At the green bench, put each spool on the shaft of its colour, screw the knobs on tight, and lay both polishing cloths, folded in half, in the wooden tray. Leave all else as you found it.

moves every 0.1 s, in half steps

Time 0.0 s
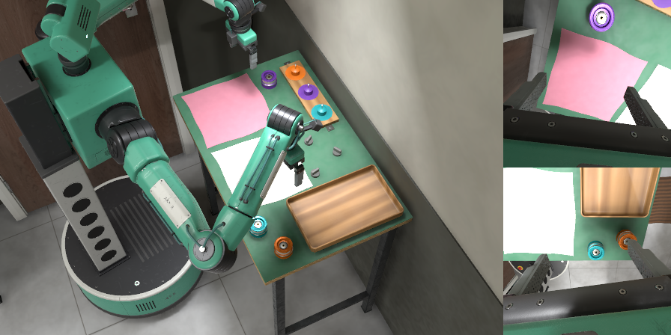C556 R508859489500600500556500417110e460845420 L474871607500600500557500418110e406828669

R497498500 L497498500
B500498500
B500491500
R497498500 B500481499
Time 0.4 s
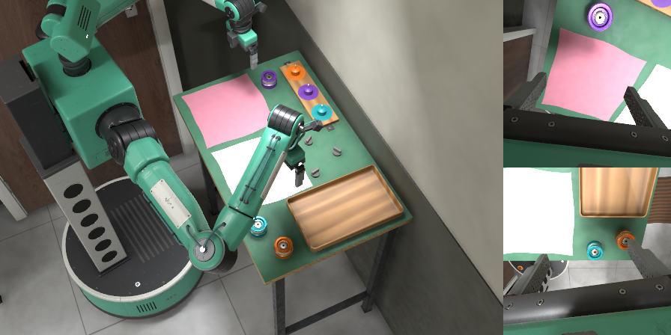C556 R509858488500600500557500418110e461845419 L475871606500600499557500418110e406828668

B500472499
B500463498
B499455498
B499449498
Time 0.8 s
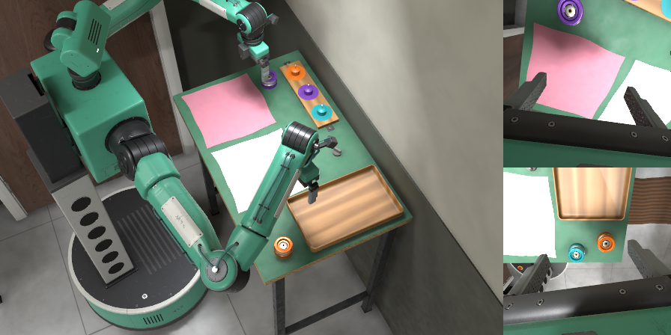C556 R518859473500600500556500417110e469845406 L485871591499600500556500417110e416828655

B499443498
B500439497
B500435497
B499432497
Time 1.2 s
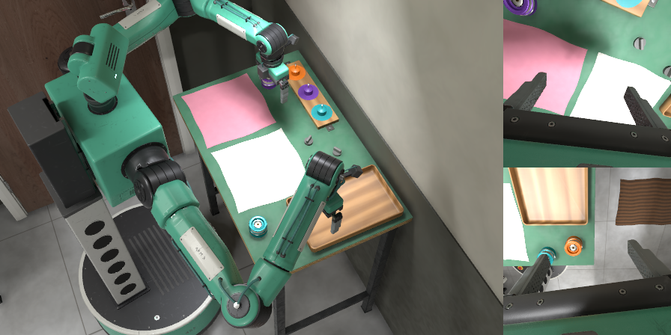C556 R532859449500600500555500417110e482845384 L501871568499600500555500417110e431828633

B499431498
B499432497
B500434497
B499437497
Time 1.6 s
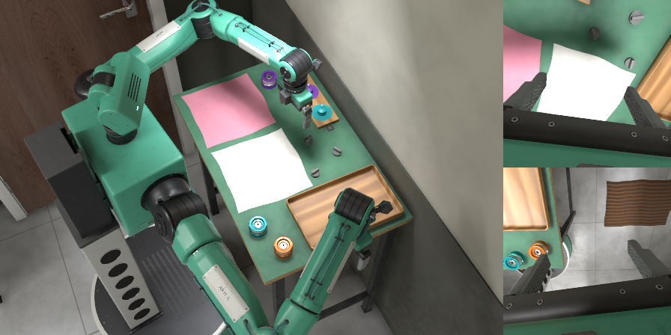C556 R548859424500600500555500416110e497845359 L517871543499600500555500416110e447828609

B500440498
B499446498
B500453498
B500461498
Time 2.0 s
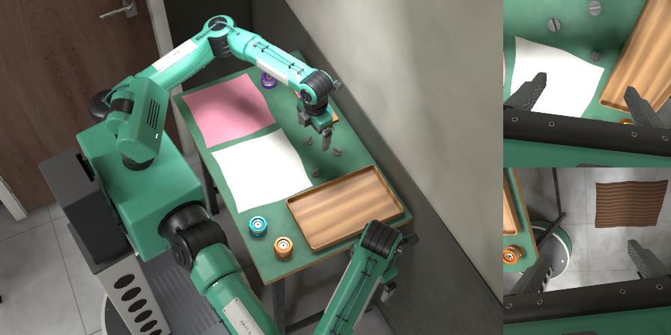C556 R559859405500600500554500416110e509844339 L529871524499600500554500416110e460828590

B500469499
B499478499
B500487499
hold
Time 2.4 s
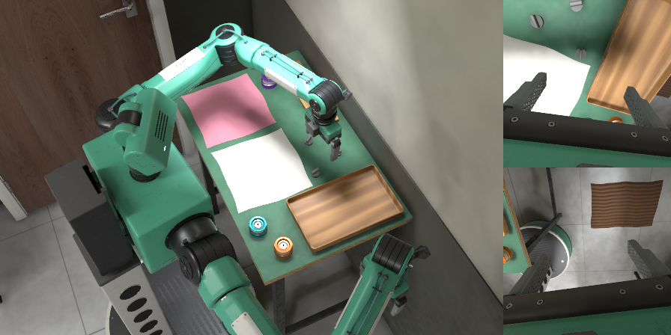C556 R563859397500600500554500416110e514844330 L534871516499600500554500416110e466828581

hold
hold
hold
hold
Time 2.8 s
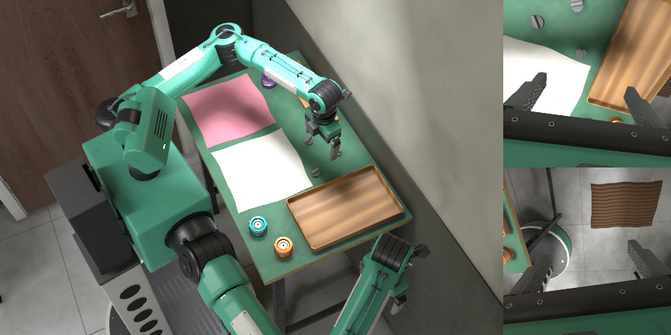C556 R563859398500600500554500416110e514844330 L533871517499600500554500416110e467828581

hold
hold
hold
L486506478500500500464
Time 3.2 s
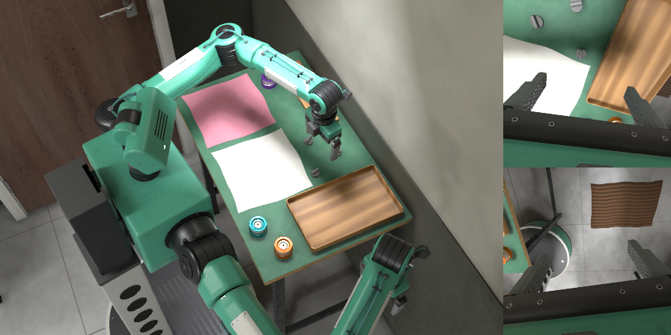C556 R563859398500600500554500416110e514845330 L533871517499600500554500416109e467828581

R497498500 L476514452500498500500
L467524427
L462528413
L457530407499498499500
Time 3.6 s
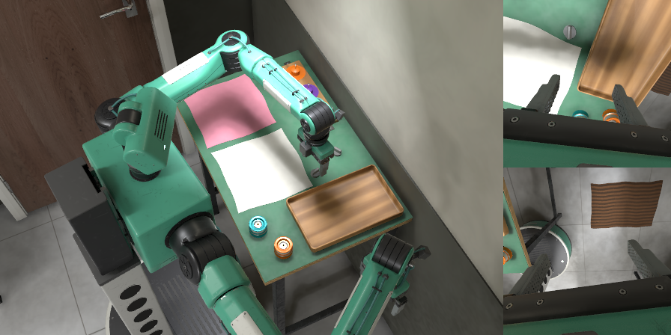C556 R563859398500600500554500416110e514845330 L527877501499600500555500416074e471831576

L456530405499496499500e531512456
L456532405e531510454
L456530405500498500500
L456532405500498500500
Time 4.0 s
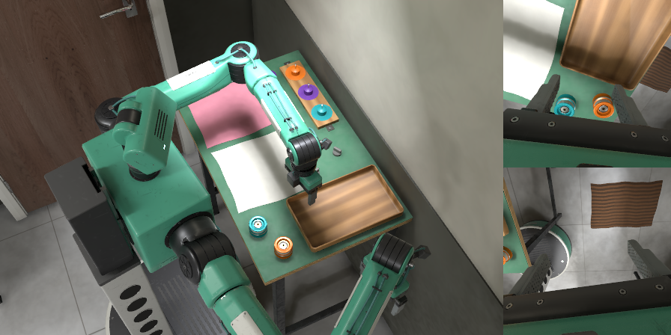C556 R563859398500600500554500416110e514844330 L517884481500600500557500418074e477833566

L456532405500498500500
L456532405500496500500
L457532407
L461540417499498499500
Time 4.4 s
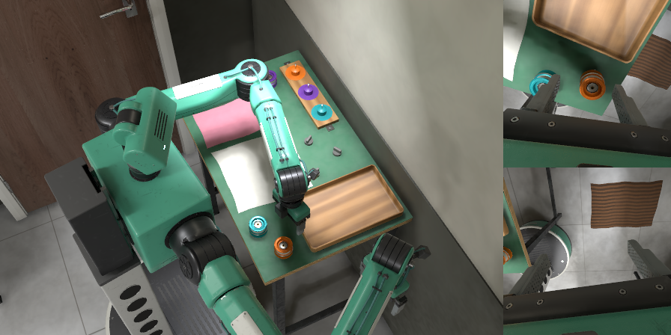C556 R563859398500600500554500416110e514844330 L509891461500600500559500419074e483837552

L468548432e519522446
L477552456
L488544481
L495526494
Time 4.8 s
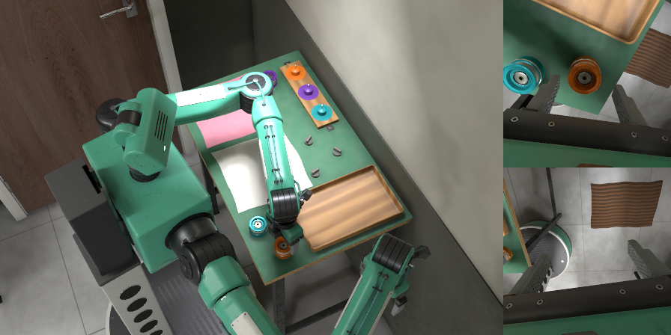C556 R563859398500600500554500416110e514844330 L505901453500600500559500419074e486842544

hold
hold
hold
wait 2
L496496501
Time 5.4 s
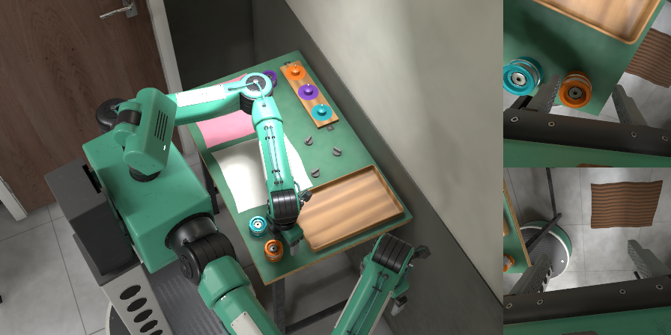C556 R563859398500600500554500416110e514844330 L505901453500600500559500419074e486843544

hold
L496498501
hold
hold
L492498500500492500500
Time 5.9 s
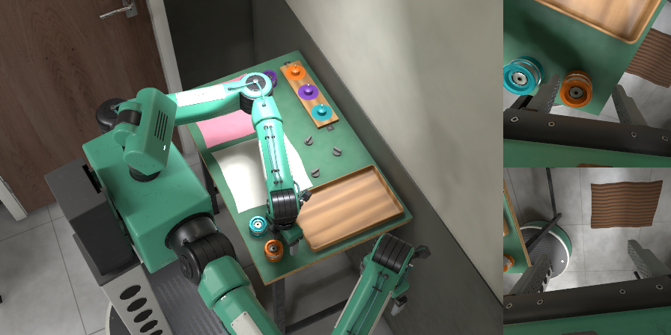C556 R563859398500600500554500416110e514844330 L505901453500600500559500419074e486842544

L483496499500486500500
L476496497500480500500
L475498496500474500500
L473500494500472500500
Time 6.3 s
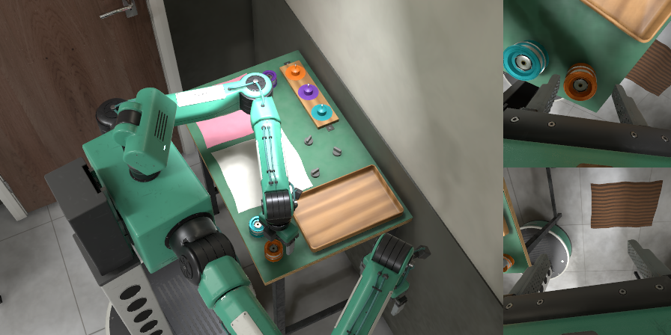C556 R563859398500600500554500416110e514844330 L500901453500600500572500430074e486843544

L473500494500474500500
L478498496500480500500
L485498498500486500500
L492498500
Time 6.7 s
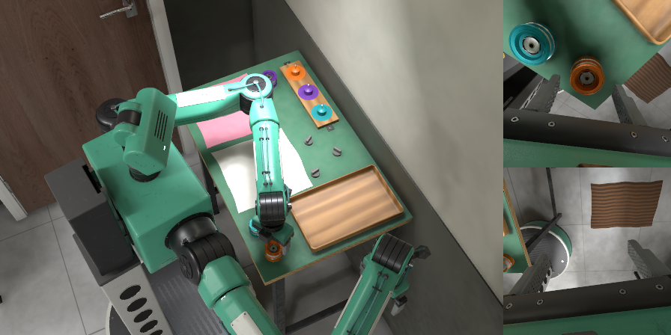C556 R563859398500600500554500416110e514844330 L497901452500600500580500440074e486843544

hold
L496498501
hold
L497502500
L497522500
L497544500
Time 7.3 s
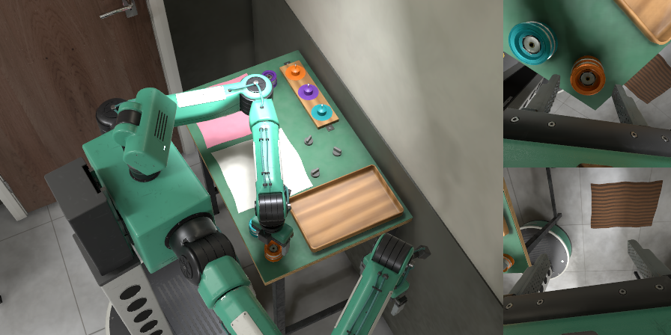C556 R563859398500600500554500416110e514844330 L496903452500600500580500440074e486844544

L499554501
L499550501500500497500e499520499
L499530501
hold
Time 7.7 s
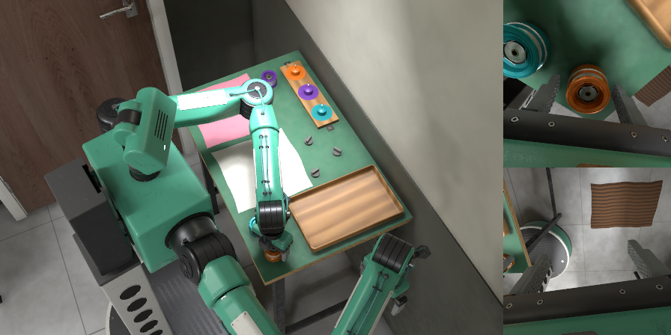C556 R564859398500600500554500416110e514844330 L496913452500600500580500440074e486848544

hold
hold
L497498500500500500464
hold
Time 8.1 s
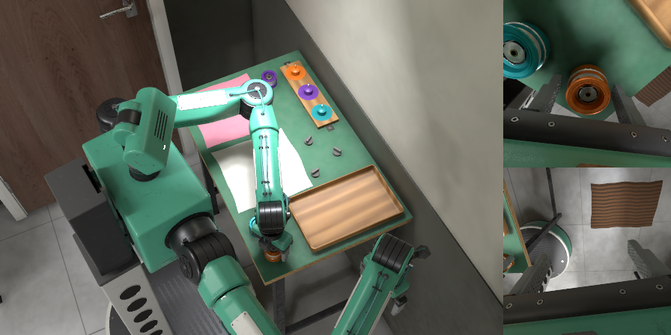C556 R563859398500600500554500416110e514844330 L496913452500600500580500440060e486849544

hold
hold
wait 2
L499484501
L497458503
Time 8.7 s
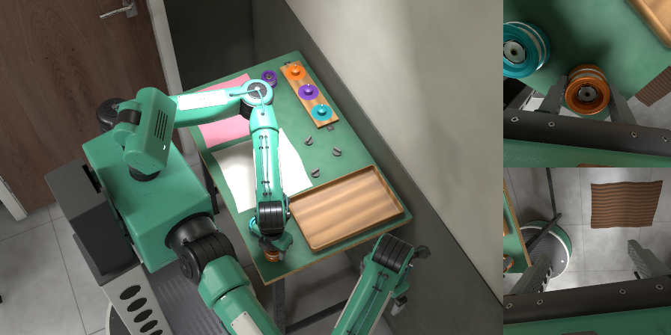C556 R563859398500600500554500416110e514844330 L496912452500600500580500440054e486848544

L498434513
L500416530
L503420557
L507440583
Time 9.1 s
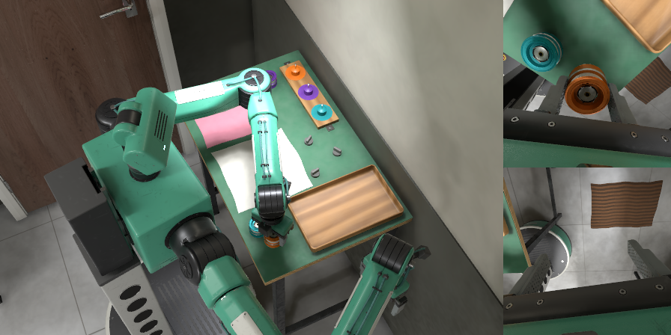C556 R563859398500600500554500416110e514844330 L497897458501600500580499440054e484841550

L509466600
L510486607
L511496608e451496589
L510500610e447498585
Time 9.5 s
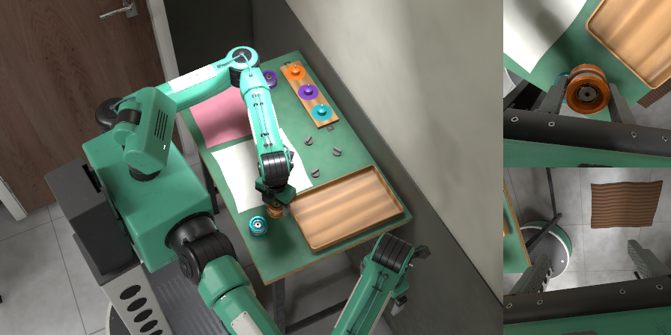C556 R563859398500600500554500416110e514844330 L500893480501600500580499440054e475839569

L508498608e443496580
L510498610
L511498608
L510500607
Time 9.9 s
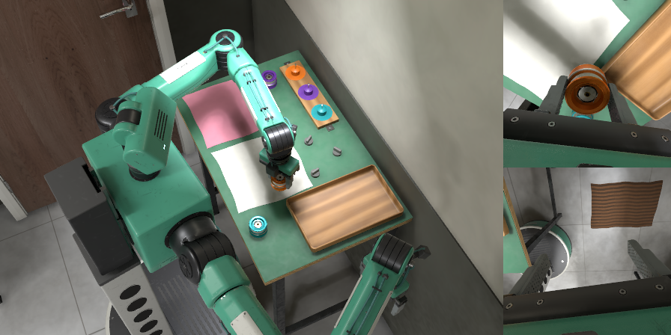C556 R563859398500600500554500416110e514844330 L503893502501600500580499440054e462838586

L508498608
L510498610
L510498610
L510498610
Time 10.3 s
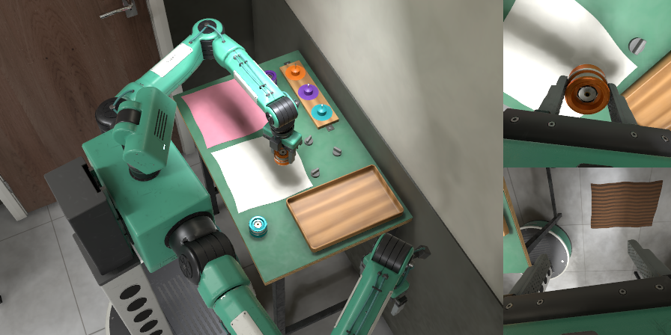C556 R563859398500600500554500416110e514845330 L505893525501600500580499440054e448839599

L510498610e443496538
L510498610501498501500e447496534
L508498608e447498528
L510498610500500500500e450500526
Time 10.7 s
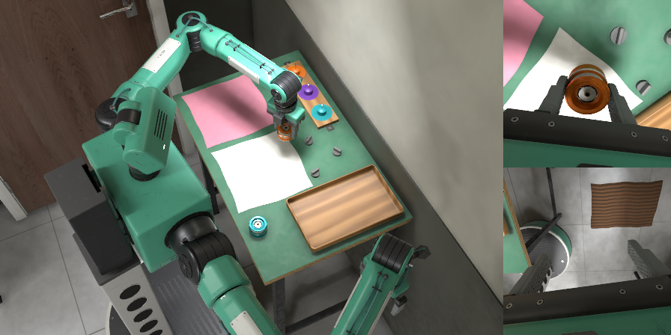C556 R563859398500600500554500416110e514845330 L508893548500600500581500441054e436839606

L508498608e456498520
L508498608
L510498607
L510498610
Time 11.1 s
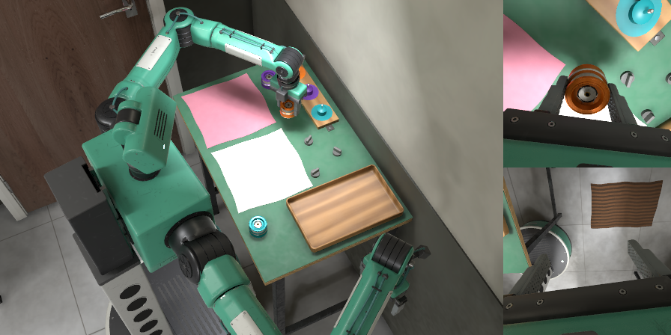C556 R563859398500600500554500416110e514845330 L511893571500600499580500440054e427839611

L508498608
L510498610
L510498607e493498504
L510498610e497496503
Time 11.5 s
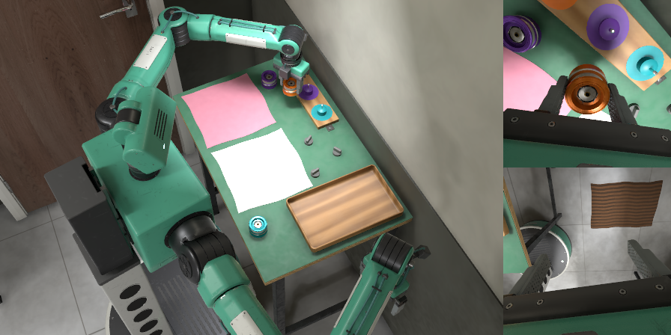C556 R563859398500600500554500416110e514845330 L514893593500600499580500440054e423839612

L508498608e500498500
L508498608e510500496
L508504602e517500495
L508514592
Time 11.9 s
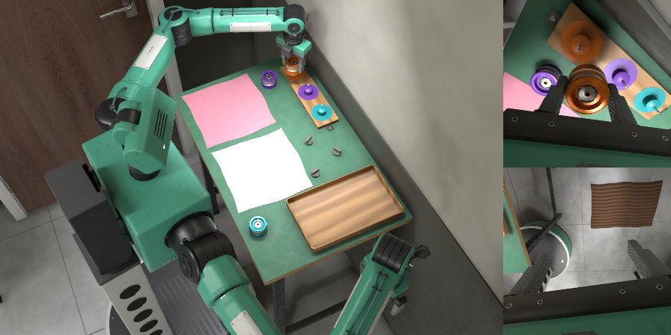C556 R563859398500600500554500416110e514845330 L517893616500600499580499441054e424839612

L505526565
L502536533
L500532508
L497518500
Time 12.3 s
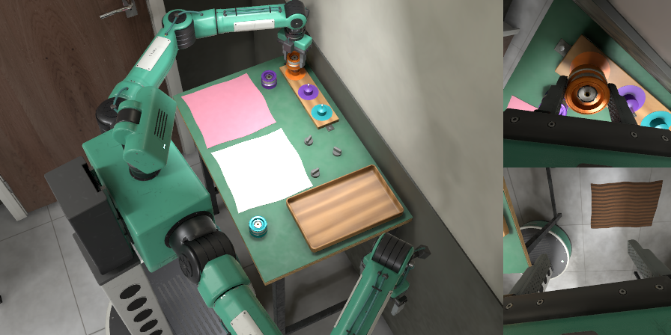C556 R563859398500600500554500416110e514845330 L518900625500600500580500441054e425842611

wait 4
L499498499
hold
L499498499
hold
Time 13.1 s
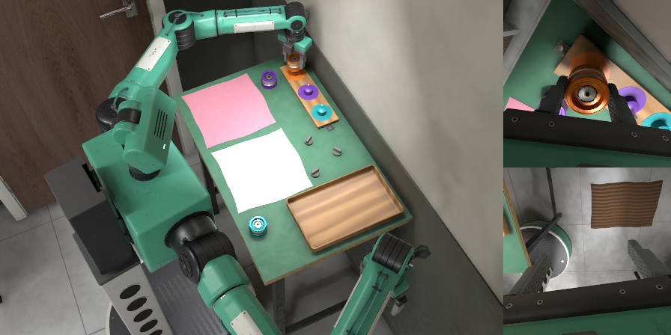C556 R563859398500600500554500416110e514845330 L518901625500600500580499441054e425842611

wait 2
L499500499
L500504497
L500506497500502500500
L500508497500506500500
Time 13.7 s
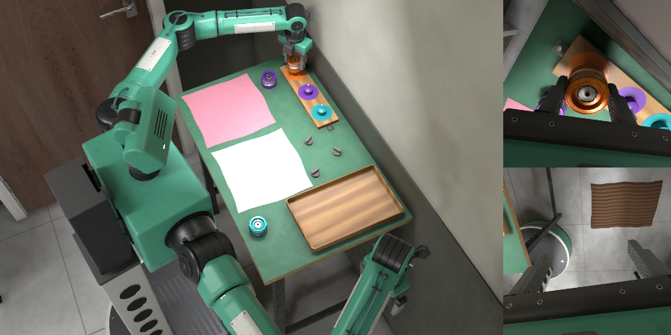C556 R563859398500600500554500416110e514845330 L519902624500600500580500440054e426843611

L499508499500514500500
L499508499500522500500
L497508500500528500500
L497512500500530500500
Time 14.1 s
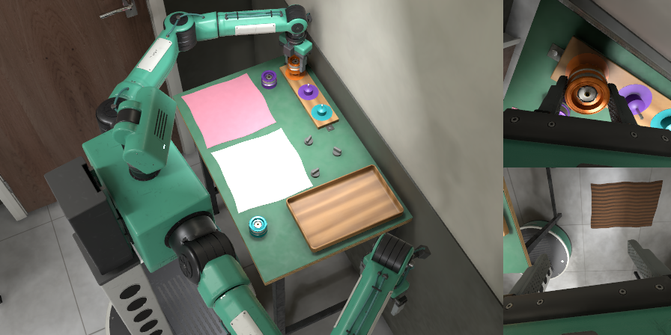C556 R563859398500600500554500416110e514845330 L519904624500600500571500429054e426844611

L497512500500530500500
L499510499500530500500
L497512500501532501500e510502496
L497518500501532501500e506500497
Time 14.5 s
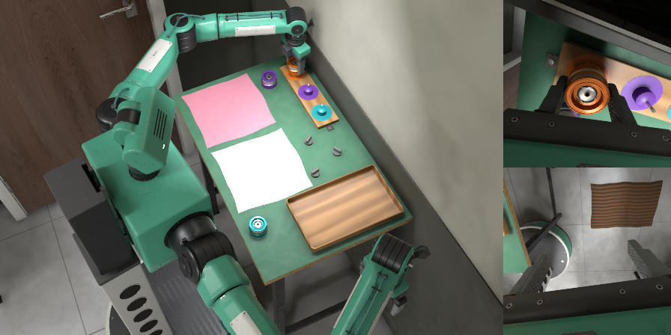C556 R563859398500600500554500416110e514845330 L519906624500600500553500415054e427845611

L499514499500528500500
L497506500500522500500
L497498500500514500500
L496500498500508500500
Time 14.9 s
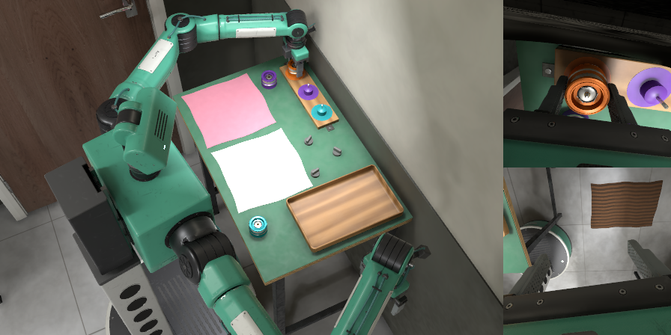C556 R563859398500600500554500416110e514845330 L519908624500600500538500408054e427845611

hold
hold
L497498500500500500520
hold
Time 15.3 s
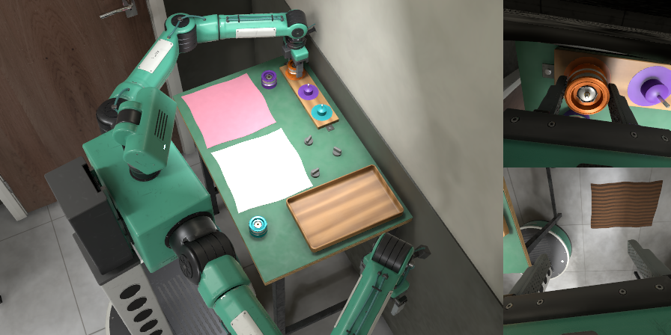C556 R563859398500600500554500416110e514845330 L519908624500600500537500407066e427845611

hold
hold
L499496499
L497476500
L494452500499498499500
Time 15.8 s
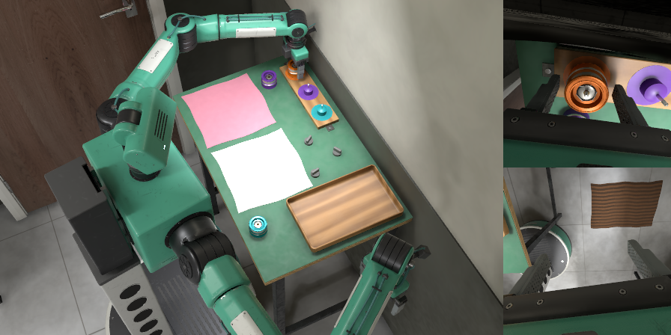C556 R563859398500600500554500416110e514845330 L519906624500600500537500407074e427844611

L481430493499494499500
L461426487500488500500
L435448478500480500500e438478521
L415482471500474500500e421490523
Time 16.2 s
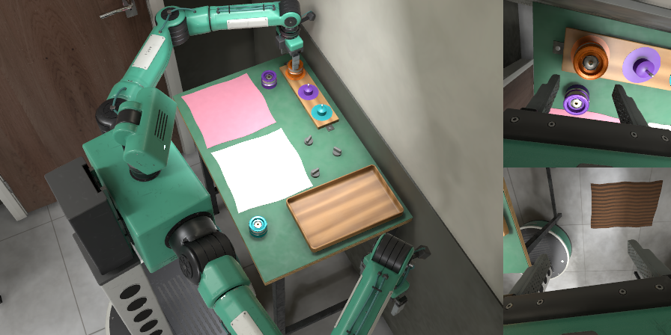C556 R564859398500600500554500416110e514845330 L512893621500600500545500411074e418839614

L412512471499474501500e420506518
L424530475499478501500e428512513
L450540483497486500500
L476540492500492500500
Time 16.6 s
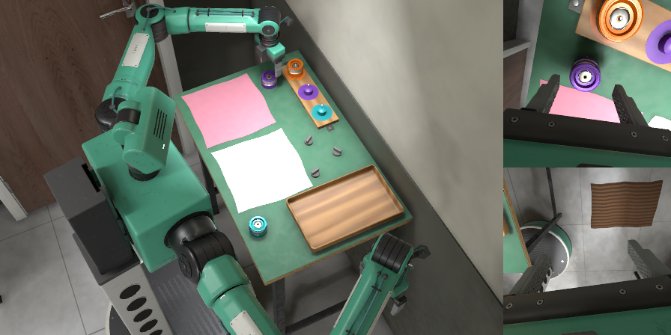C556 R563859398500600500554500416110e514845330 L496898616500600500558500419074e403841617

L492528497
hold
hold
hold
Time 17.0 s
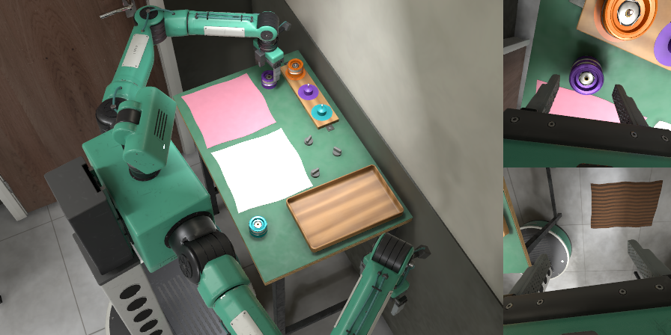C556 R563859398500600500554500416110e514845330 L496902616500600500559500420074e402842617

L497522500
L497548500
L497558500
L497548500
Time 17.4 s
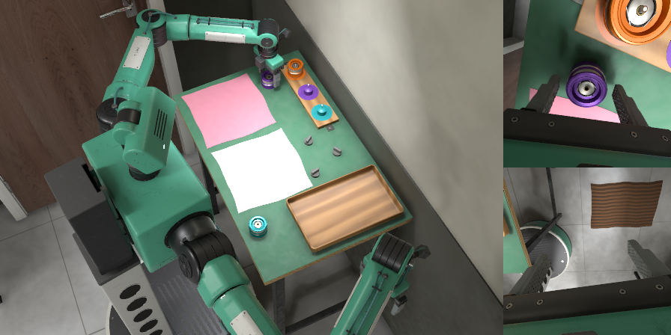C556 R563859398500600500554500416110e514845330 L496911616500600500559500419074e403845617

L497528500
L497508500
hold
L497498500
L497498500499500499463
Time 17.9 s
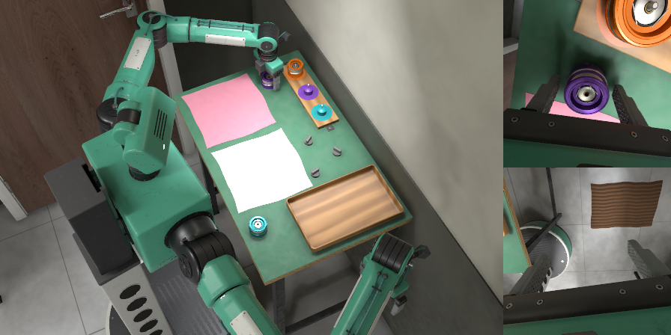C556 R563859398500600500554500416110e514845330 L495913616500600500559500420074e403847617

hold
L497498500500500500500
hold
L500494500
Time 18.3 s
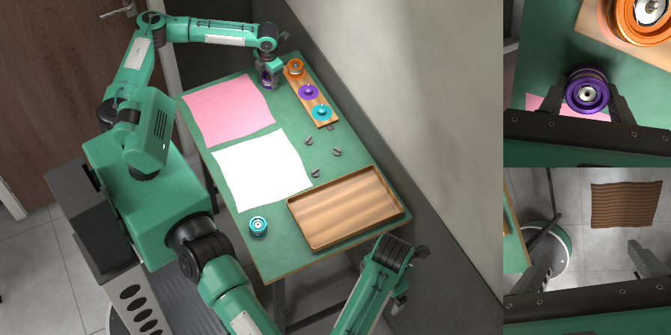C556 R563859398500600500554500416110e514845330 L495913616500600500559500419054e403847617

L500474500
L503446497e508476500
L518422490e518464500
L538412482
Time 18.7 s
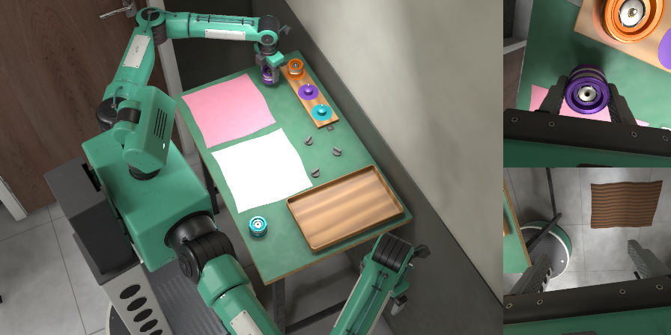C556 R563859398500600500554500416110e514845330 L497904615500600500559500419054e404842617

L562432474
L584454465
L596480460
L597492459
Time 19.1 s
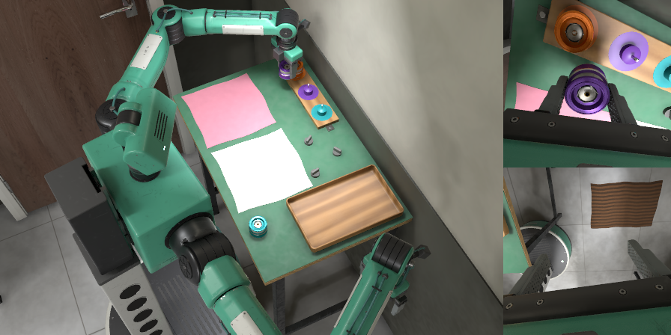C556 R563859398500600500554500416110e514845330 L514893609500600500559500419054e421839613

L587508462
L574520469e581506465
L545532481e551508476
L516536494
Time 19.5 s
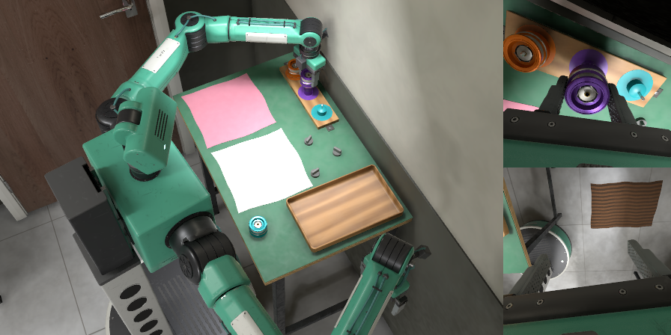C556 R564859398500600500554500416110e514845330 L529897602499600500559500419054e436840606

L499528501
hold
hold
hold
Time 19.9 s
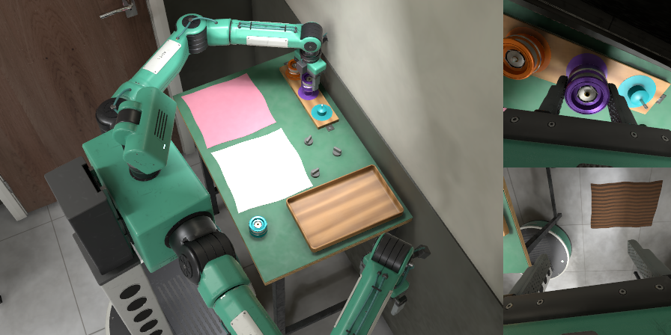C556 R563859398500600500554500416110e514845330 L530901602500600500559500419054e436842606

L497498500
L494502500
L494506500500502500500
L494508500500508500500
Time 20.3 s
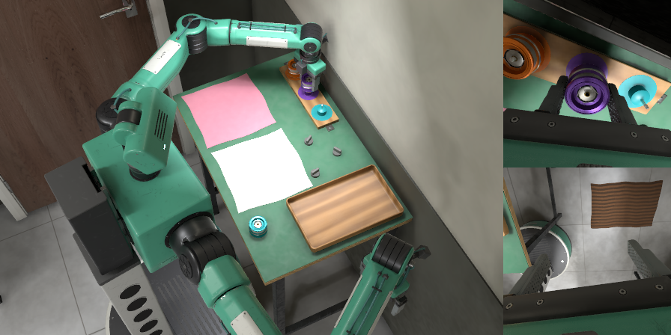C556 R563859398500600500554500416110e514845330 L529902602500600500559500419054e436842606

L496508498500514500500
L497508500500520500500
L497508500500526500500
L497508500499528499500
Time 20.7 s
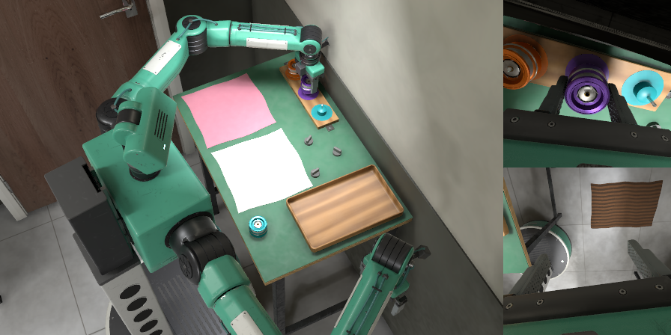C556 R563859398500600500554500416110e514845330 L529904602500600500547500412054e436844606

L497508500500530500500
L497508500500530500500
L497510500500528500500
L497510500500528500500
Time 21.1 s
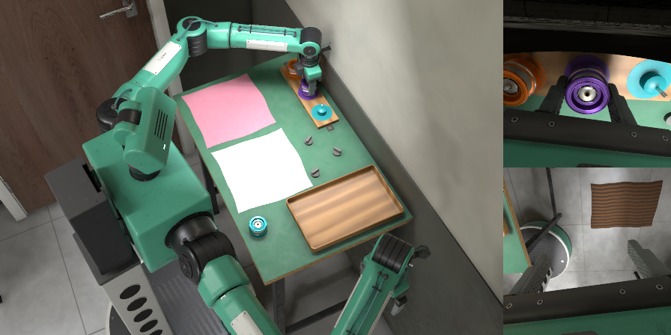C556 R563859398500600500554500416110e514845330 L529906602500600500527500404054e436845606

L497508500500528500500
L497506500500524500500
L497504500500518500500
L497502500
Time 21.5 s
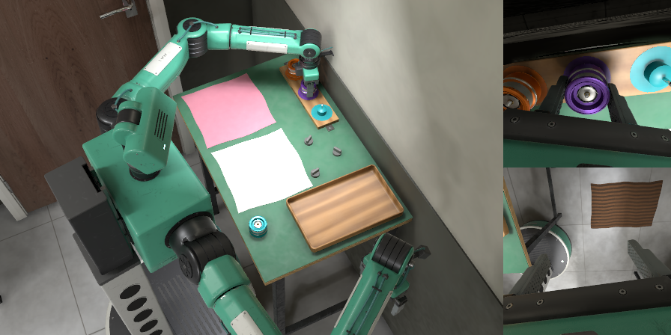C556 R563859398500600500554500416110e514845330 L529908602500600500510500400054e436846606

hold
hold
hold
L497498500499500499520
hold
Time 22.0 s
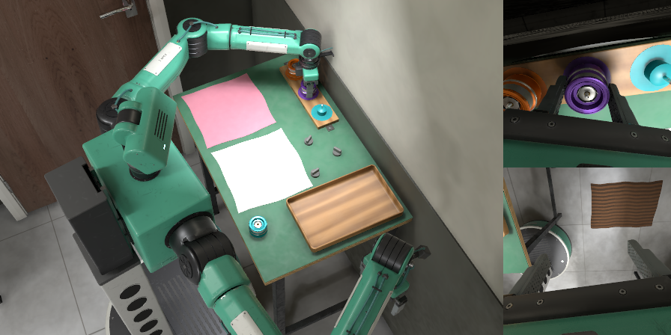C556 R563859398500600500554500416110e514845330 L529908602500600499509499400068e436846606

hold
hold
L499484501e509488498
L499458501e504478499
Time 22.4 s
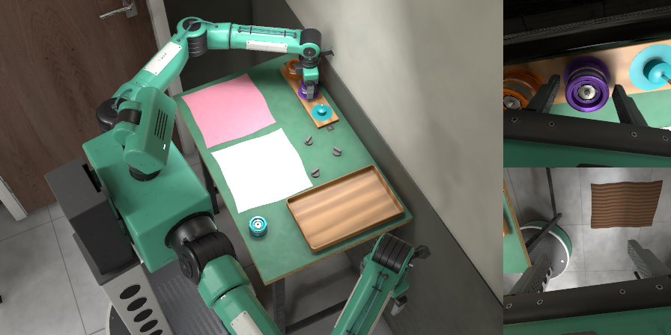C556 R564859398500600500554500416110e514845330 L529906602500600499509499400074e436845606

L494434487e501470501
L485424462500496500500e496466504
L478436436500492500500e493472504
L472464412500490500500e493486504
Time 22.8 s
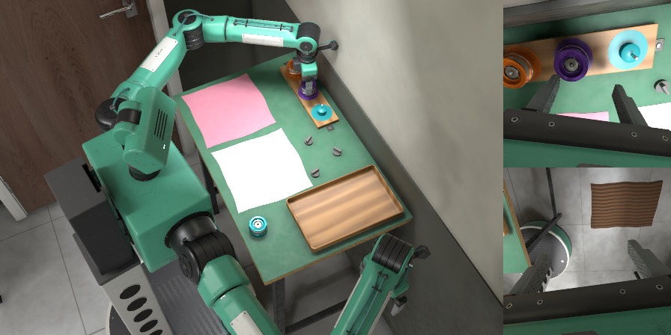C556 R563859398500600500554500416110e514845330 L526893592500600500513500401074e434839607

L467490398500488500500e494496503
L466500393500486500500
L466500393499486501500
L466500390497488500500
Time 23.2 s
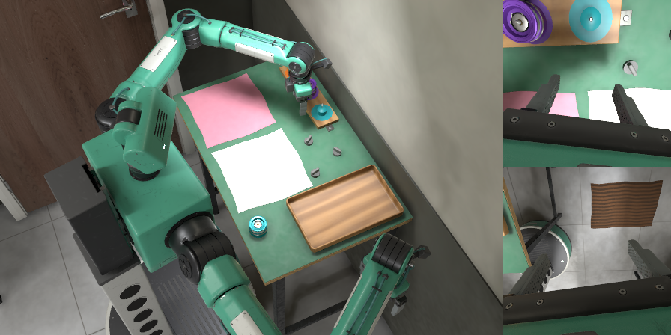C556 R563859398500600500554500416110e514845330 L519892570500600500522500402074e434838608

L466500390497488500500
L466500393500488500500e526500487
L466500393500486500500e532494482
L466500390500486500500
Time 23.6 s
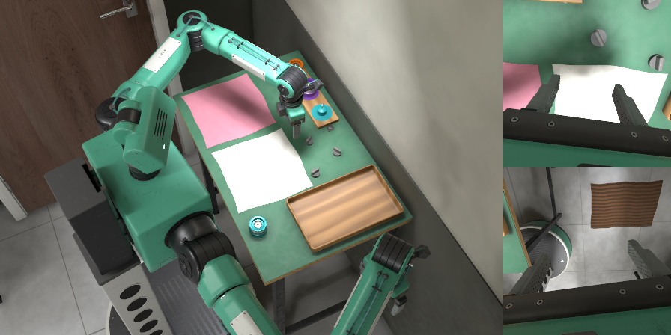C556 R563859398500600500554500416110e514845330 L512893547501600501531500405074e438838605

L466500390497488500500
L466498390497488500500
L466498393499488501500
L466500393500486500500e555498462
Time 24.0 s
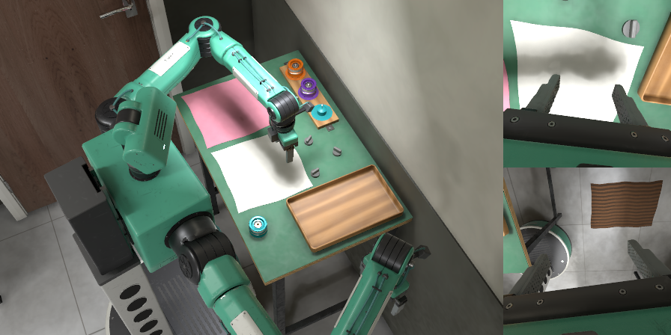C556 R563859398500600500554500416110e514845330 L505893524500600500540500408074e447839599

L466500393499486499500e556498458
L466498393497488500500e558496451
L466498390499488501500
L465500392500488500500
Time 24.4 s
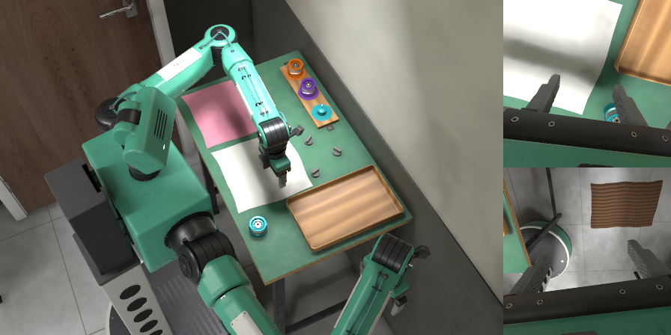C556 R563859398500600500554500416110e514845330 L498893502500600500548500412074e460837589

L465500392499488499500
L466500393497486500500
L466504396499486501500
L469516402500488500500
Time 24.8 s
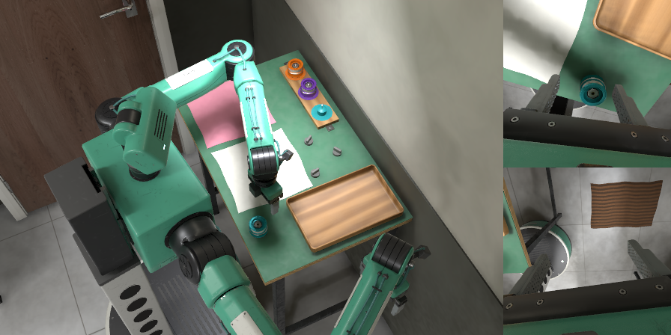C556 R563859398500600500554500416110e514844330 L491894480500600500557500418074e473838573

L474530424499492499500
L484540458499496499500
L492534485
L496518498
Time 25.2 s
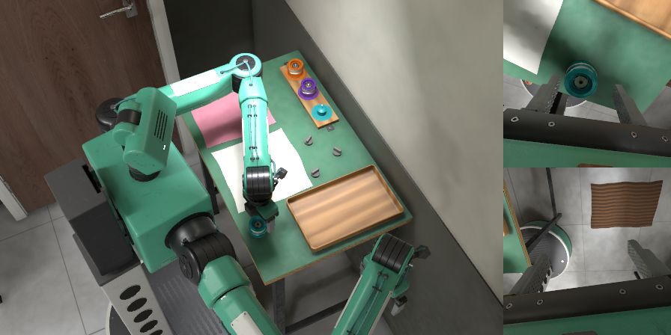C556 R563859398500600500554500416110e514844330 L488901471500600500559500419074e478842564

hold
hold
L489510499
L479524500
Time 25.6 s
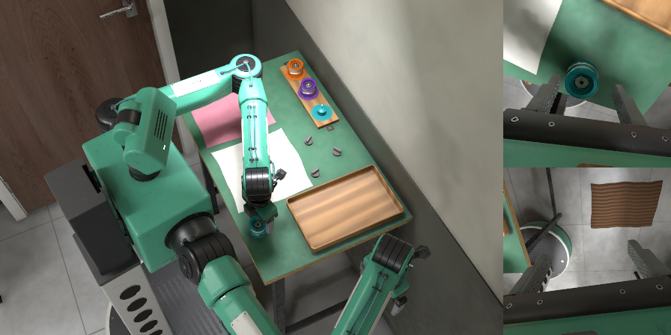C556 R563859398500600500554500416110e514844330 L487903471500600500559499419074e478843564

L480538502
L486544502
L493540501e500516497
L497532500
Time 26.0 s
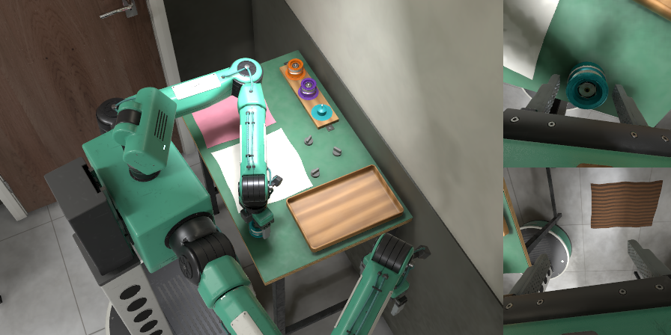C556 R563859398500600500554500416110e514844330 L485911471500600500559499419074e478848564

L499516501
hold
hold
hold
L497500500500500500464
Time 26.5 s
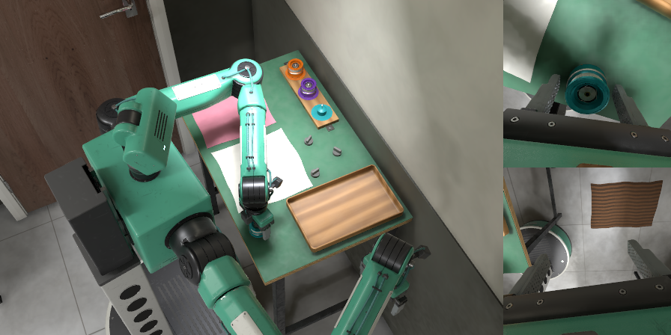C556 R563859398500600500554500416110e514845330 L485913471500600500559499419074e478849564

hold
hold
hold
L499494501
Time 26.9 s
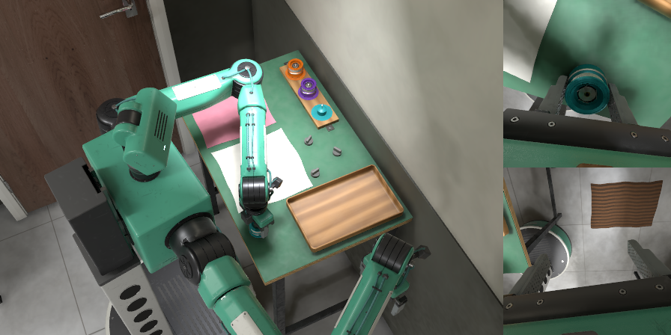C556 R563859398500600500554500416110e514845330 L485913471500600500559500419055e478849564

L499470501
L501442504
L509420522
L516414542
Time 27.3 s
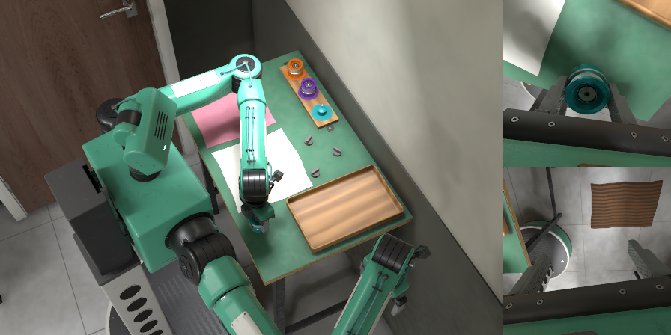C556 R563859398500600500554500416110e514845330 L486903473500600500559499419055e477843566

L529432568
L539458586
L546480599
L547492600
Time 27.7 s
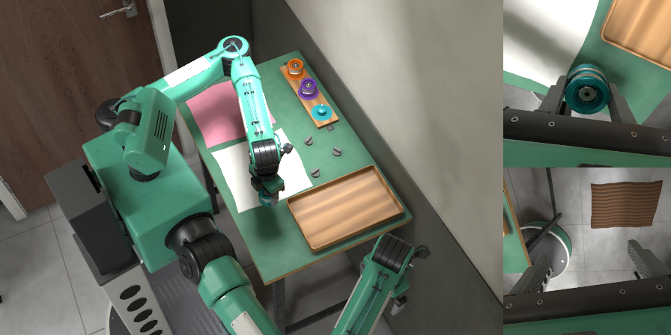C556 R563859398500600500554500416110e514845330 L494893490500600499559499419055e469838579

L547498600
L547500600
L545500602e455498543
L545498602e457494539
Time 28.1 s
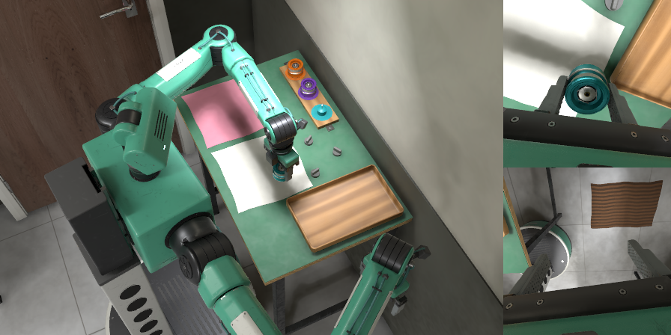C556 R563859398500600500554500416110e514845330 L505893511500600499559499419055e458838591

L546498599e463498533
L546498599e466502525
L547498600e472502523
L545498602e475502517
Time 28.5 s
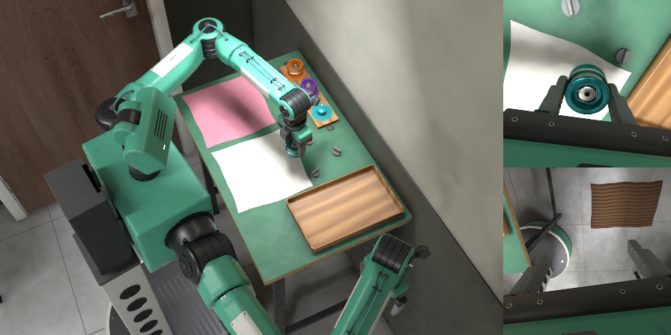C556 R563859398500600500554500416110e514845330 L516893531500600499559499419055e450838598

L545496602e484500512
L546498599e487500509
L547498600e494500505
L544500600e500498500
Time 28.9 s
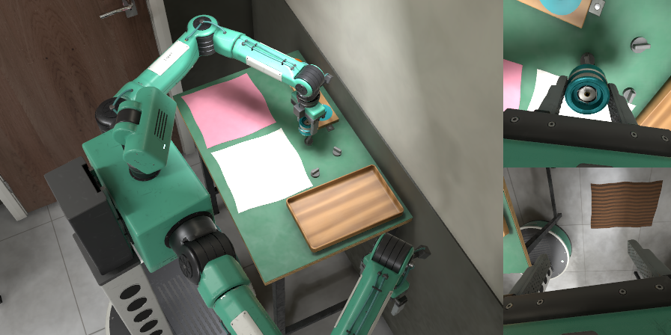C556 R563859398500600500554500416110e514845330 L527893553500600499559499419055e446838600

L544498600
L546498599
L542508589501500501500
L535520576
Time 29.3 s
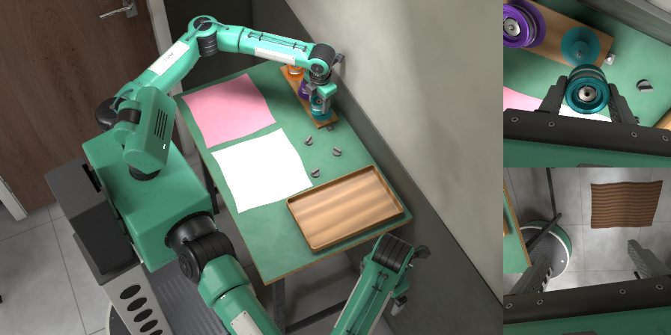C556 R563859398500600500554500416110e514845330 L537894573500600499559499419055e447839600

L520532546
L507538520
L500526503
hold
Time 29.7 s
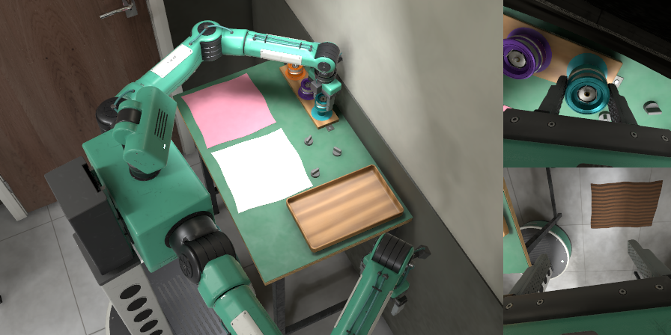C556 R563859398500600500554500416110e514845330 L540901579499600500559500419055e449842598

hold
hold
L497498500
L496502498
L496508498
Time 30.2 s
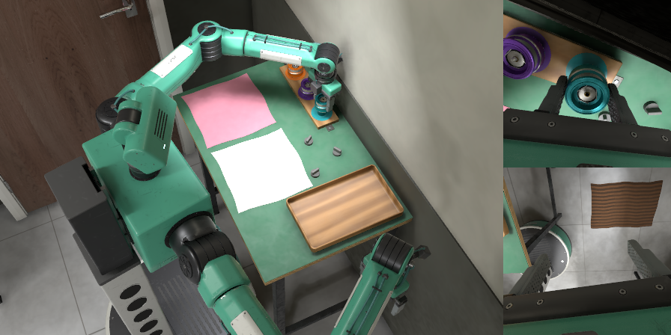C556 R563859398500600500554500416110e514845330 L540901579500600500559500419055e449843598

L494510500501504499500
L496508501501512499500
L496508501500520500500e501498499
L497508500500526500500
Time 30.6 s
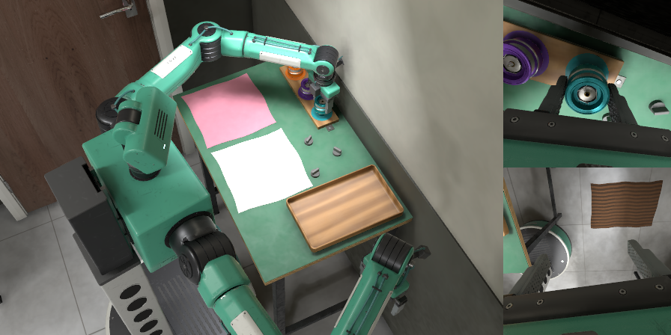C556 R563859398500600500554500416110e514845330 L539903579500600500552500415055e448843599

L497508500500528500500
L497508500500530500500
L497510500500530500500
L497512500500530500500
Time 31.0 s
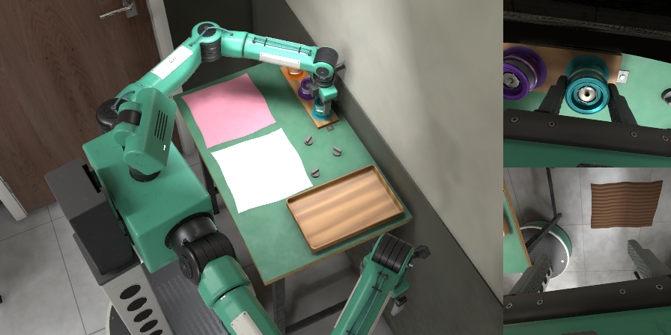C556 R563859398500600500554500416110e514845330 L539905579500600500533500406055e448844599

L497516500499530501500
L499512499500528500500
L497506500500524500500
L497504500499520499500
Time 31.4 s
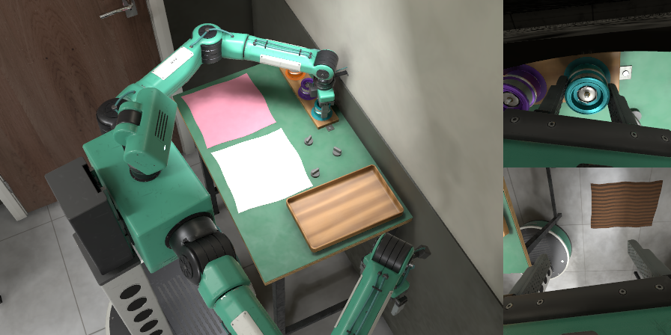C556 R563859398500600500554500416110e514845330 L539908579500600500513500401055e448845599

L497502500
hold
hold
L497498500500500500519
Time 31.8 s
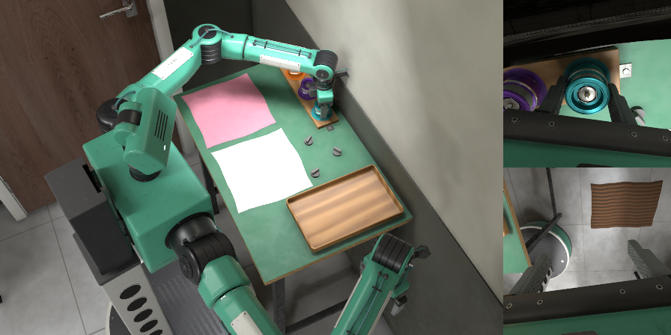C556 R563859398500600500554500416110e514845330 L539908579500600499509499400055e448846599

hold
hold
hold
L497486500
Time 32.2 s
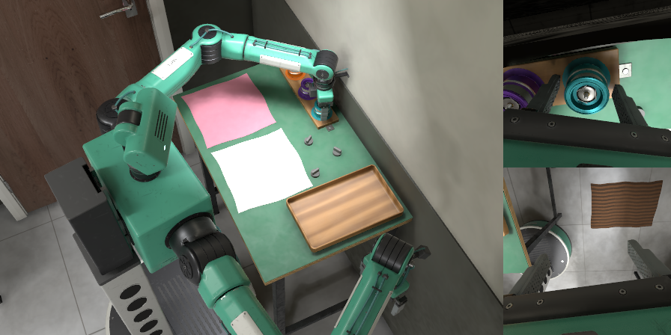C556 R563859398500600500554500416110e514845330 L539908579500600499509499400074e448846599

L497460500
L500436492500506500500e507464496
L506424473500516500500
L511436455500524500500
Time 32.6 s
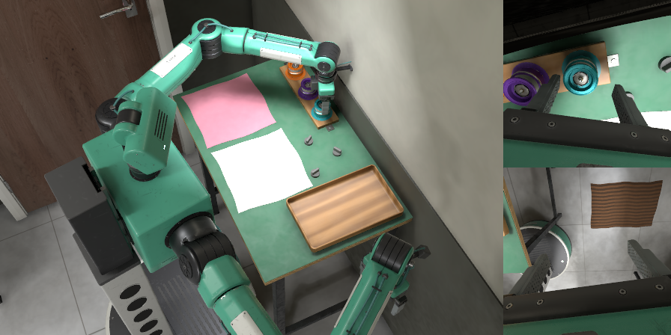C556 R563859398500600500554500416110e514845330 L541895575500600500501500400074e449840598

L516464440500532500500
L516488434500536500500
L517498432500536500500
L516500434500536500500
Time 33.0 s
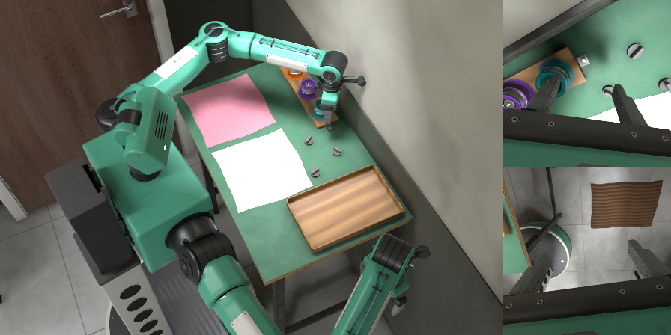C556 R564859398500600500554500416110e514845330 L544893561500600500476500403074e455838593

L517500432500536500500e537498467
L517502432500536500500e537494464
L518506433500536500500
L516522437500536500500
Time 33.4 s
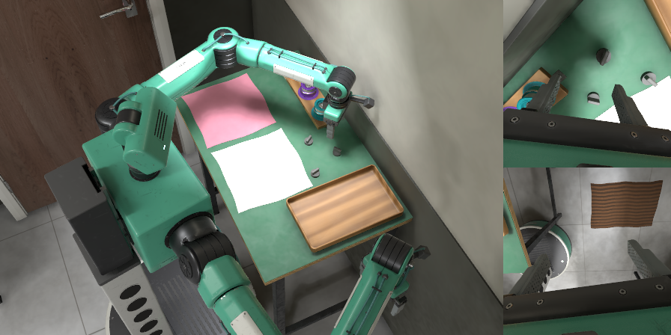C556 R563859398500600500554500416110e514845330 L548894547500600500451500413074e462838586

L514538444499532499500
L508552458499524499500
L503550479
L499536493501504499500
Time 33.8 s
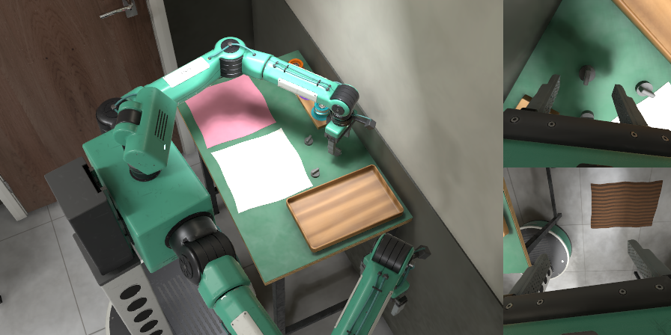C556 R564859398500600500554500416110e514845330 L550904540500600500439500421074e467843582

L497516500
L497502500500500500500
hold
hold
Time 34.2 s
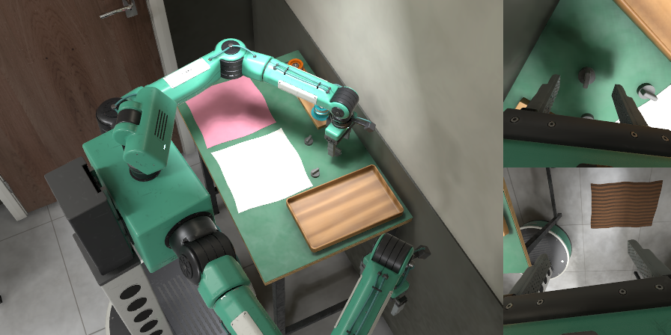C556 R563859398500600500554500416110e514845330 L550906540500600500439500421074e467845581

L497514503500502500460
L496530501500504500460
L496538501500504500460
L496530501499504499472
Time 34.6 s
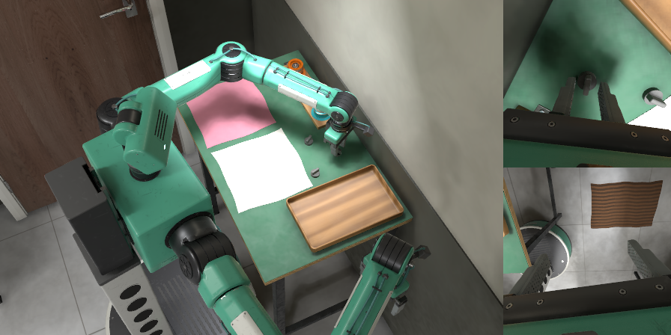C556 R563859398500600500554500416110e514845330 L550912540500600500437500422024e467848581

L496518501
hold
L497498500501500499500
hold
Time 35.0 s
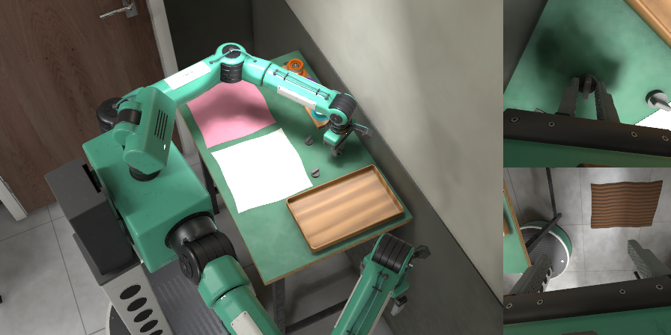C556 R563859398500600500554500416110e514845330 L550913540500600500436500423023e466849581

hold
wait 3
L497496503e503496497
Le503496497
hold
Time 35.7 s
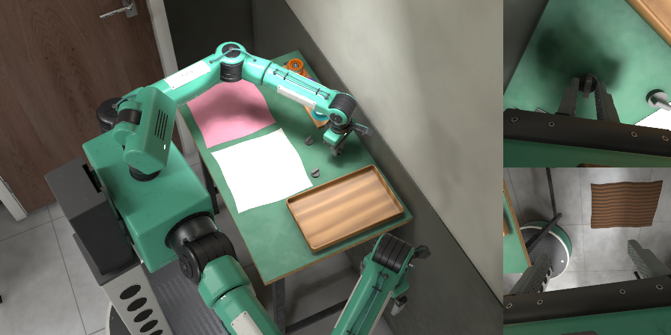C556 R563859398500600500554500416110e514845330 L550913540500600500436500423023e466848581

hold
L497498500500500500476
hold
hold
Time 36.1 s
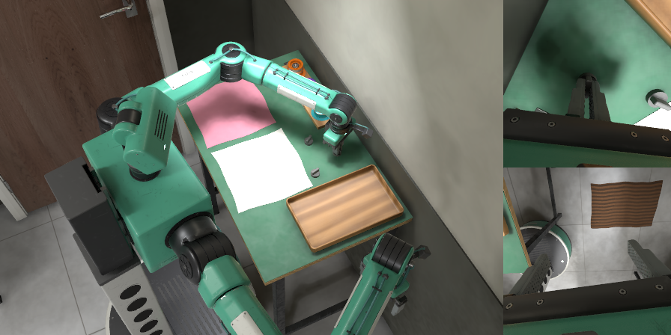C556 R563859398500600500554500416110e514845330 L550913540500600500436500423007e466848581

hold
L497494500
L497470500
L497442503
L493416517500496500500e497454508
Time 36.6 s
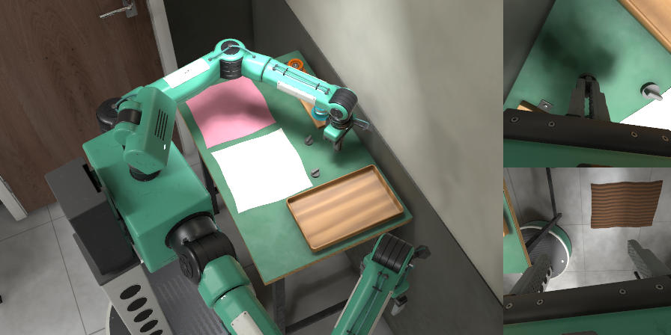C556 R564859398500600500554500416110e514845330 L550905540500600500436500423007e466846582

L487404533500494500500
L478418563500490500500
L471444588499486501500
L469472606499482501500
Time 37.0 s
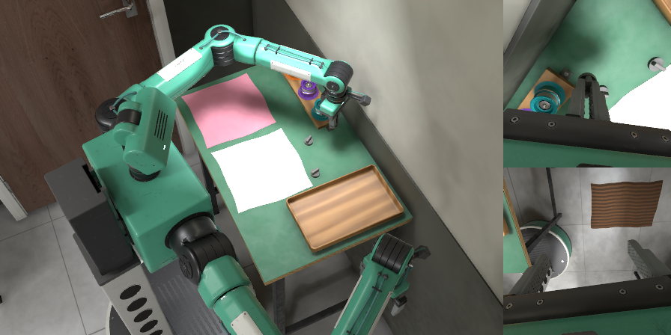C556 R563859398500600500554500416110e514845330 L546891555500600500443500418007e460837589

L468490609500482500500e454494541
L467502607500482500500e454498539
L469508597500484500500e461504532
L476524570500490500500e473514521
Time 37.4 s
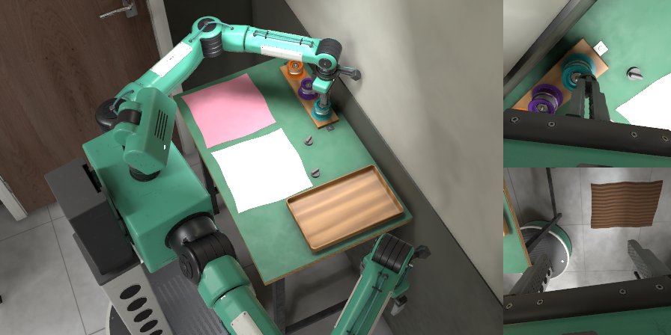C556 R563859398500600500554500416110e514845330 L540892576500600499454499411007e450837597

L487534539501494499500
L494526514
L497508503
hold
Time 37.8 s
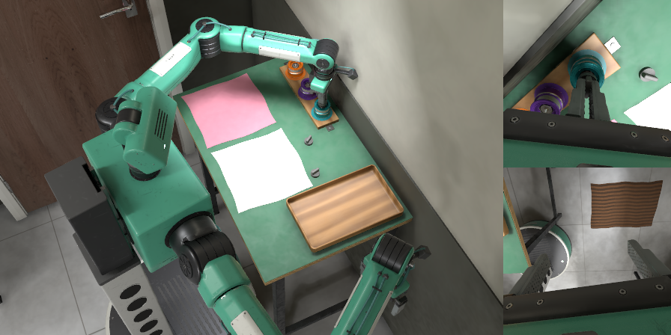C556 R564859398500600500554500416110e514845330 L539896579500600500455500411007e448839599

hold
L496502501
L499508501
L499510501
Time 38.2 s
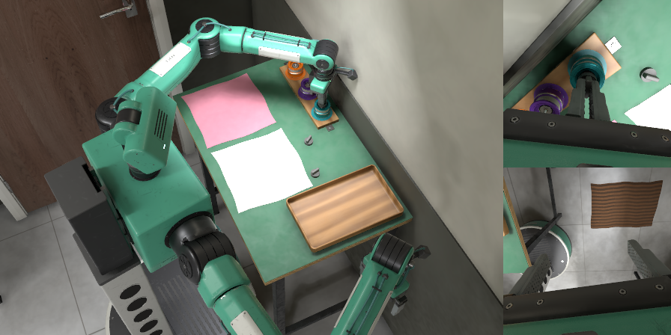C556 R563859398500600500554500416110e514845330 L539897579500600500455500411007e448840599

L499510499
L497508500
L497508500500506500500
L497504500499532501500
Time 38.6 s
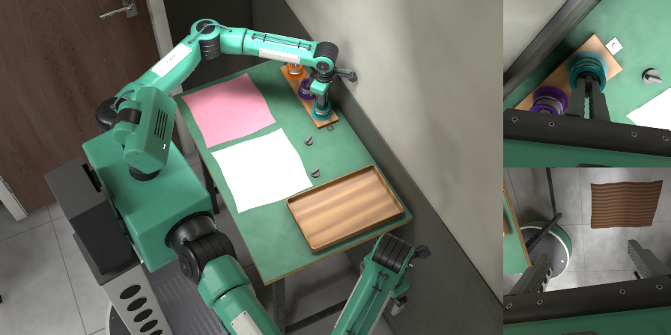C556 R563859398500600500554500416110e514845330 L539899579500600500452500412007e448841599

L497502500500560500500
L497502500500574500500e507500496
L497502500500578500500
L497502500500580500500
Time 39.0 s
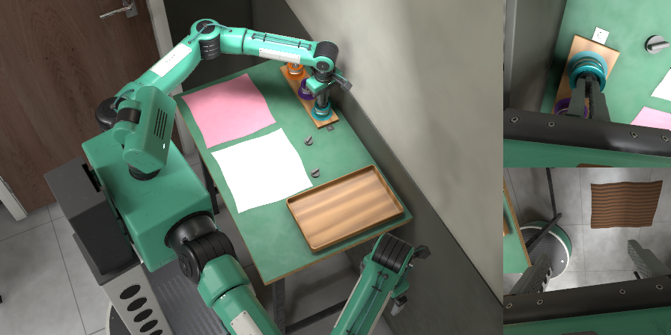C556 R563859398500600500554500416110e514844330 L539899579500600500414500449007e448841599

L497502500501574501500
L497502500501546501500
L497502500500518500500
hold
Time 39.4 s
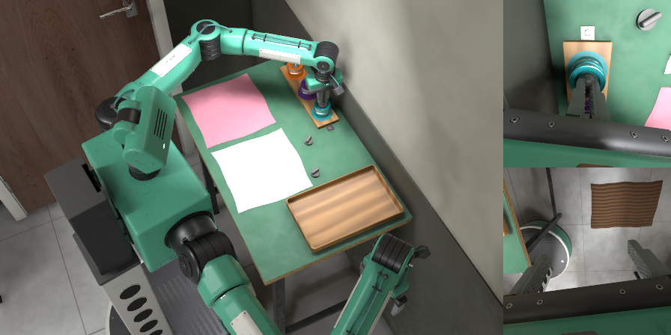C556 R563859398500600500554500416110e513845330 L539899579500600500403500475007e448842599

hold
L497498500
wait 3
L497498500500500500523
hold
hold
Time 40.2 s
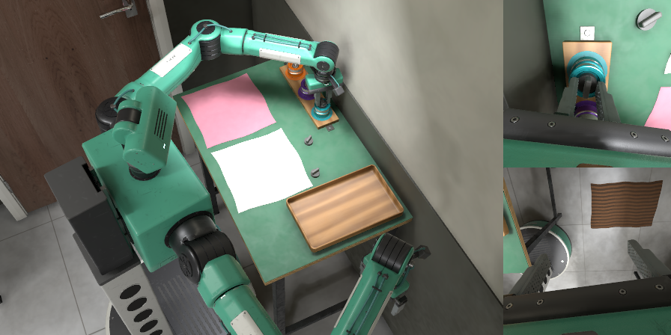C556 R563859398500600500554500416110e513845330 L539899579500600500403500475030e448841599

hold
hold
L495498497
L491498490
L491498475500492500500
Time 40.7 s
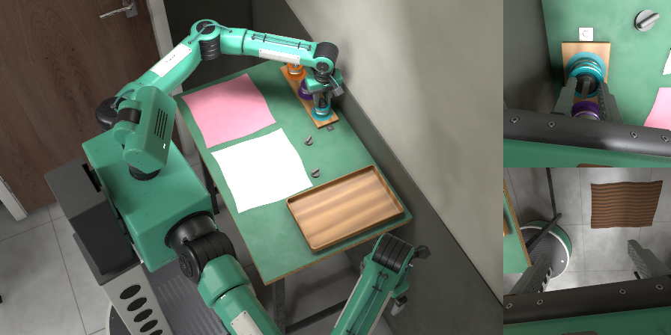C556 R563859398500600500554500416110e513845330 L539899578500600500403500475030e448842599

L495498467500482500500
L488498468500478500500
L473498476500478500500
L466498492500478500500
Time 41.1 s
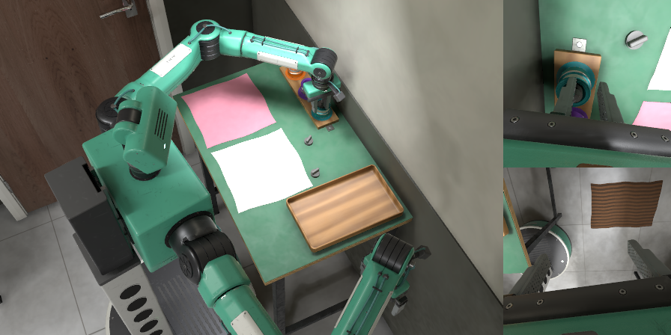C556 R564859398500600500554500416110e513845330 L536899572500600500408500462030e447842600

L470498511500476500500
L473498524500476500500
L477500531500478500500
L488500532500478500500
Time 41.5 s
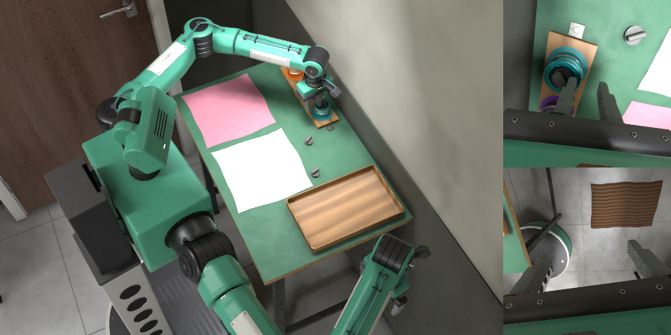C556 R563859398500600500554500416110e513844330 L531899576500600500415500447030e442842603

L505498530500476500500e507496496
L521498521500476500500e519494488
L530498513500478500500
L533498498500478500500
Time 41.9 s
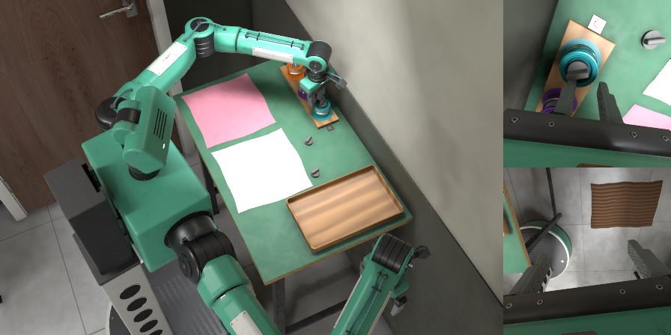C556 R563859398500600500554500416110e513845330 L535899580500600500425499433030e444842602

L532496479501478499500
L527498468501478499500
L520498463499478499500
L506498465499478499500
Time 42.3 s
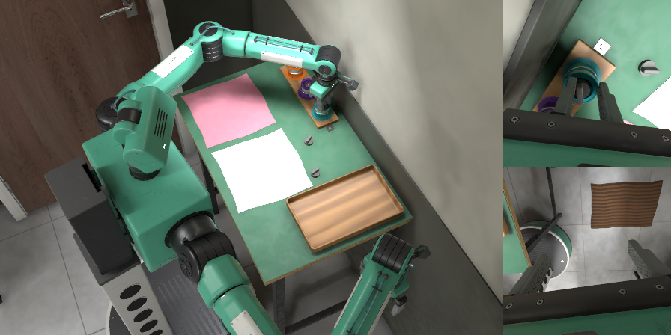C556 R564859398500600500554500416110e513845330 L541899575500600500437500422030e450842597

L488498468501478499500
L474498477500478500500
L466498495500476500500e481494515
L464498511499476499500e472498520
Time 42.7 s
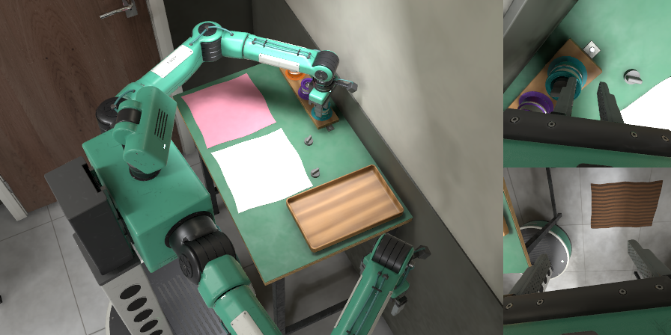C556 R563859398500600500554500416110e514845330 L537899570500600500451500413030e448842599

L464498516500478500500e473498518
L475498523500478500500
L493498528500478500500
L510498532500476500500
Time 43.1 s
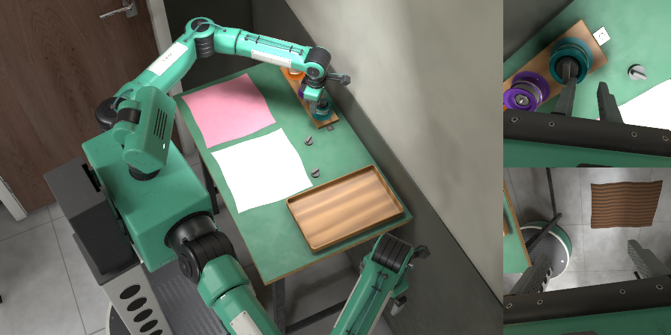C556 R563859398500600500554500416110e513845330 L533899574500600500466500406029e444842602

L520498528500476500500
L530498516500478500500
L535498501500478500500
L540498488500478500500
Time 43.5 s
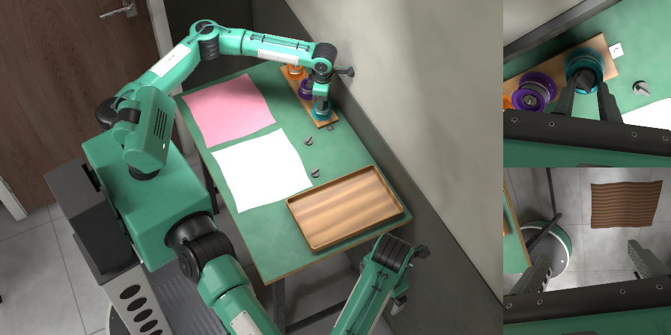C556 R563859398500600500554500416110e514845330 L539899578500600500483500402030e448842599

L535498482500478500500
L521498473500478497500
L505498466500478497500
L489498470500478500500
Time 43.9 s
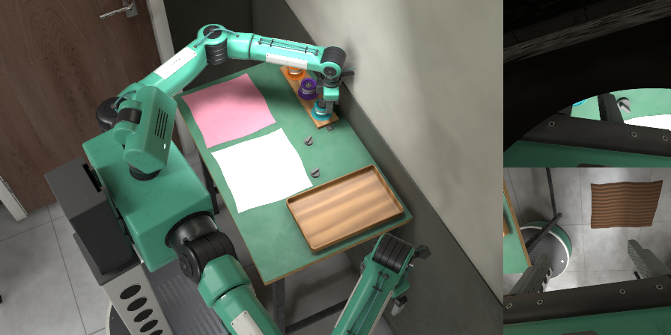C556 R564859398500600500554500416110e514845330 L544899573500600500499500400030e453843595

L474498480500478500500
L465500491499478499500e476496519
L459500496499476499500e473494521
L465498509500476500500e479500516
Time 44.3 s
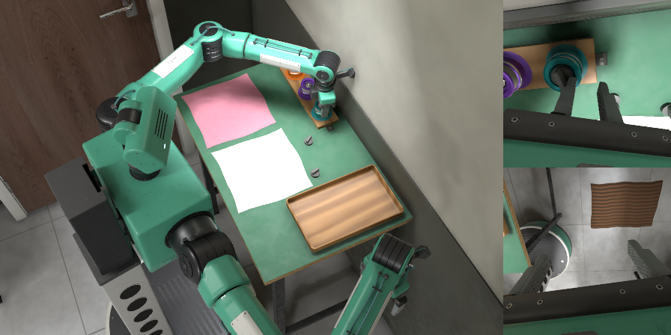C556 R563859398500600500554500416110e514845330 L538899570500600500516500401030e449842598

L479498524500478500500
L494498532500478500500
L505498536500476500500
L518498529500476500500
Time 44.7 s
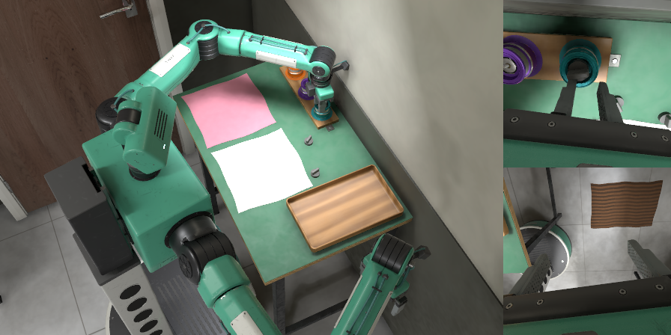C556 R563859398500600500554500416110e513845330 L537899575500600500532500405029e447842600

L528498523500478500500
L519498515500486500500
L495498507
L484498503
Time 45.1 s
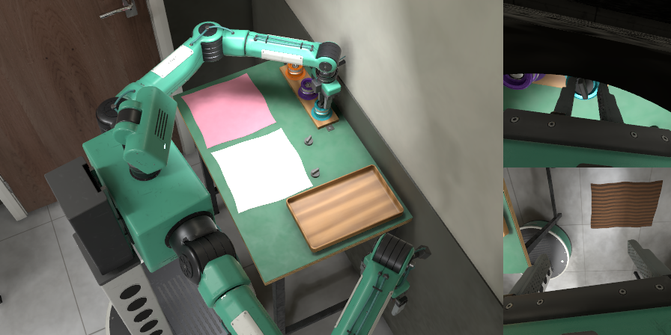C556 R564859398500600500554500416110e514845330 L540899579500600500542500409030e449843598

hold
hold
hold
hold
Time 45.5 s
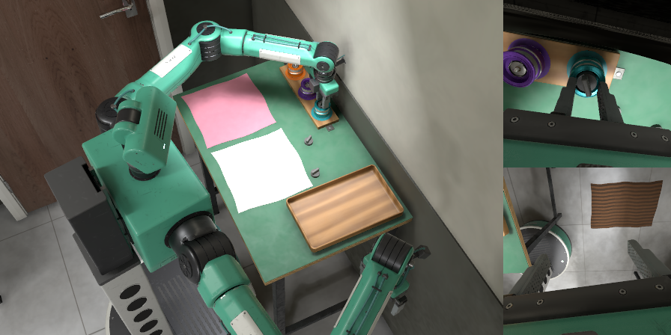C556 R564859398500600500554500416110e514845330 L539899579500600500542500409030e448843599

hold
L497498500500500500470
hold
hold
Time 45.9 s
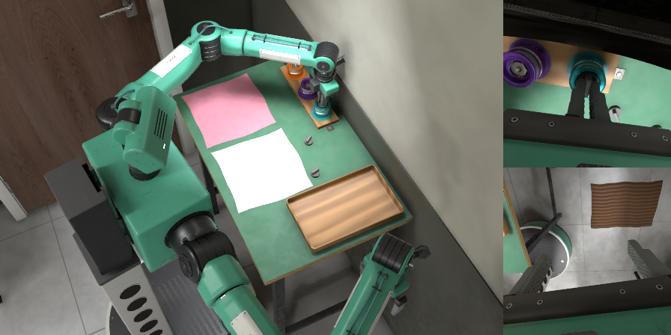C556 R563859398500600500554500416110e514845330 L539899579500600500542500409007e448843599

hold
L497498500500514500500
L497498500500550500500
L497498500500578500500e503498497
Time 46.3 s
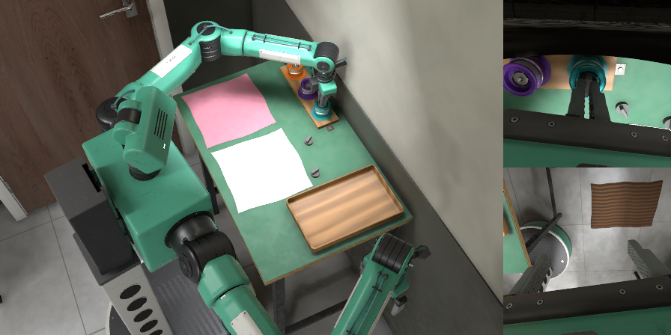C556 R563859398500600500554500416110e514845330 L539899579500600500520500402007e448843599

L499498499500584500500
L499498499500578500500
L499498499500576500500
L499498499500576500500e501496499
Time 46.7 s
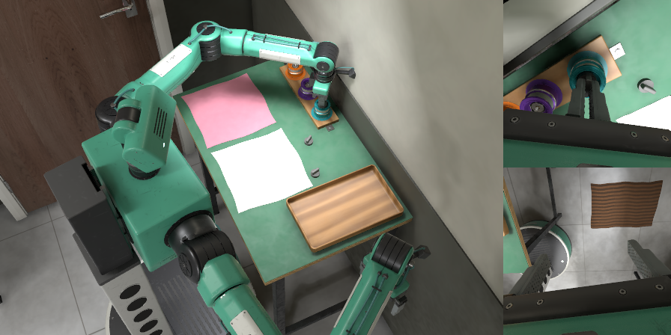C556 R563859398500600500554500416110e513844330 L539899579500600500464500407007e448843599

L499498499500574500500
L499498499500570500500
L499498499500572500500
L496498498500562500500
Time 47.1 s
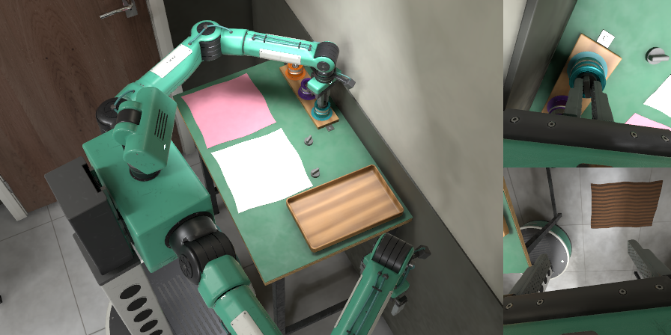C556 R563859398500600500554500416110e514845330 L540899579500600500424500435013e448842599

L496498498500536500500
hold
hold
L497496500500504500515
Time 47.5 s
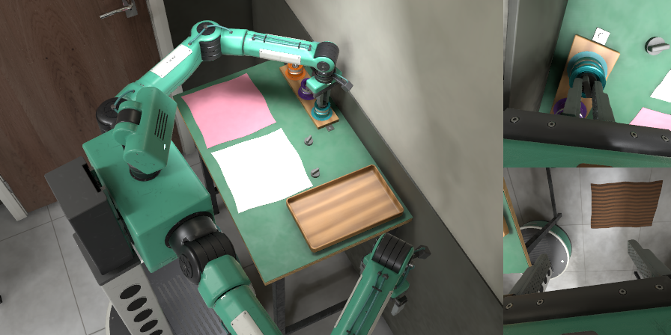C556 R563859398500600500554500416110e514845330 L540899579500600500419500442017e448843599

hold
L497494500
L497494500
L496480493500492500500e503486497
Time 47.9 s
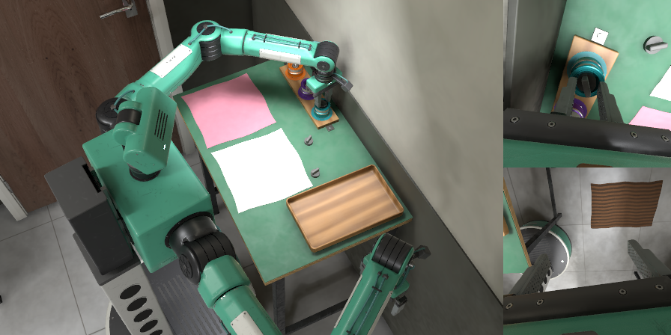C556 R563859398500600500554500416110e514845330 L539898579500600500418500443030e448842599

L497466484500482500500e504480496
L495466470500472500500e504482496
L491480457500466500500
L491488451500462500500
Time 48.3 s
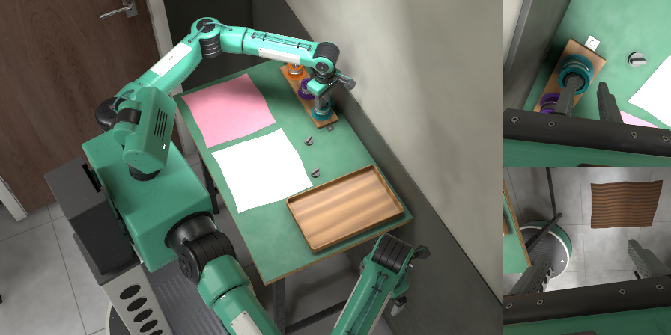C556 R563859398500600500554500416110e513845330 L538893572500600500432500426030e449839598

L493492450499462499500
L491498451499462499500
L490500453500462500500
L491500451500462500500
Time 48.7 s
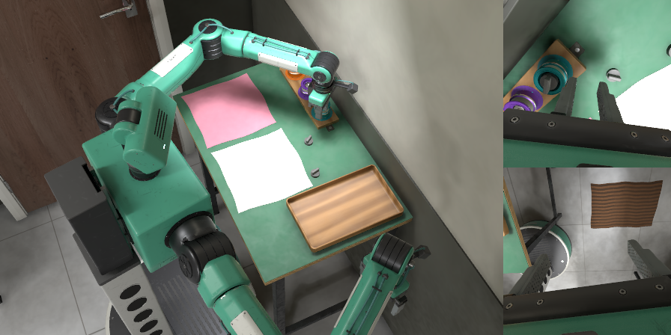C556 R563859398500600500554500416110e514845330 L537892561500600500455500411030e451839597

L493500450500462500500e516496488
L493500450500462500500
L491498451499464499500
L490500453499462499500
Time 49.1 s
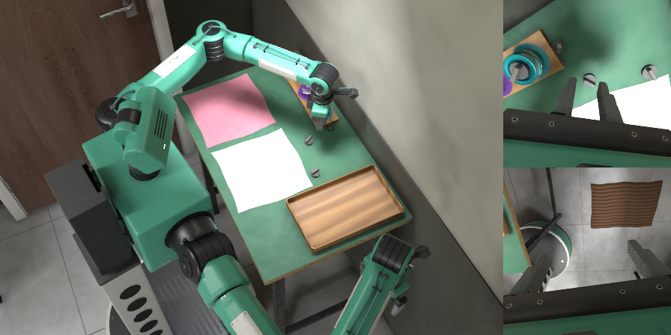C556 R564859398500600500554500416110e514845330 L536893551500600500481500402030e453839595

L490498453500462500500
L490498450500462500500
L492498449499462499500
L491500451499462499500
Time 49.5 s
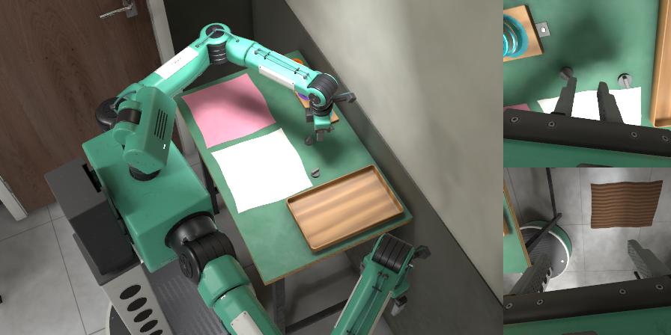C556 R563859398500600500554500416110e514845330 L534893540501600500509500400030e456839593

L491500451499462501500e521500481
L491500451499462501500e522494480
L491500451500462500500e521498481
L490504450500462500500
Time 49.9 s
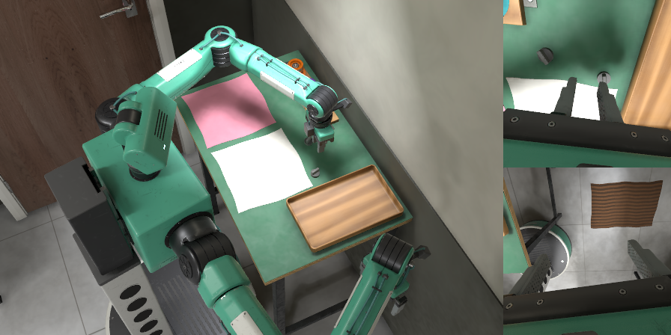C556 R563859398500600500554500416110e514845330 L533893530500600500536500407030e460839589

L491510451499462499500
L493528453499464499500
L492544459500468500500
L494550473500478500500
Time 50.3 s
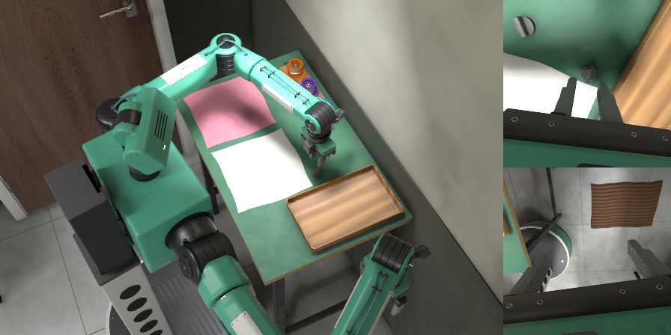C556 R563859398500600500554500416110e514845330 L531900521500600500558500419030e464843585

L496546487
L497528497
L497510500
hold
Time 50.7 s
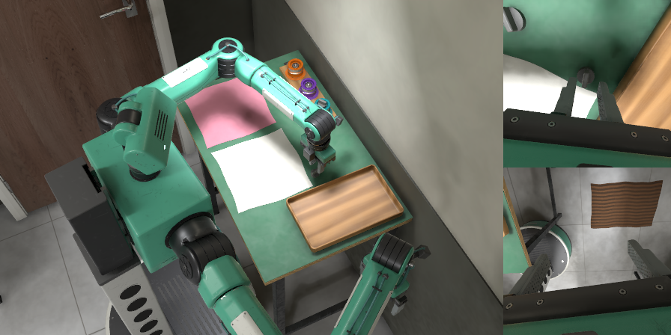C556 R563859398500600500554500416110e514845330 L531906520500600500560500420030e464847584

hold
L496512501500502500494
L491528502500504500500
L493536501
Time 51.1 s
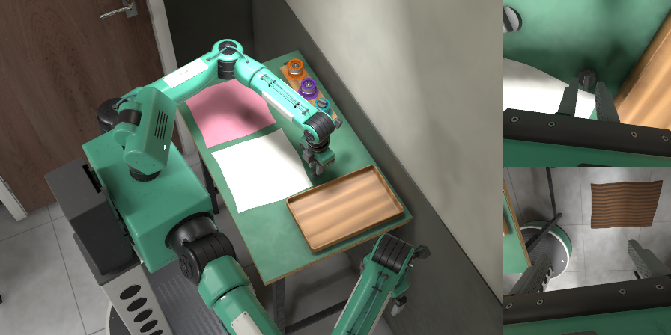C556 R563859398500600500554500416110e514845330 L531910520500600500558500419024e464848584

L496532501e499510499
L499520501e500506497
hold
hold
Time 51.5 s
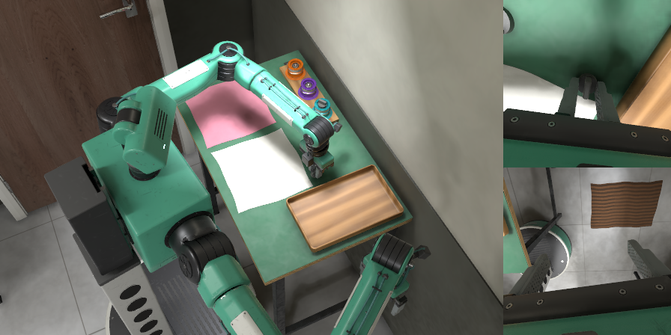C556 R563859398500600500554500416110e514844330 L531913520500600500558500419024e464850584

hold
L497498500500500500476
hold
hold
hold
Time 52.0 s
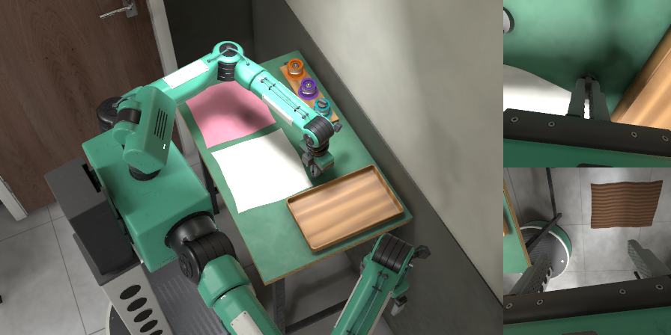C556 R563859398500600500554500416110e514844330 L531913520500600500558500419007e464850584

L497494500
L497472500
L497446503
L498420513499498499500
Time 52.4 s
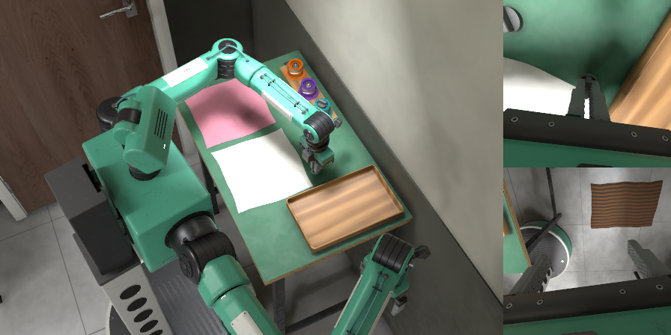C556 R564859398500600500554500416110e514844330 L531906520500600500558500419007e464848584

L497408530500496500500
Re503496503 L495416558500494500500e476454527
L494438580500490500500e467462535
L493468597500488500500e457480542
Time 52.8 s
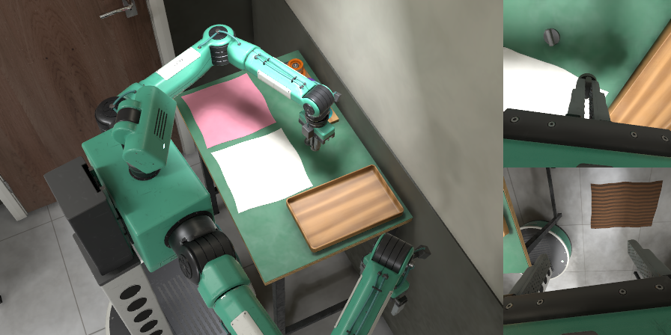C556 R563859398500600500554500416110e514845330 L530891533500600500563500422007e459839590

L493488606500486500500
L495494609500486500500
L493498609500486500500
L494498607501486499500
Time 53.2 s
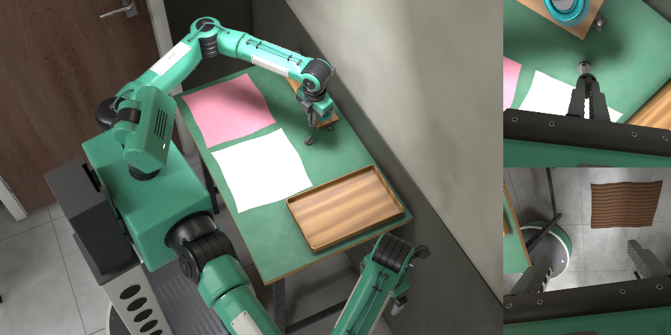C556 R563859398500600500554500416110e514845330 L530890556500600499571500429007e449839599

L493498609501486499500
L493498609500486500500e468496524
L493500609500486500500e471494518
L494498607501486499500e474496516
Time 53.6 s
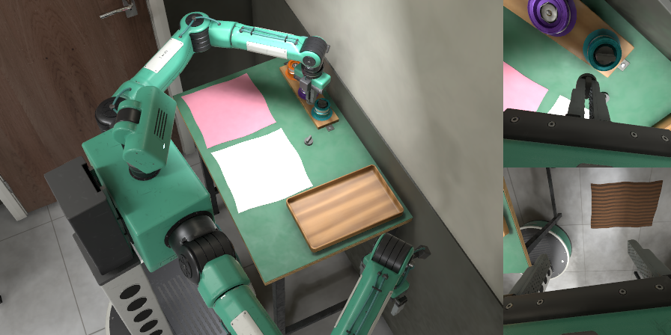C556 R563859398500600500554500416110e514845330 L529890579500600499577500437007e440838604

L494500607501488499500e478500512
L494504604500488500500
L493510595500488500500
L494524565
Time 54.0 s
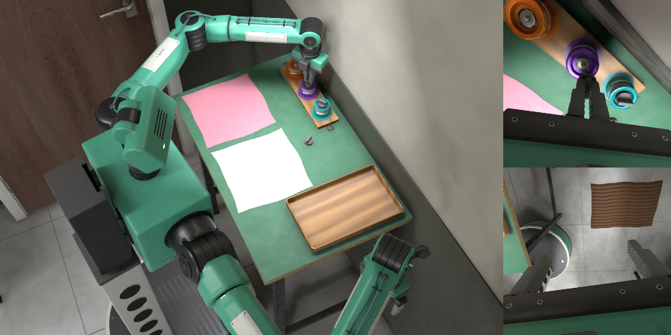C556 R563859398500600500554500416110e514845330 L529892599500600499583499444007e436839606

L495532534501496499500
L497522511
hold
hold
hold
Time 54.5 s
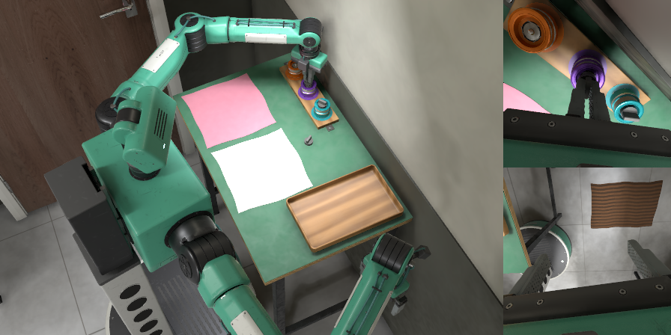C556 R563859398500600500554500416110e514845330 L529896602500600500583499444007e435841607

L500504500
L500508500
L499510499
L497508500
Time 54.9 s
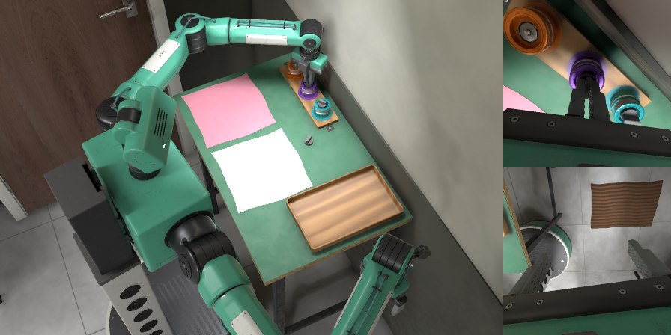C556 R564859398500600500554500416110e514845330 L529898602500600500583499444007e436842607

L497508500
L497508500500506500500
L497506500501544501500
L497502500501584501500e503496497
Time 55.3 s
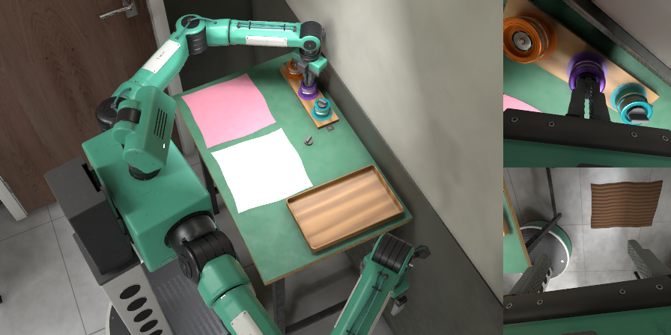C556 R563859398500600500554500416110e514845330 L529899602500600500570500428007e436843606

L497500500500606500500
L497500500500602500500
L497500500500566500500
L497500500500526500500
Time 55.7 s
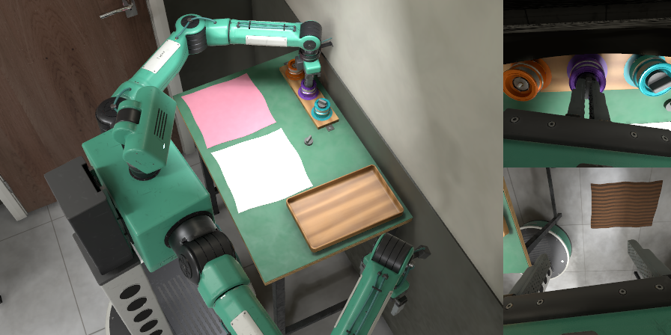C556 R563859398500600500554500416110e514845330 L529899602501600500519500402007e436842607

hold
hold
L499500499500500500523
hold
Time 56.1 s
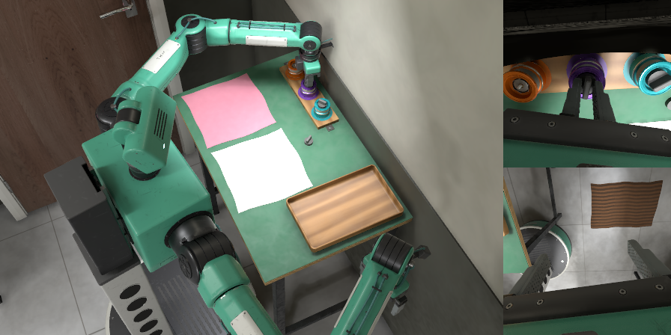C556 R563859398500600500554500416110e514845330 L529900601500600500518500402027e436843606

hold
hold
L496496501
L491494505
L487494509500498500500
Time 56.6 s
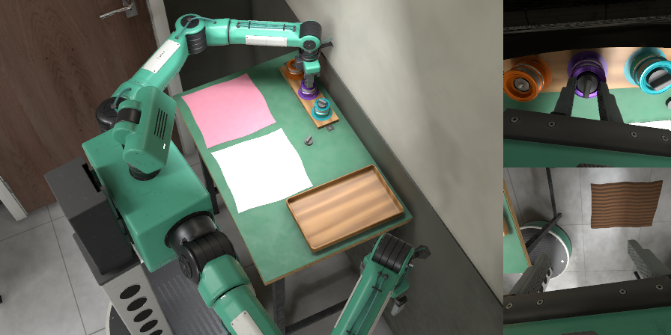C556 R563859398500600500554500416110e514845330 L529899602500600500518500402030e435843607

L474496507500490500500
L466496507500482500500e474494513
L467498517500478500500e475496511
L477498528500478500500e487500506
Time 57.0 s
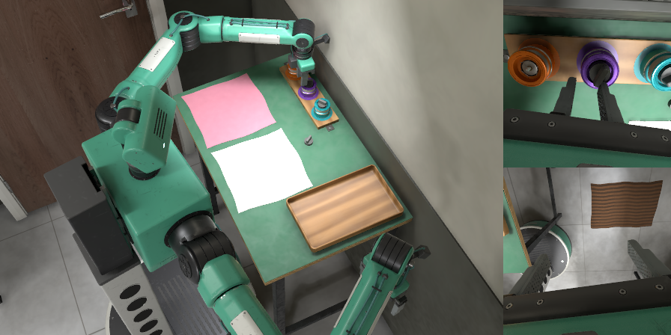C556 R563859398500600500554500416110e514845330 L523899604500600500530500405031e430842609

L495500531500478500500e504500499
L513500529500478500500
L526498523500478500500
L529498517500478500500
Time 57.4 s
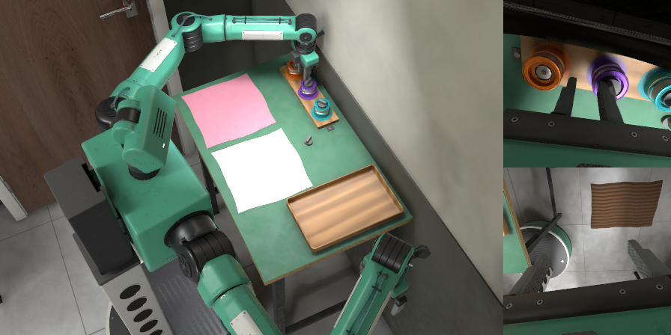C556 R563859398500600500554500416110e514845330 L526899610500600500545500411030e432842608

L527498500500478500500
L522498486501478499500
L516498473501478499500
L506498465501478499500
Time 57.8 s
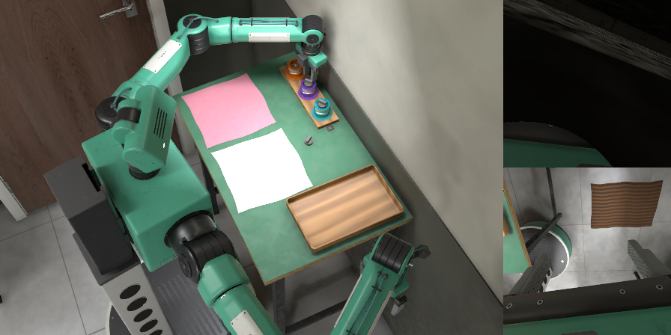C556 R563859398500600500554500416110e514845330 L531899607500600500559500419030e437842606

L489498464499478499500
L472498469499478499500
L462498475500478500500e472500514
L461498484500478500500e469496514
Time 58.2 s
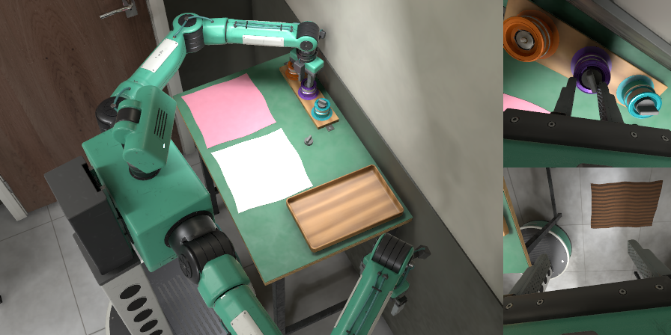C556 R563859398500600500554500416110e514845330 L526899601500600501571500430030e433842608

L463498501500478500500
L467500517500478500500
L481500527499478501500
L497498532497478500500
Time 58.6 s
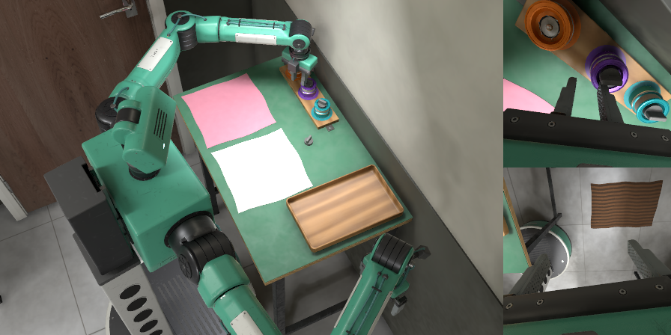C556 R563859398500600500554500416110e514845330 L521899604500600500582500442030e428842610

L509498535500478500500
L515498532501478499500
L523498517501478499500
L528498499500478500500
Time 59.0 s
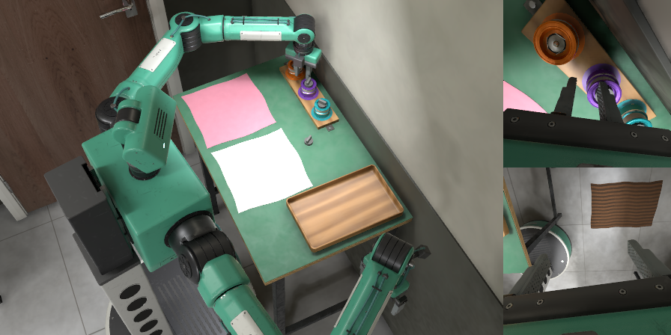C556 R563859398500600500554500416110e514845330 L525899609500600500590500456029e431842609

L525498483500478500500
L521498473501478499500
L506498465501478499500
L492498459499478499500e499494501
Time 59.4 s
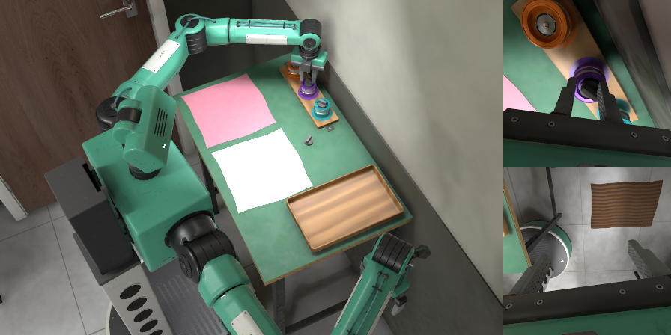C556 R564859398500600500554500416110e514845330 L529899603500600500596500472030e435843607

L481498458499478499500e491498505
L475498469500478500500e483500508
L467498484500478500500
L463500498500478500500
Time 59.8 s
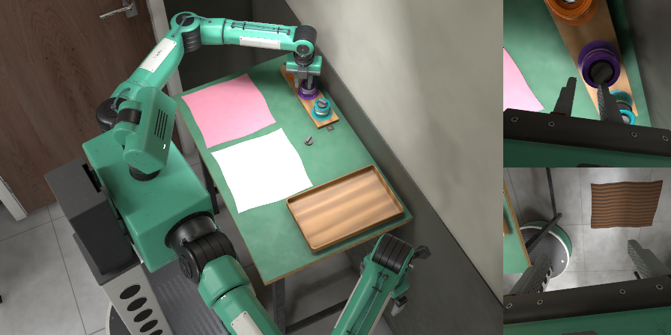C556 R564859398500600500554500416110e514845330 L523899597500600500599500487030e432842609

L471498515500478500500
L481498530500478500500
L494498538500478500500
L498500540500478500500
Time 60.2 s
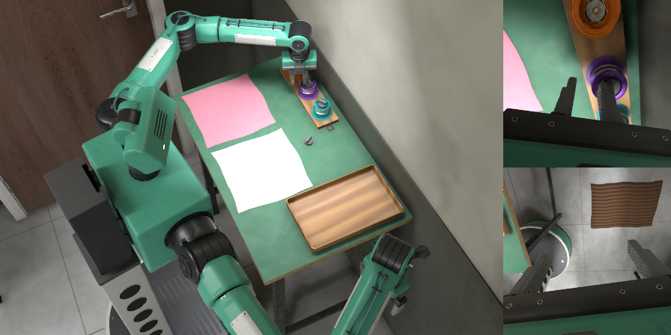C556 R563859398500600500554500416110e514845330 L521899603500600500600500503030e428842610

L511500528500478500500
L525498513500478500500
L531498496500478500500
L531498486500478497500
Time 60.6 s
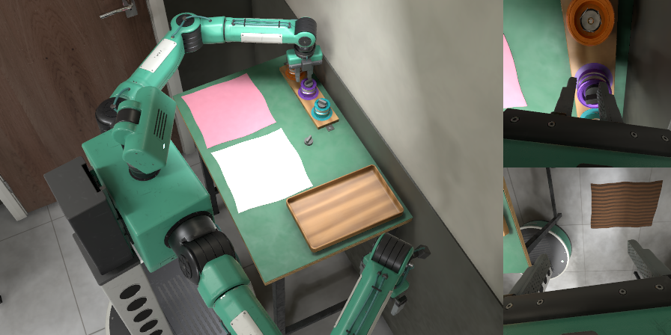C556 R563859398500600500554500416110e514845330 L526899605499600500598501520029e432843608

L523498472500478497500
L515498465500480500500
L510498481500488500500e516498491
L505498503e509494495
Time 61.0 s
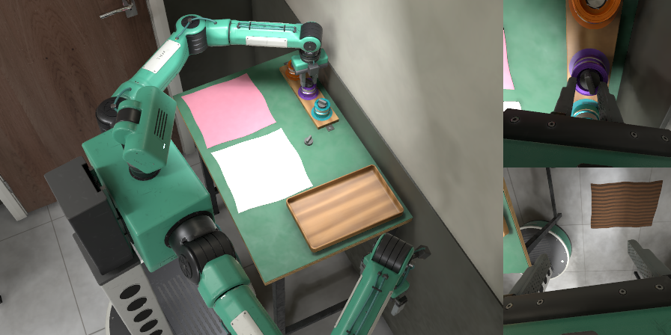C556 R564859398500600500554500416110e514845330 L529899601500600500595500531030e436843606

hold
L497500505
hold
hold
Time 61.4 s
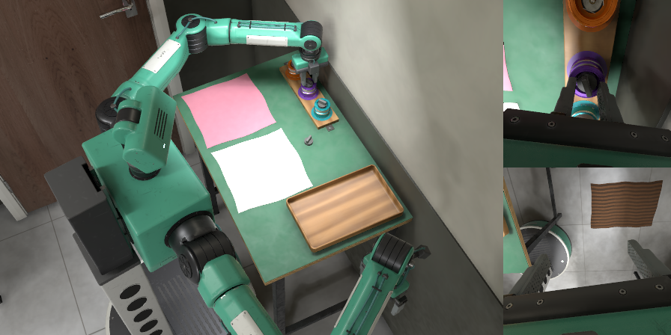C556 R563859398500600500554500416110e514845330 L529899602500600500595500531030e436842606

L497498500500500500470
hold
hold
hold
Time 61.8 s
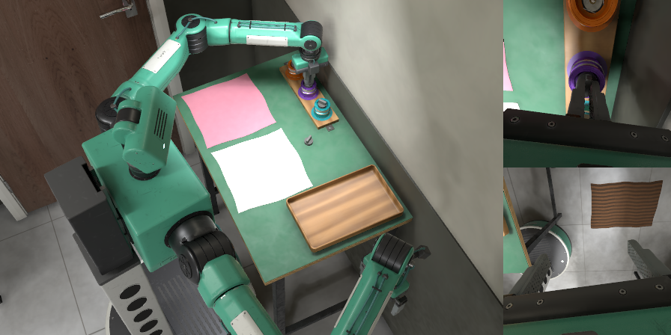C556 R563859398500600500554500416110e514845330 L529899602500600500595500531007e436842606

L497498500500506500500
L499498501500538500500
L499498501500572500500
L499498501500584500500
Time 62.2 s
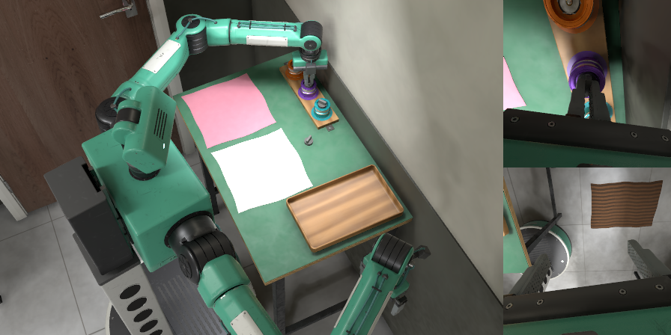C556 R563859398500600500554500416110e514845330 L529899602500600500600500497007e436842606

L499498501500580500500e499496499
L499498501500578500500
L499498501500576500500
L499498501500574500500
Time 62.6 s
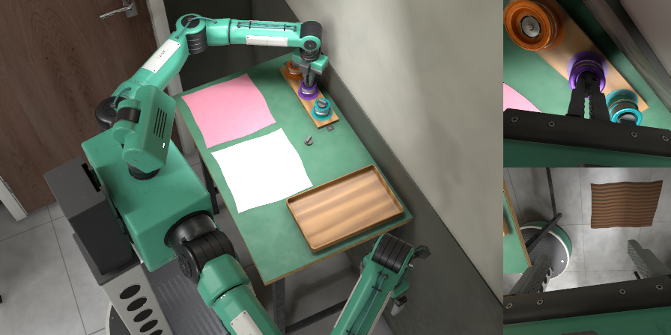C556 R563859398500600500554500416110e514845330 L529899602500600500584500446007e436842606

L499498501500572500500
L499498501500572500500e501496499
L499498499500568500500
L499498499500544500500
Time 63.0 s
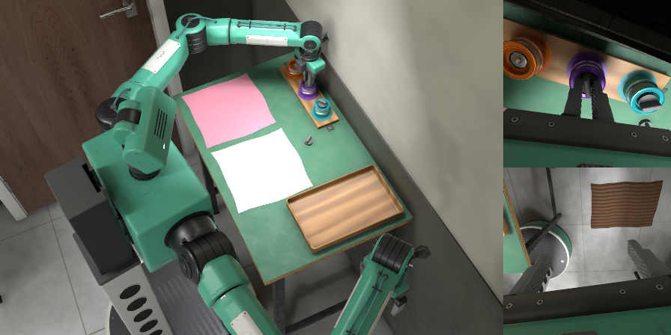C556 R563859398500600500554500416110e514845330 L529899602500600500551500414014e436842606

hold
hold
hold
L497496500500504500516
hold
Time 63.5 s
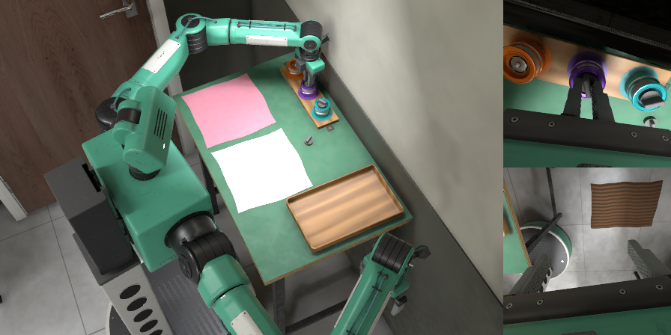C556 R563859398500600500554500416110e514845330 L529899602500600500549500413017e436842606

hold
L497494500
L498478491500496500500
L496464477499490499500
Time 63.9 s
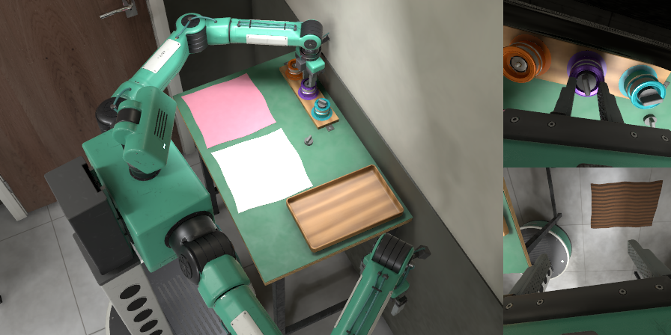C556 R563859398500600500554500416110e514845330 L529897601500600500549500413030e436841606

L494468446499482499500
L495482419500476500500
L497492401500472500500e520496490
L497498398500472500500e522492488
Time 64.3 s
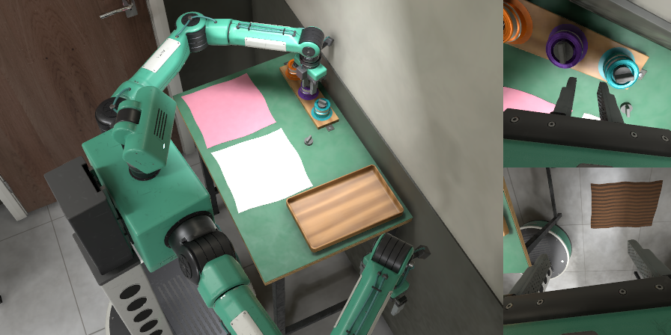C556 R563859398500600500554500416110e514845330 L529893586500600500562500421030e437839606

L496500399500472500500
L496502399500472500500
L496504402499472499500
L495512405497474500500
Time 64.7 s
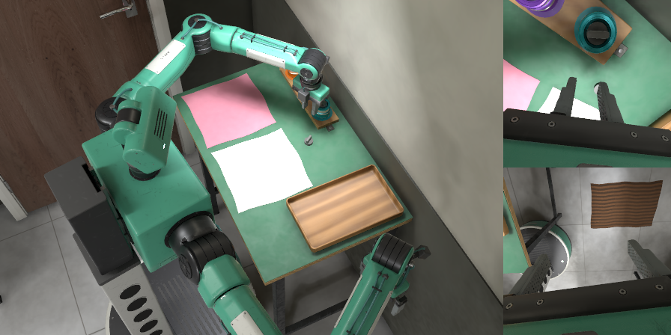C556 R563859398500600500554500416110e514845330 L528893564500600501577500436030e443839603

L496530423497478500500
L496550442500484500500
L496554469500490500500e516522488
L498544486
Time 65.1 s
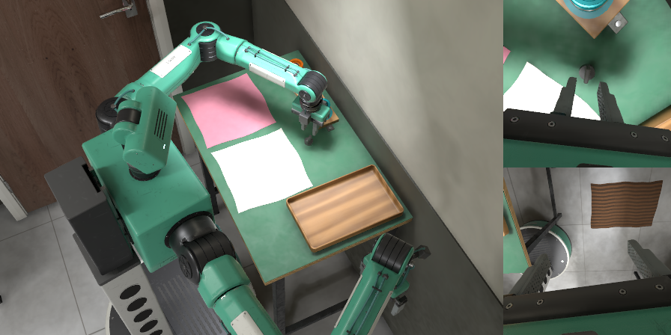C556 R563859398500600500554500416110e514845330 L527902552500600500584500446030e448844599

L497524500
hold
hold
hold
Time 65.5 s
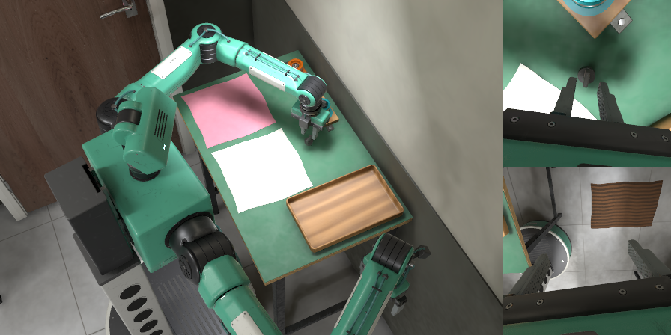C556 R563859398500600500554500416110e514845330 L527906551500600500584500446030e448845599

L497514500500500500494
L496532501
L496538501500502500500
L496532501
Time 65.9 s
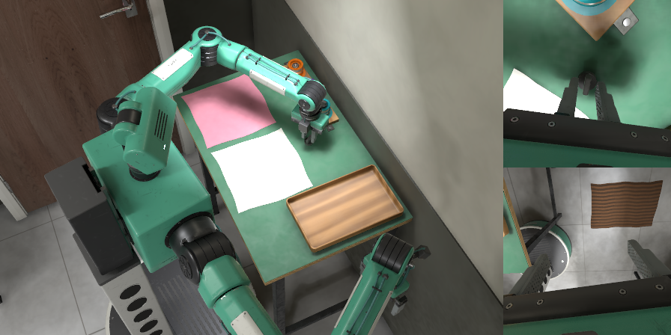C556 R563859398500600500554500416110e514845330 L527912551500600500584500446024e447848599

L496518501
hold
hold
hold
L497498500500500500476
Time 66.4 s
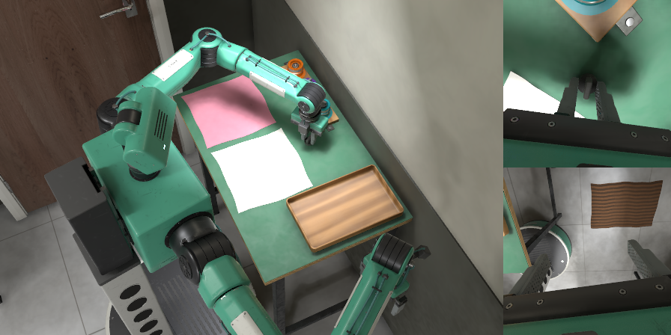C556 R563859398500600500554500416110e514845330 L527913551500600500584500445024e447850599

hold
hold
hold
L499484501
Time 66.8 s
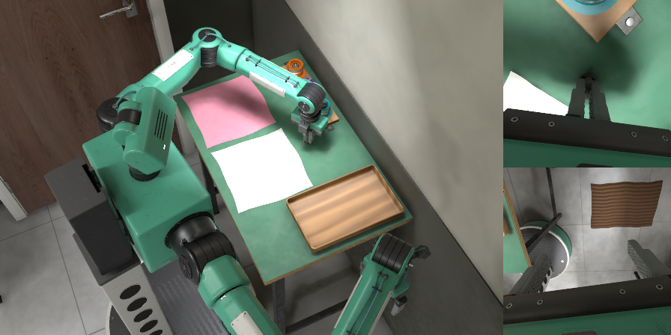C556 R563859398500600500554500416110e514845330 L527913551500600500584500445007e447850599

L499458501
L497430508
L496410520e490456509
L492412545e479452516
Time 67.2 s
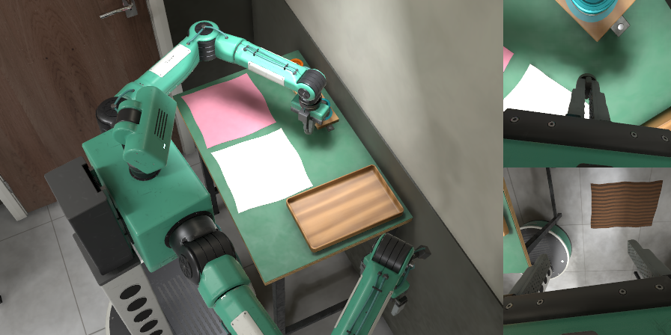C556 R564859398500600500554500416110e514845330 L527898554500600500584500445007e446844600

L487430573
L485458594
L484476605
L483492610
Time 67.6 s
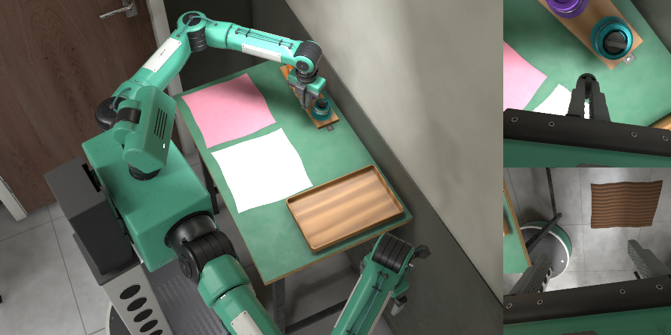C556 R563859398500600500554500416110e514845330 L524890574500600500584500445007e438839605

L484498611e462498521
L484500611e467496517
L484498611e469498514
L483498610e475500511
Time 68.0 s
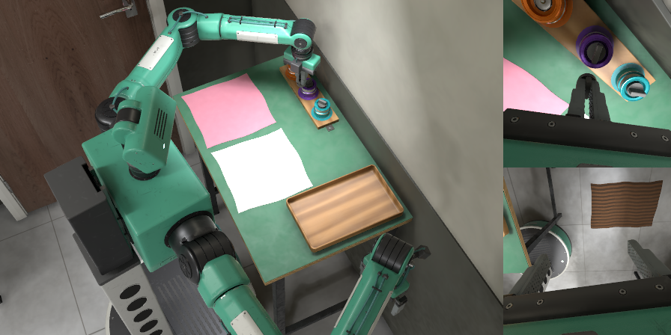C556 R563859398500600500554500416110e514845330 L522890598500600500584500445007e430838609

L483500610e481500509
L484502608e488502505
L483506604e494504503
L487516581e500506500
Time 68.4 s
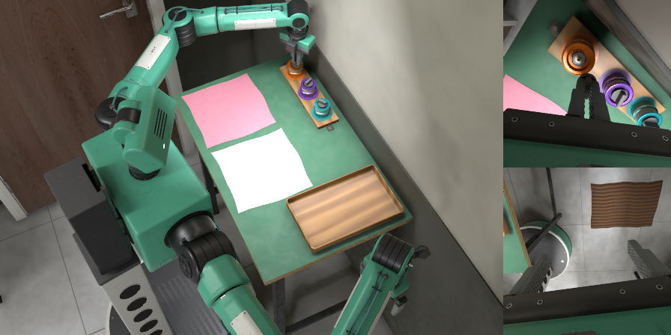C556 R563859398500600500554500416110e514845330 L519892620500600500584500445007e427838611

L492530551
L494530524
hold
L497502500
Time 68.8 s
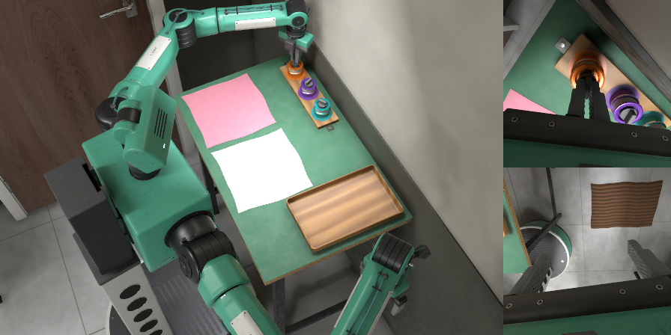C556 R563859398500600500554500416110e514845330 L519896625500600500584500445007e427840611

hold
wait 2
L499504499
L499508499
L499508499
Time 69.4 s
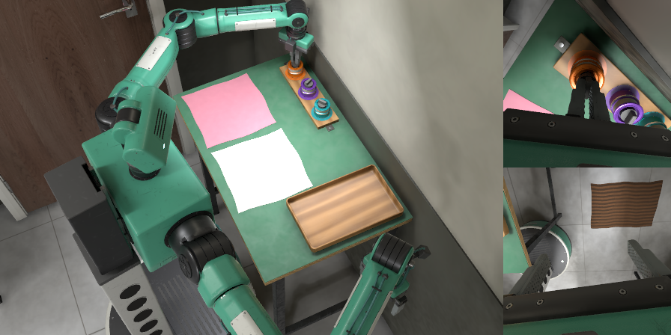C556 R563859398500600500554500416110e514845330 L519897624500600500584500445007e427841611

L497508500
L497508500
L497508500500506500500
L497504500499530499500
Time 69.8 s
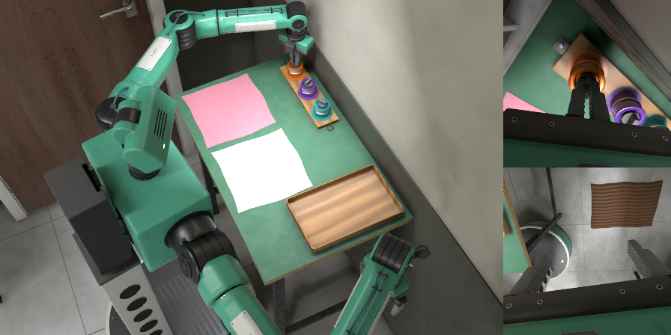C556 R563859398500600500554500416110e514845330 L519899624500600500583500444007e427842611

L499500499500556500500
L497500500500570500500
L499500499500574500500e506500497
L497500500500576500500
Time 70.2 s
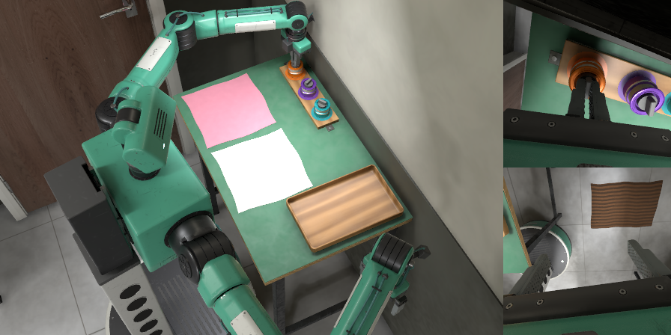C556 R563859398500600500554500416110e514845330 L519899624500600500550500413007e426842611

L497500500500570500500
L497500500500544500500
hold
hold
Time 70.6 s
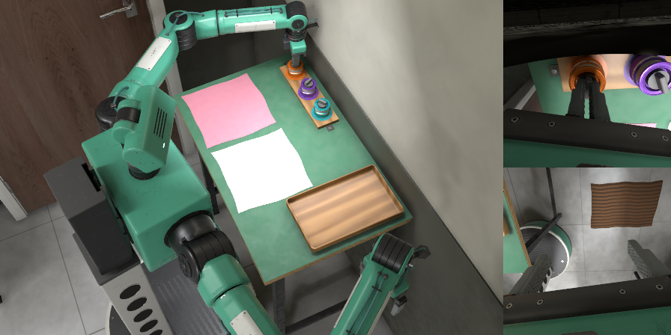C556 R563859398500600500554500416110e514845330 L519899625500600500518500402007e426842611

hold
L499500499500500500523
hold
hold
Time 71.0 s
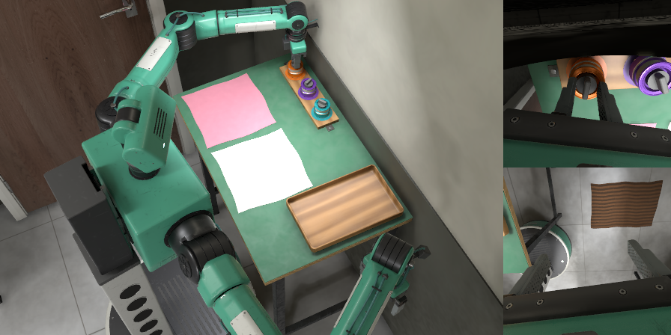C556 R563859398500600500554500416110e514845330 L519900624500600500518500402030e427842611

hold
L494496503
L490496507
L480496507500494500500
L469496504500486500500
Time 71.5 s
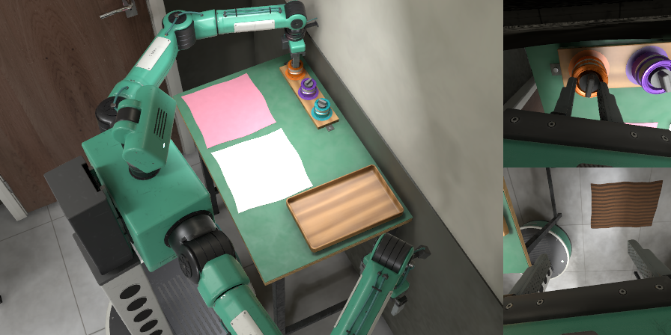C556 R563859398500600500554500416110e514845330 L518899625500600500520500402030e425842611

L464498511500480500500e471496510
L472498523500478500500e481492506
L487498530500478500500
L504498529500478500500
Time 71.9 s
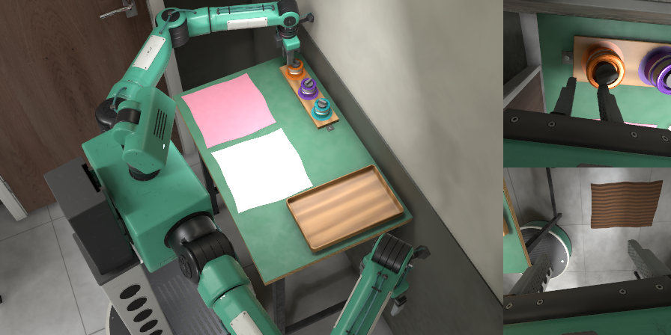C556 R563859398500600500554500416110e514845330 L512899629500600500534500406030e421841613

L519498524500478500500
L527500521500478500500
L529498512501478499500
L527498492501478499500
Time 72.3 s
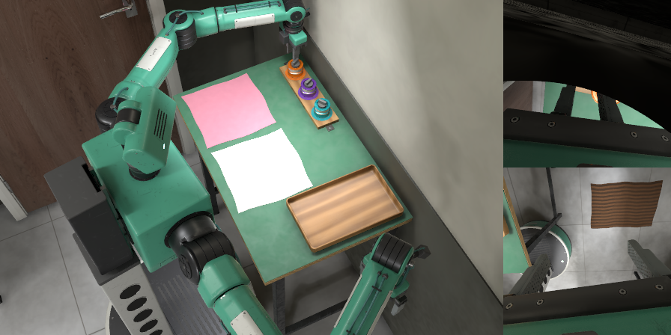C556 R564859398500600500554500416110e514845330 L518899633500600500549500413030e427842611

L520498477501478499500
L512498468499478499500
L499498463499478499500
L479498465500478500500
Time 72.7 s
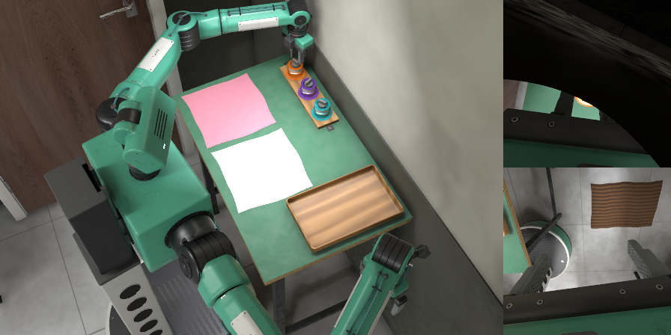C556 R564859398500600500554500416110e514845330 L520899628500600500562500422029e428842610

L466498471500478500500
L462498478500478500500
L462498491500478500500e467494511
L461500508500478500500
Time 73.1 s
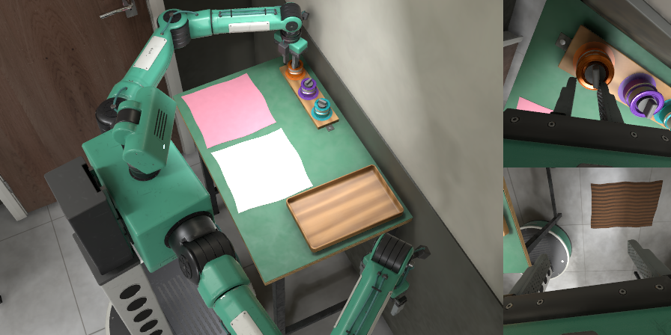C556 R563859398500600500554500416110e514845330 L514899623500600500574500433030e421842613

L473500521499478499500
L490500531497478500500
L505498533500478500500
L514498533500478500500
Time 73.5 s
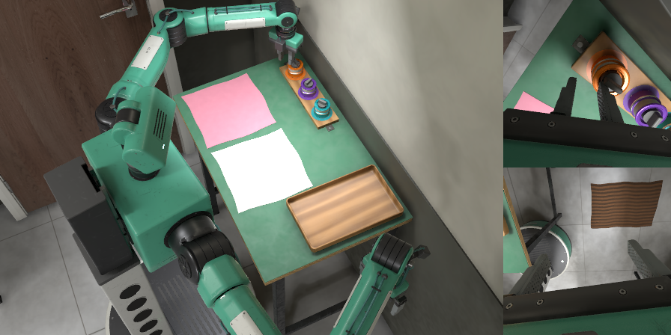C556 R563859398500600500554500416110e514845330 L511899628500600500584500446030e419842613

L520498525500476500500
L525498507500478500500
L528498489501478499500
L525498477501478499500
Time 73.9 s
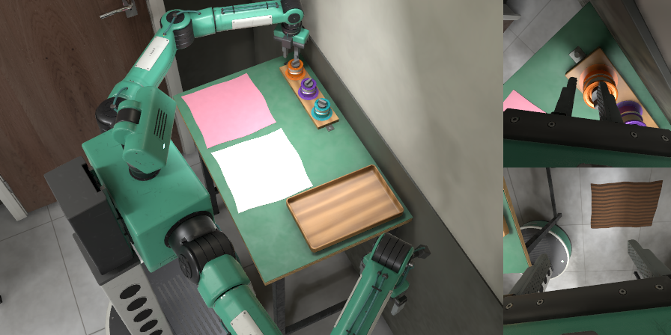C556 R563859398500600500554500416110e514845330 L516899631500600500592500460029e425842611

L516498467500478500500
L499498460500478500500
L487498458500478500500
L478498463500478500500e477494507
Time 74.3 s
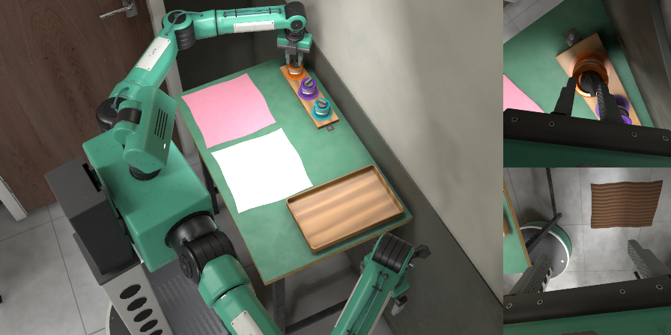C556 R564859398500600500554500416110e514845330 L517899623500600500597500476030e425842611

L472498477499478499500e475498509
L464498489499478499500e467500511
L466500507500478500500
L475500523500478500500
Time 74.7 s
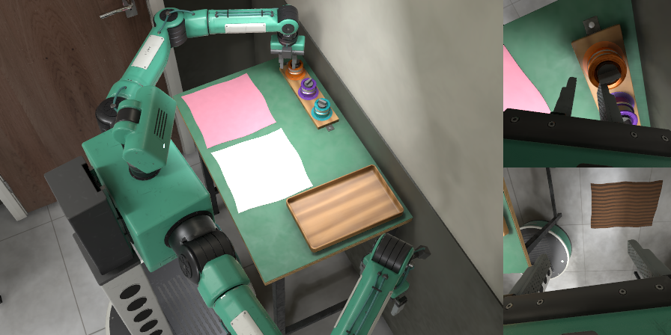C556 R563859398500600500554500416110e514845330 L511899620500600500600500492030e418842614

L490496533500478500500
L495500539500478500500
L505500533500478500500
L519500518500478500500
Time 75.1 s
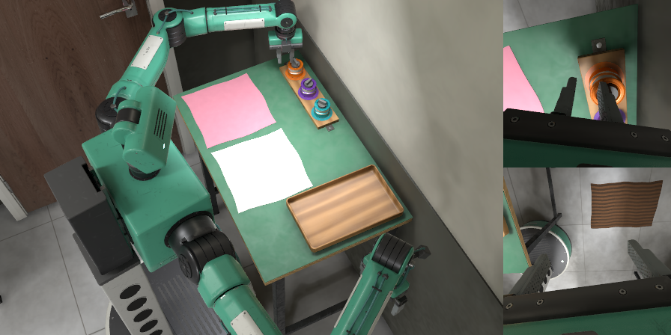C556 R563859398500600500554500416110e514845330 L511899627500600500600500508030e418842614

L530498503500478500500
L532498493500478500500
L527498479501478499500
L517498466501478499500
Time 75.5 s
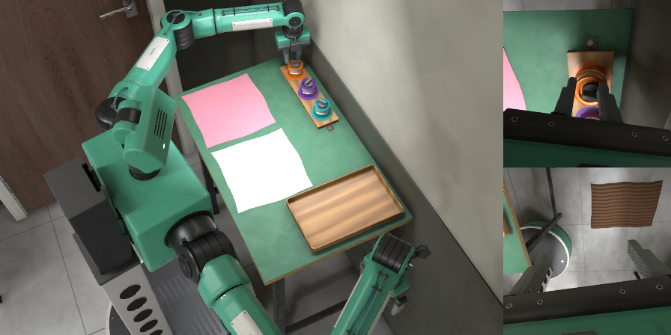C556 R564859398500600500554500416110e514845330 L517899627500600500597500525030e425842611

L513498470500484500500
L507498493500492500500
L502498509
L498498510
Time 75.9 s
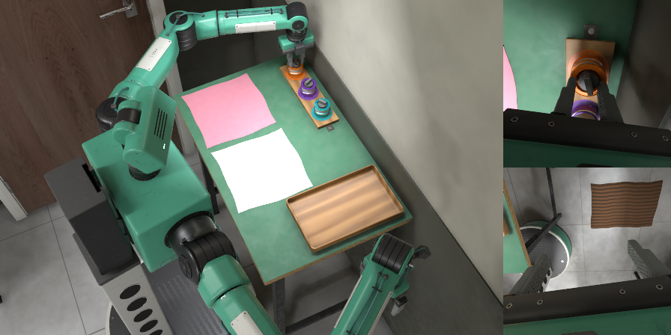C556 R564859398500600500554500416110e514845330 L519899624500600500595500532030e427843611

L497498503
hold
hold
L497498500499500499470
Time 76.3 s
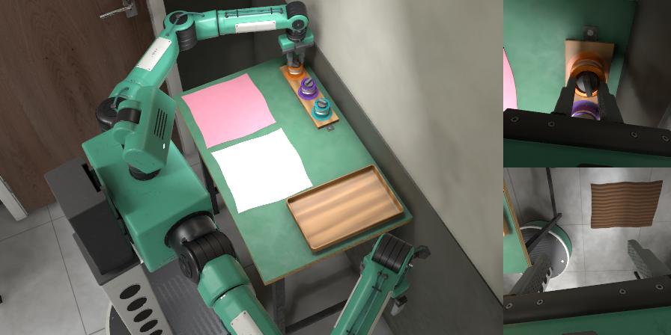C556 R563859398500600500554500416110e514845330 L519899624500600500595500532030e427843611

hold
L497500500500500500500
hold
hold
hold
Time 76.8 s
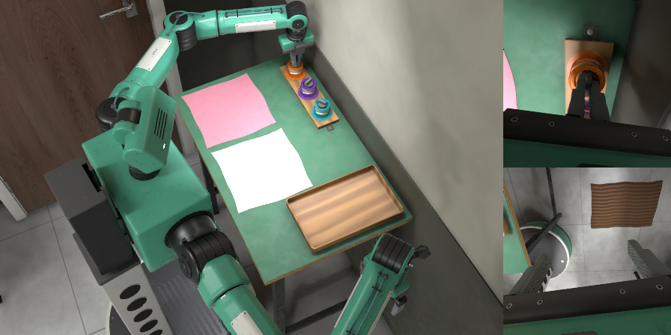C556 R563859398500600500554500416110e514845330 L519899624500600500595500532007e427843611

L496500501500520500500e504492499
L497500503500558500500
L497500503500582500500
L497500503500584500500
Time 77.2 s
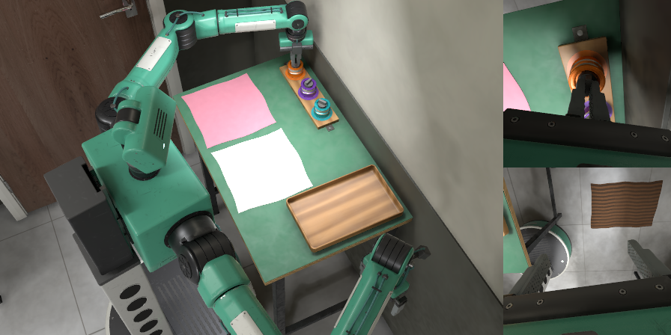C556 R563859398500600500554500416110e514845330 L519899624500600500600500498007e427842611

L499500501500578500500
L499500501500576500500
L499500501500576500500e506498497
L499500501501572499500
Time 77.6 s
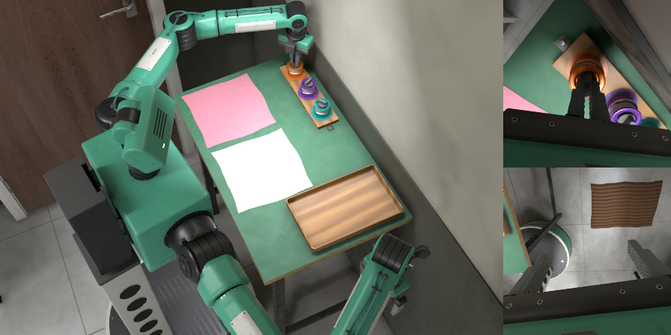C556 R563859398500600500554500416110e514845330 L519899624500600499584500446007e427842611

L499500501501570499500
L499500501500570500500
L497500500500554500500
L497500500500528500500
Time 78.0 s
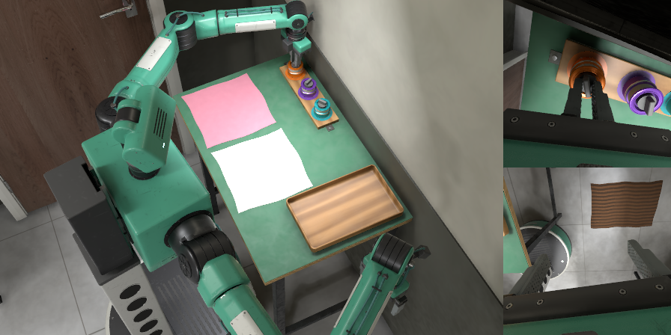C556 R563859398500600500554500416110e514845330 L519899624500600500554499416014e427842611

hold
hold
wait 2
R499500501
R501504501500500497500
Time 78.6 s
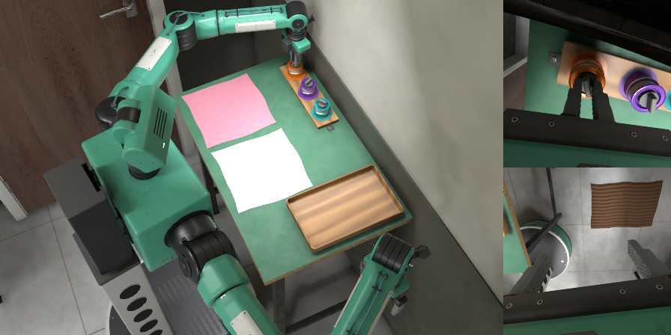C556 R564859398500600500554500416110e514845330 L519899624500600500551500414014e427842611

R505508503
R507510505500500494500
R508512506502498493500
R510516505502498493500
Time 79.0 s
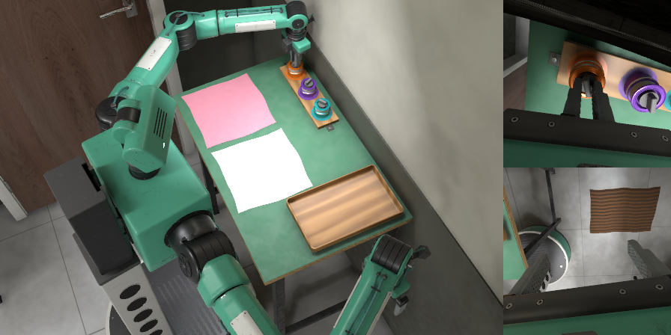C556 R566862399504600501555499416110e513846330 L519899624500600500551500414014e427842611

R514518506500498492500e503510503
R515520511501498489500e504514504 Le503492500
R518522514502496487500e504514504
R519526515502494487500e501514501
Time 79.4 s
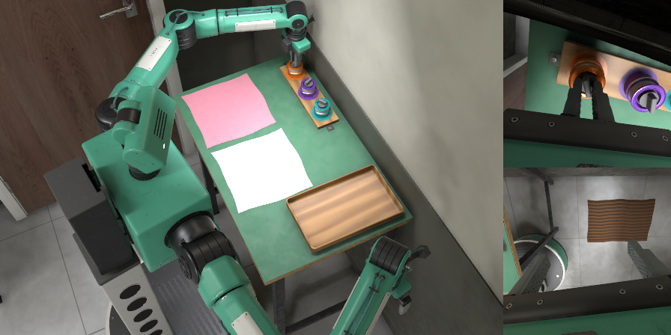C556 R570867401512599502556495417110e513850331 L519899624500600500551500414014e427841611

R522526518501494486500e504516504
R521528521502494485500e507518510
R524528527501492483500e507520507
R525530531502490482500e507520507
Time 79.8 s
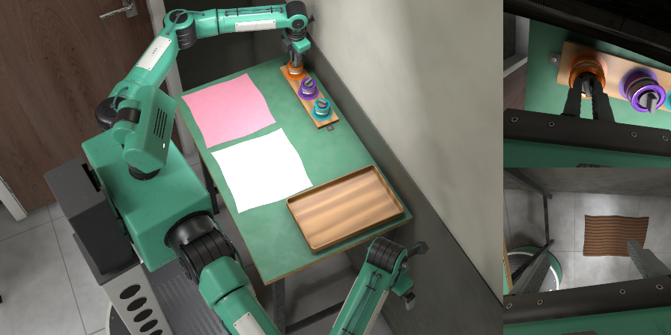C556 R575874406522597503560489420110e514854332 L519899624500600500551500414014e427841611

R526528535503488479500e508520509 L499500499500504500500
R526528541503486479500e512528516
R524526548501484477500e515528519
R525522555501482475500e517526522
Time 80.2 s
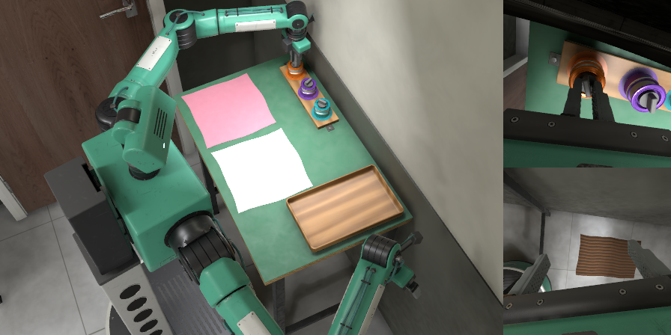C556 R582880415537593507565480427110e517860335 L519899624500600500551500414014e427841611

R523520562503478473500e517526522
R523516571502476472500e521530527
R518510580502474469500e524528530
R513504590503470468500e525524531
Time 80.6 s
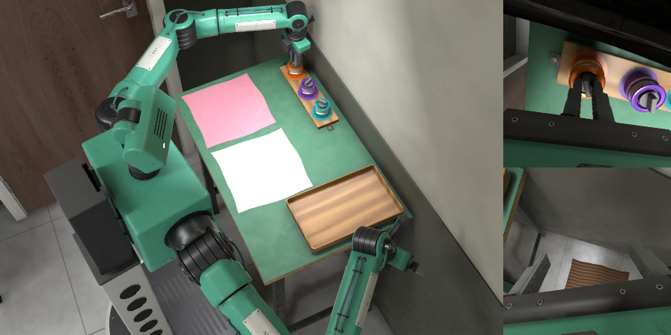C556 R587883431554583516571465439110e521865340 L519899624500600500551500414014e427841611

R507498598503468468500e529526538
R501490606502466463500e532524541
R494482613501462462500e534520544
R482476621502460460500e536516546
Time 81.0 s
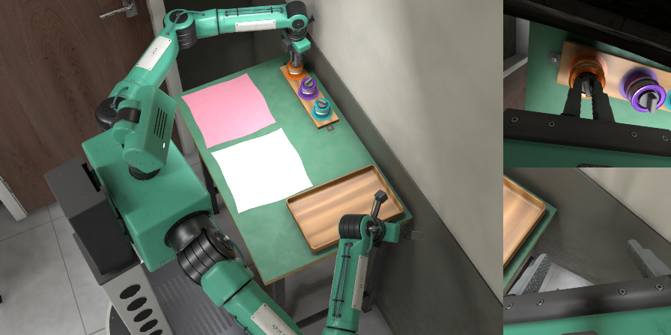C556 R587881454567567531573446458110e527869348 L519899624500600500551500414014e427841611

R470468626502456458500e537510550
R457462629501454456500e540504553
R445456630501452453500e541498555
R431446639507448451500e541498560
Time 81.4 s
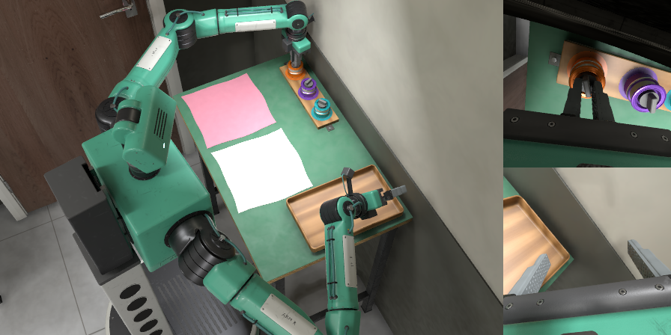C556 R579873481571544555562424481110e535870359 L519899624500600500551500414014e427841611

R419424656521444449500e543496569
R414400665539442454500e542502580
R414388655549440464500e537508580
R409390635548440473500e530512578
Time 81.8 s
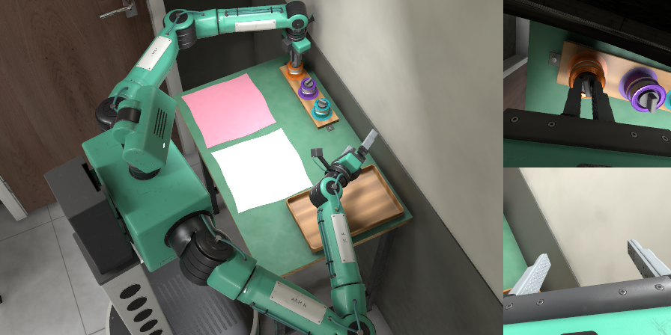C556 R561853514549505587543412481110e544871374 L519899624500600500551500414014e427841611

R397396616545438476500e525512579
R380406602541434477500e522512582
R366424585532432476500e518508583
R356442570524432473500e517504584
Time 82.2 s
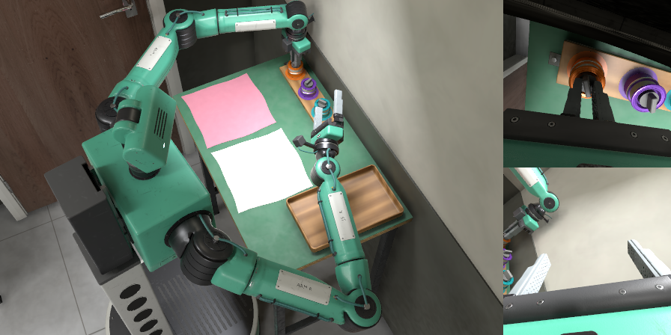C556 R536836536502476597537410477110e549872391 L519899624500600500551500414014e427841611

R351462555516430470500
R349486544507430469500e511500587
R352504530500432467500e508494587
R359526519492434464500e505490587
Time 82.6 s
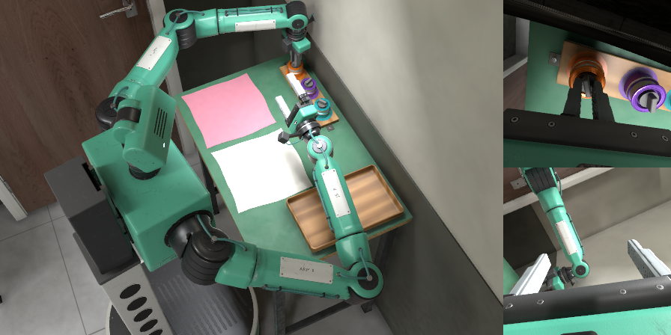C556 R504835545451479584523403490110e552871409 L519899624500600500551500414014e427841611

R368548511485436460500e502488587
R384566502477442456500e500486584
R401576495471446453500e497482583
R421588490469452450500e492480585
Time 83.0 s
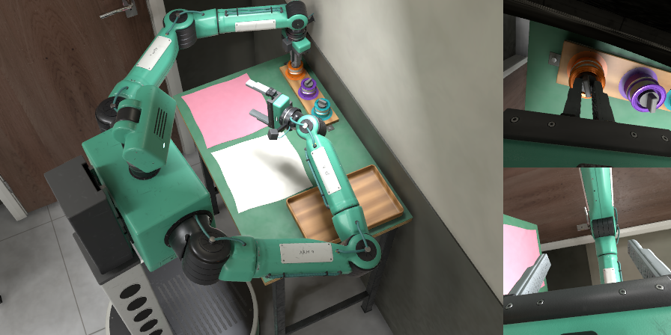C556 R481849546419514557491401511110e552867426 L519899624500600500551500414014e427841611

R443592487467458449500e490476582
R461594484462464445500e487474579
R483592483459470443500e484472578
R501586483461474441500e483470574
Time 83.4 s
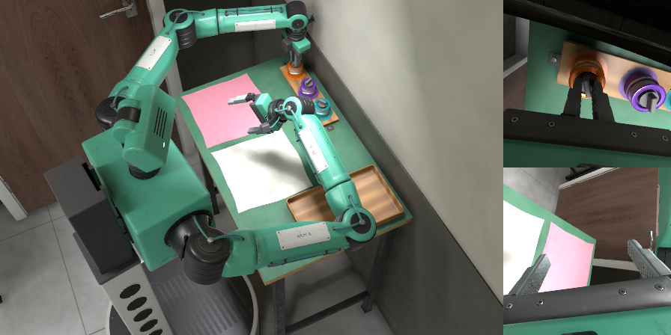C556 R475870543423558527449419530110e550862443 L519899624500600499551499414014e427841611

R519578483461480441500e480468571
R533566483461486438500e478468568
R542554484462492437500e477468564
R549540486465496437500e475470560
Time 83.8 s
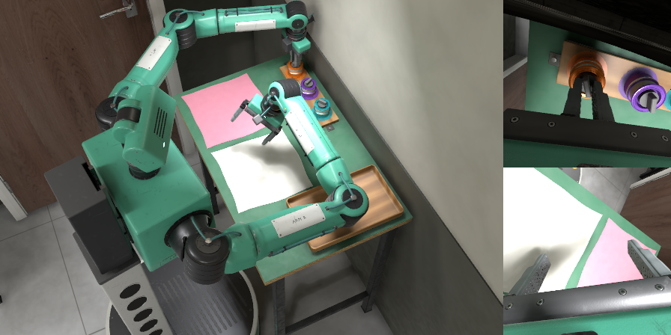C556 R482883540455589500419459542110e546856457 L519899624500600499551499414014e427841611

R556522488470496436500e473468559
R556504493475488436500e470462559
R539486505489470446500e470450556
R511478515500452467500e475450544
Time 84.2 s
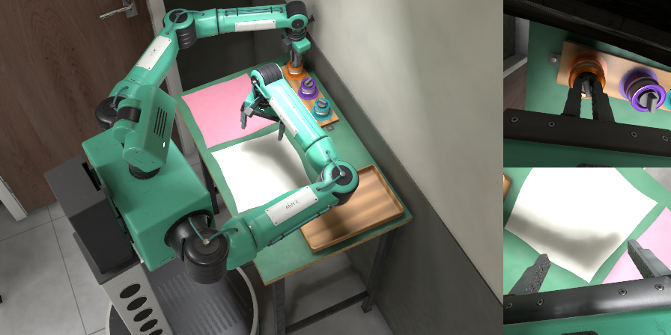C556 R492883541495599484405501533110e540847469 L519899624500600499551499414014e427841611

R489480515509446489500e487458522
R479484513510448502500e494464511
R478488512510452505500e497470505
R477488513510456505500e494474505
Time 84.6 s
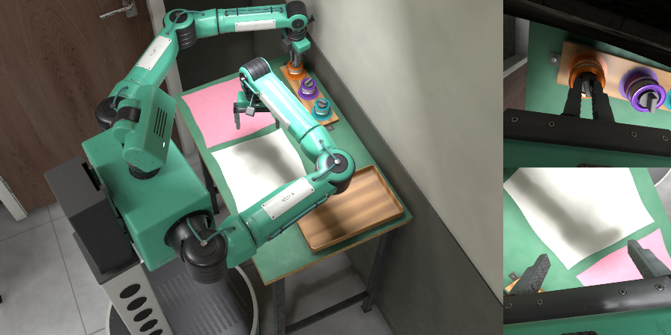C556 R488880544501599489400501496110e538839473 L519899624500600499551499414014e427841611

R477490510510458505500e495480507
R480490507510462505500e499482501 Le503504497
R481492506507464505500e497480503
R484492506505468503500e496482504
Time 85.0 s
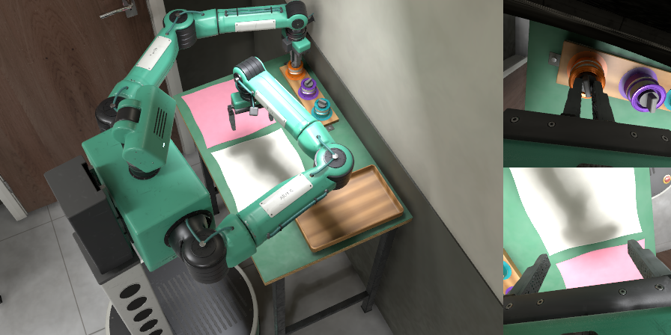C556 R484878546501600495405499468110e537834474 L519899624500600499551499414014e427841611

R485490508507472502500e496480504
R486494505507474502500e497488503
R489494502504478502500e497490503
R489496502504482502500e497492503
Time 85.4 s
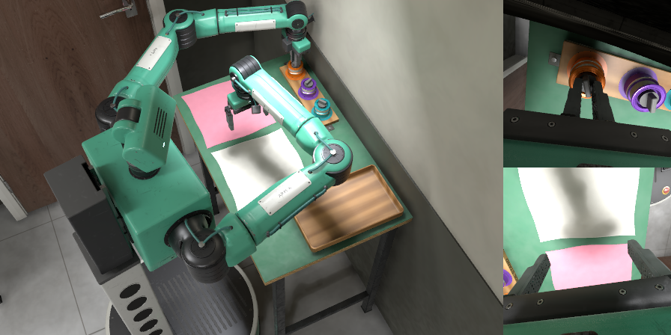C556 R481877548500600498412499452110e536831474 L519899624500600499551499414014e427841611

R491496502503484500500e499496501
R494496500503488500500e499496501
R496496498501492501500
R497498497501496501500
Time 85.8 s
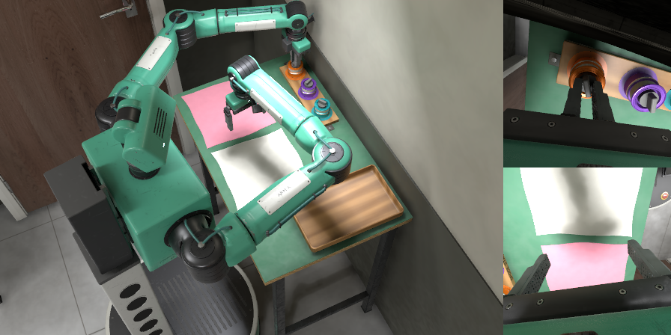C556 R480877548500600500417500445110e536829475 L519899624500600499551499414014e427841611

R499498499
hold
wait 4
R499496496
hold
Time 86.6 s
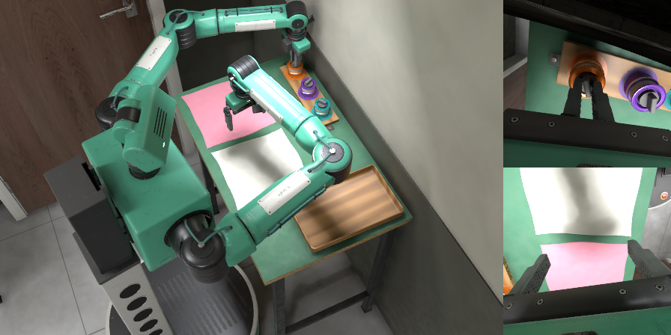C556 R480877548500600500417500445110e536829474 L519899624500600499551499414014e427841611

hold
hold
R500500497500498500460 L499498499500504500521
R500500497500498500460
R500498497500500500460 L499496499
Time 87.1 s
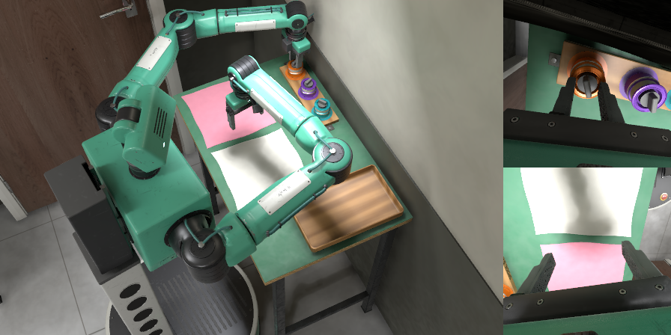C556 R480877548500600500417500444083e536829474 L519899625500600499550499413035e427841611

R497498497501502499460 L497490497
R496502501501502499470 L490474495501506499500
R494506505500502500500 L479462495501512499500
R494510508 L464464492500524500500
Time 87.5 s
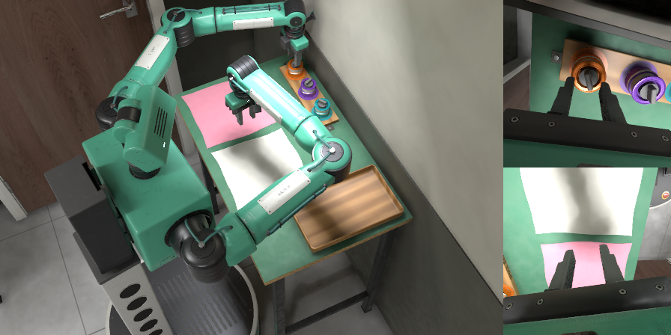C556 R480877549500600500416500445035e536830475 L517895624501600500546500411035e424840612

R491512511500504500500 L451478490501532501500
R489514512500506500500 L445488487501536501500
R488516513500506500500 L444494488500538500500
R488518516500506500500 L445498487500538500500
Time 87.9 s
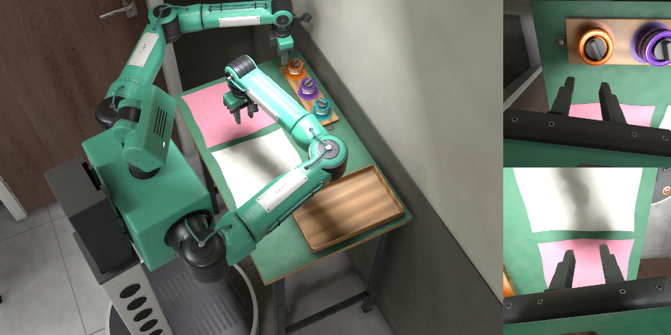C556 R478881552500600500415500448035e533831478 L506892623501600500522500402035e413839615

R486520520500506500500 L445500487500538500500
R486522520501506499500 L445498487499538501500
R486524520501506499500 L444498488499538501500e450496507
R486522520500506500500 L445498487500538500500
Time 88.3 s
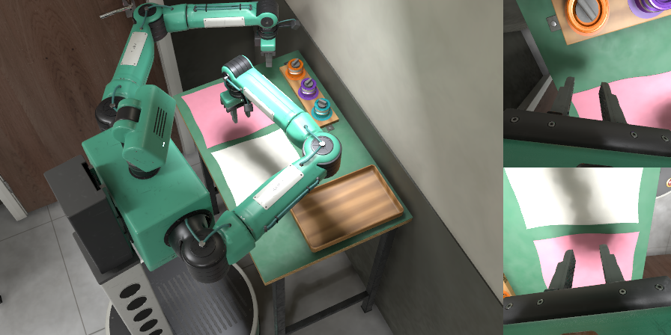C556 R475886557500600500412500452035e530833482 L495893621501600500494500400035e401839617

R486522518500506500500 L445498487501538501500
R488524516500506500500 L444500488501538501500
R489526515503506500500 L447500489500538500500
R492526512 L444498488499538501500
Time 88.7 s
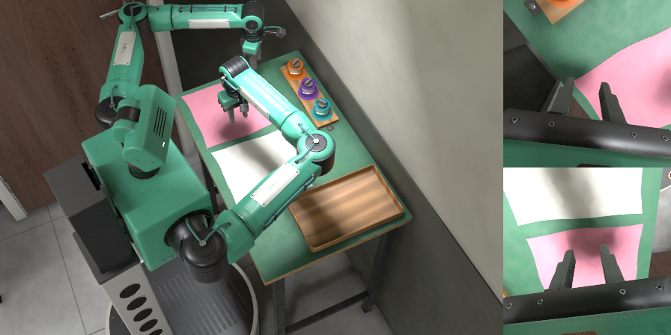C556 R473891561500600500410500456035e527836486 L483893619501600500466501406035e390839618

R492526509500504500500 L445498487499536501500
R492526509 L445498487500536500500
R493526507500504500500 L444500488500538500500
R496526504 L444498488501538501500
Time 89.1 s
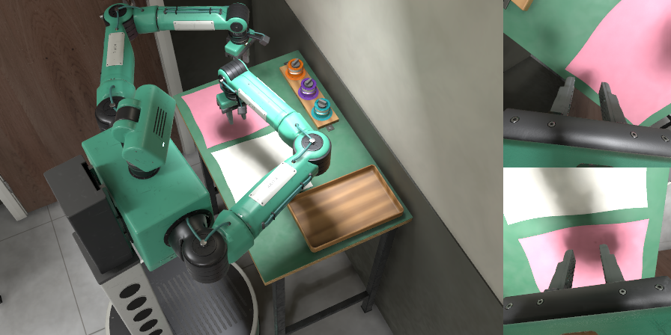C556 R471897564500600500409500458035e524839488 L471893617501600500442500419035e378840617

R497526503 L445498487501538501500
R496526501 L447500489500538500500
R496526501 L444502488500538500500
R497524500 L444508488500536500500
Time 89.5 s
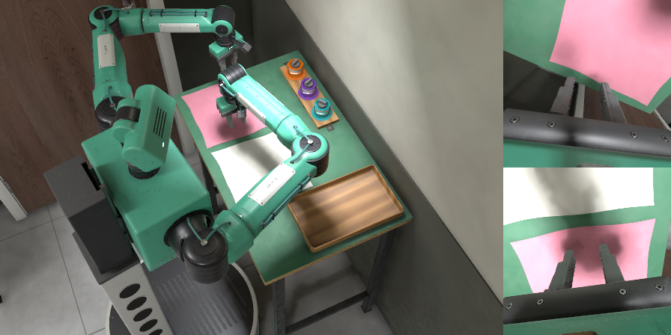C556 R471903565500600500409500458035e523843488 L460894615501600500422501438035e367840615

R499522499500502500500 L447520489499536501500
R500518497 L454542490500532503500
R500516497 L464560492501526501500
R500512497 L479562495500514500500e486502496
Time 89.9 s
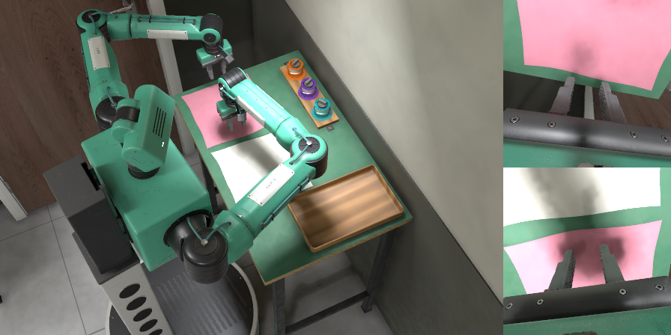C556 R471908565500600500409500459035e523845489 L450902613500600500409500458035e358841613

R500508497 L490550495
R500504497 L497528497
hold
hold
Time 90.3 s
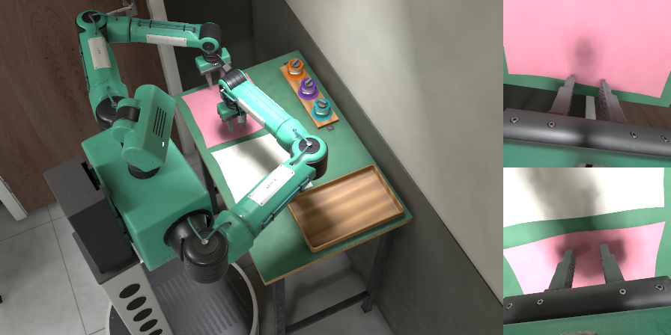C556 R471909565500600500409500459035e523846488 L449909613500600500409500459035e357841612

L500496497
hold
hold
L502498496
L503496495
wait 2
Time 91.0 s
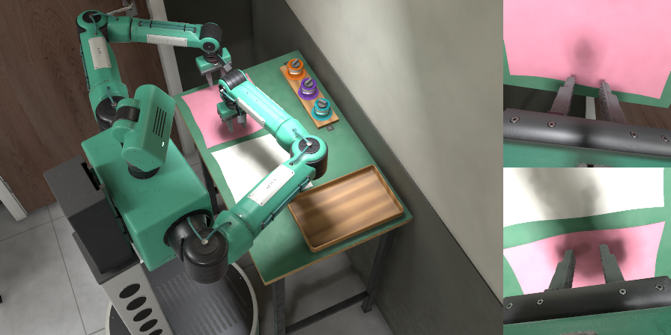C556 R471909565500600500409500459035e523846488 L450909613500600500409500459035e357841613

hold
R503512497 L502512493
R504524496 L505524490
R504528496 L505528490
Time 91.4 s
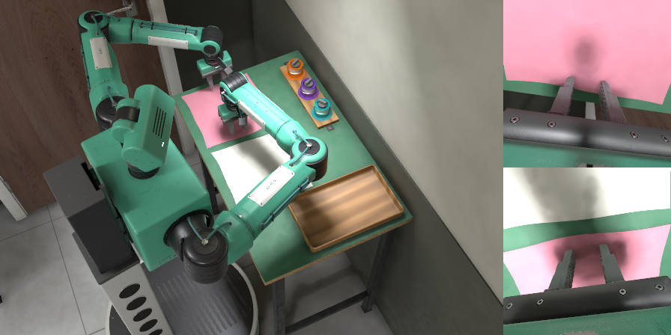C556 R471912565500600500409500459035e523847488 L450913612500600500409500459035e358842613

R502522496 L503522495
R499516496 L502518496
R499512496 L499514496
R500510497
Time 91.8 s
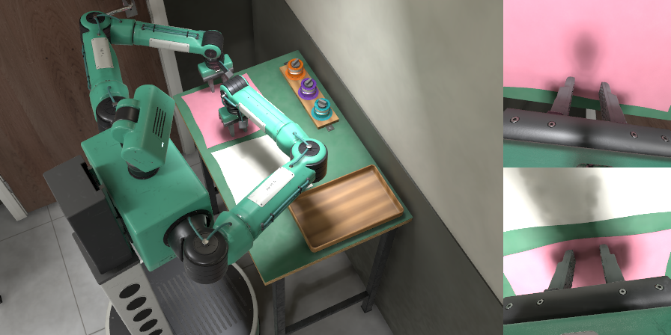C556 R472915564501600500409501459035e523849488 L451915611500600500409500459035e359843613

R500510497500498500500
hold
L499506496500500500500
hold
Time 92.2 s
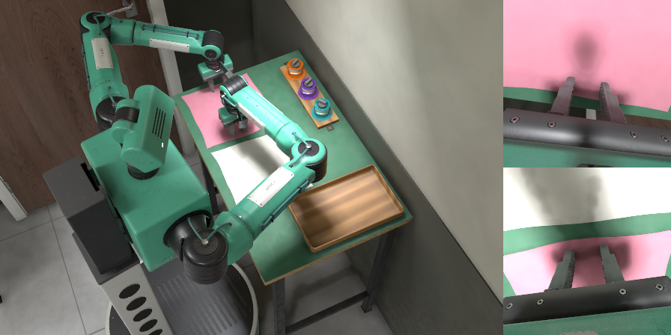C556 R472915564501600500409501459035e523849488 L451916611500600500409500459035e359843613

R499510499500500503490 L499506496500500500490
R499508499500500503490 L499506496500500500490
R496506498500500503490 L500506497499500499490
R496506498499500501490 L500504497499500499490
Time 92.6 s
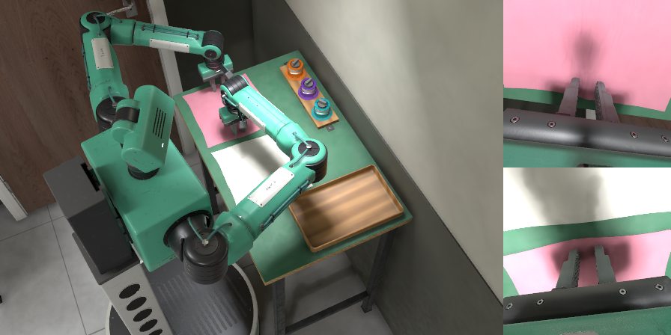C556 R472915565501600500409501459018e523849488 L451916611500600500409500459018e359843613

R495506497499500501490 L499504499500500500490
R496506498500500503491 L499504499500500500491
R497504497500500503493 L499502499500500500493
R497494497501500501495 L500492497500500500495
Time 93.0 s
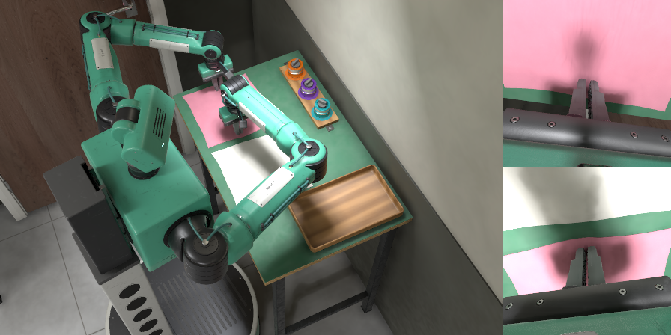C556 R472915565501600500409500459000e523849488 L450915611500600500409500459000e359843613

R496482498 L500480494
R497470500 L500470494
R497468497 L499468496
R499480496
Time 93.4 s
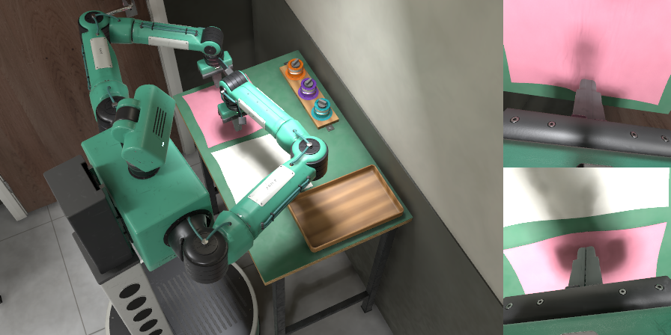C556 R471910565500600501409500459000e523846488 L450910611500600500409500459000e359842613

hold
hold
R499508496500500500535 L499506499500500500535
R498516491 L496516498
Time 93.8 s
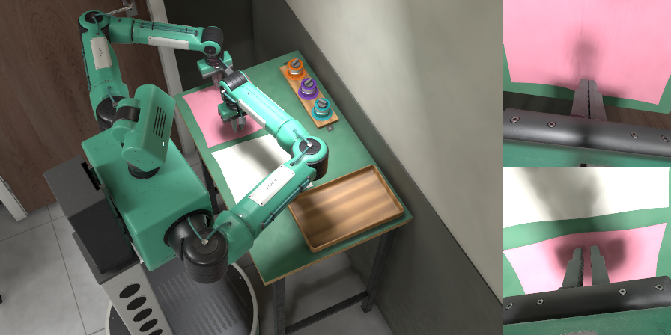C556 R471911565500600500409500459022e523846488 L450912611500600500409500459012e359842613

R499520493 L497518500
R499518496 L499516499
R497516497 L500514497
R497514497 L500514497
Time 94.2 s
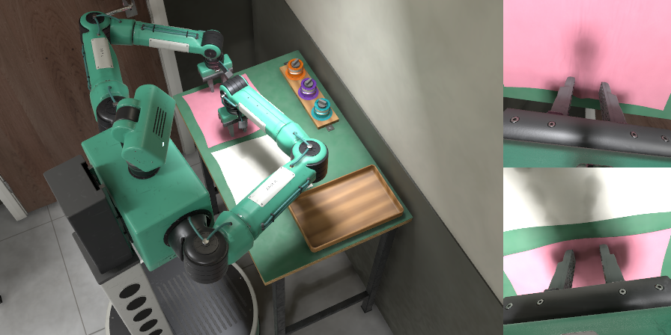C556 R471915564500600500409500459035e523849488 L450915611500600500409500459035e359843613

hold
hold
hold
R500506497500500500490 L499504499500502500490
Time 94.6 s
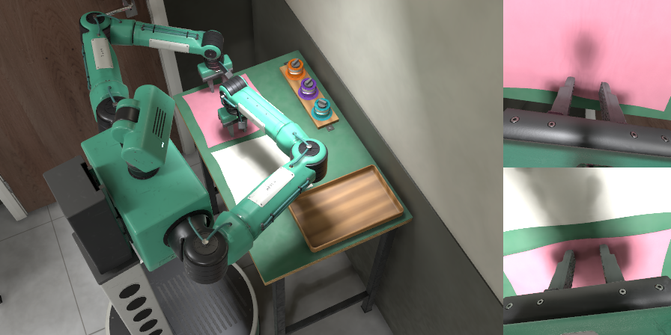C556 R471915564501600501409501459035e523849488 L450916611500600500409500459033e359843613

R500504497500500500490 L499504499500500500490
R497504497499500501490 L499504499500500500490
R497504497499500501490 L499504499500500500490
R497506497500500503490 L499504499500500500490
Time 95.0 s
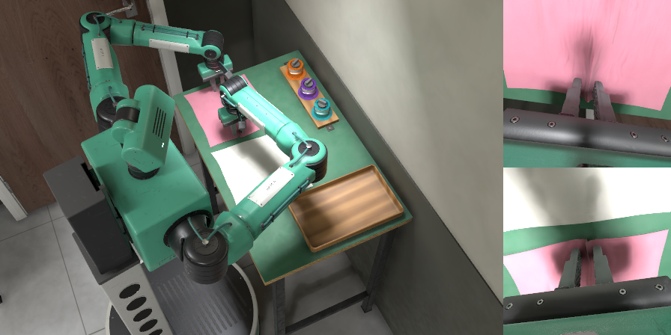C556 R471915564501600500409501459012e523849488 L450916611500600500409500460015e359843613

R497506497501500501491 L499504499500500500491
R497504497500500500494 L499504499500500500495
R499504496499500501495
hold
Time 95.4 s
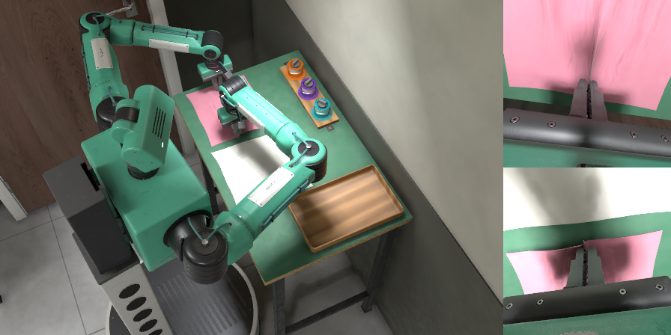C556 R471915564500600500409500459003e523849488 L450916611500600500409500460003e359843613

hold
R503506497
hold
R503504497500500500490
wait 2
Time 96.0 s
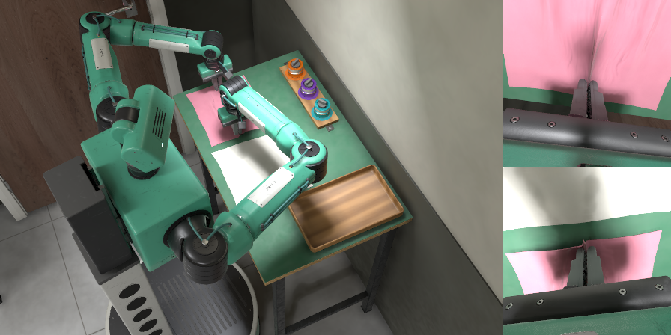C556 R471915564499600500409500459002e523849488 L450916611500600500409500460003e359843613

hold
hold
R503506497
hold
R503504497
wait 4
R503506497
hold
R503504497
hold
hold
hold
R503506497
hold
R503504497
hold
hold
hold
R503506497
hold
R503504497
hold
hold
hold
R503506497
hold
R503504497
hold
hold
hold
R503506497
hold
R503504497
hold
hold
hold
R503492500 L500492494
R504480502500502497500 L500480492
R501470501 L500470492
R497470497500500500500 L499468493
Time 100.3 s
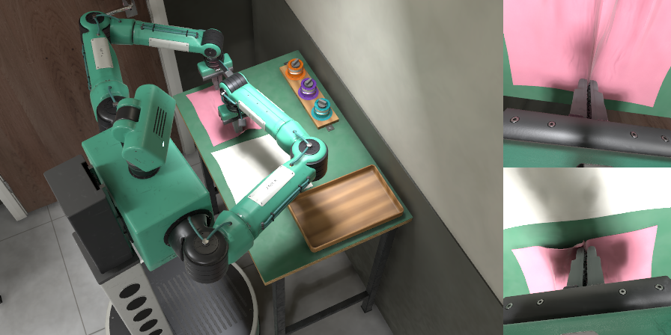C556 R471912565501600500408501460002e523847488 L450913610500600500409500460003e359843613

R499480496 L499478496
hold
hold
hold
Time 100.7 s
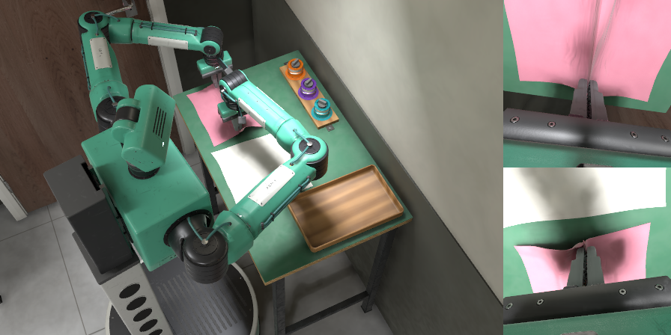C556 R471909565500600500409500460002e523846488 L450910610500600500409500460003e358842613

hold
hold
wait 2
R503472500500494500500 L495472494500494500500
R508444503500486500500 L489444491500486500500
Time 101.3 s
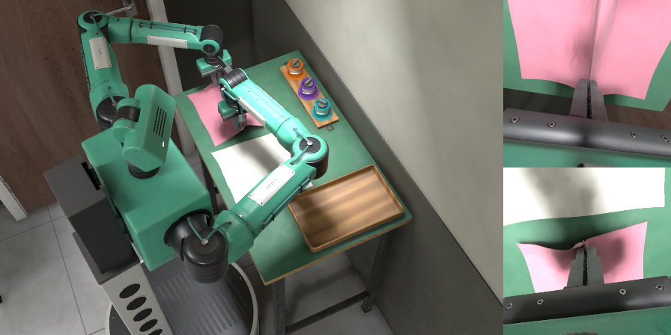C556 R472906565500600500410500457002e523845488 L450907610500600500410500457003e358842613

R514422506501480499500 L485422489500480500500
R517414507500478500500 L484414488500478500500
R519410507500476500500 L485410484500476500500
R525414504500474500500 L488412478500474500500
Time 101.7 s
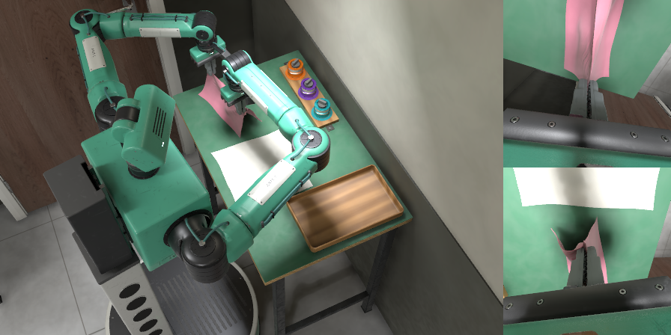C556 R475888567500600500418500442002e524836488 L447889607500600500418500443002e354839611

R538422498500470500500 L499418463500470500500
R554432489501466501500 L513430448500466500500
R572452476501464501500 L529452434500464500500e545486514
R581474468500464500500 L541472423499466501500e560486519
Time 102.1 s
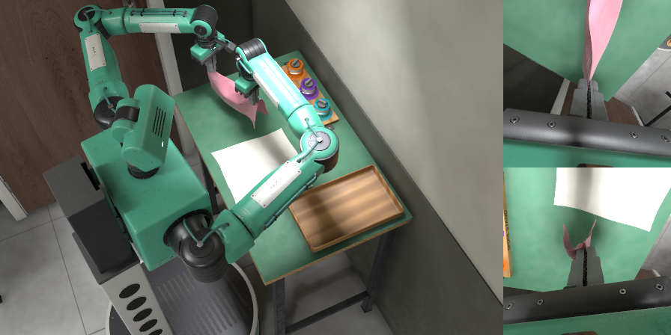C556 R488876564500600500435500424002e529829482 L450877596500600501435501424002e359836613

R584490465500466500500 L549488416499466501500e570490521
R581498465501468499500 L551498416499466499500e580490517
R579500462501468499500 L554500414499468499500e587492516
R579500462500468500500 L556500415500468500500
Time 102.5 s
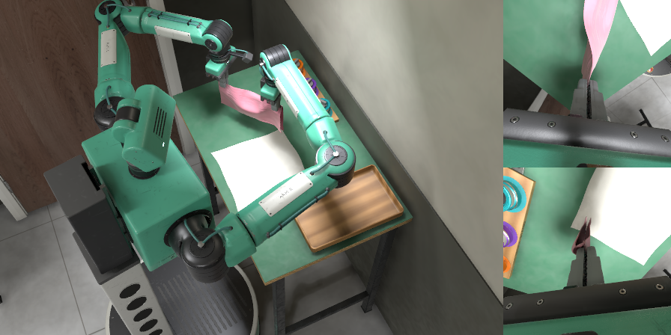C556 R505875557500600500455501411002e538829472 L461876579500600500454500411002e375834617

R577502463500468500500 L557500414500468500500
R577502466500470500500 L559500413499468499500
R574502466500470500500 L559500413499468499500
R574500466500468500500 L559500413500468500500e612490491
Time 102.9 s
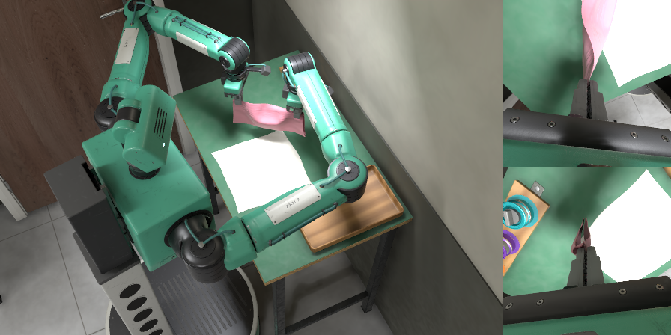C556 R521876550500600500476500403002e545831461 L473877561500600500476500403002e397833617

R571500466501468499500 L561500413500468500500e616488482
R570500467501468499500 L563500411499468499500e613484474
R567500467500468500500 L566500412499468499500e615492467
R566500465500468500500 L566500412499468499500e611490459
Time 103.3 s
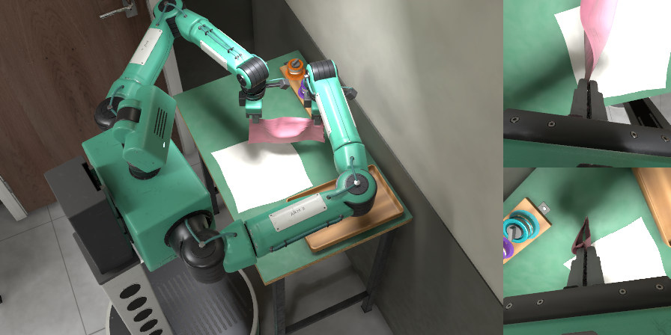C556 R536876543500600500500500400002e549832452 L487877543500600500500500400002e422830612

R564500467501468499500 L569500412499468499500e609492454
R564502467501468499500 L569500412500468500500e608496446
R561498467500468500500 L571498412501468499500e604490439
R559504466500470500500 L570504413500470497500
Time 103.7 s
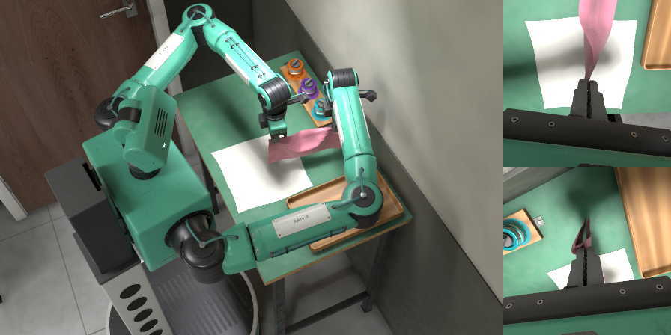C556 R550877536500600500523500403002e553832444 L501877525499600501523501403002e445827601

R554506465500472500500 L567506419499472499500
R547510463501476499500 L561510424499476499500
R540518461500482497500 L551518431499482499500
R532524461499488499500 L540526440499488499500
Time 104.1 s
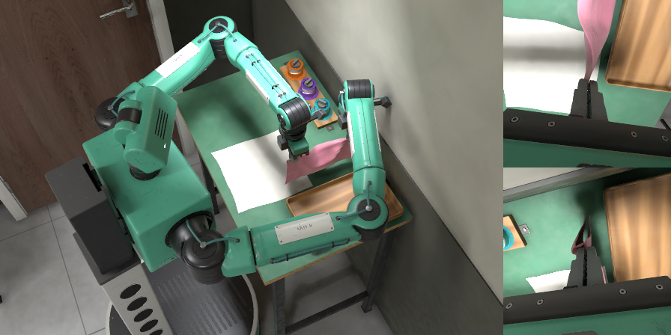C556 R560880528501600500538500408002e555834436 L514881509499600500538500408002e461828587

R523530460500492500500 L530530449501492499500
R519532461500496500500 L522534456
R518532460500498500500 L519534459499498499500e530516465
R516532461 L516532461
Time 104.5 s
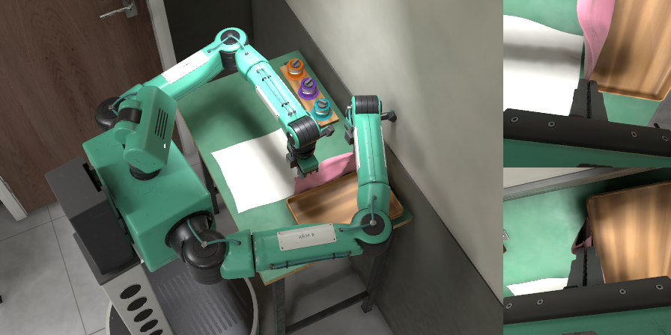C556 R564887520500600500541500409002e557838428 L519888499500600500541500409002e469831578

R515532460 L515530460
R516530458 L516530458
R518524457 L518526457
R517524456 L517526456
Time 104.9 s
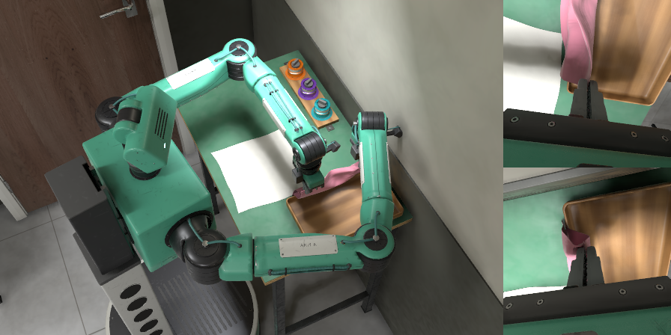C556 R568893511500600500541500409002e558841419 L523894490500600500541500409002e474835571

R518522454 L518522454
R518520454 L518520454
R517520456 L518520457
R516522458 L516522458e522508456
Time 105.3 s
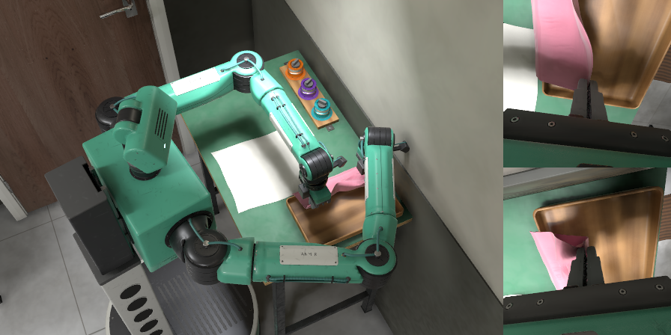C556 R573898501500600500541500409002e558843410 L527899481500600500541500409002e479838562

R518522460 L516524458e519508456
R516522461 L515524460e519516456
R515524463 L513524464
R513526464 L513524467
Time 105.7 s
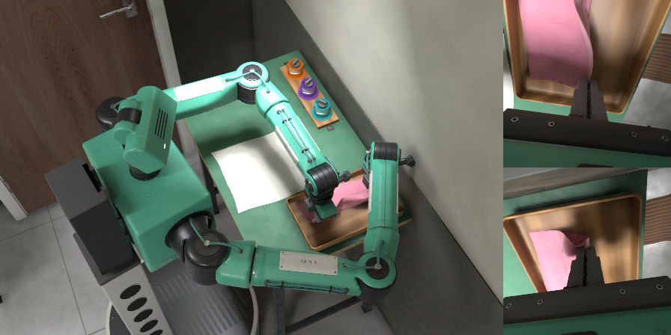C556 R576904493500600500541500409002e557846402 L531905473500600500541500409002e483841553

R513524467 L513524467
R512524468 L512526468
R509524471 L512526471
R509522474 L510524475
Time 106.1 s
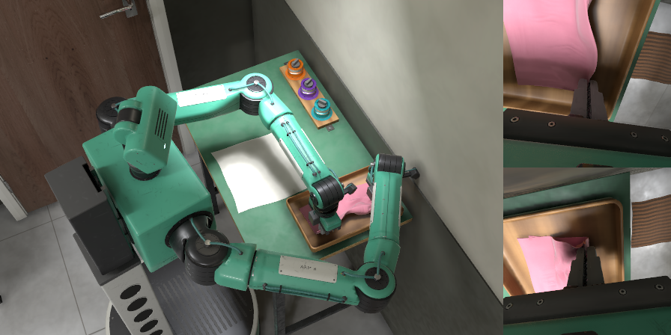C556 R579910486500600500541500409002e556848397 L534911466500600500541500409002e486844546

R505514485 L505514485
hold
hold
hold
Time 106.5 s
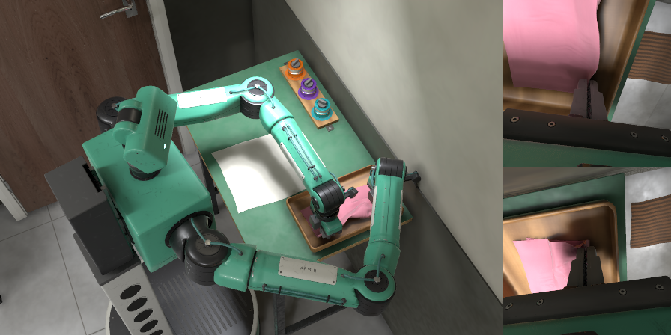C556 R580911485500600500541500409002e556849395 L534912465500600500541500409002e486846543

R497498500
hold
L496498501
hold
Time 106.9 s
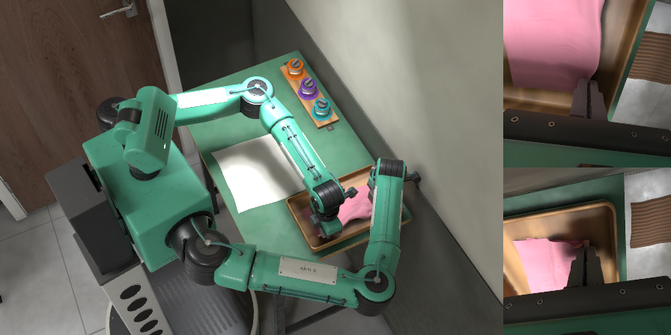C556 R580911485500600500541500409002e556849395 L534912465500600500541500409002e486846543

L497498503
hold
hold
hold
R497496500500500500533 L496496501501500499532
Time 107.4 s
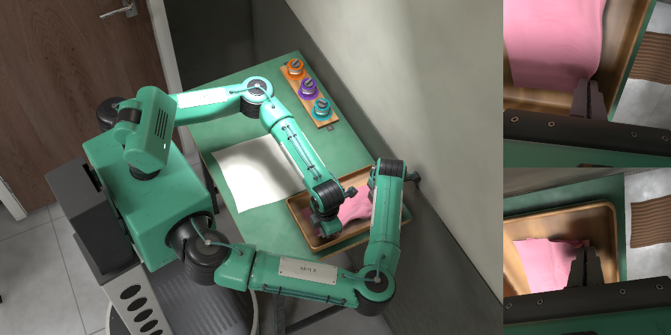C556 R580911485500600500541500409003e556849395 L534912465500600500541500409002e486846544

hold
R499494501 L497496500
R499492501 L497492500
R503470503 L492468497
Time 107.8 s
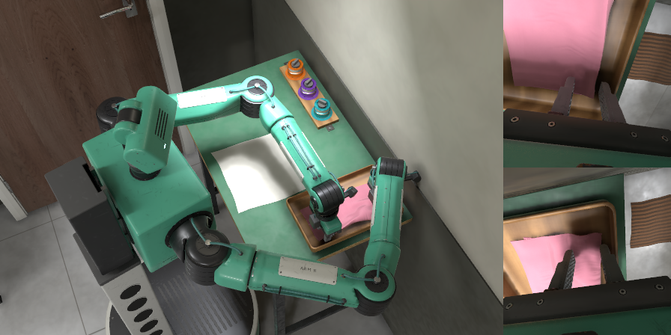C556 R580910485500600500541500409035e556848395 L534911465500600500541500409034e486845544

R503448506500502500500 L483446499500504500500
R485440508500514500500e502488509 L462440518500514500500e491466535
R463450506499526499500e501480501 L441450545500526500500e481470566
R447470504499534499500e500482494 L428470564499534501500e473482581
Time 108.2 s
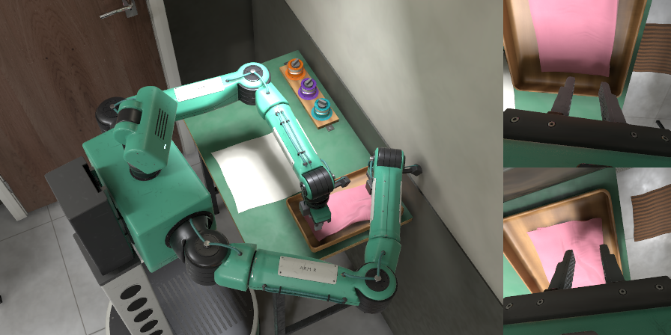C556 R576899486500600500529500404035e556845395 L526900470501600500529500404034e484839551

R443486503500536500500e500492497 L424490571500538503500e466492584
R439498501500538500500 L427500571501538501500
R436498501500538500500 L428500570500538500500
R433498501500538500500 L429500571500538500500
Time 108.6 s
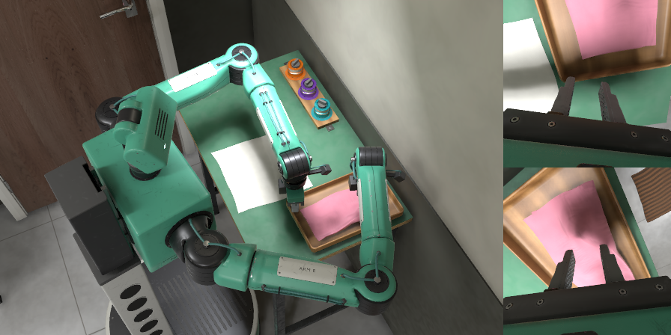C556 R563899486500600500502500400035e556844394 L511899485501600500502500400034e476837569

R432496502500538500500 L431500573501538501500
R429498502499538501500 L435500571501538501500
R426498502499538501500 L437500570501538501500
R423498501500538500500 L439500570501538501500e438494569
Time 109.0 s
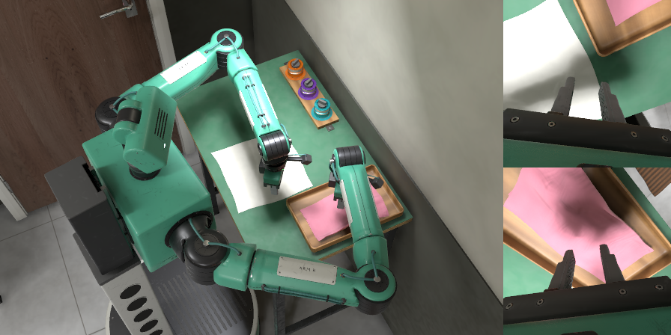C556 R549899487500600500474500403035e556844394 L498899500501600500474500403034e464838584

R422498503500538500500 L442500570501538501500e436492563
R419498503500538500500 L445498568501538501500e434496559
R418498504499538501500 L445500568501538501500e429502558
R416496505500538500500 L450496567500536500500e426496553
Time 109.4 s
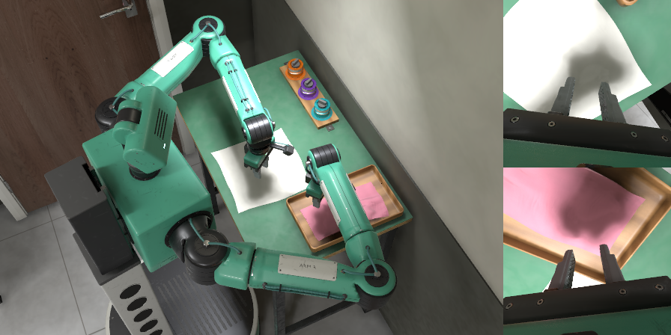C556 R532899488500600500449500414035e556845398 L487899515501600500448500414034e450836597

R412498506500538500500e505502536 L451498565501536501500e426496550
R410498508500538500500 L453498564501538501500e422494548
R410496511499538501500 L454500563501538501500
R409500512499538501500 L457502560501538501500
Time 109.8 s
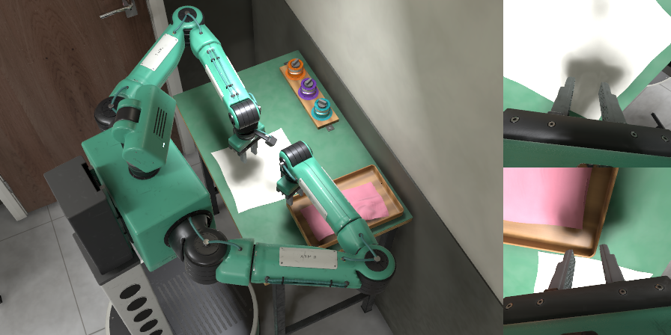C556 R513899490500600500427500432035e557846407 L477900528500600500427500432034e434835608

R409498512500538500500 L461498559500538500500
R406500515500538500500 L460500557500538500500
R404502516500538500500 L460504554501538501500
R406514517500538500500 L465516550501536501500
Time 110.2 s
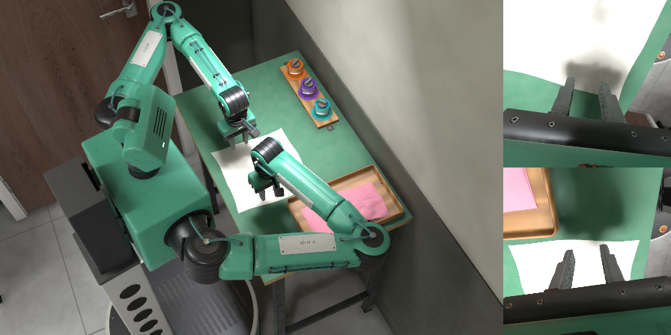C556 R494900494501600500411501454035e557849423 L470900540500600500411500454034e417836614

R410528516501536501500 L469528546500534500500
R437538511501524501500 L477538531500524500500
R467540505500512500500 L486540515501512501500
R489526499 L496526501501504501500
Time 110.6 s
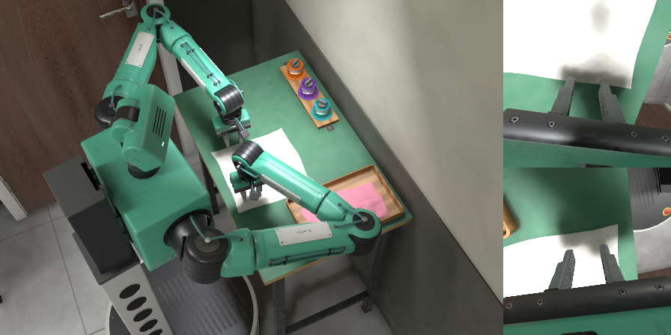C556 R483908496501600500405501468035e553856437 L466908546500600500405499468034e407840616

R497508497501502501500
R499498499 L500498497501500499500
R499498499
hold
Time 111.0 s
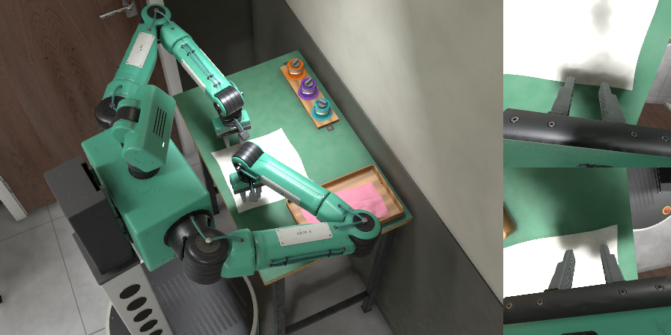C556 R482908496500600500405500468035e553857437 L466908546500600500405500468034e407840616

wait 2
L500498497
hold
L500500497
hold
L500498497
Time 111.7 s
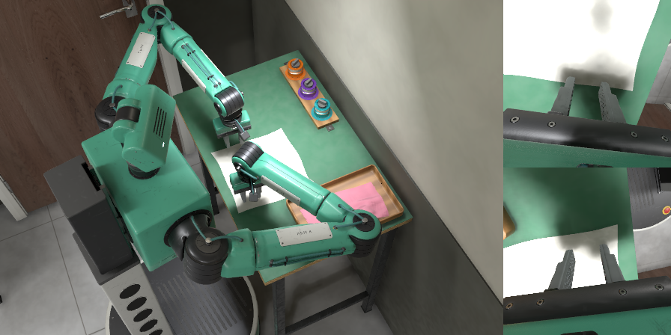C556 R482908496500600500405500468035e553857437 L466909546500600500405500468034e407840616

hold
R510500502500498500500 L508498500500498500500
R529500512500496500500e507490483 L525500507500496500500
R549500518500494500500e510484475 L543500512500492500500e523496493
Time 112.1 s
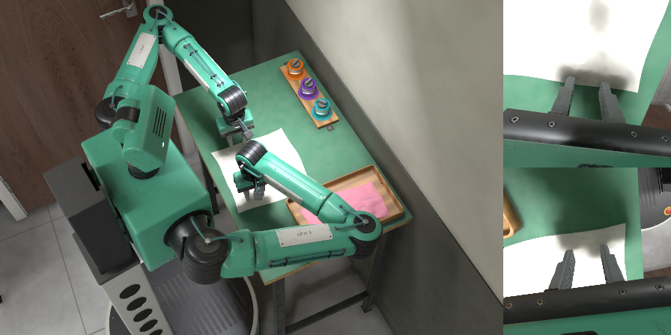C556 R486908498500600500406500466035e554856435 L469909547500600500406500466034e408840616

R561500520500492500500 L553500514500490500500e530496495
R561506520500490500500 L549504513500490500500e532498493
R554512519500492500500 L538516509e522508494
R538520512500494500500 L521522505500496500500
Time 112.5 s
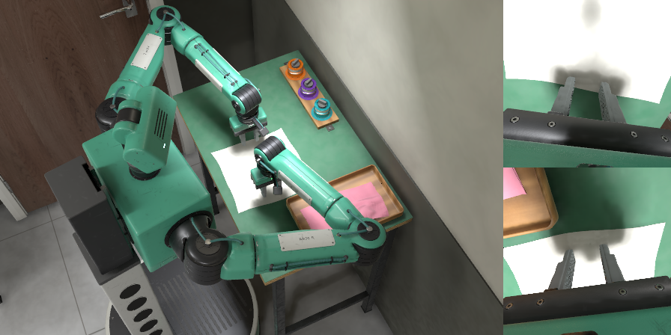C556 R499910502500600500408500461035e555854430 L479911550499600500408499461034e414841615

R518524505 L507524502
R501530499 L499524499
R497522500 L499518499
R497514497 L499512499
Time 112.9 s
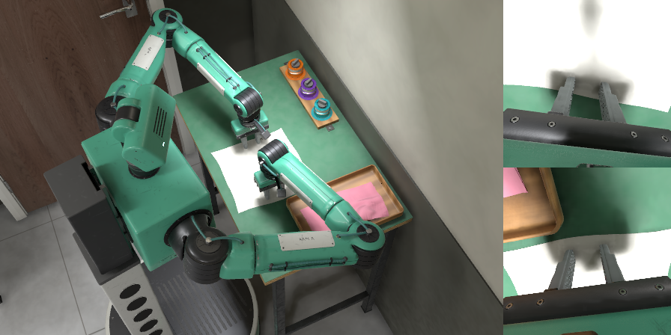C556 R500915503500600500408500460035e555856428 L479915550500600500408500460034e415843614

hold
R499504499500500500497
R499504499500500500496
hold
R497504497
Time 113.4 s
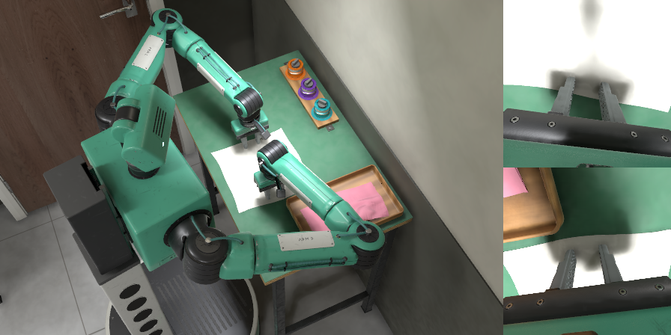C556 R500915503501600500408501460033e555856428 L480915550500600500408500460034e415843614

hold
hold
R497504497499500501490 L499504499501500499490
R497504497499500501490 L499504499501500499490
R497504497499500501490 L499504499500500500490
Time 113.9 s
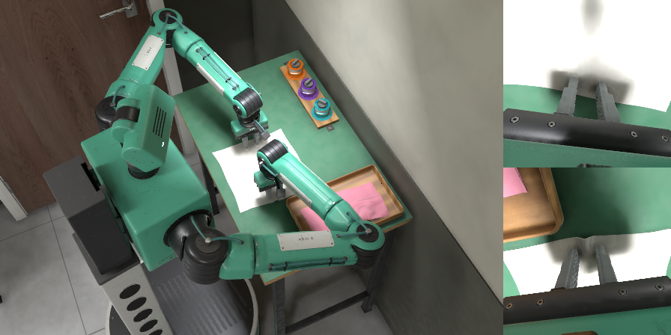C556 R500915503501600500408501460016e555856428 L479915550500600500408500460025e415843614

R497504497500500500490 L500502500499500499490
R499504499500500500493 L500502500499500499490
R499504499501500501493 L499504499500500500492
R499504496500500503495 L499504499500500500492
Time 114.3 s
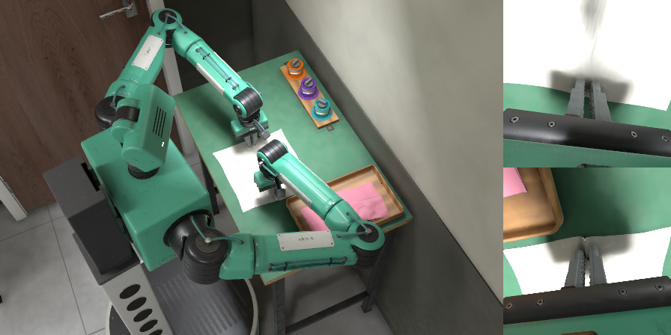C556 R500915503500600500408501460003e555856428 L479915550500600500408500460008e415843614

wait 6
L500502500
hold
L500504500
L499504499501500499495
hold
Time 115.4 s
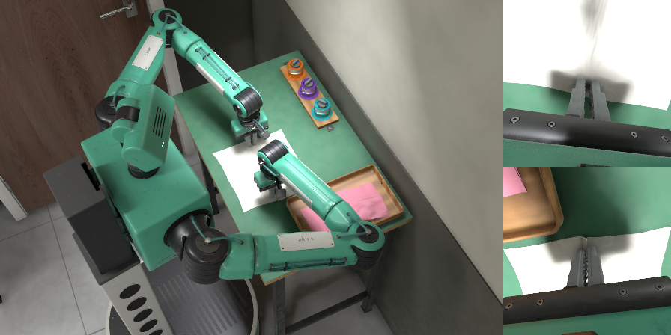C556 R500915503500600500408500460003e555856428 L479915550500600500408500460000e415843614

R499506496
hold
hold
R499504496
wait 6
R499506496
hold
hold
R499504496
hold
hold
hold
hold
hold
R499506496
hold
hold
R499504496
hold
hold
hold
hold
R499506496
hold
hold
R499504496
hold
hold
hold
hold
hold
L499492499500500500540
L499480499500500500540
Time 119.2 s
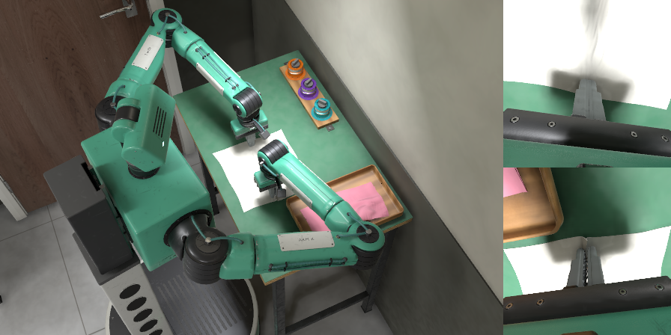C556 R500915503500600500408500460003e555856428 L479914550500600500408500460009e415843614

L497474494500500500540
R499506496 L495478488500500500530
L498486489
hold
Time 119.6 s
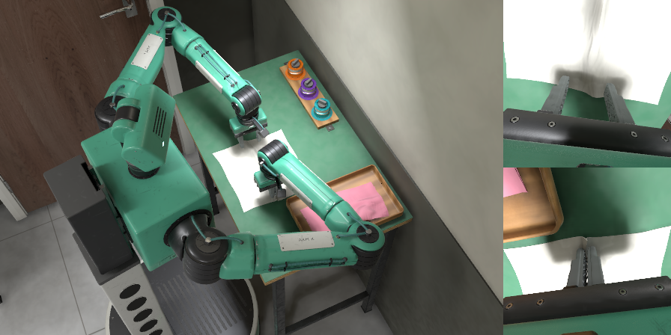C556 R500915503500600500408500460003e555856428 L479911549500600500408500460050e415841614

hold
hold
R499498499500500500500
hold
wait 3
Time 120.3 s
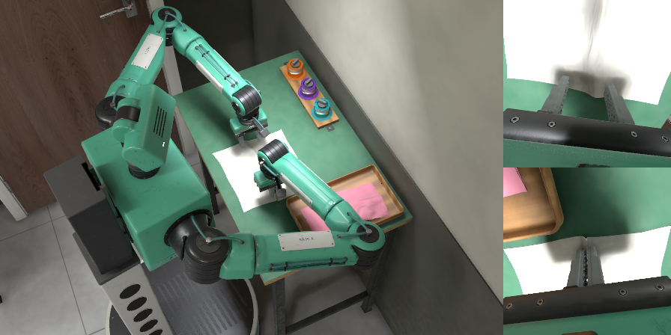C556 R500915503500600500408500460003e555856428 L479911549500600500408500460050e415841614

R500502497500500500506 L499512499
R499504496 L499524499
L499526499
L500520500
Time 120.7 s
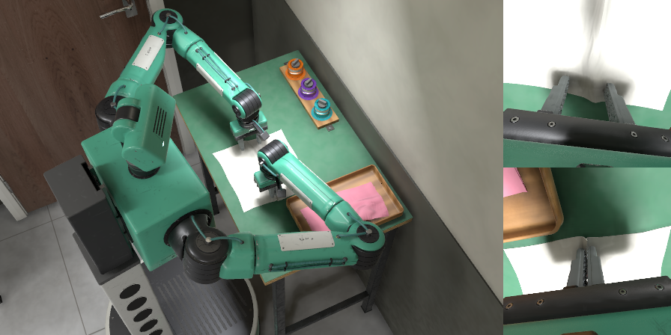C556 R500915503500600500408500460003e555856428 L479915549500600500408500460050e415843614

L500510500
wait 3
R500504497
hold
hold
L499506499500500500490
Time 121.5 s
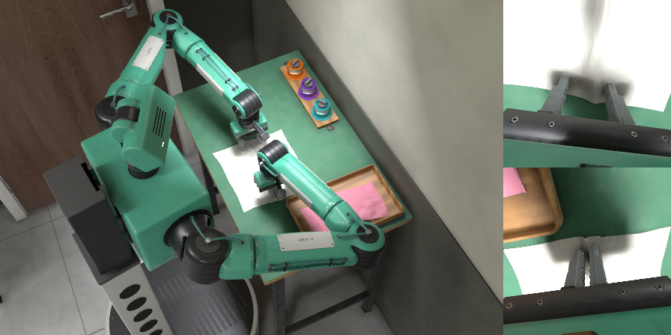C556 R500915503500600500408500460007e555856428 L479915549500600500408500460050e415844614

L499504499500500500490
L500504500501500499490
L500504500501500499490
L499504499500500500490
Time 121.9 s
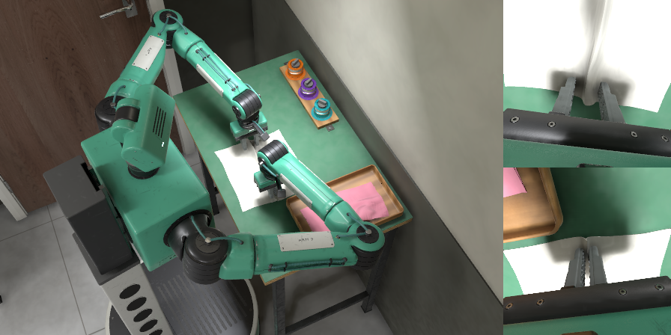C556 R500915503500600500408500460007e555856428 L479915549500600500408500460026e416844614

L500504500500500500490
L500504500500500500490
L500504500500500500490
L499504499500500500493
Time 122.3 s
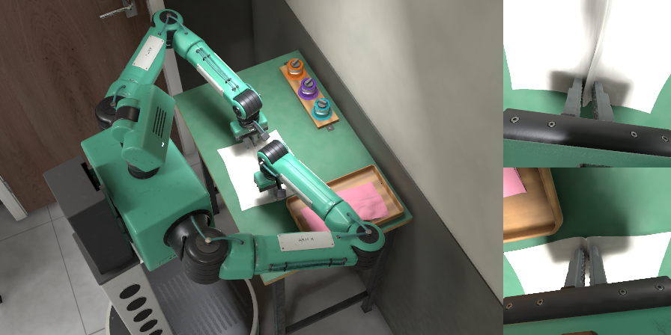C556 R500915503500600500408500460007e555856428 L479915549500600500408500460010e416844614

hold
hold
L499506499
hold
L499504499
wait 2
R500504497499502499495 L499504499500500500495
L499504499500500500495
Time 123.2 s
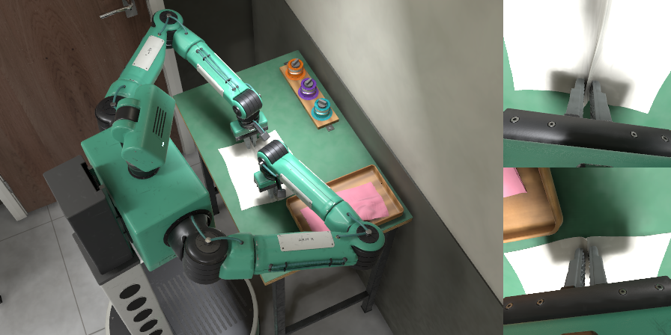C556 R500915503500600500408500460007e555856428 L479915549500600500408500460003e416844614

R500504497500500500500
hold
hold
R499504499
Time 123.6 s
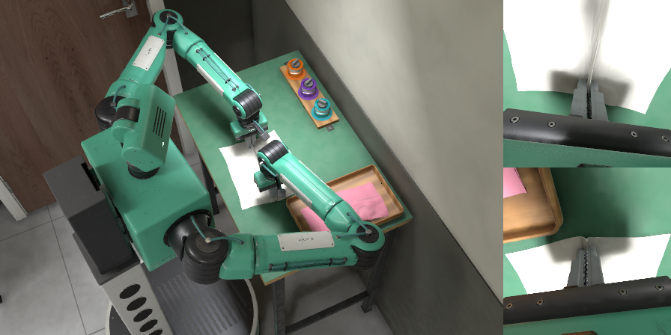C556 R500915503500600500408500460002e555856428 L479915549500600500408500460003e416844614

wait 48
R499498499 L497498497
R497486503500498500500 L499486493500498500500
R497474503 L502474493
R497468503 L500468494
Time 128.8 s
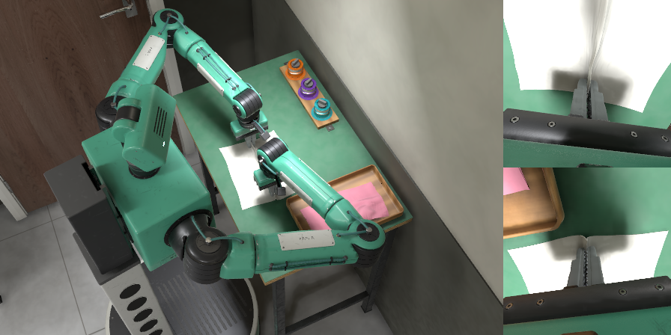C556 R500913503500600500409500459002e555855429 L479913548500600500409500460003e416843614

R497474500 L497474497
L499486499
hold
hold
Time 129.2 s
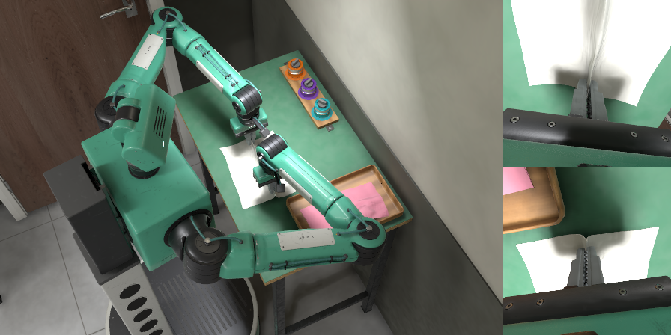C556 R500909503500600500409500459002e555853429 L479910548500600500409500459003e416841614

hold
hold
R506472500500492500500 L493472495500492500500
R511442503500484500500 L488442492499484499500
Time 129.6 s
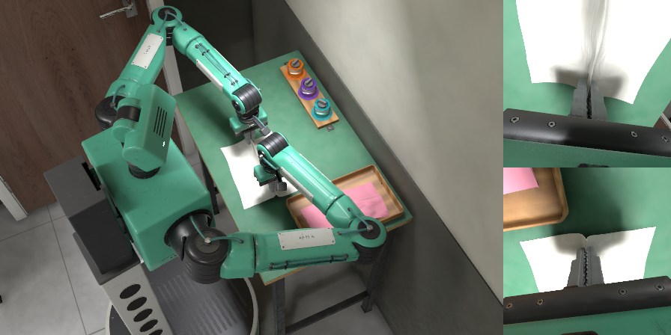C556 R501906504500600500410500456002e555852429 L479906548500600500410500456003e416841614

R517420507500480500500 L485418489499480499500
R515412508500478500500e504474499 L482410486500476500500e493454501
R521408511500474500500e503446506 L484408485500474500500e500450497
R526412511500472500500e504434502 L487410482500472500500e500450497
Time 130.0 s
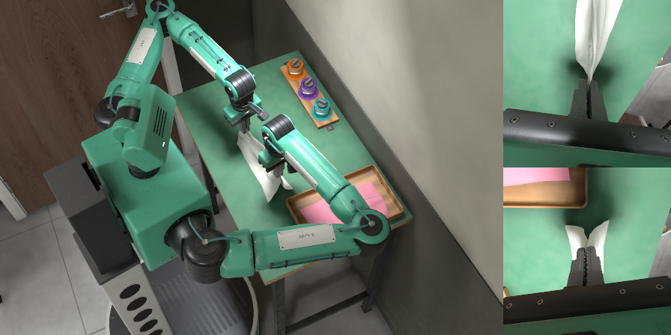C556 R505887506500600500419500441002e556843430 L475888545500600500419500441003e414832615

R540424515500468500500 L494424478500468500500
R550442517500464500500 L506440473500464500500
R560460519500460500500 L516458470499462501500
R563474519500460500500 L522472467499460501500
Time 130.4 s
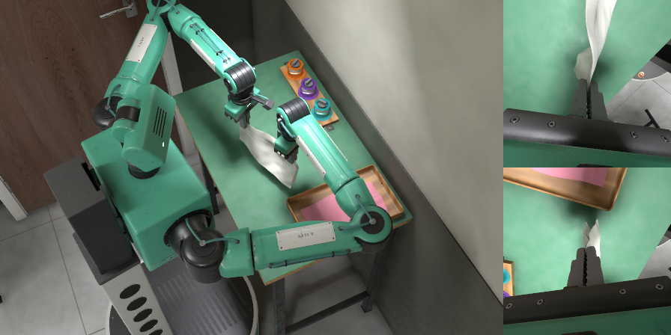C556 R515876510500600499438499422002e557835428 L477877540500600500438500422003e418824613

R564484521501462499500 L526484466500460500500
R563490522501462499500 L530490465500462500500
R561498523501460499500 L532496464500462500500
R562500525500460500500 L536498462500462500500
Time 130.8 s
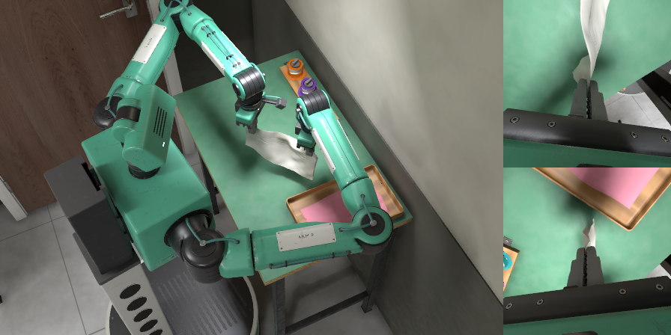C556 R529875515500600500462500407002e557835427 L483875533500600500462500407003e428821609

R561502526500460500500 L539500462499460499500e551486473
R558500526501460499500 L540500461499460499500
R552500526501460499500 L543500461500462500500
R551500527501462499500 L545500460500462500500
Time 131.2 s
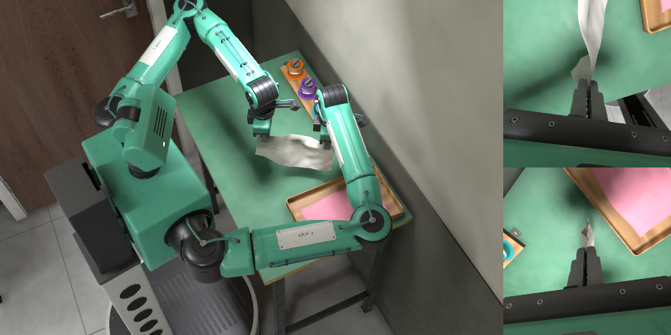C556 R541875520500600499490499400002e556835429 L493875525499600500490500401003e439818602

R551502527500462500500 L548500460499462499500
R548502527500460500500 L550500460499462499500
R547504525501460499500 L555502459499460499500
R546506521503462500500 L558506456501462499500
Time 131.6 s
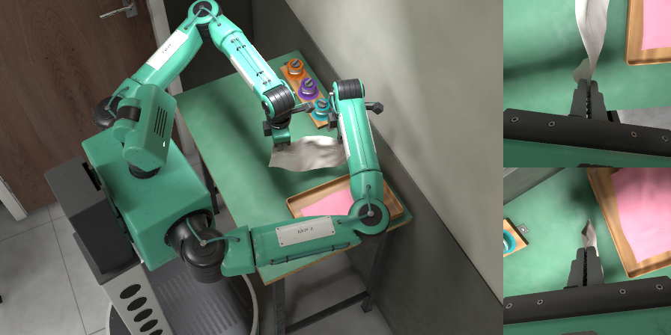C556 R552876526500600499518499402002e556835434 L504876517500600499519500402003e451817595

R545514511503464500500 L559514449501464499500e559500449
R543522500500466500500 L560522447500466500500e560502444
R536530486500474500500 L551528446499474499500
R528534475501484499500 L538534450499486499500
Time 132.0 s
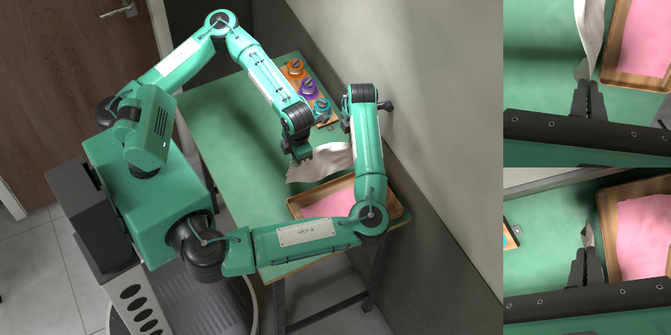C556 R561881525500600500539500408002e556837434 L516881506499600500539500408003e463817583

R522534464 L527536455500494497500
R518534460 L519536459
R515534457 L516534458
R515532457 L516534458
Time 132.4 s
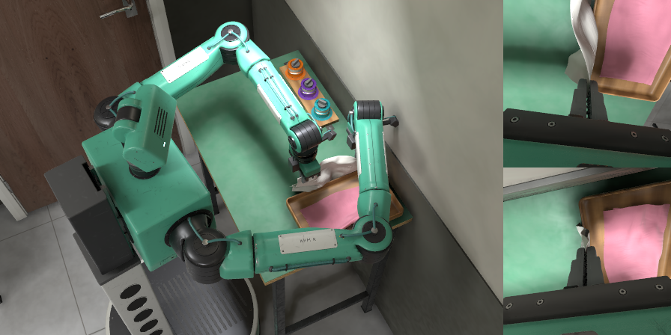C556 R566889516500600500540500408002e557841425 L521889497500600500541500409003e470822575

R517528456 L517530456
R518526454 L520526453
R520524453 L520524453e529516455
R520522453 L520524453e528514453
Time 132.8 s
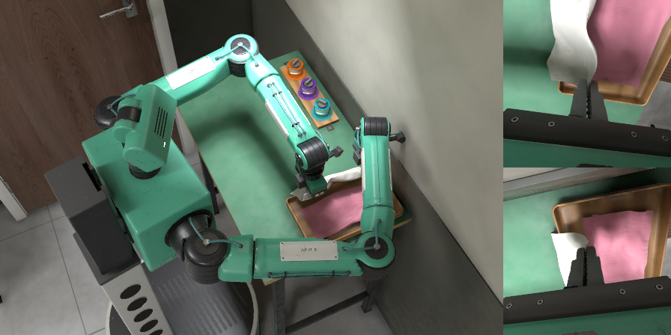C556 R570895506500600500540500408002e557844415 L525895487500600500541500409003e476826566

R518522454 L518522454e525516456
R518522454 L517522456e522518459
R518522457 L516524458
R516524458 L516526458
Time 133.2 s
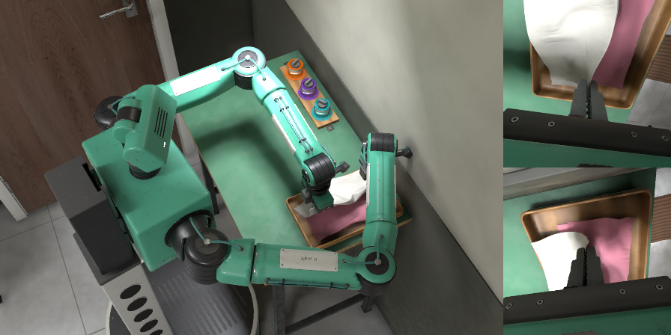C556 R574900497500600500540500408002e557846406 L529900477500600500541500409003e481829557

R516526461 L516526461
R515526463 L515526463
R512526465 L513526464
R512526465 L513526467
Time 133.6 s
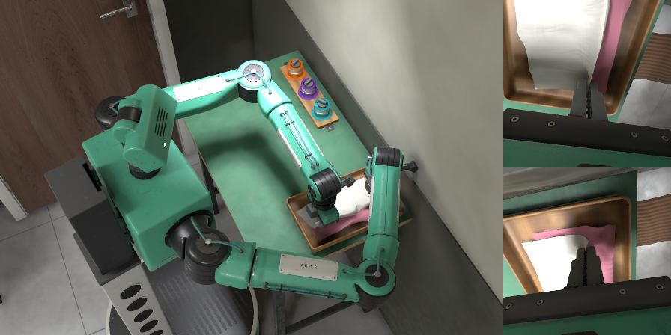C556 R578906489500600500540500408002e556849399 L533906469500600500541500409003e485834548

R510526469 L512526471
R511522474 L510524475
R505514485 L504514483
L500504494
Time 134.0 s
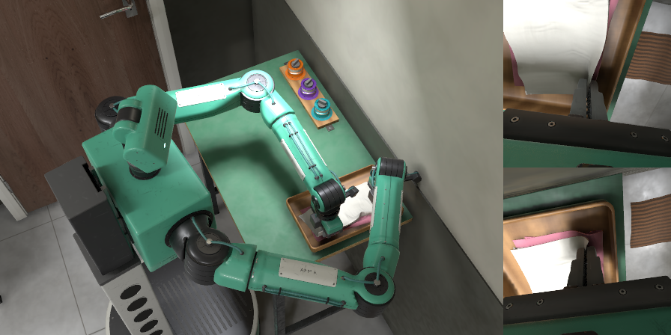C556 R580910484500600500540500408002e555850395 L535911464500600500541500409003e487837542

hold
hold
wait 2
L496498501
R497496503 L494498503
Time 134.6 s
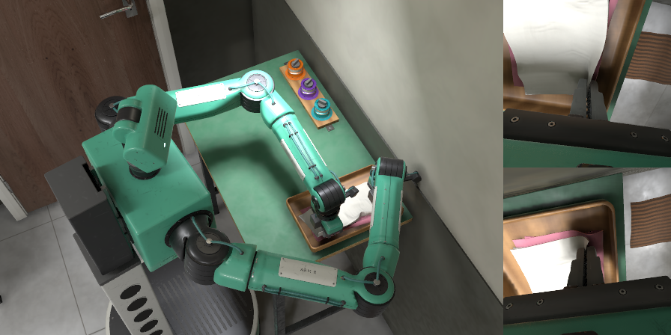C556 R580910484500600500540500408002e555851395 L535911465500600500541500409003e487837542

hold
hold
hold
hold
R497496500500498500533 L497496500500500500532
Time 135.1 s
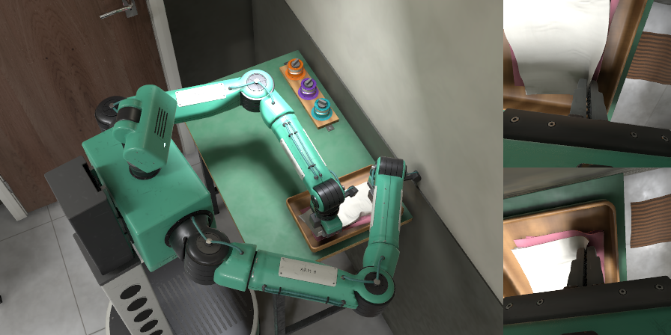C556 R580910485500600500540500409002e555850395 L535911465500600500541500409003e487837543

hold
R496494501 L497494500
R496492501 L499492501e501494499
R497474500e501500504 L497474500e501482499
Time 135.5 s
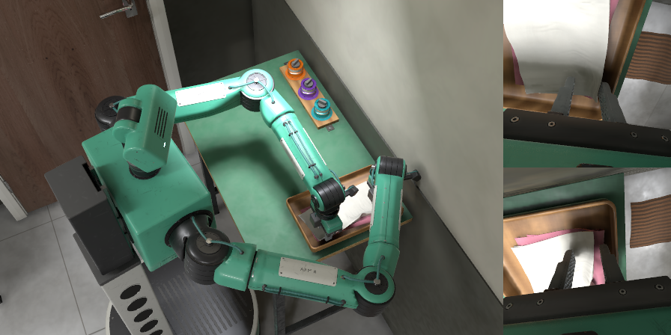C556 R580909485500600500541500409035e555850395 L535909465500600500541500409035e487837543

R497452500e503478500 L497452500
R497428500 L497426500
R500404503 L496404501
R499400501 L496398501
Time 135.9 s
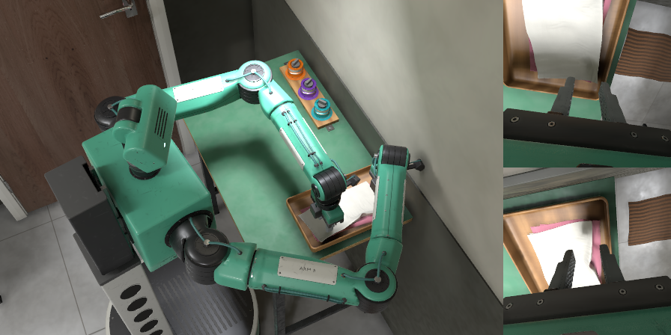C556 R580893485500600500541500409035e556844395 L534893465500600500541500409035e486829543

R499404501 L496402501e494452500
R499424499 L499422501e496460496
R497446500 L499444501e497472494
R499472501 L497472500
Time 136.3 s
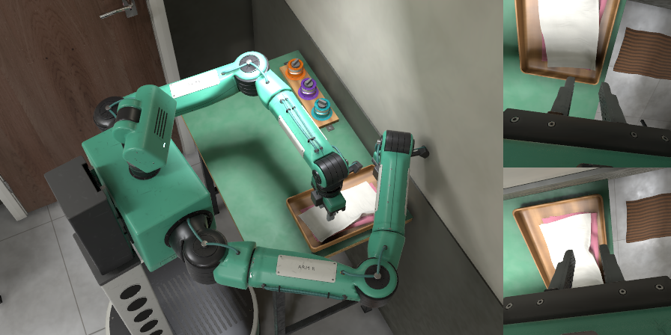C556 R580879485500600500541500409035e556838395 L535879465500600500541500409035e485820543

R499490501 L497490500
hold
hold
hold
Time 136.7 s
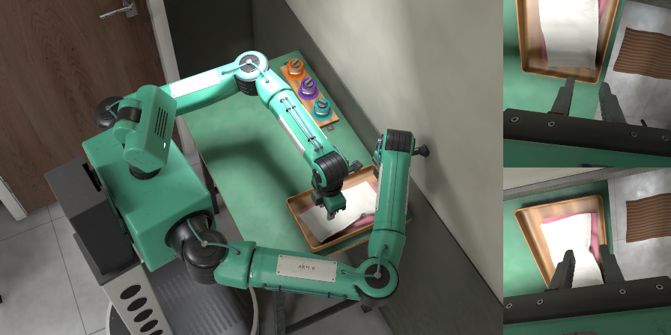C556 R580879485500600500541500409035e556837396 L535878465500600500541500409035e485819543

hold
hold
hold
hold
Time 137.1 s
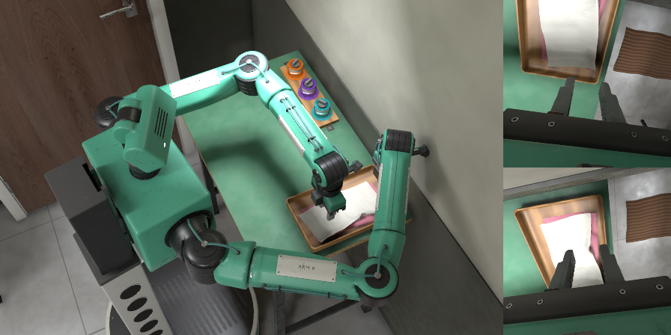C556 R580879485500600500541500409035e556837396 L535879465500600500541500409035e485820543

done
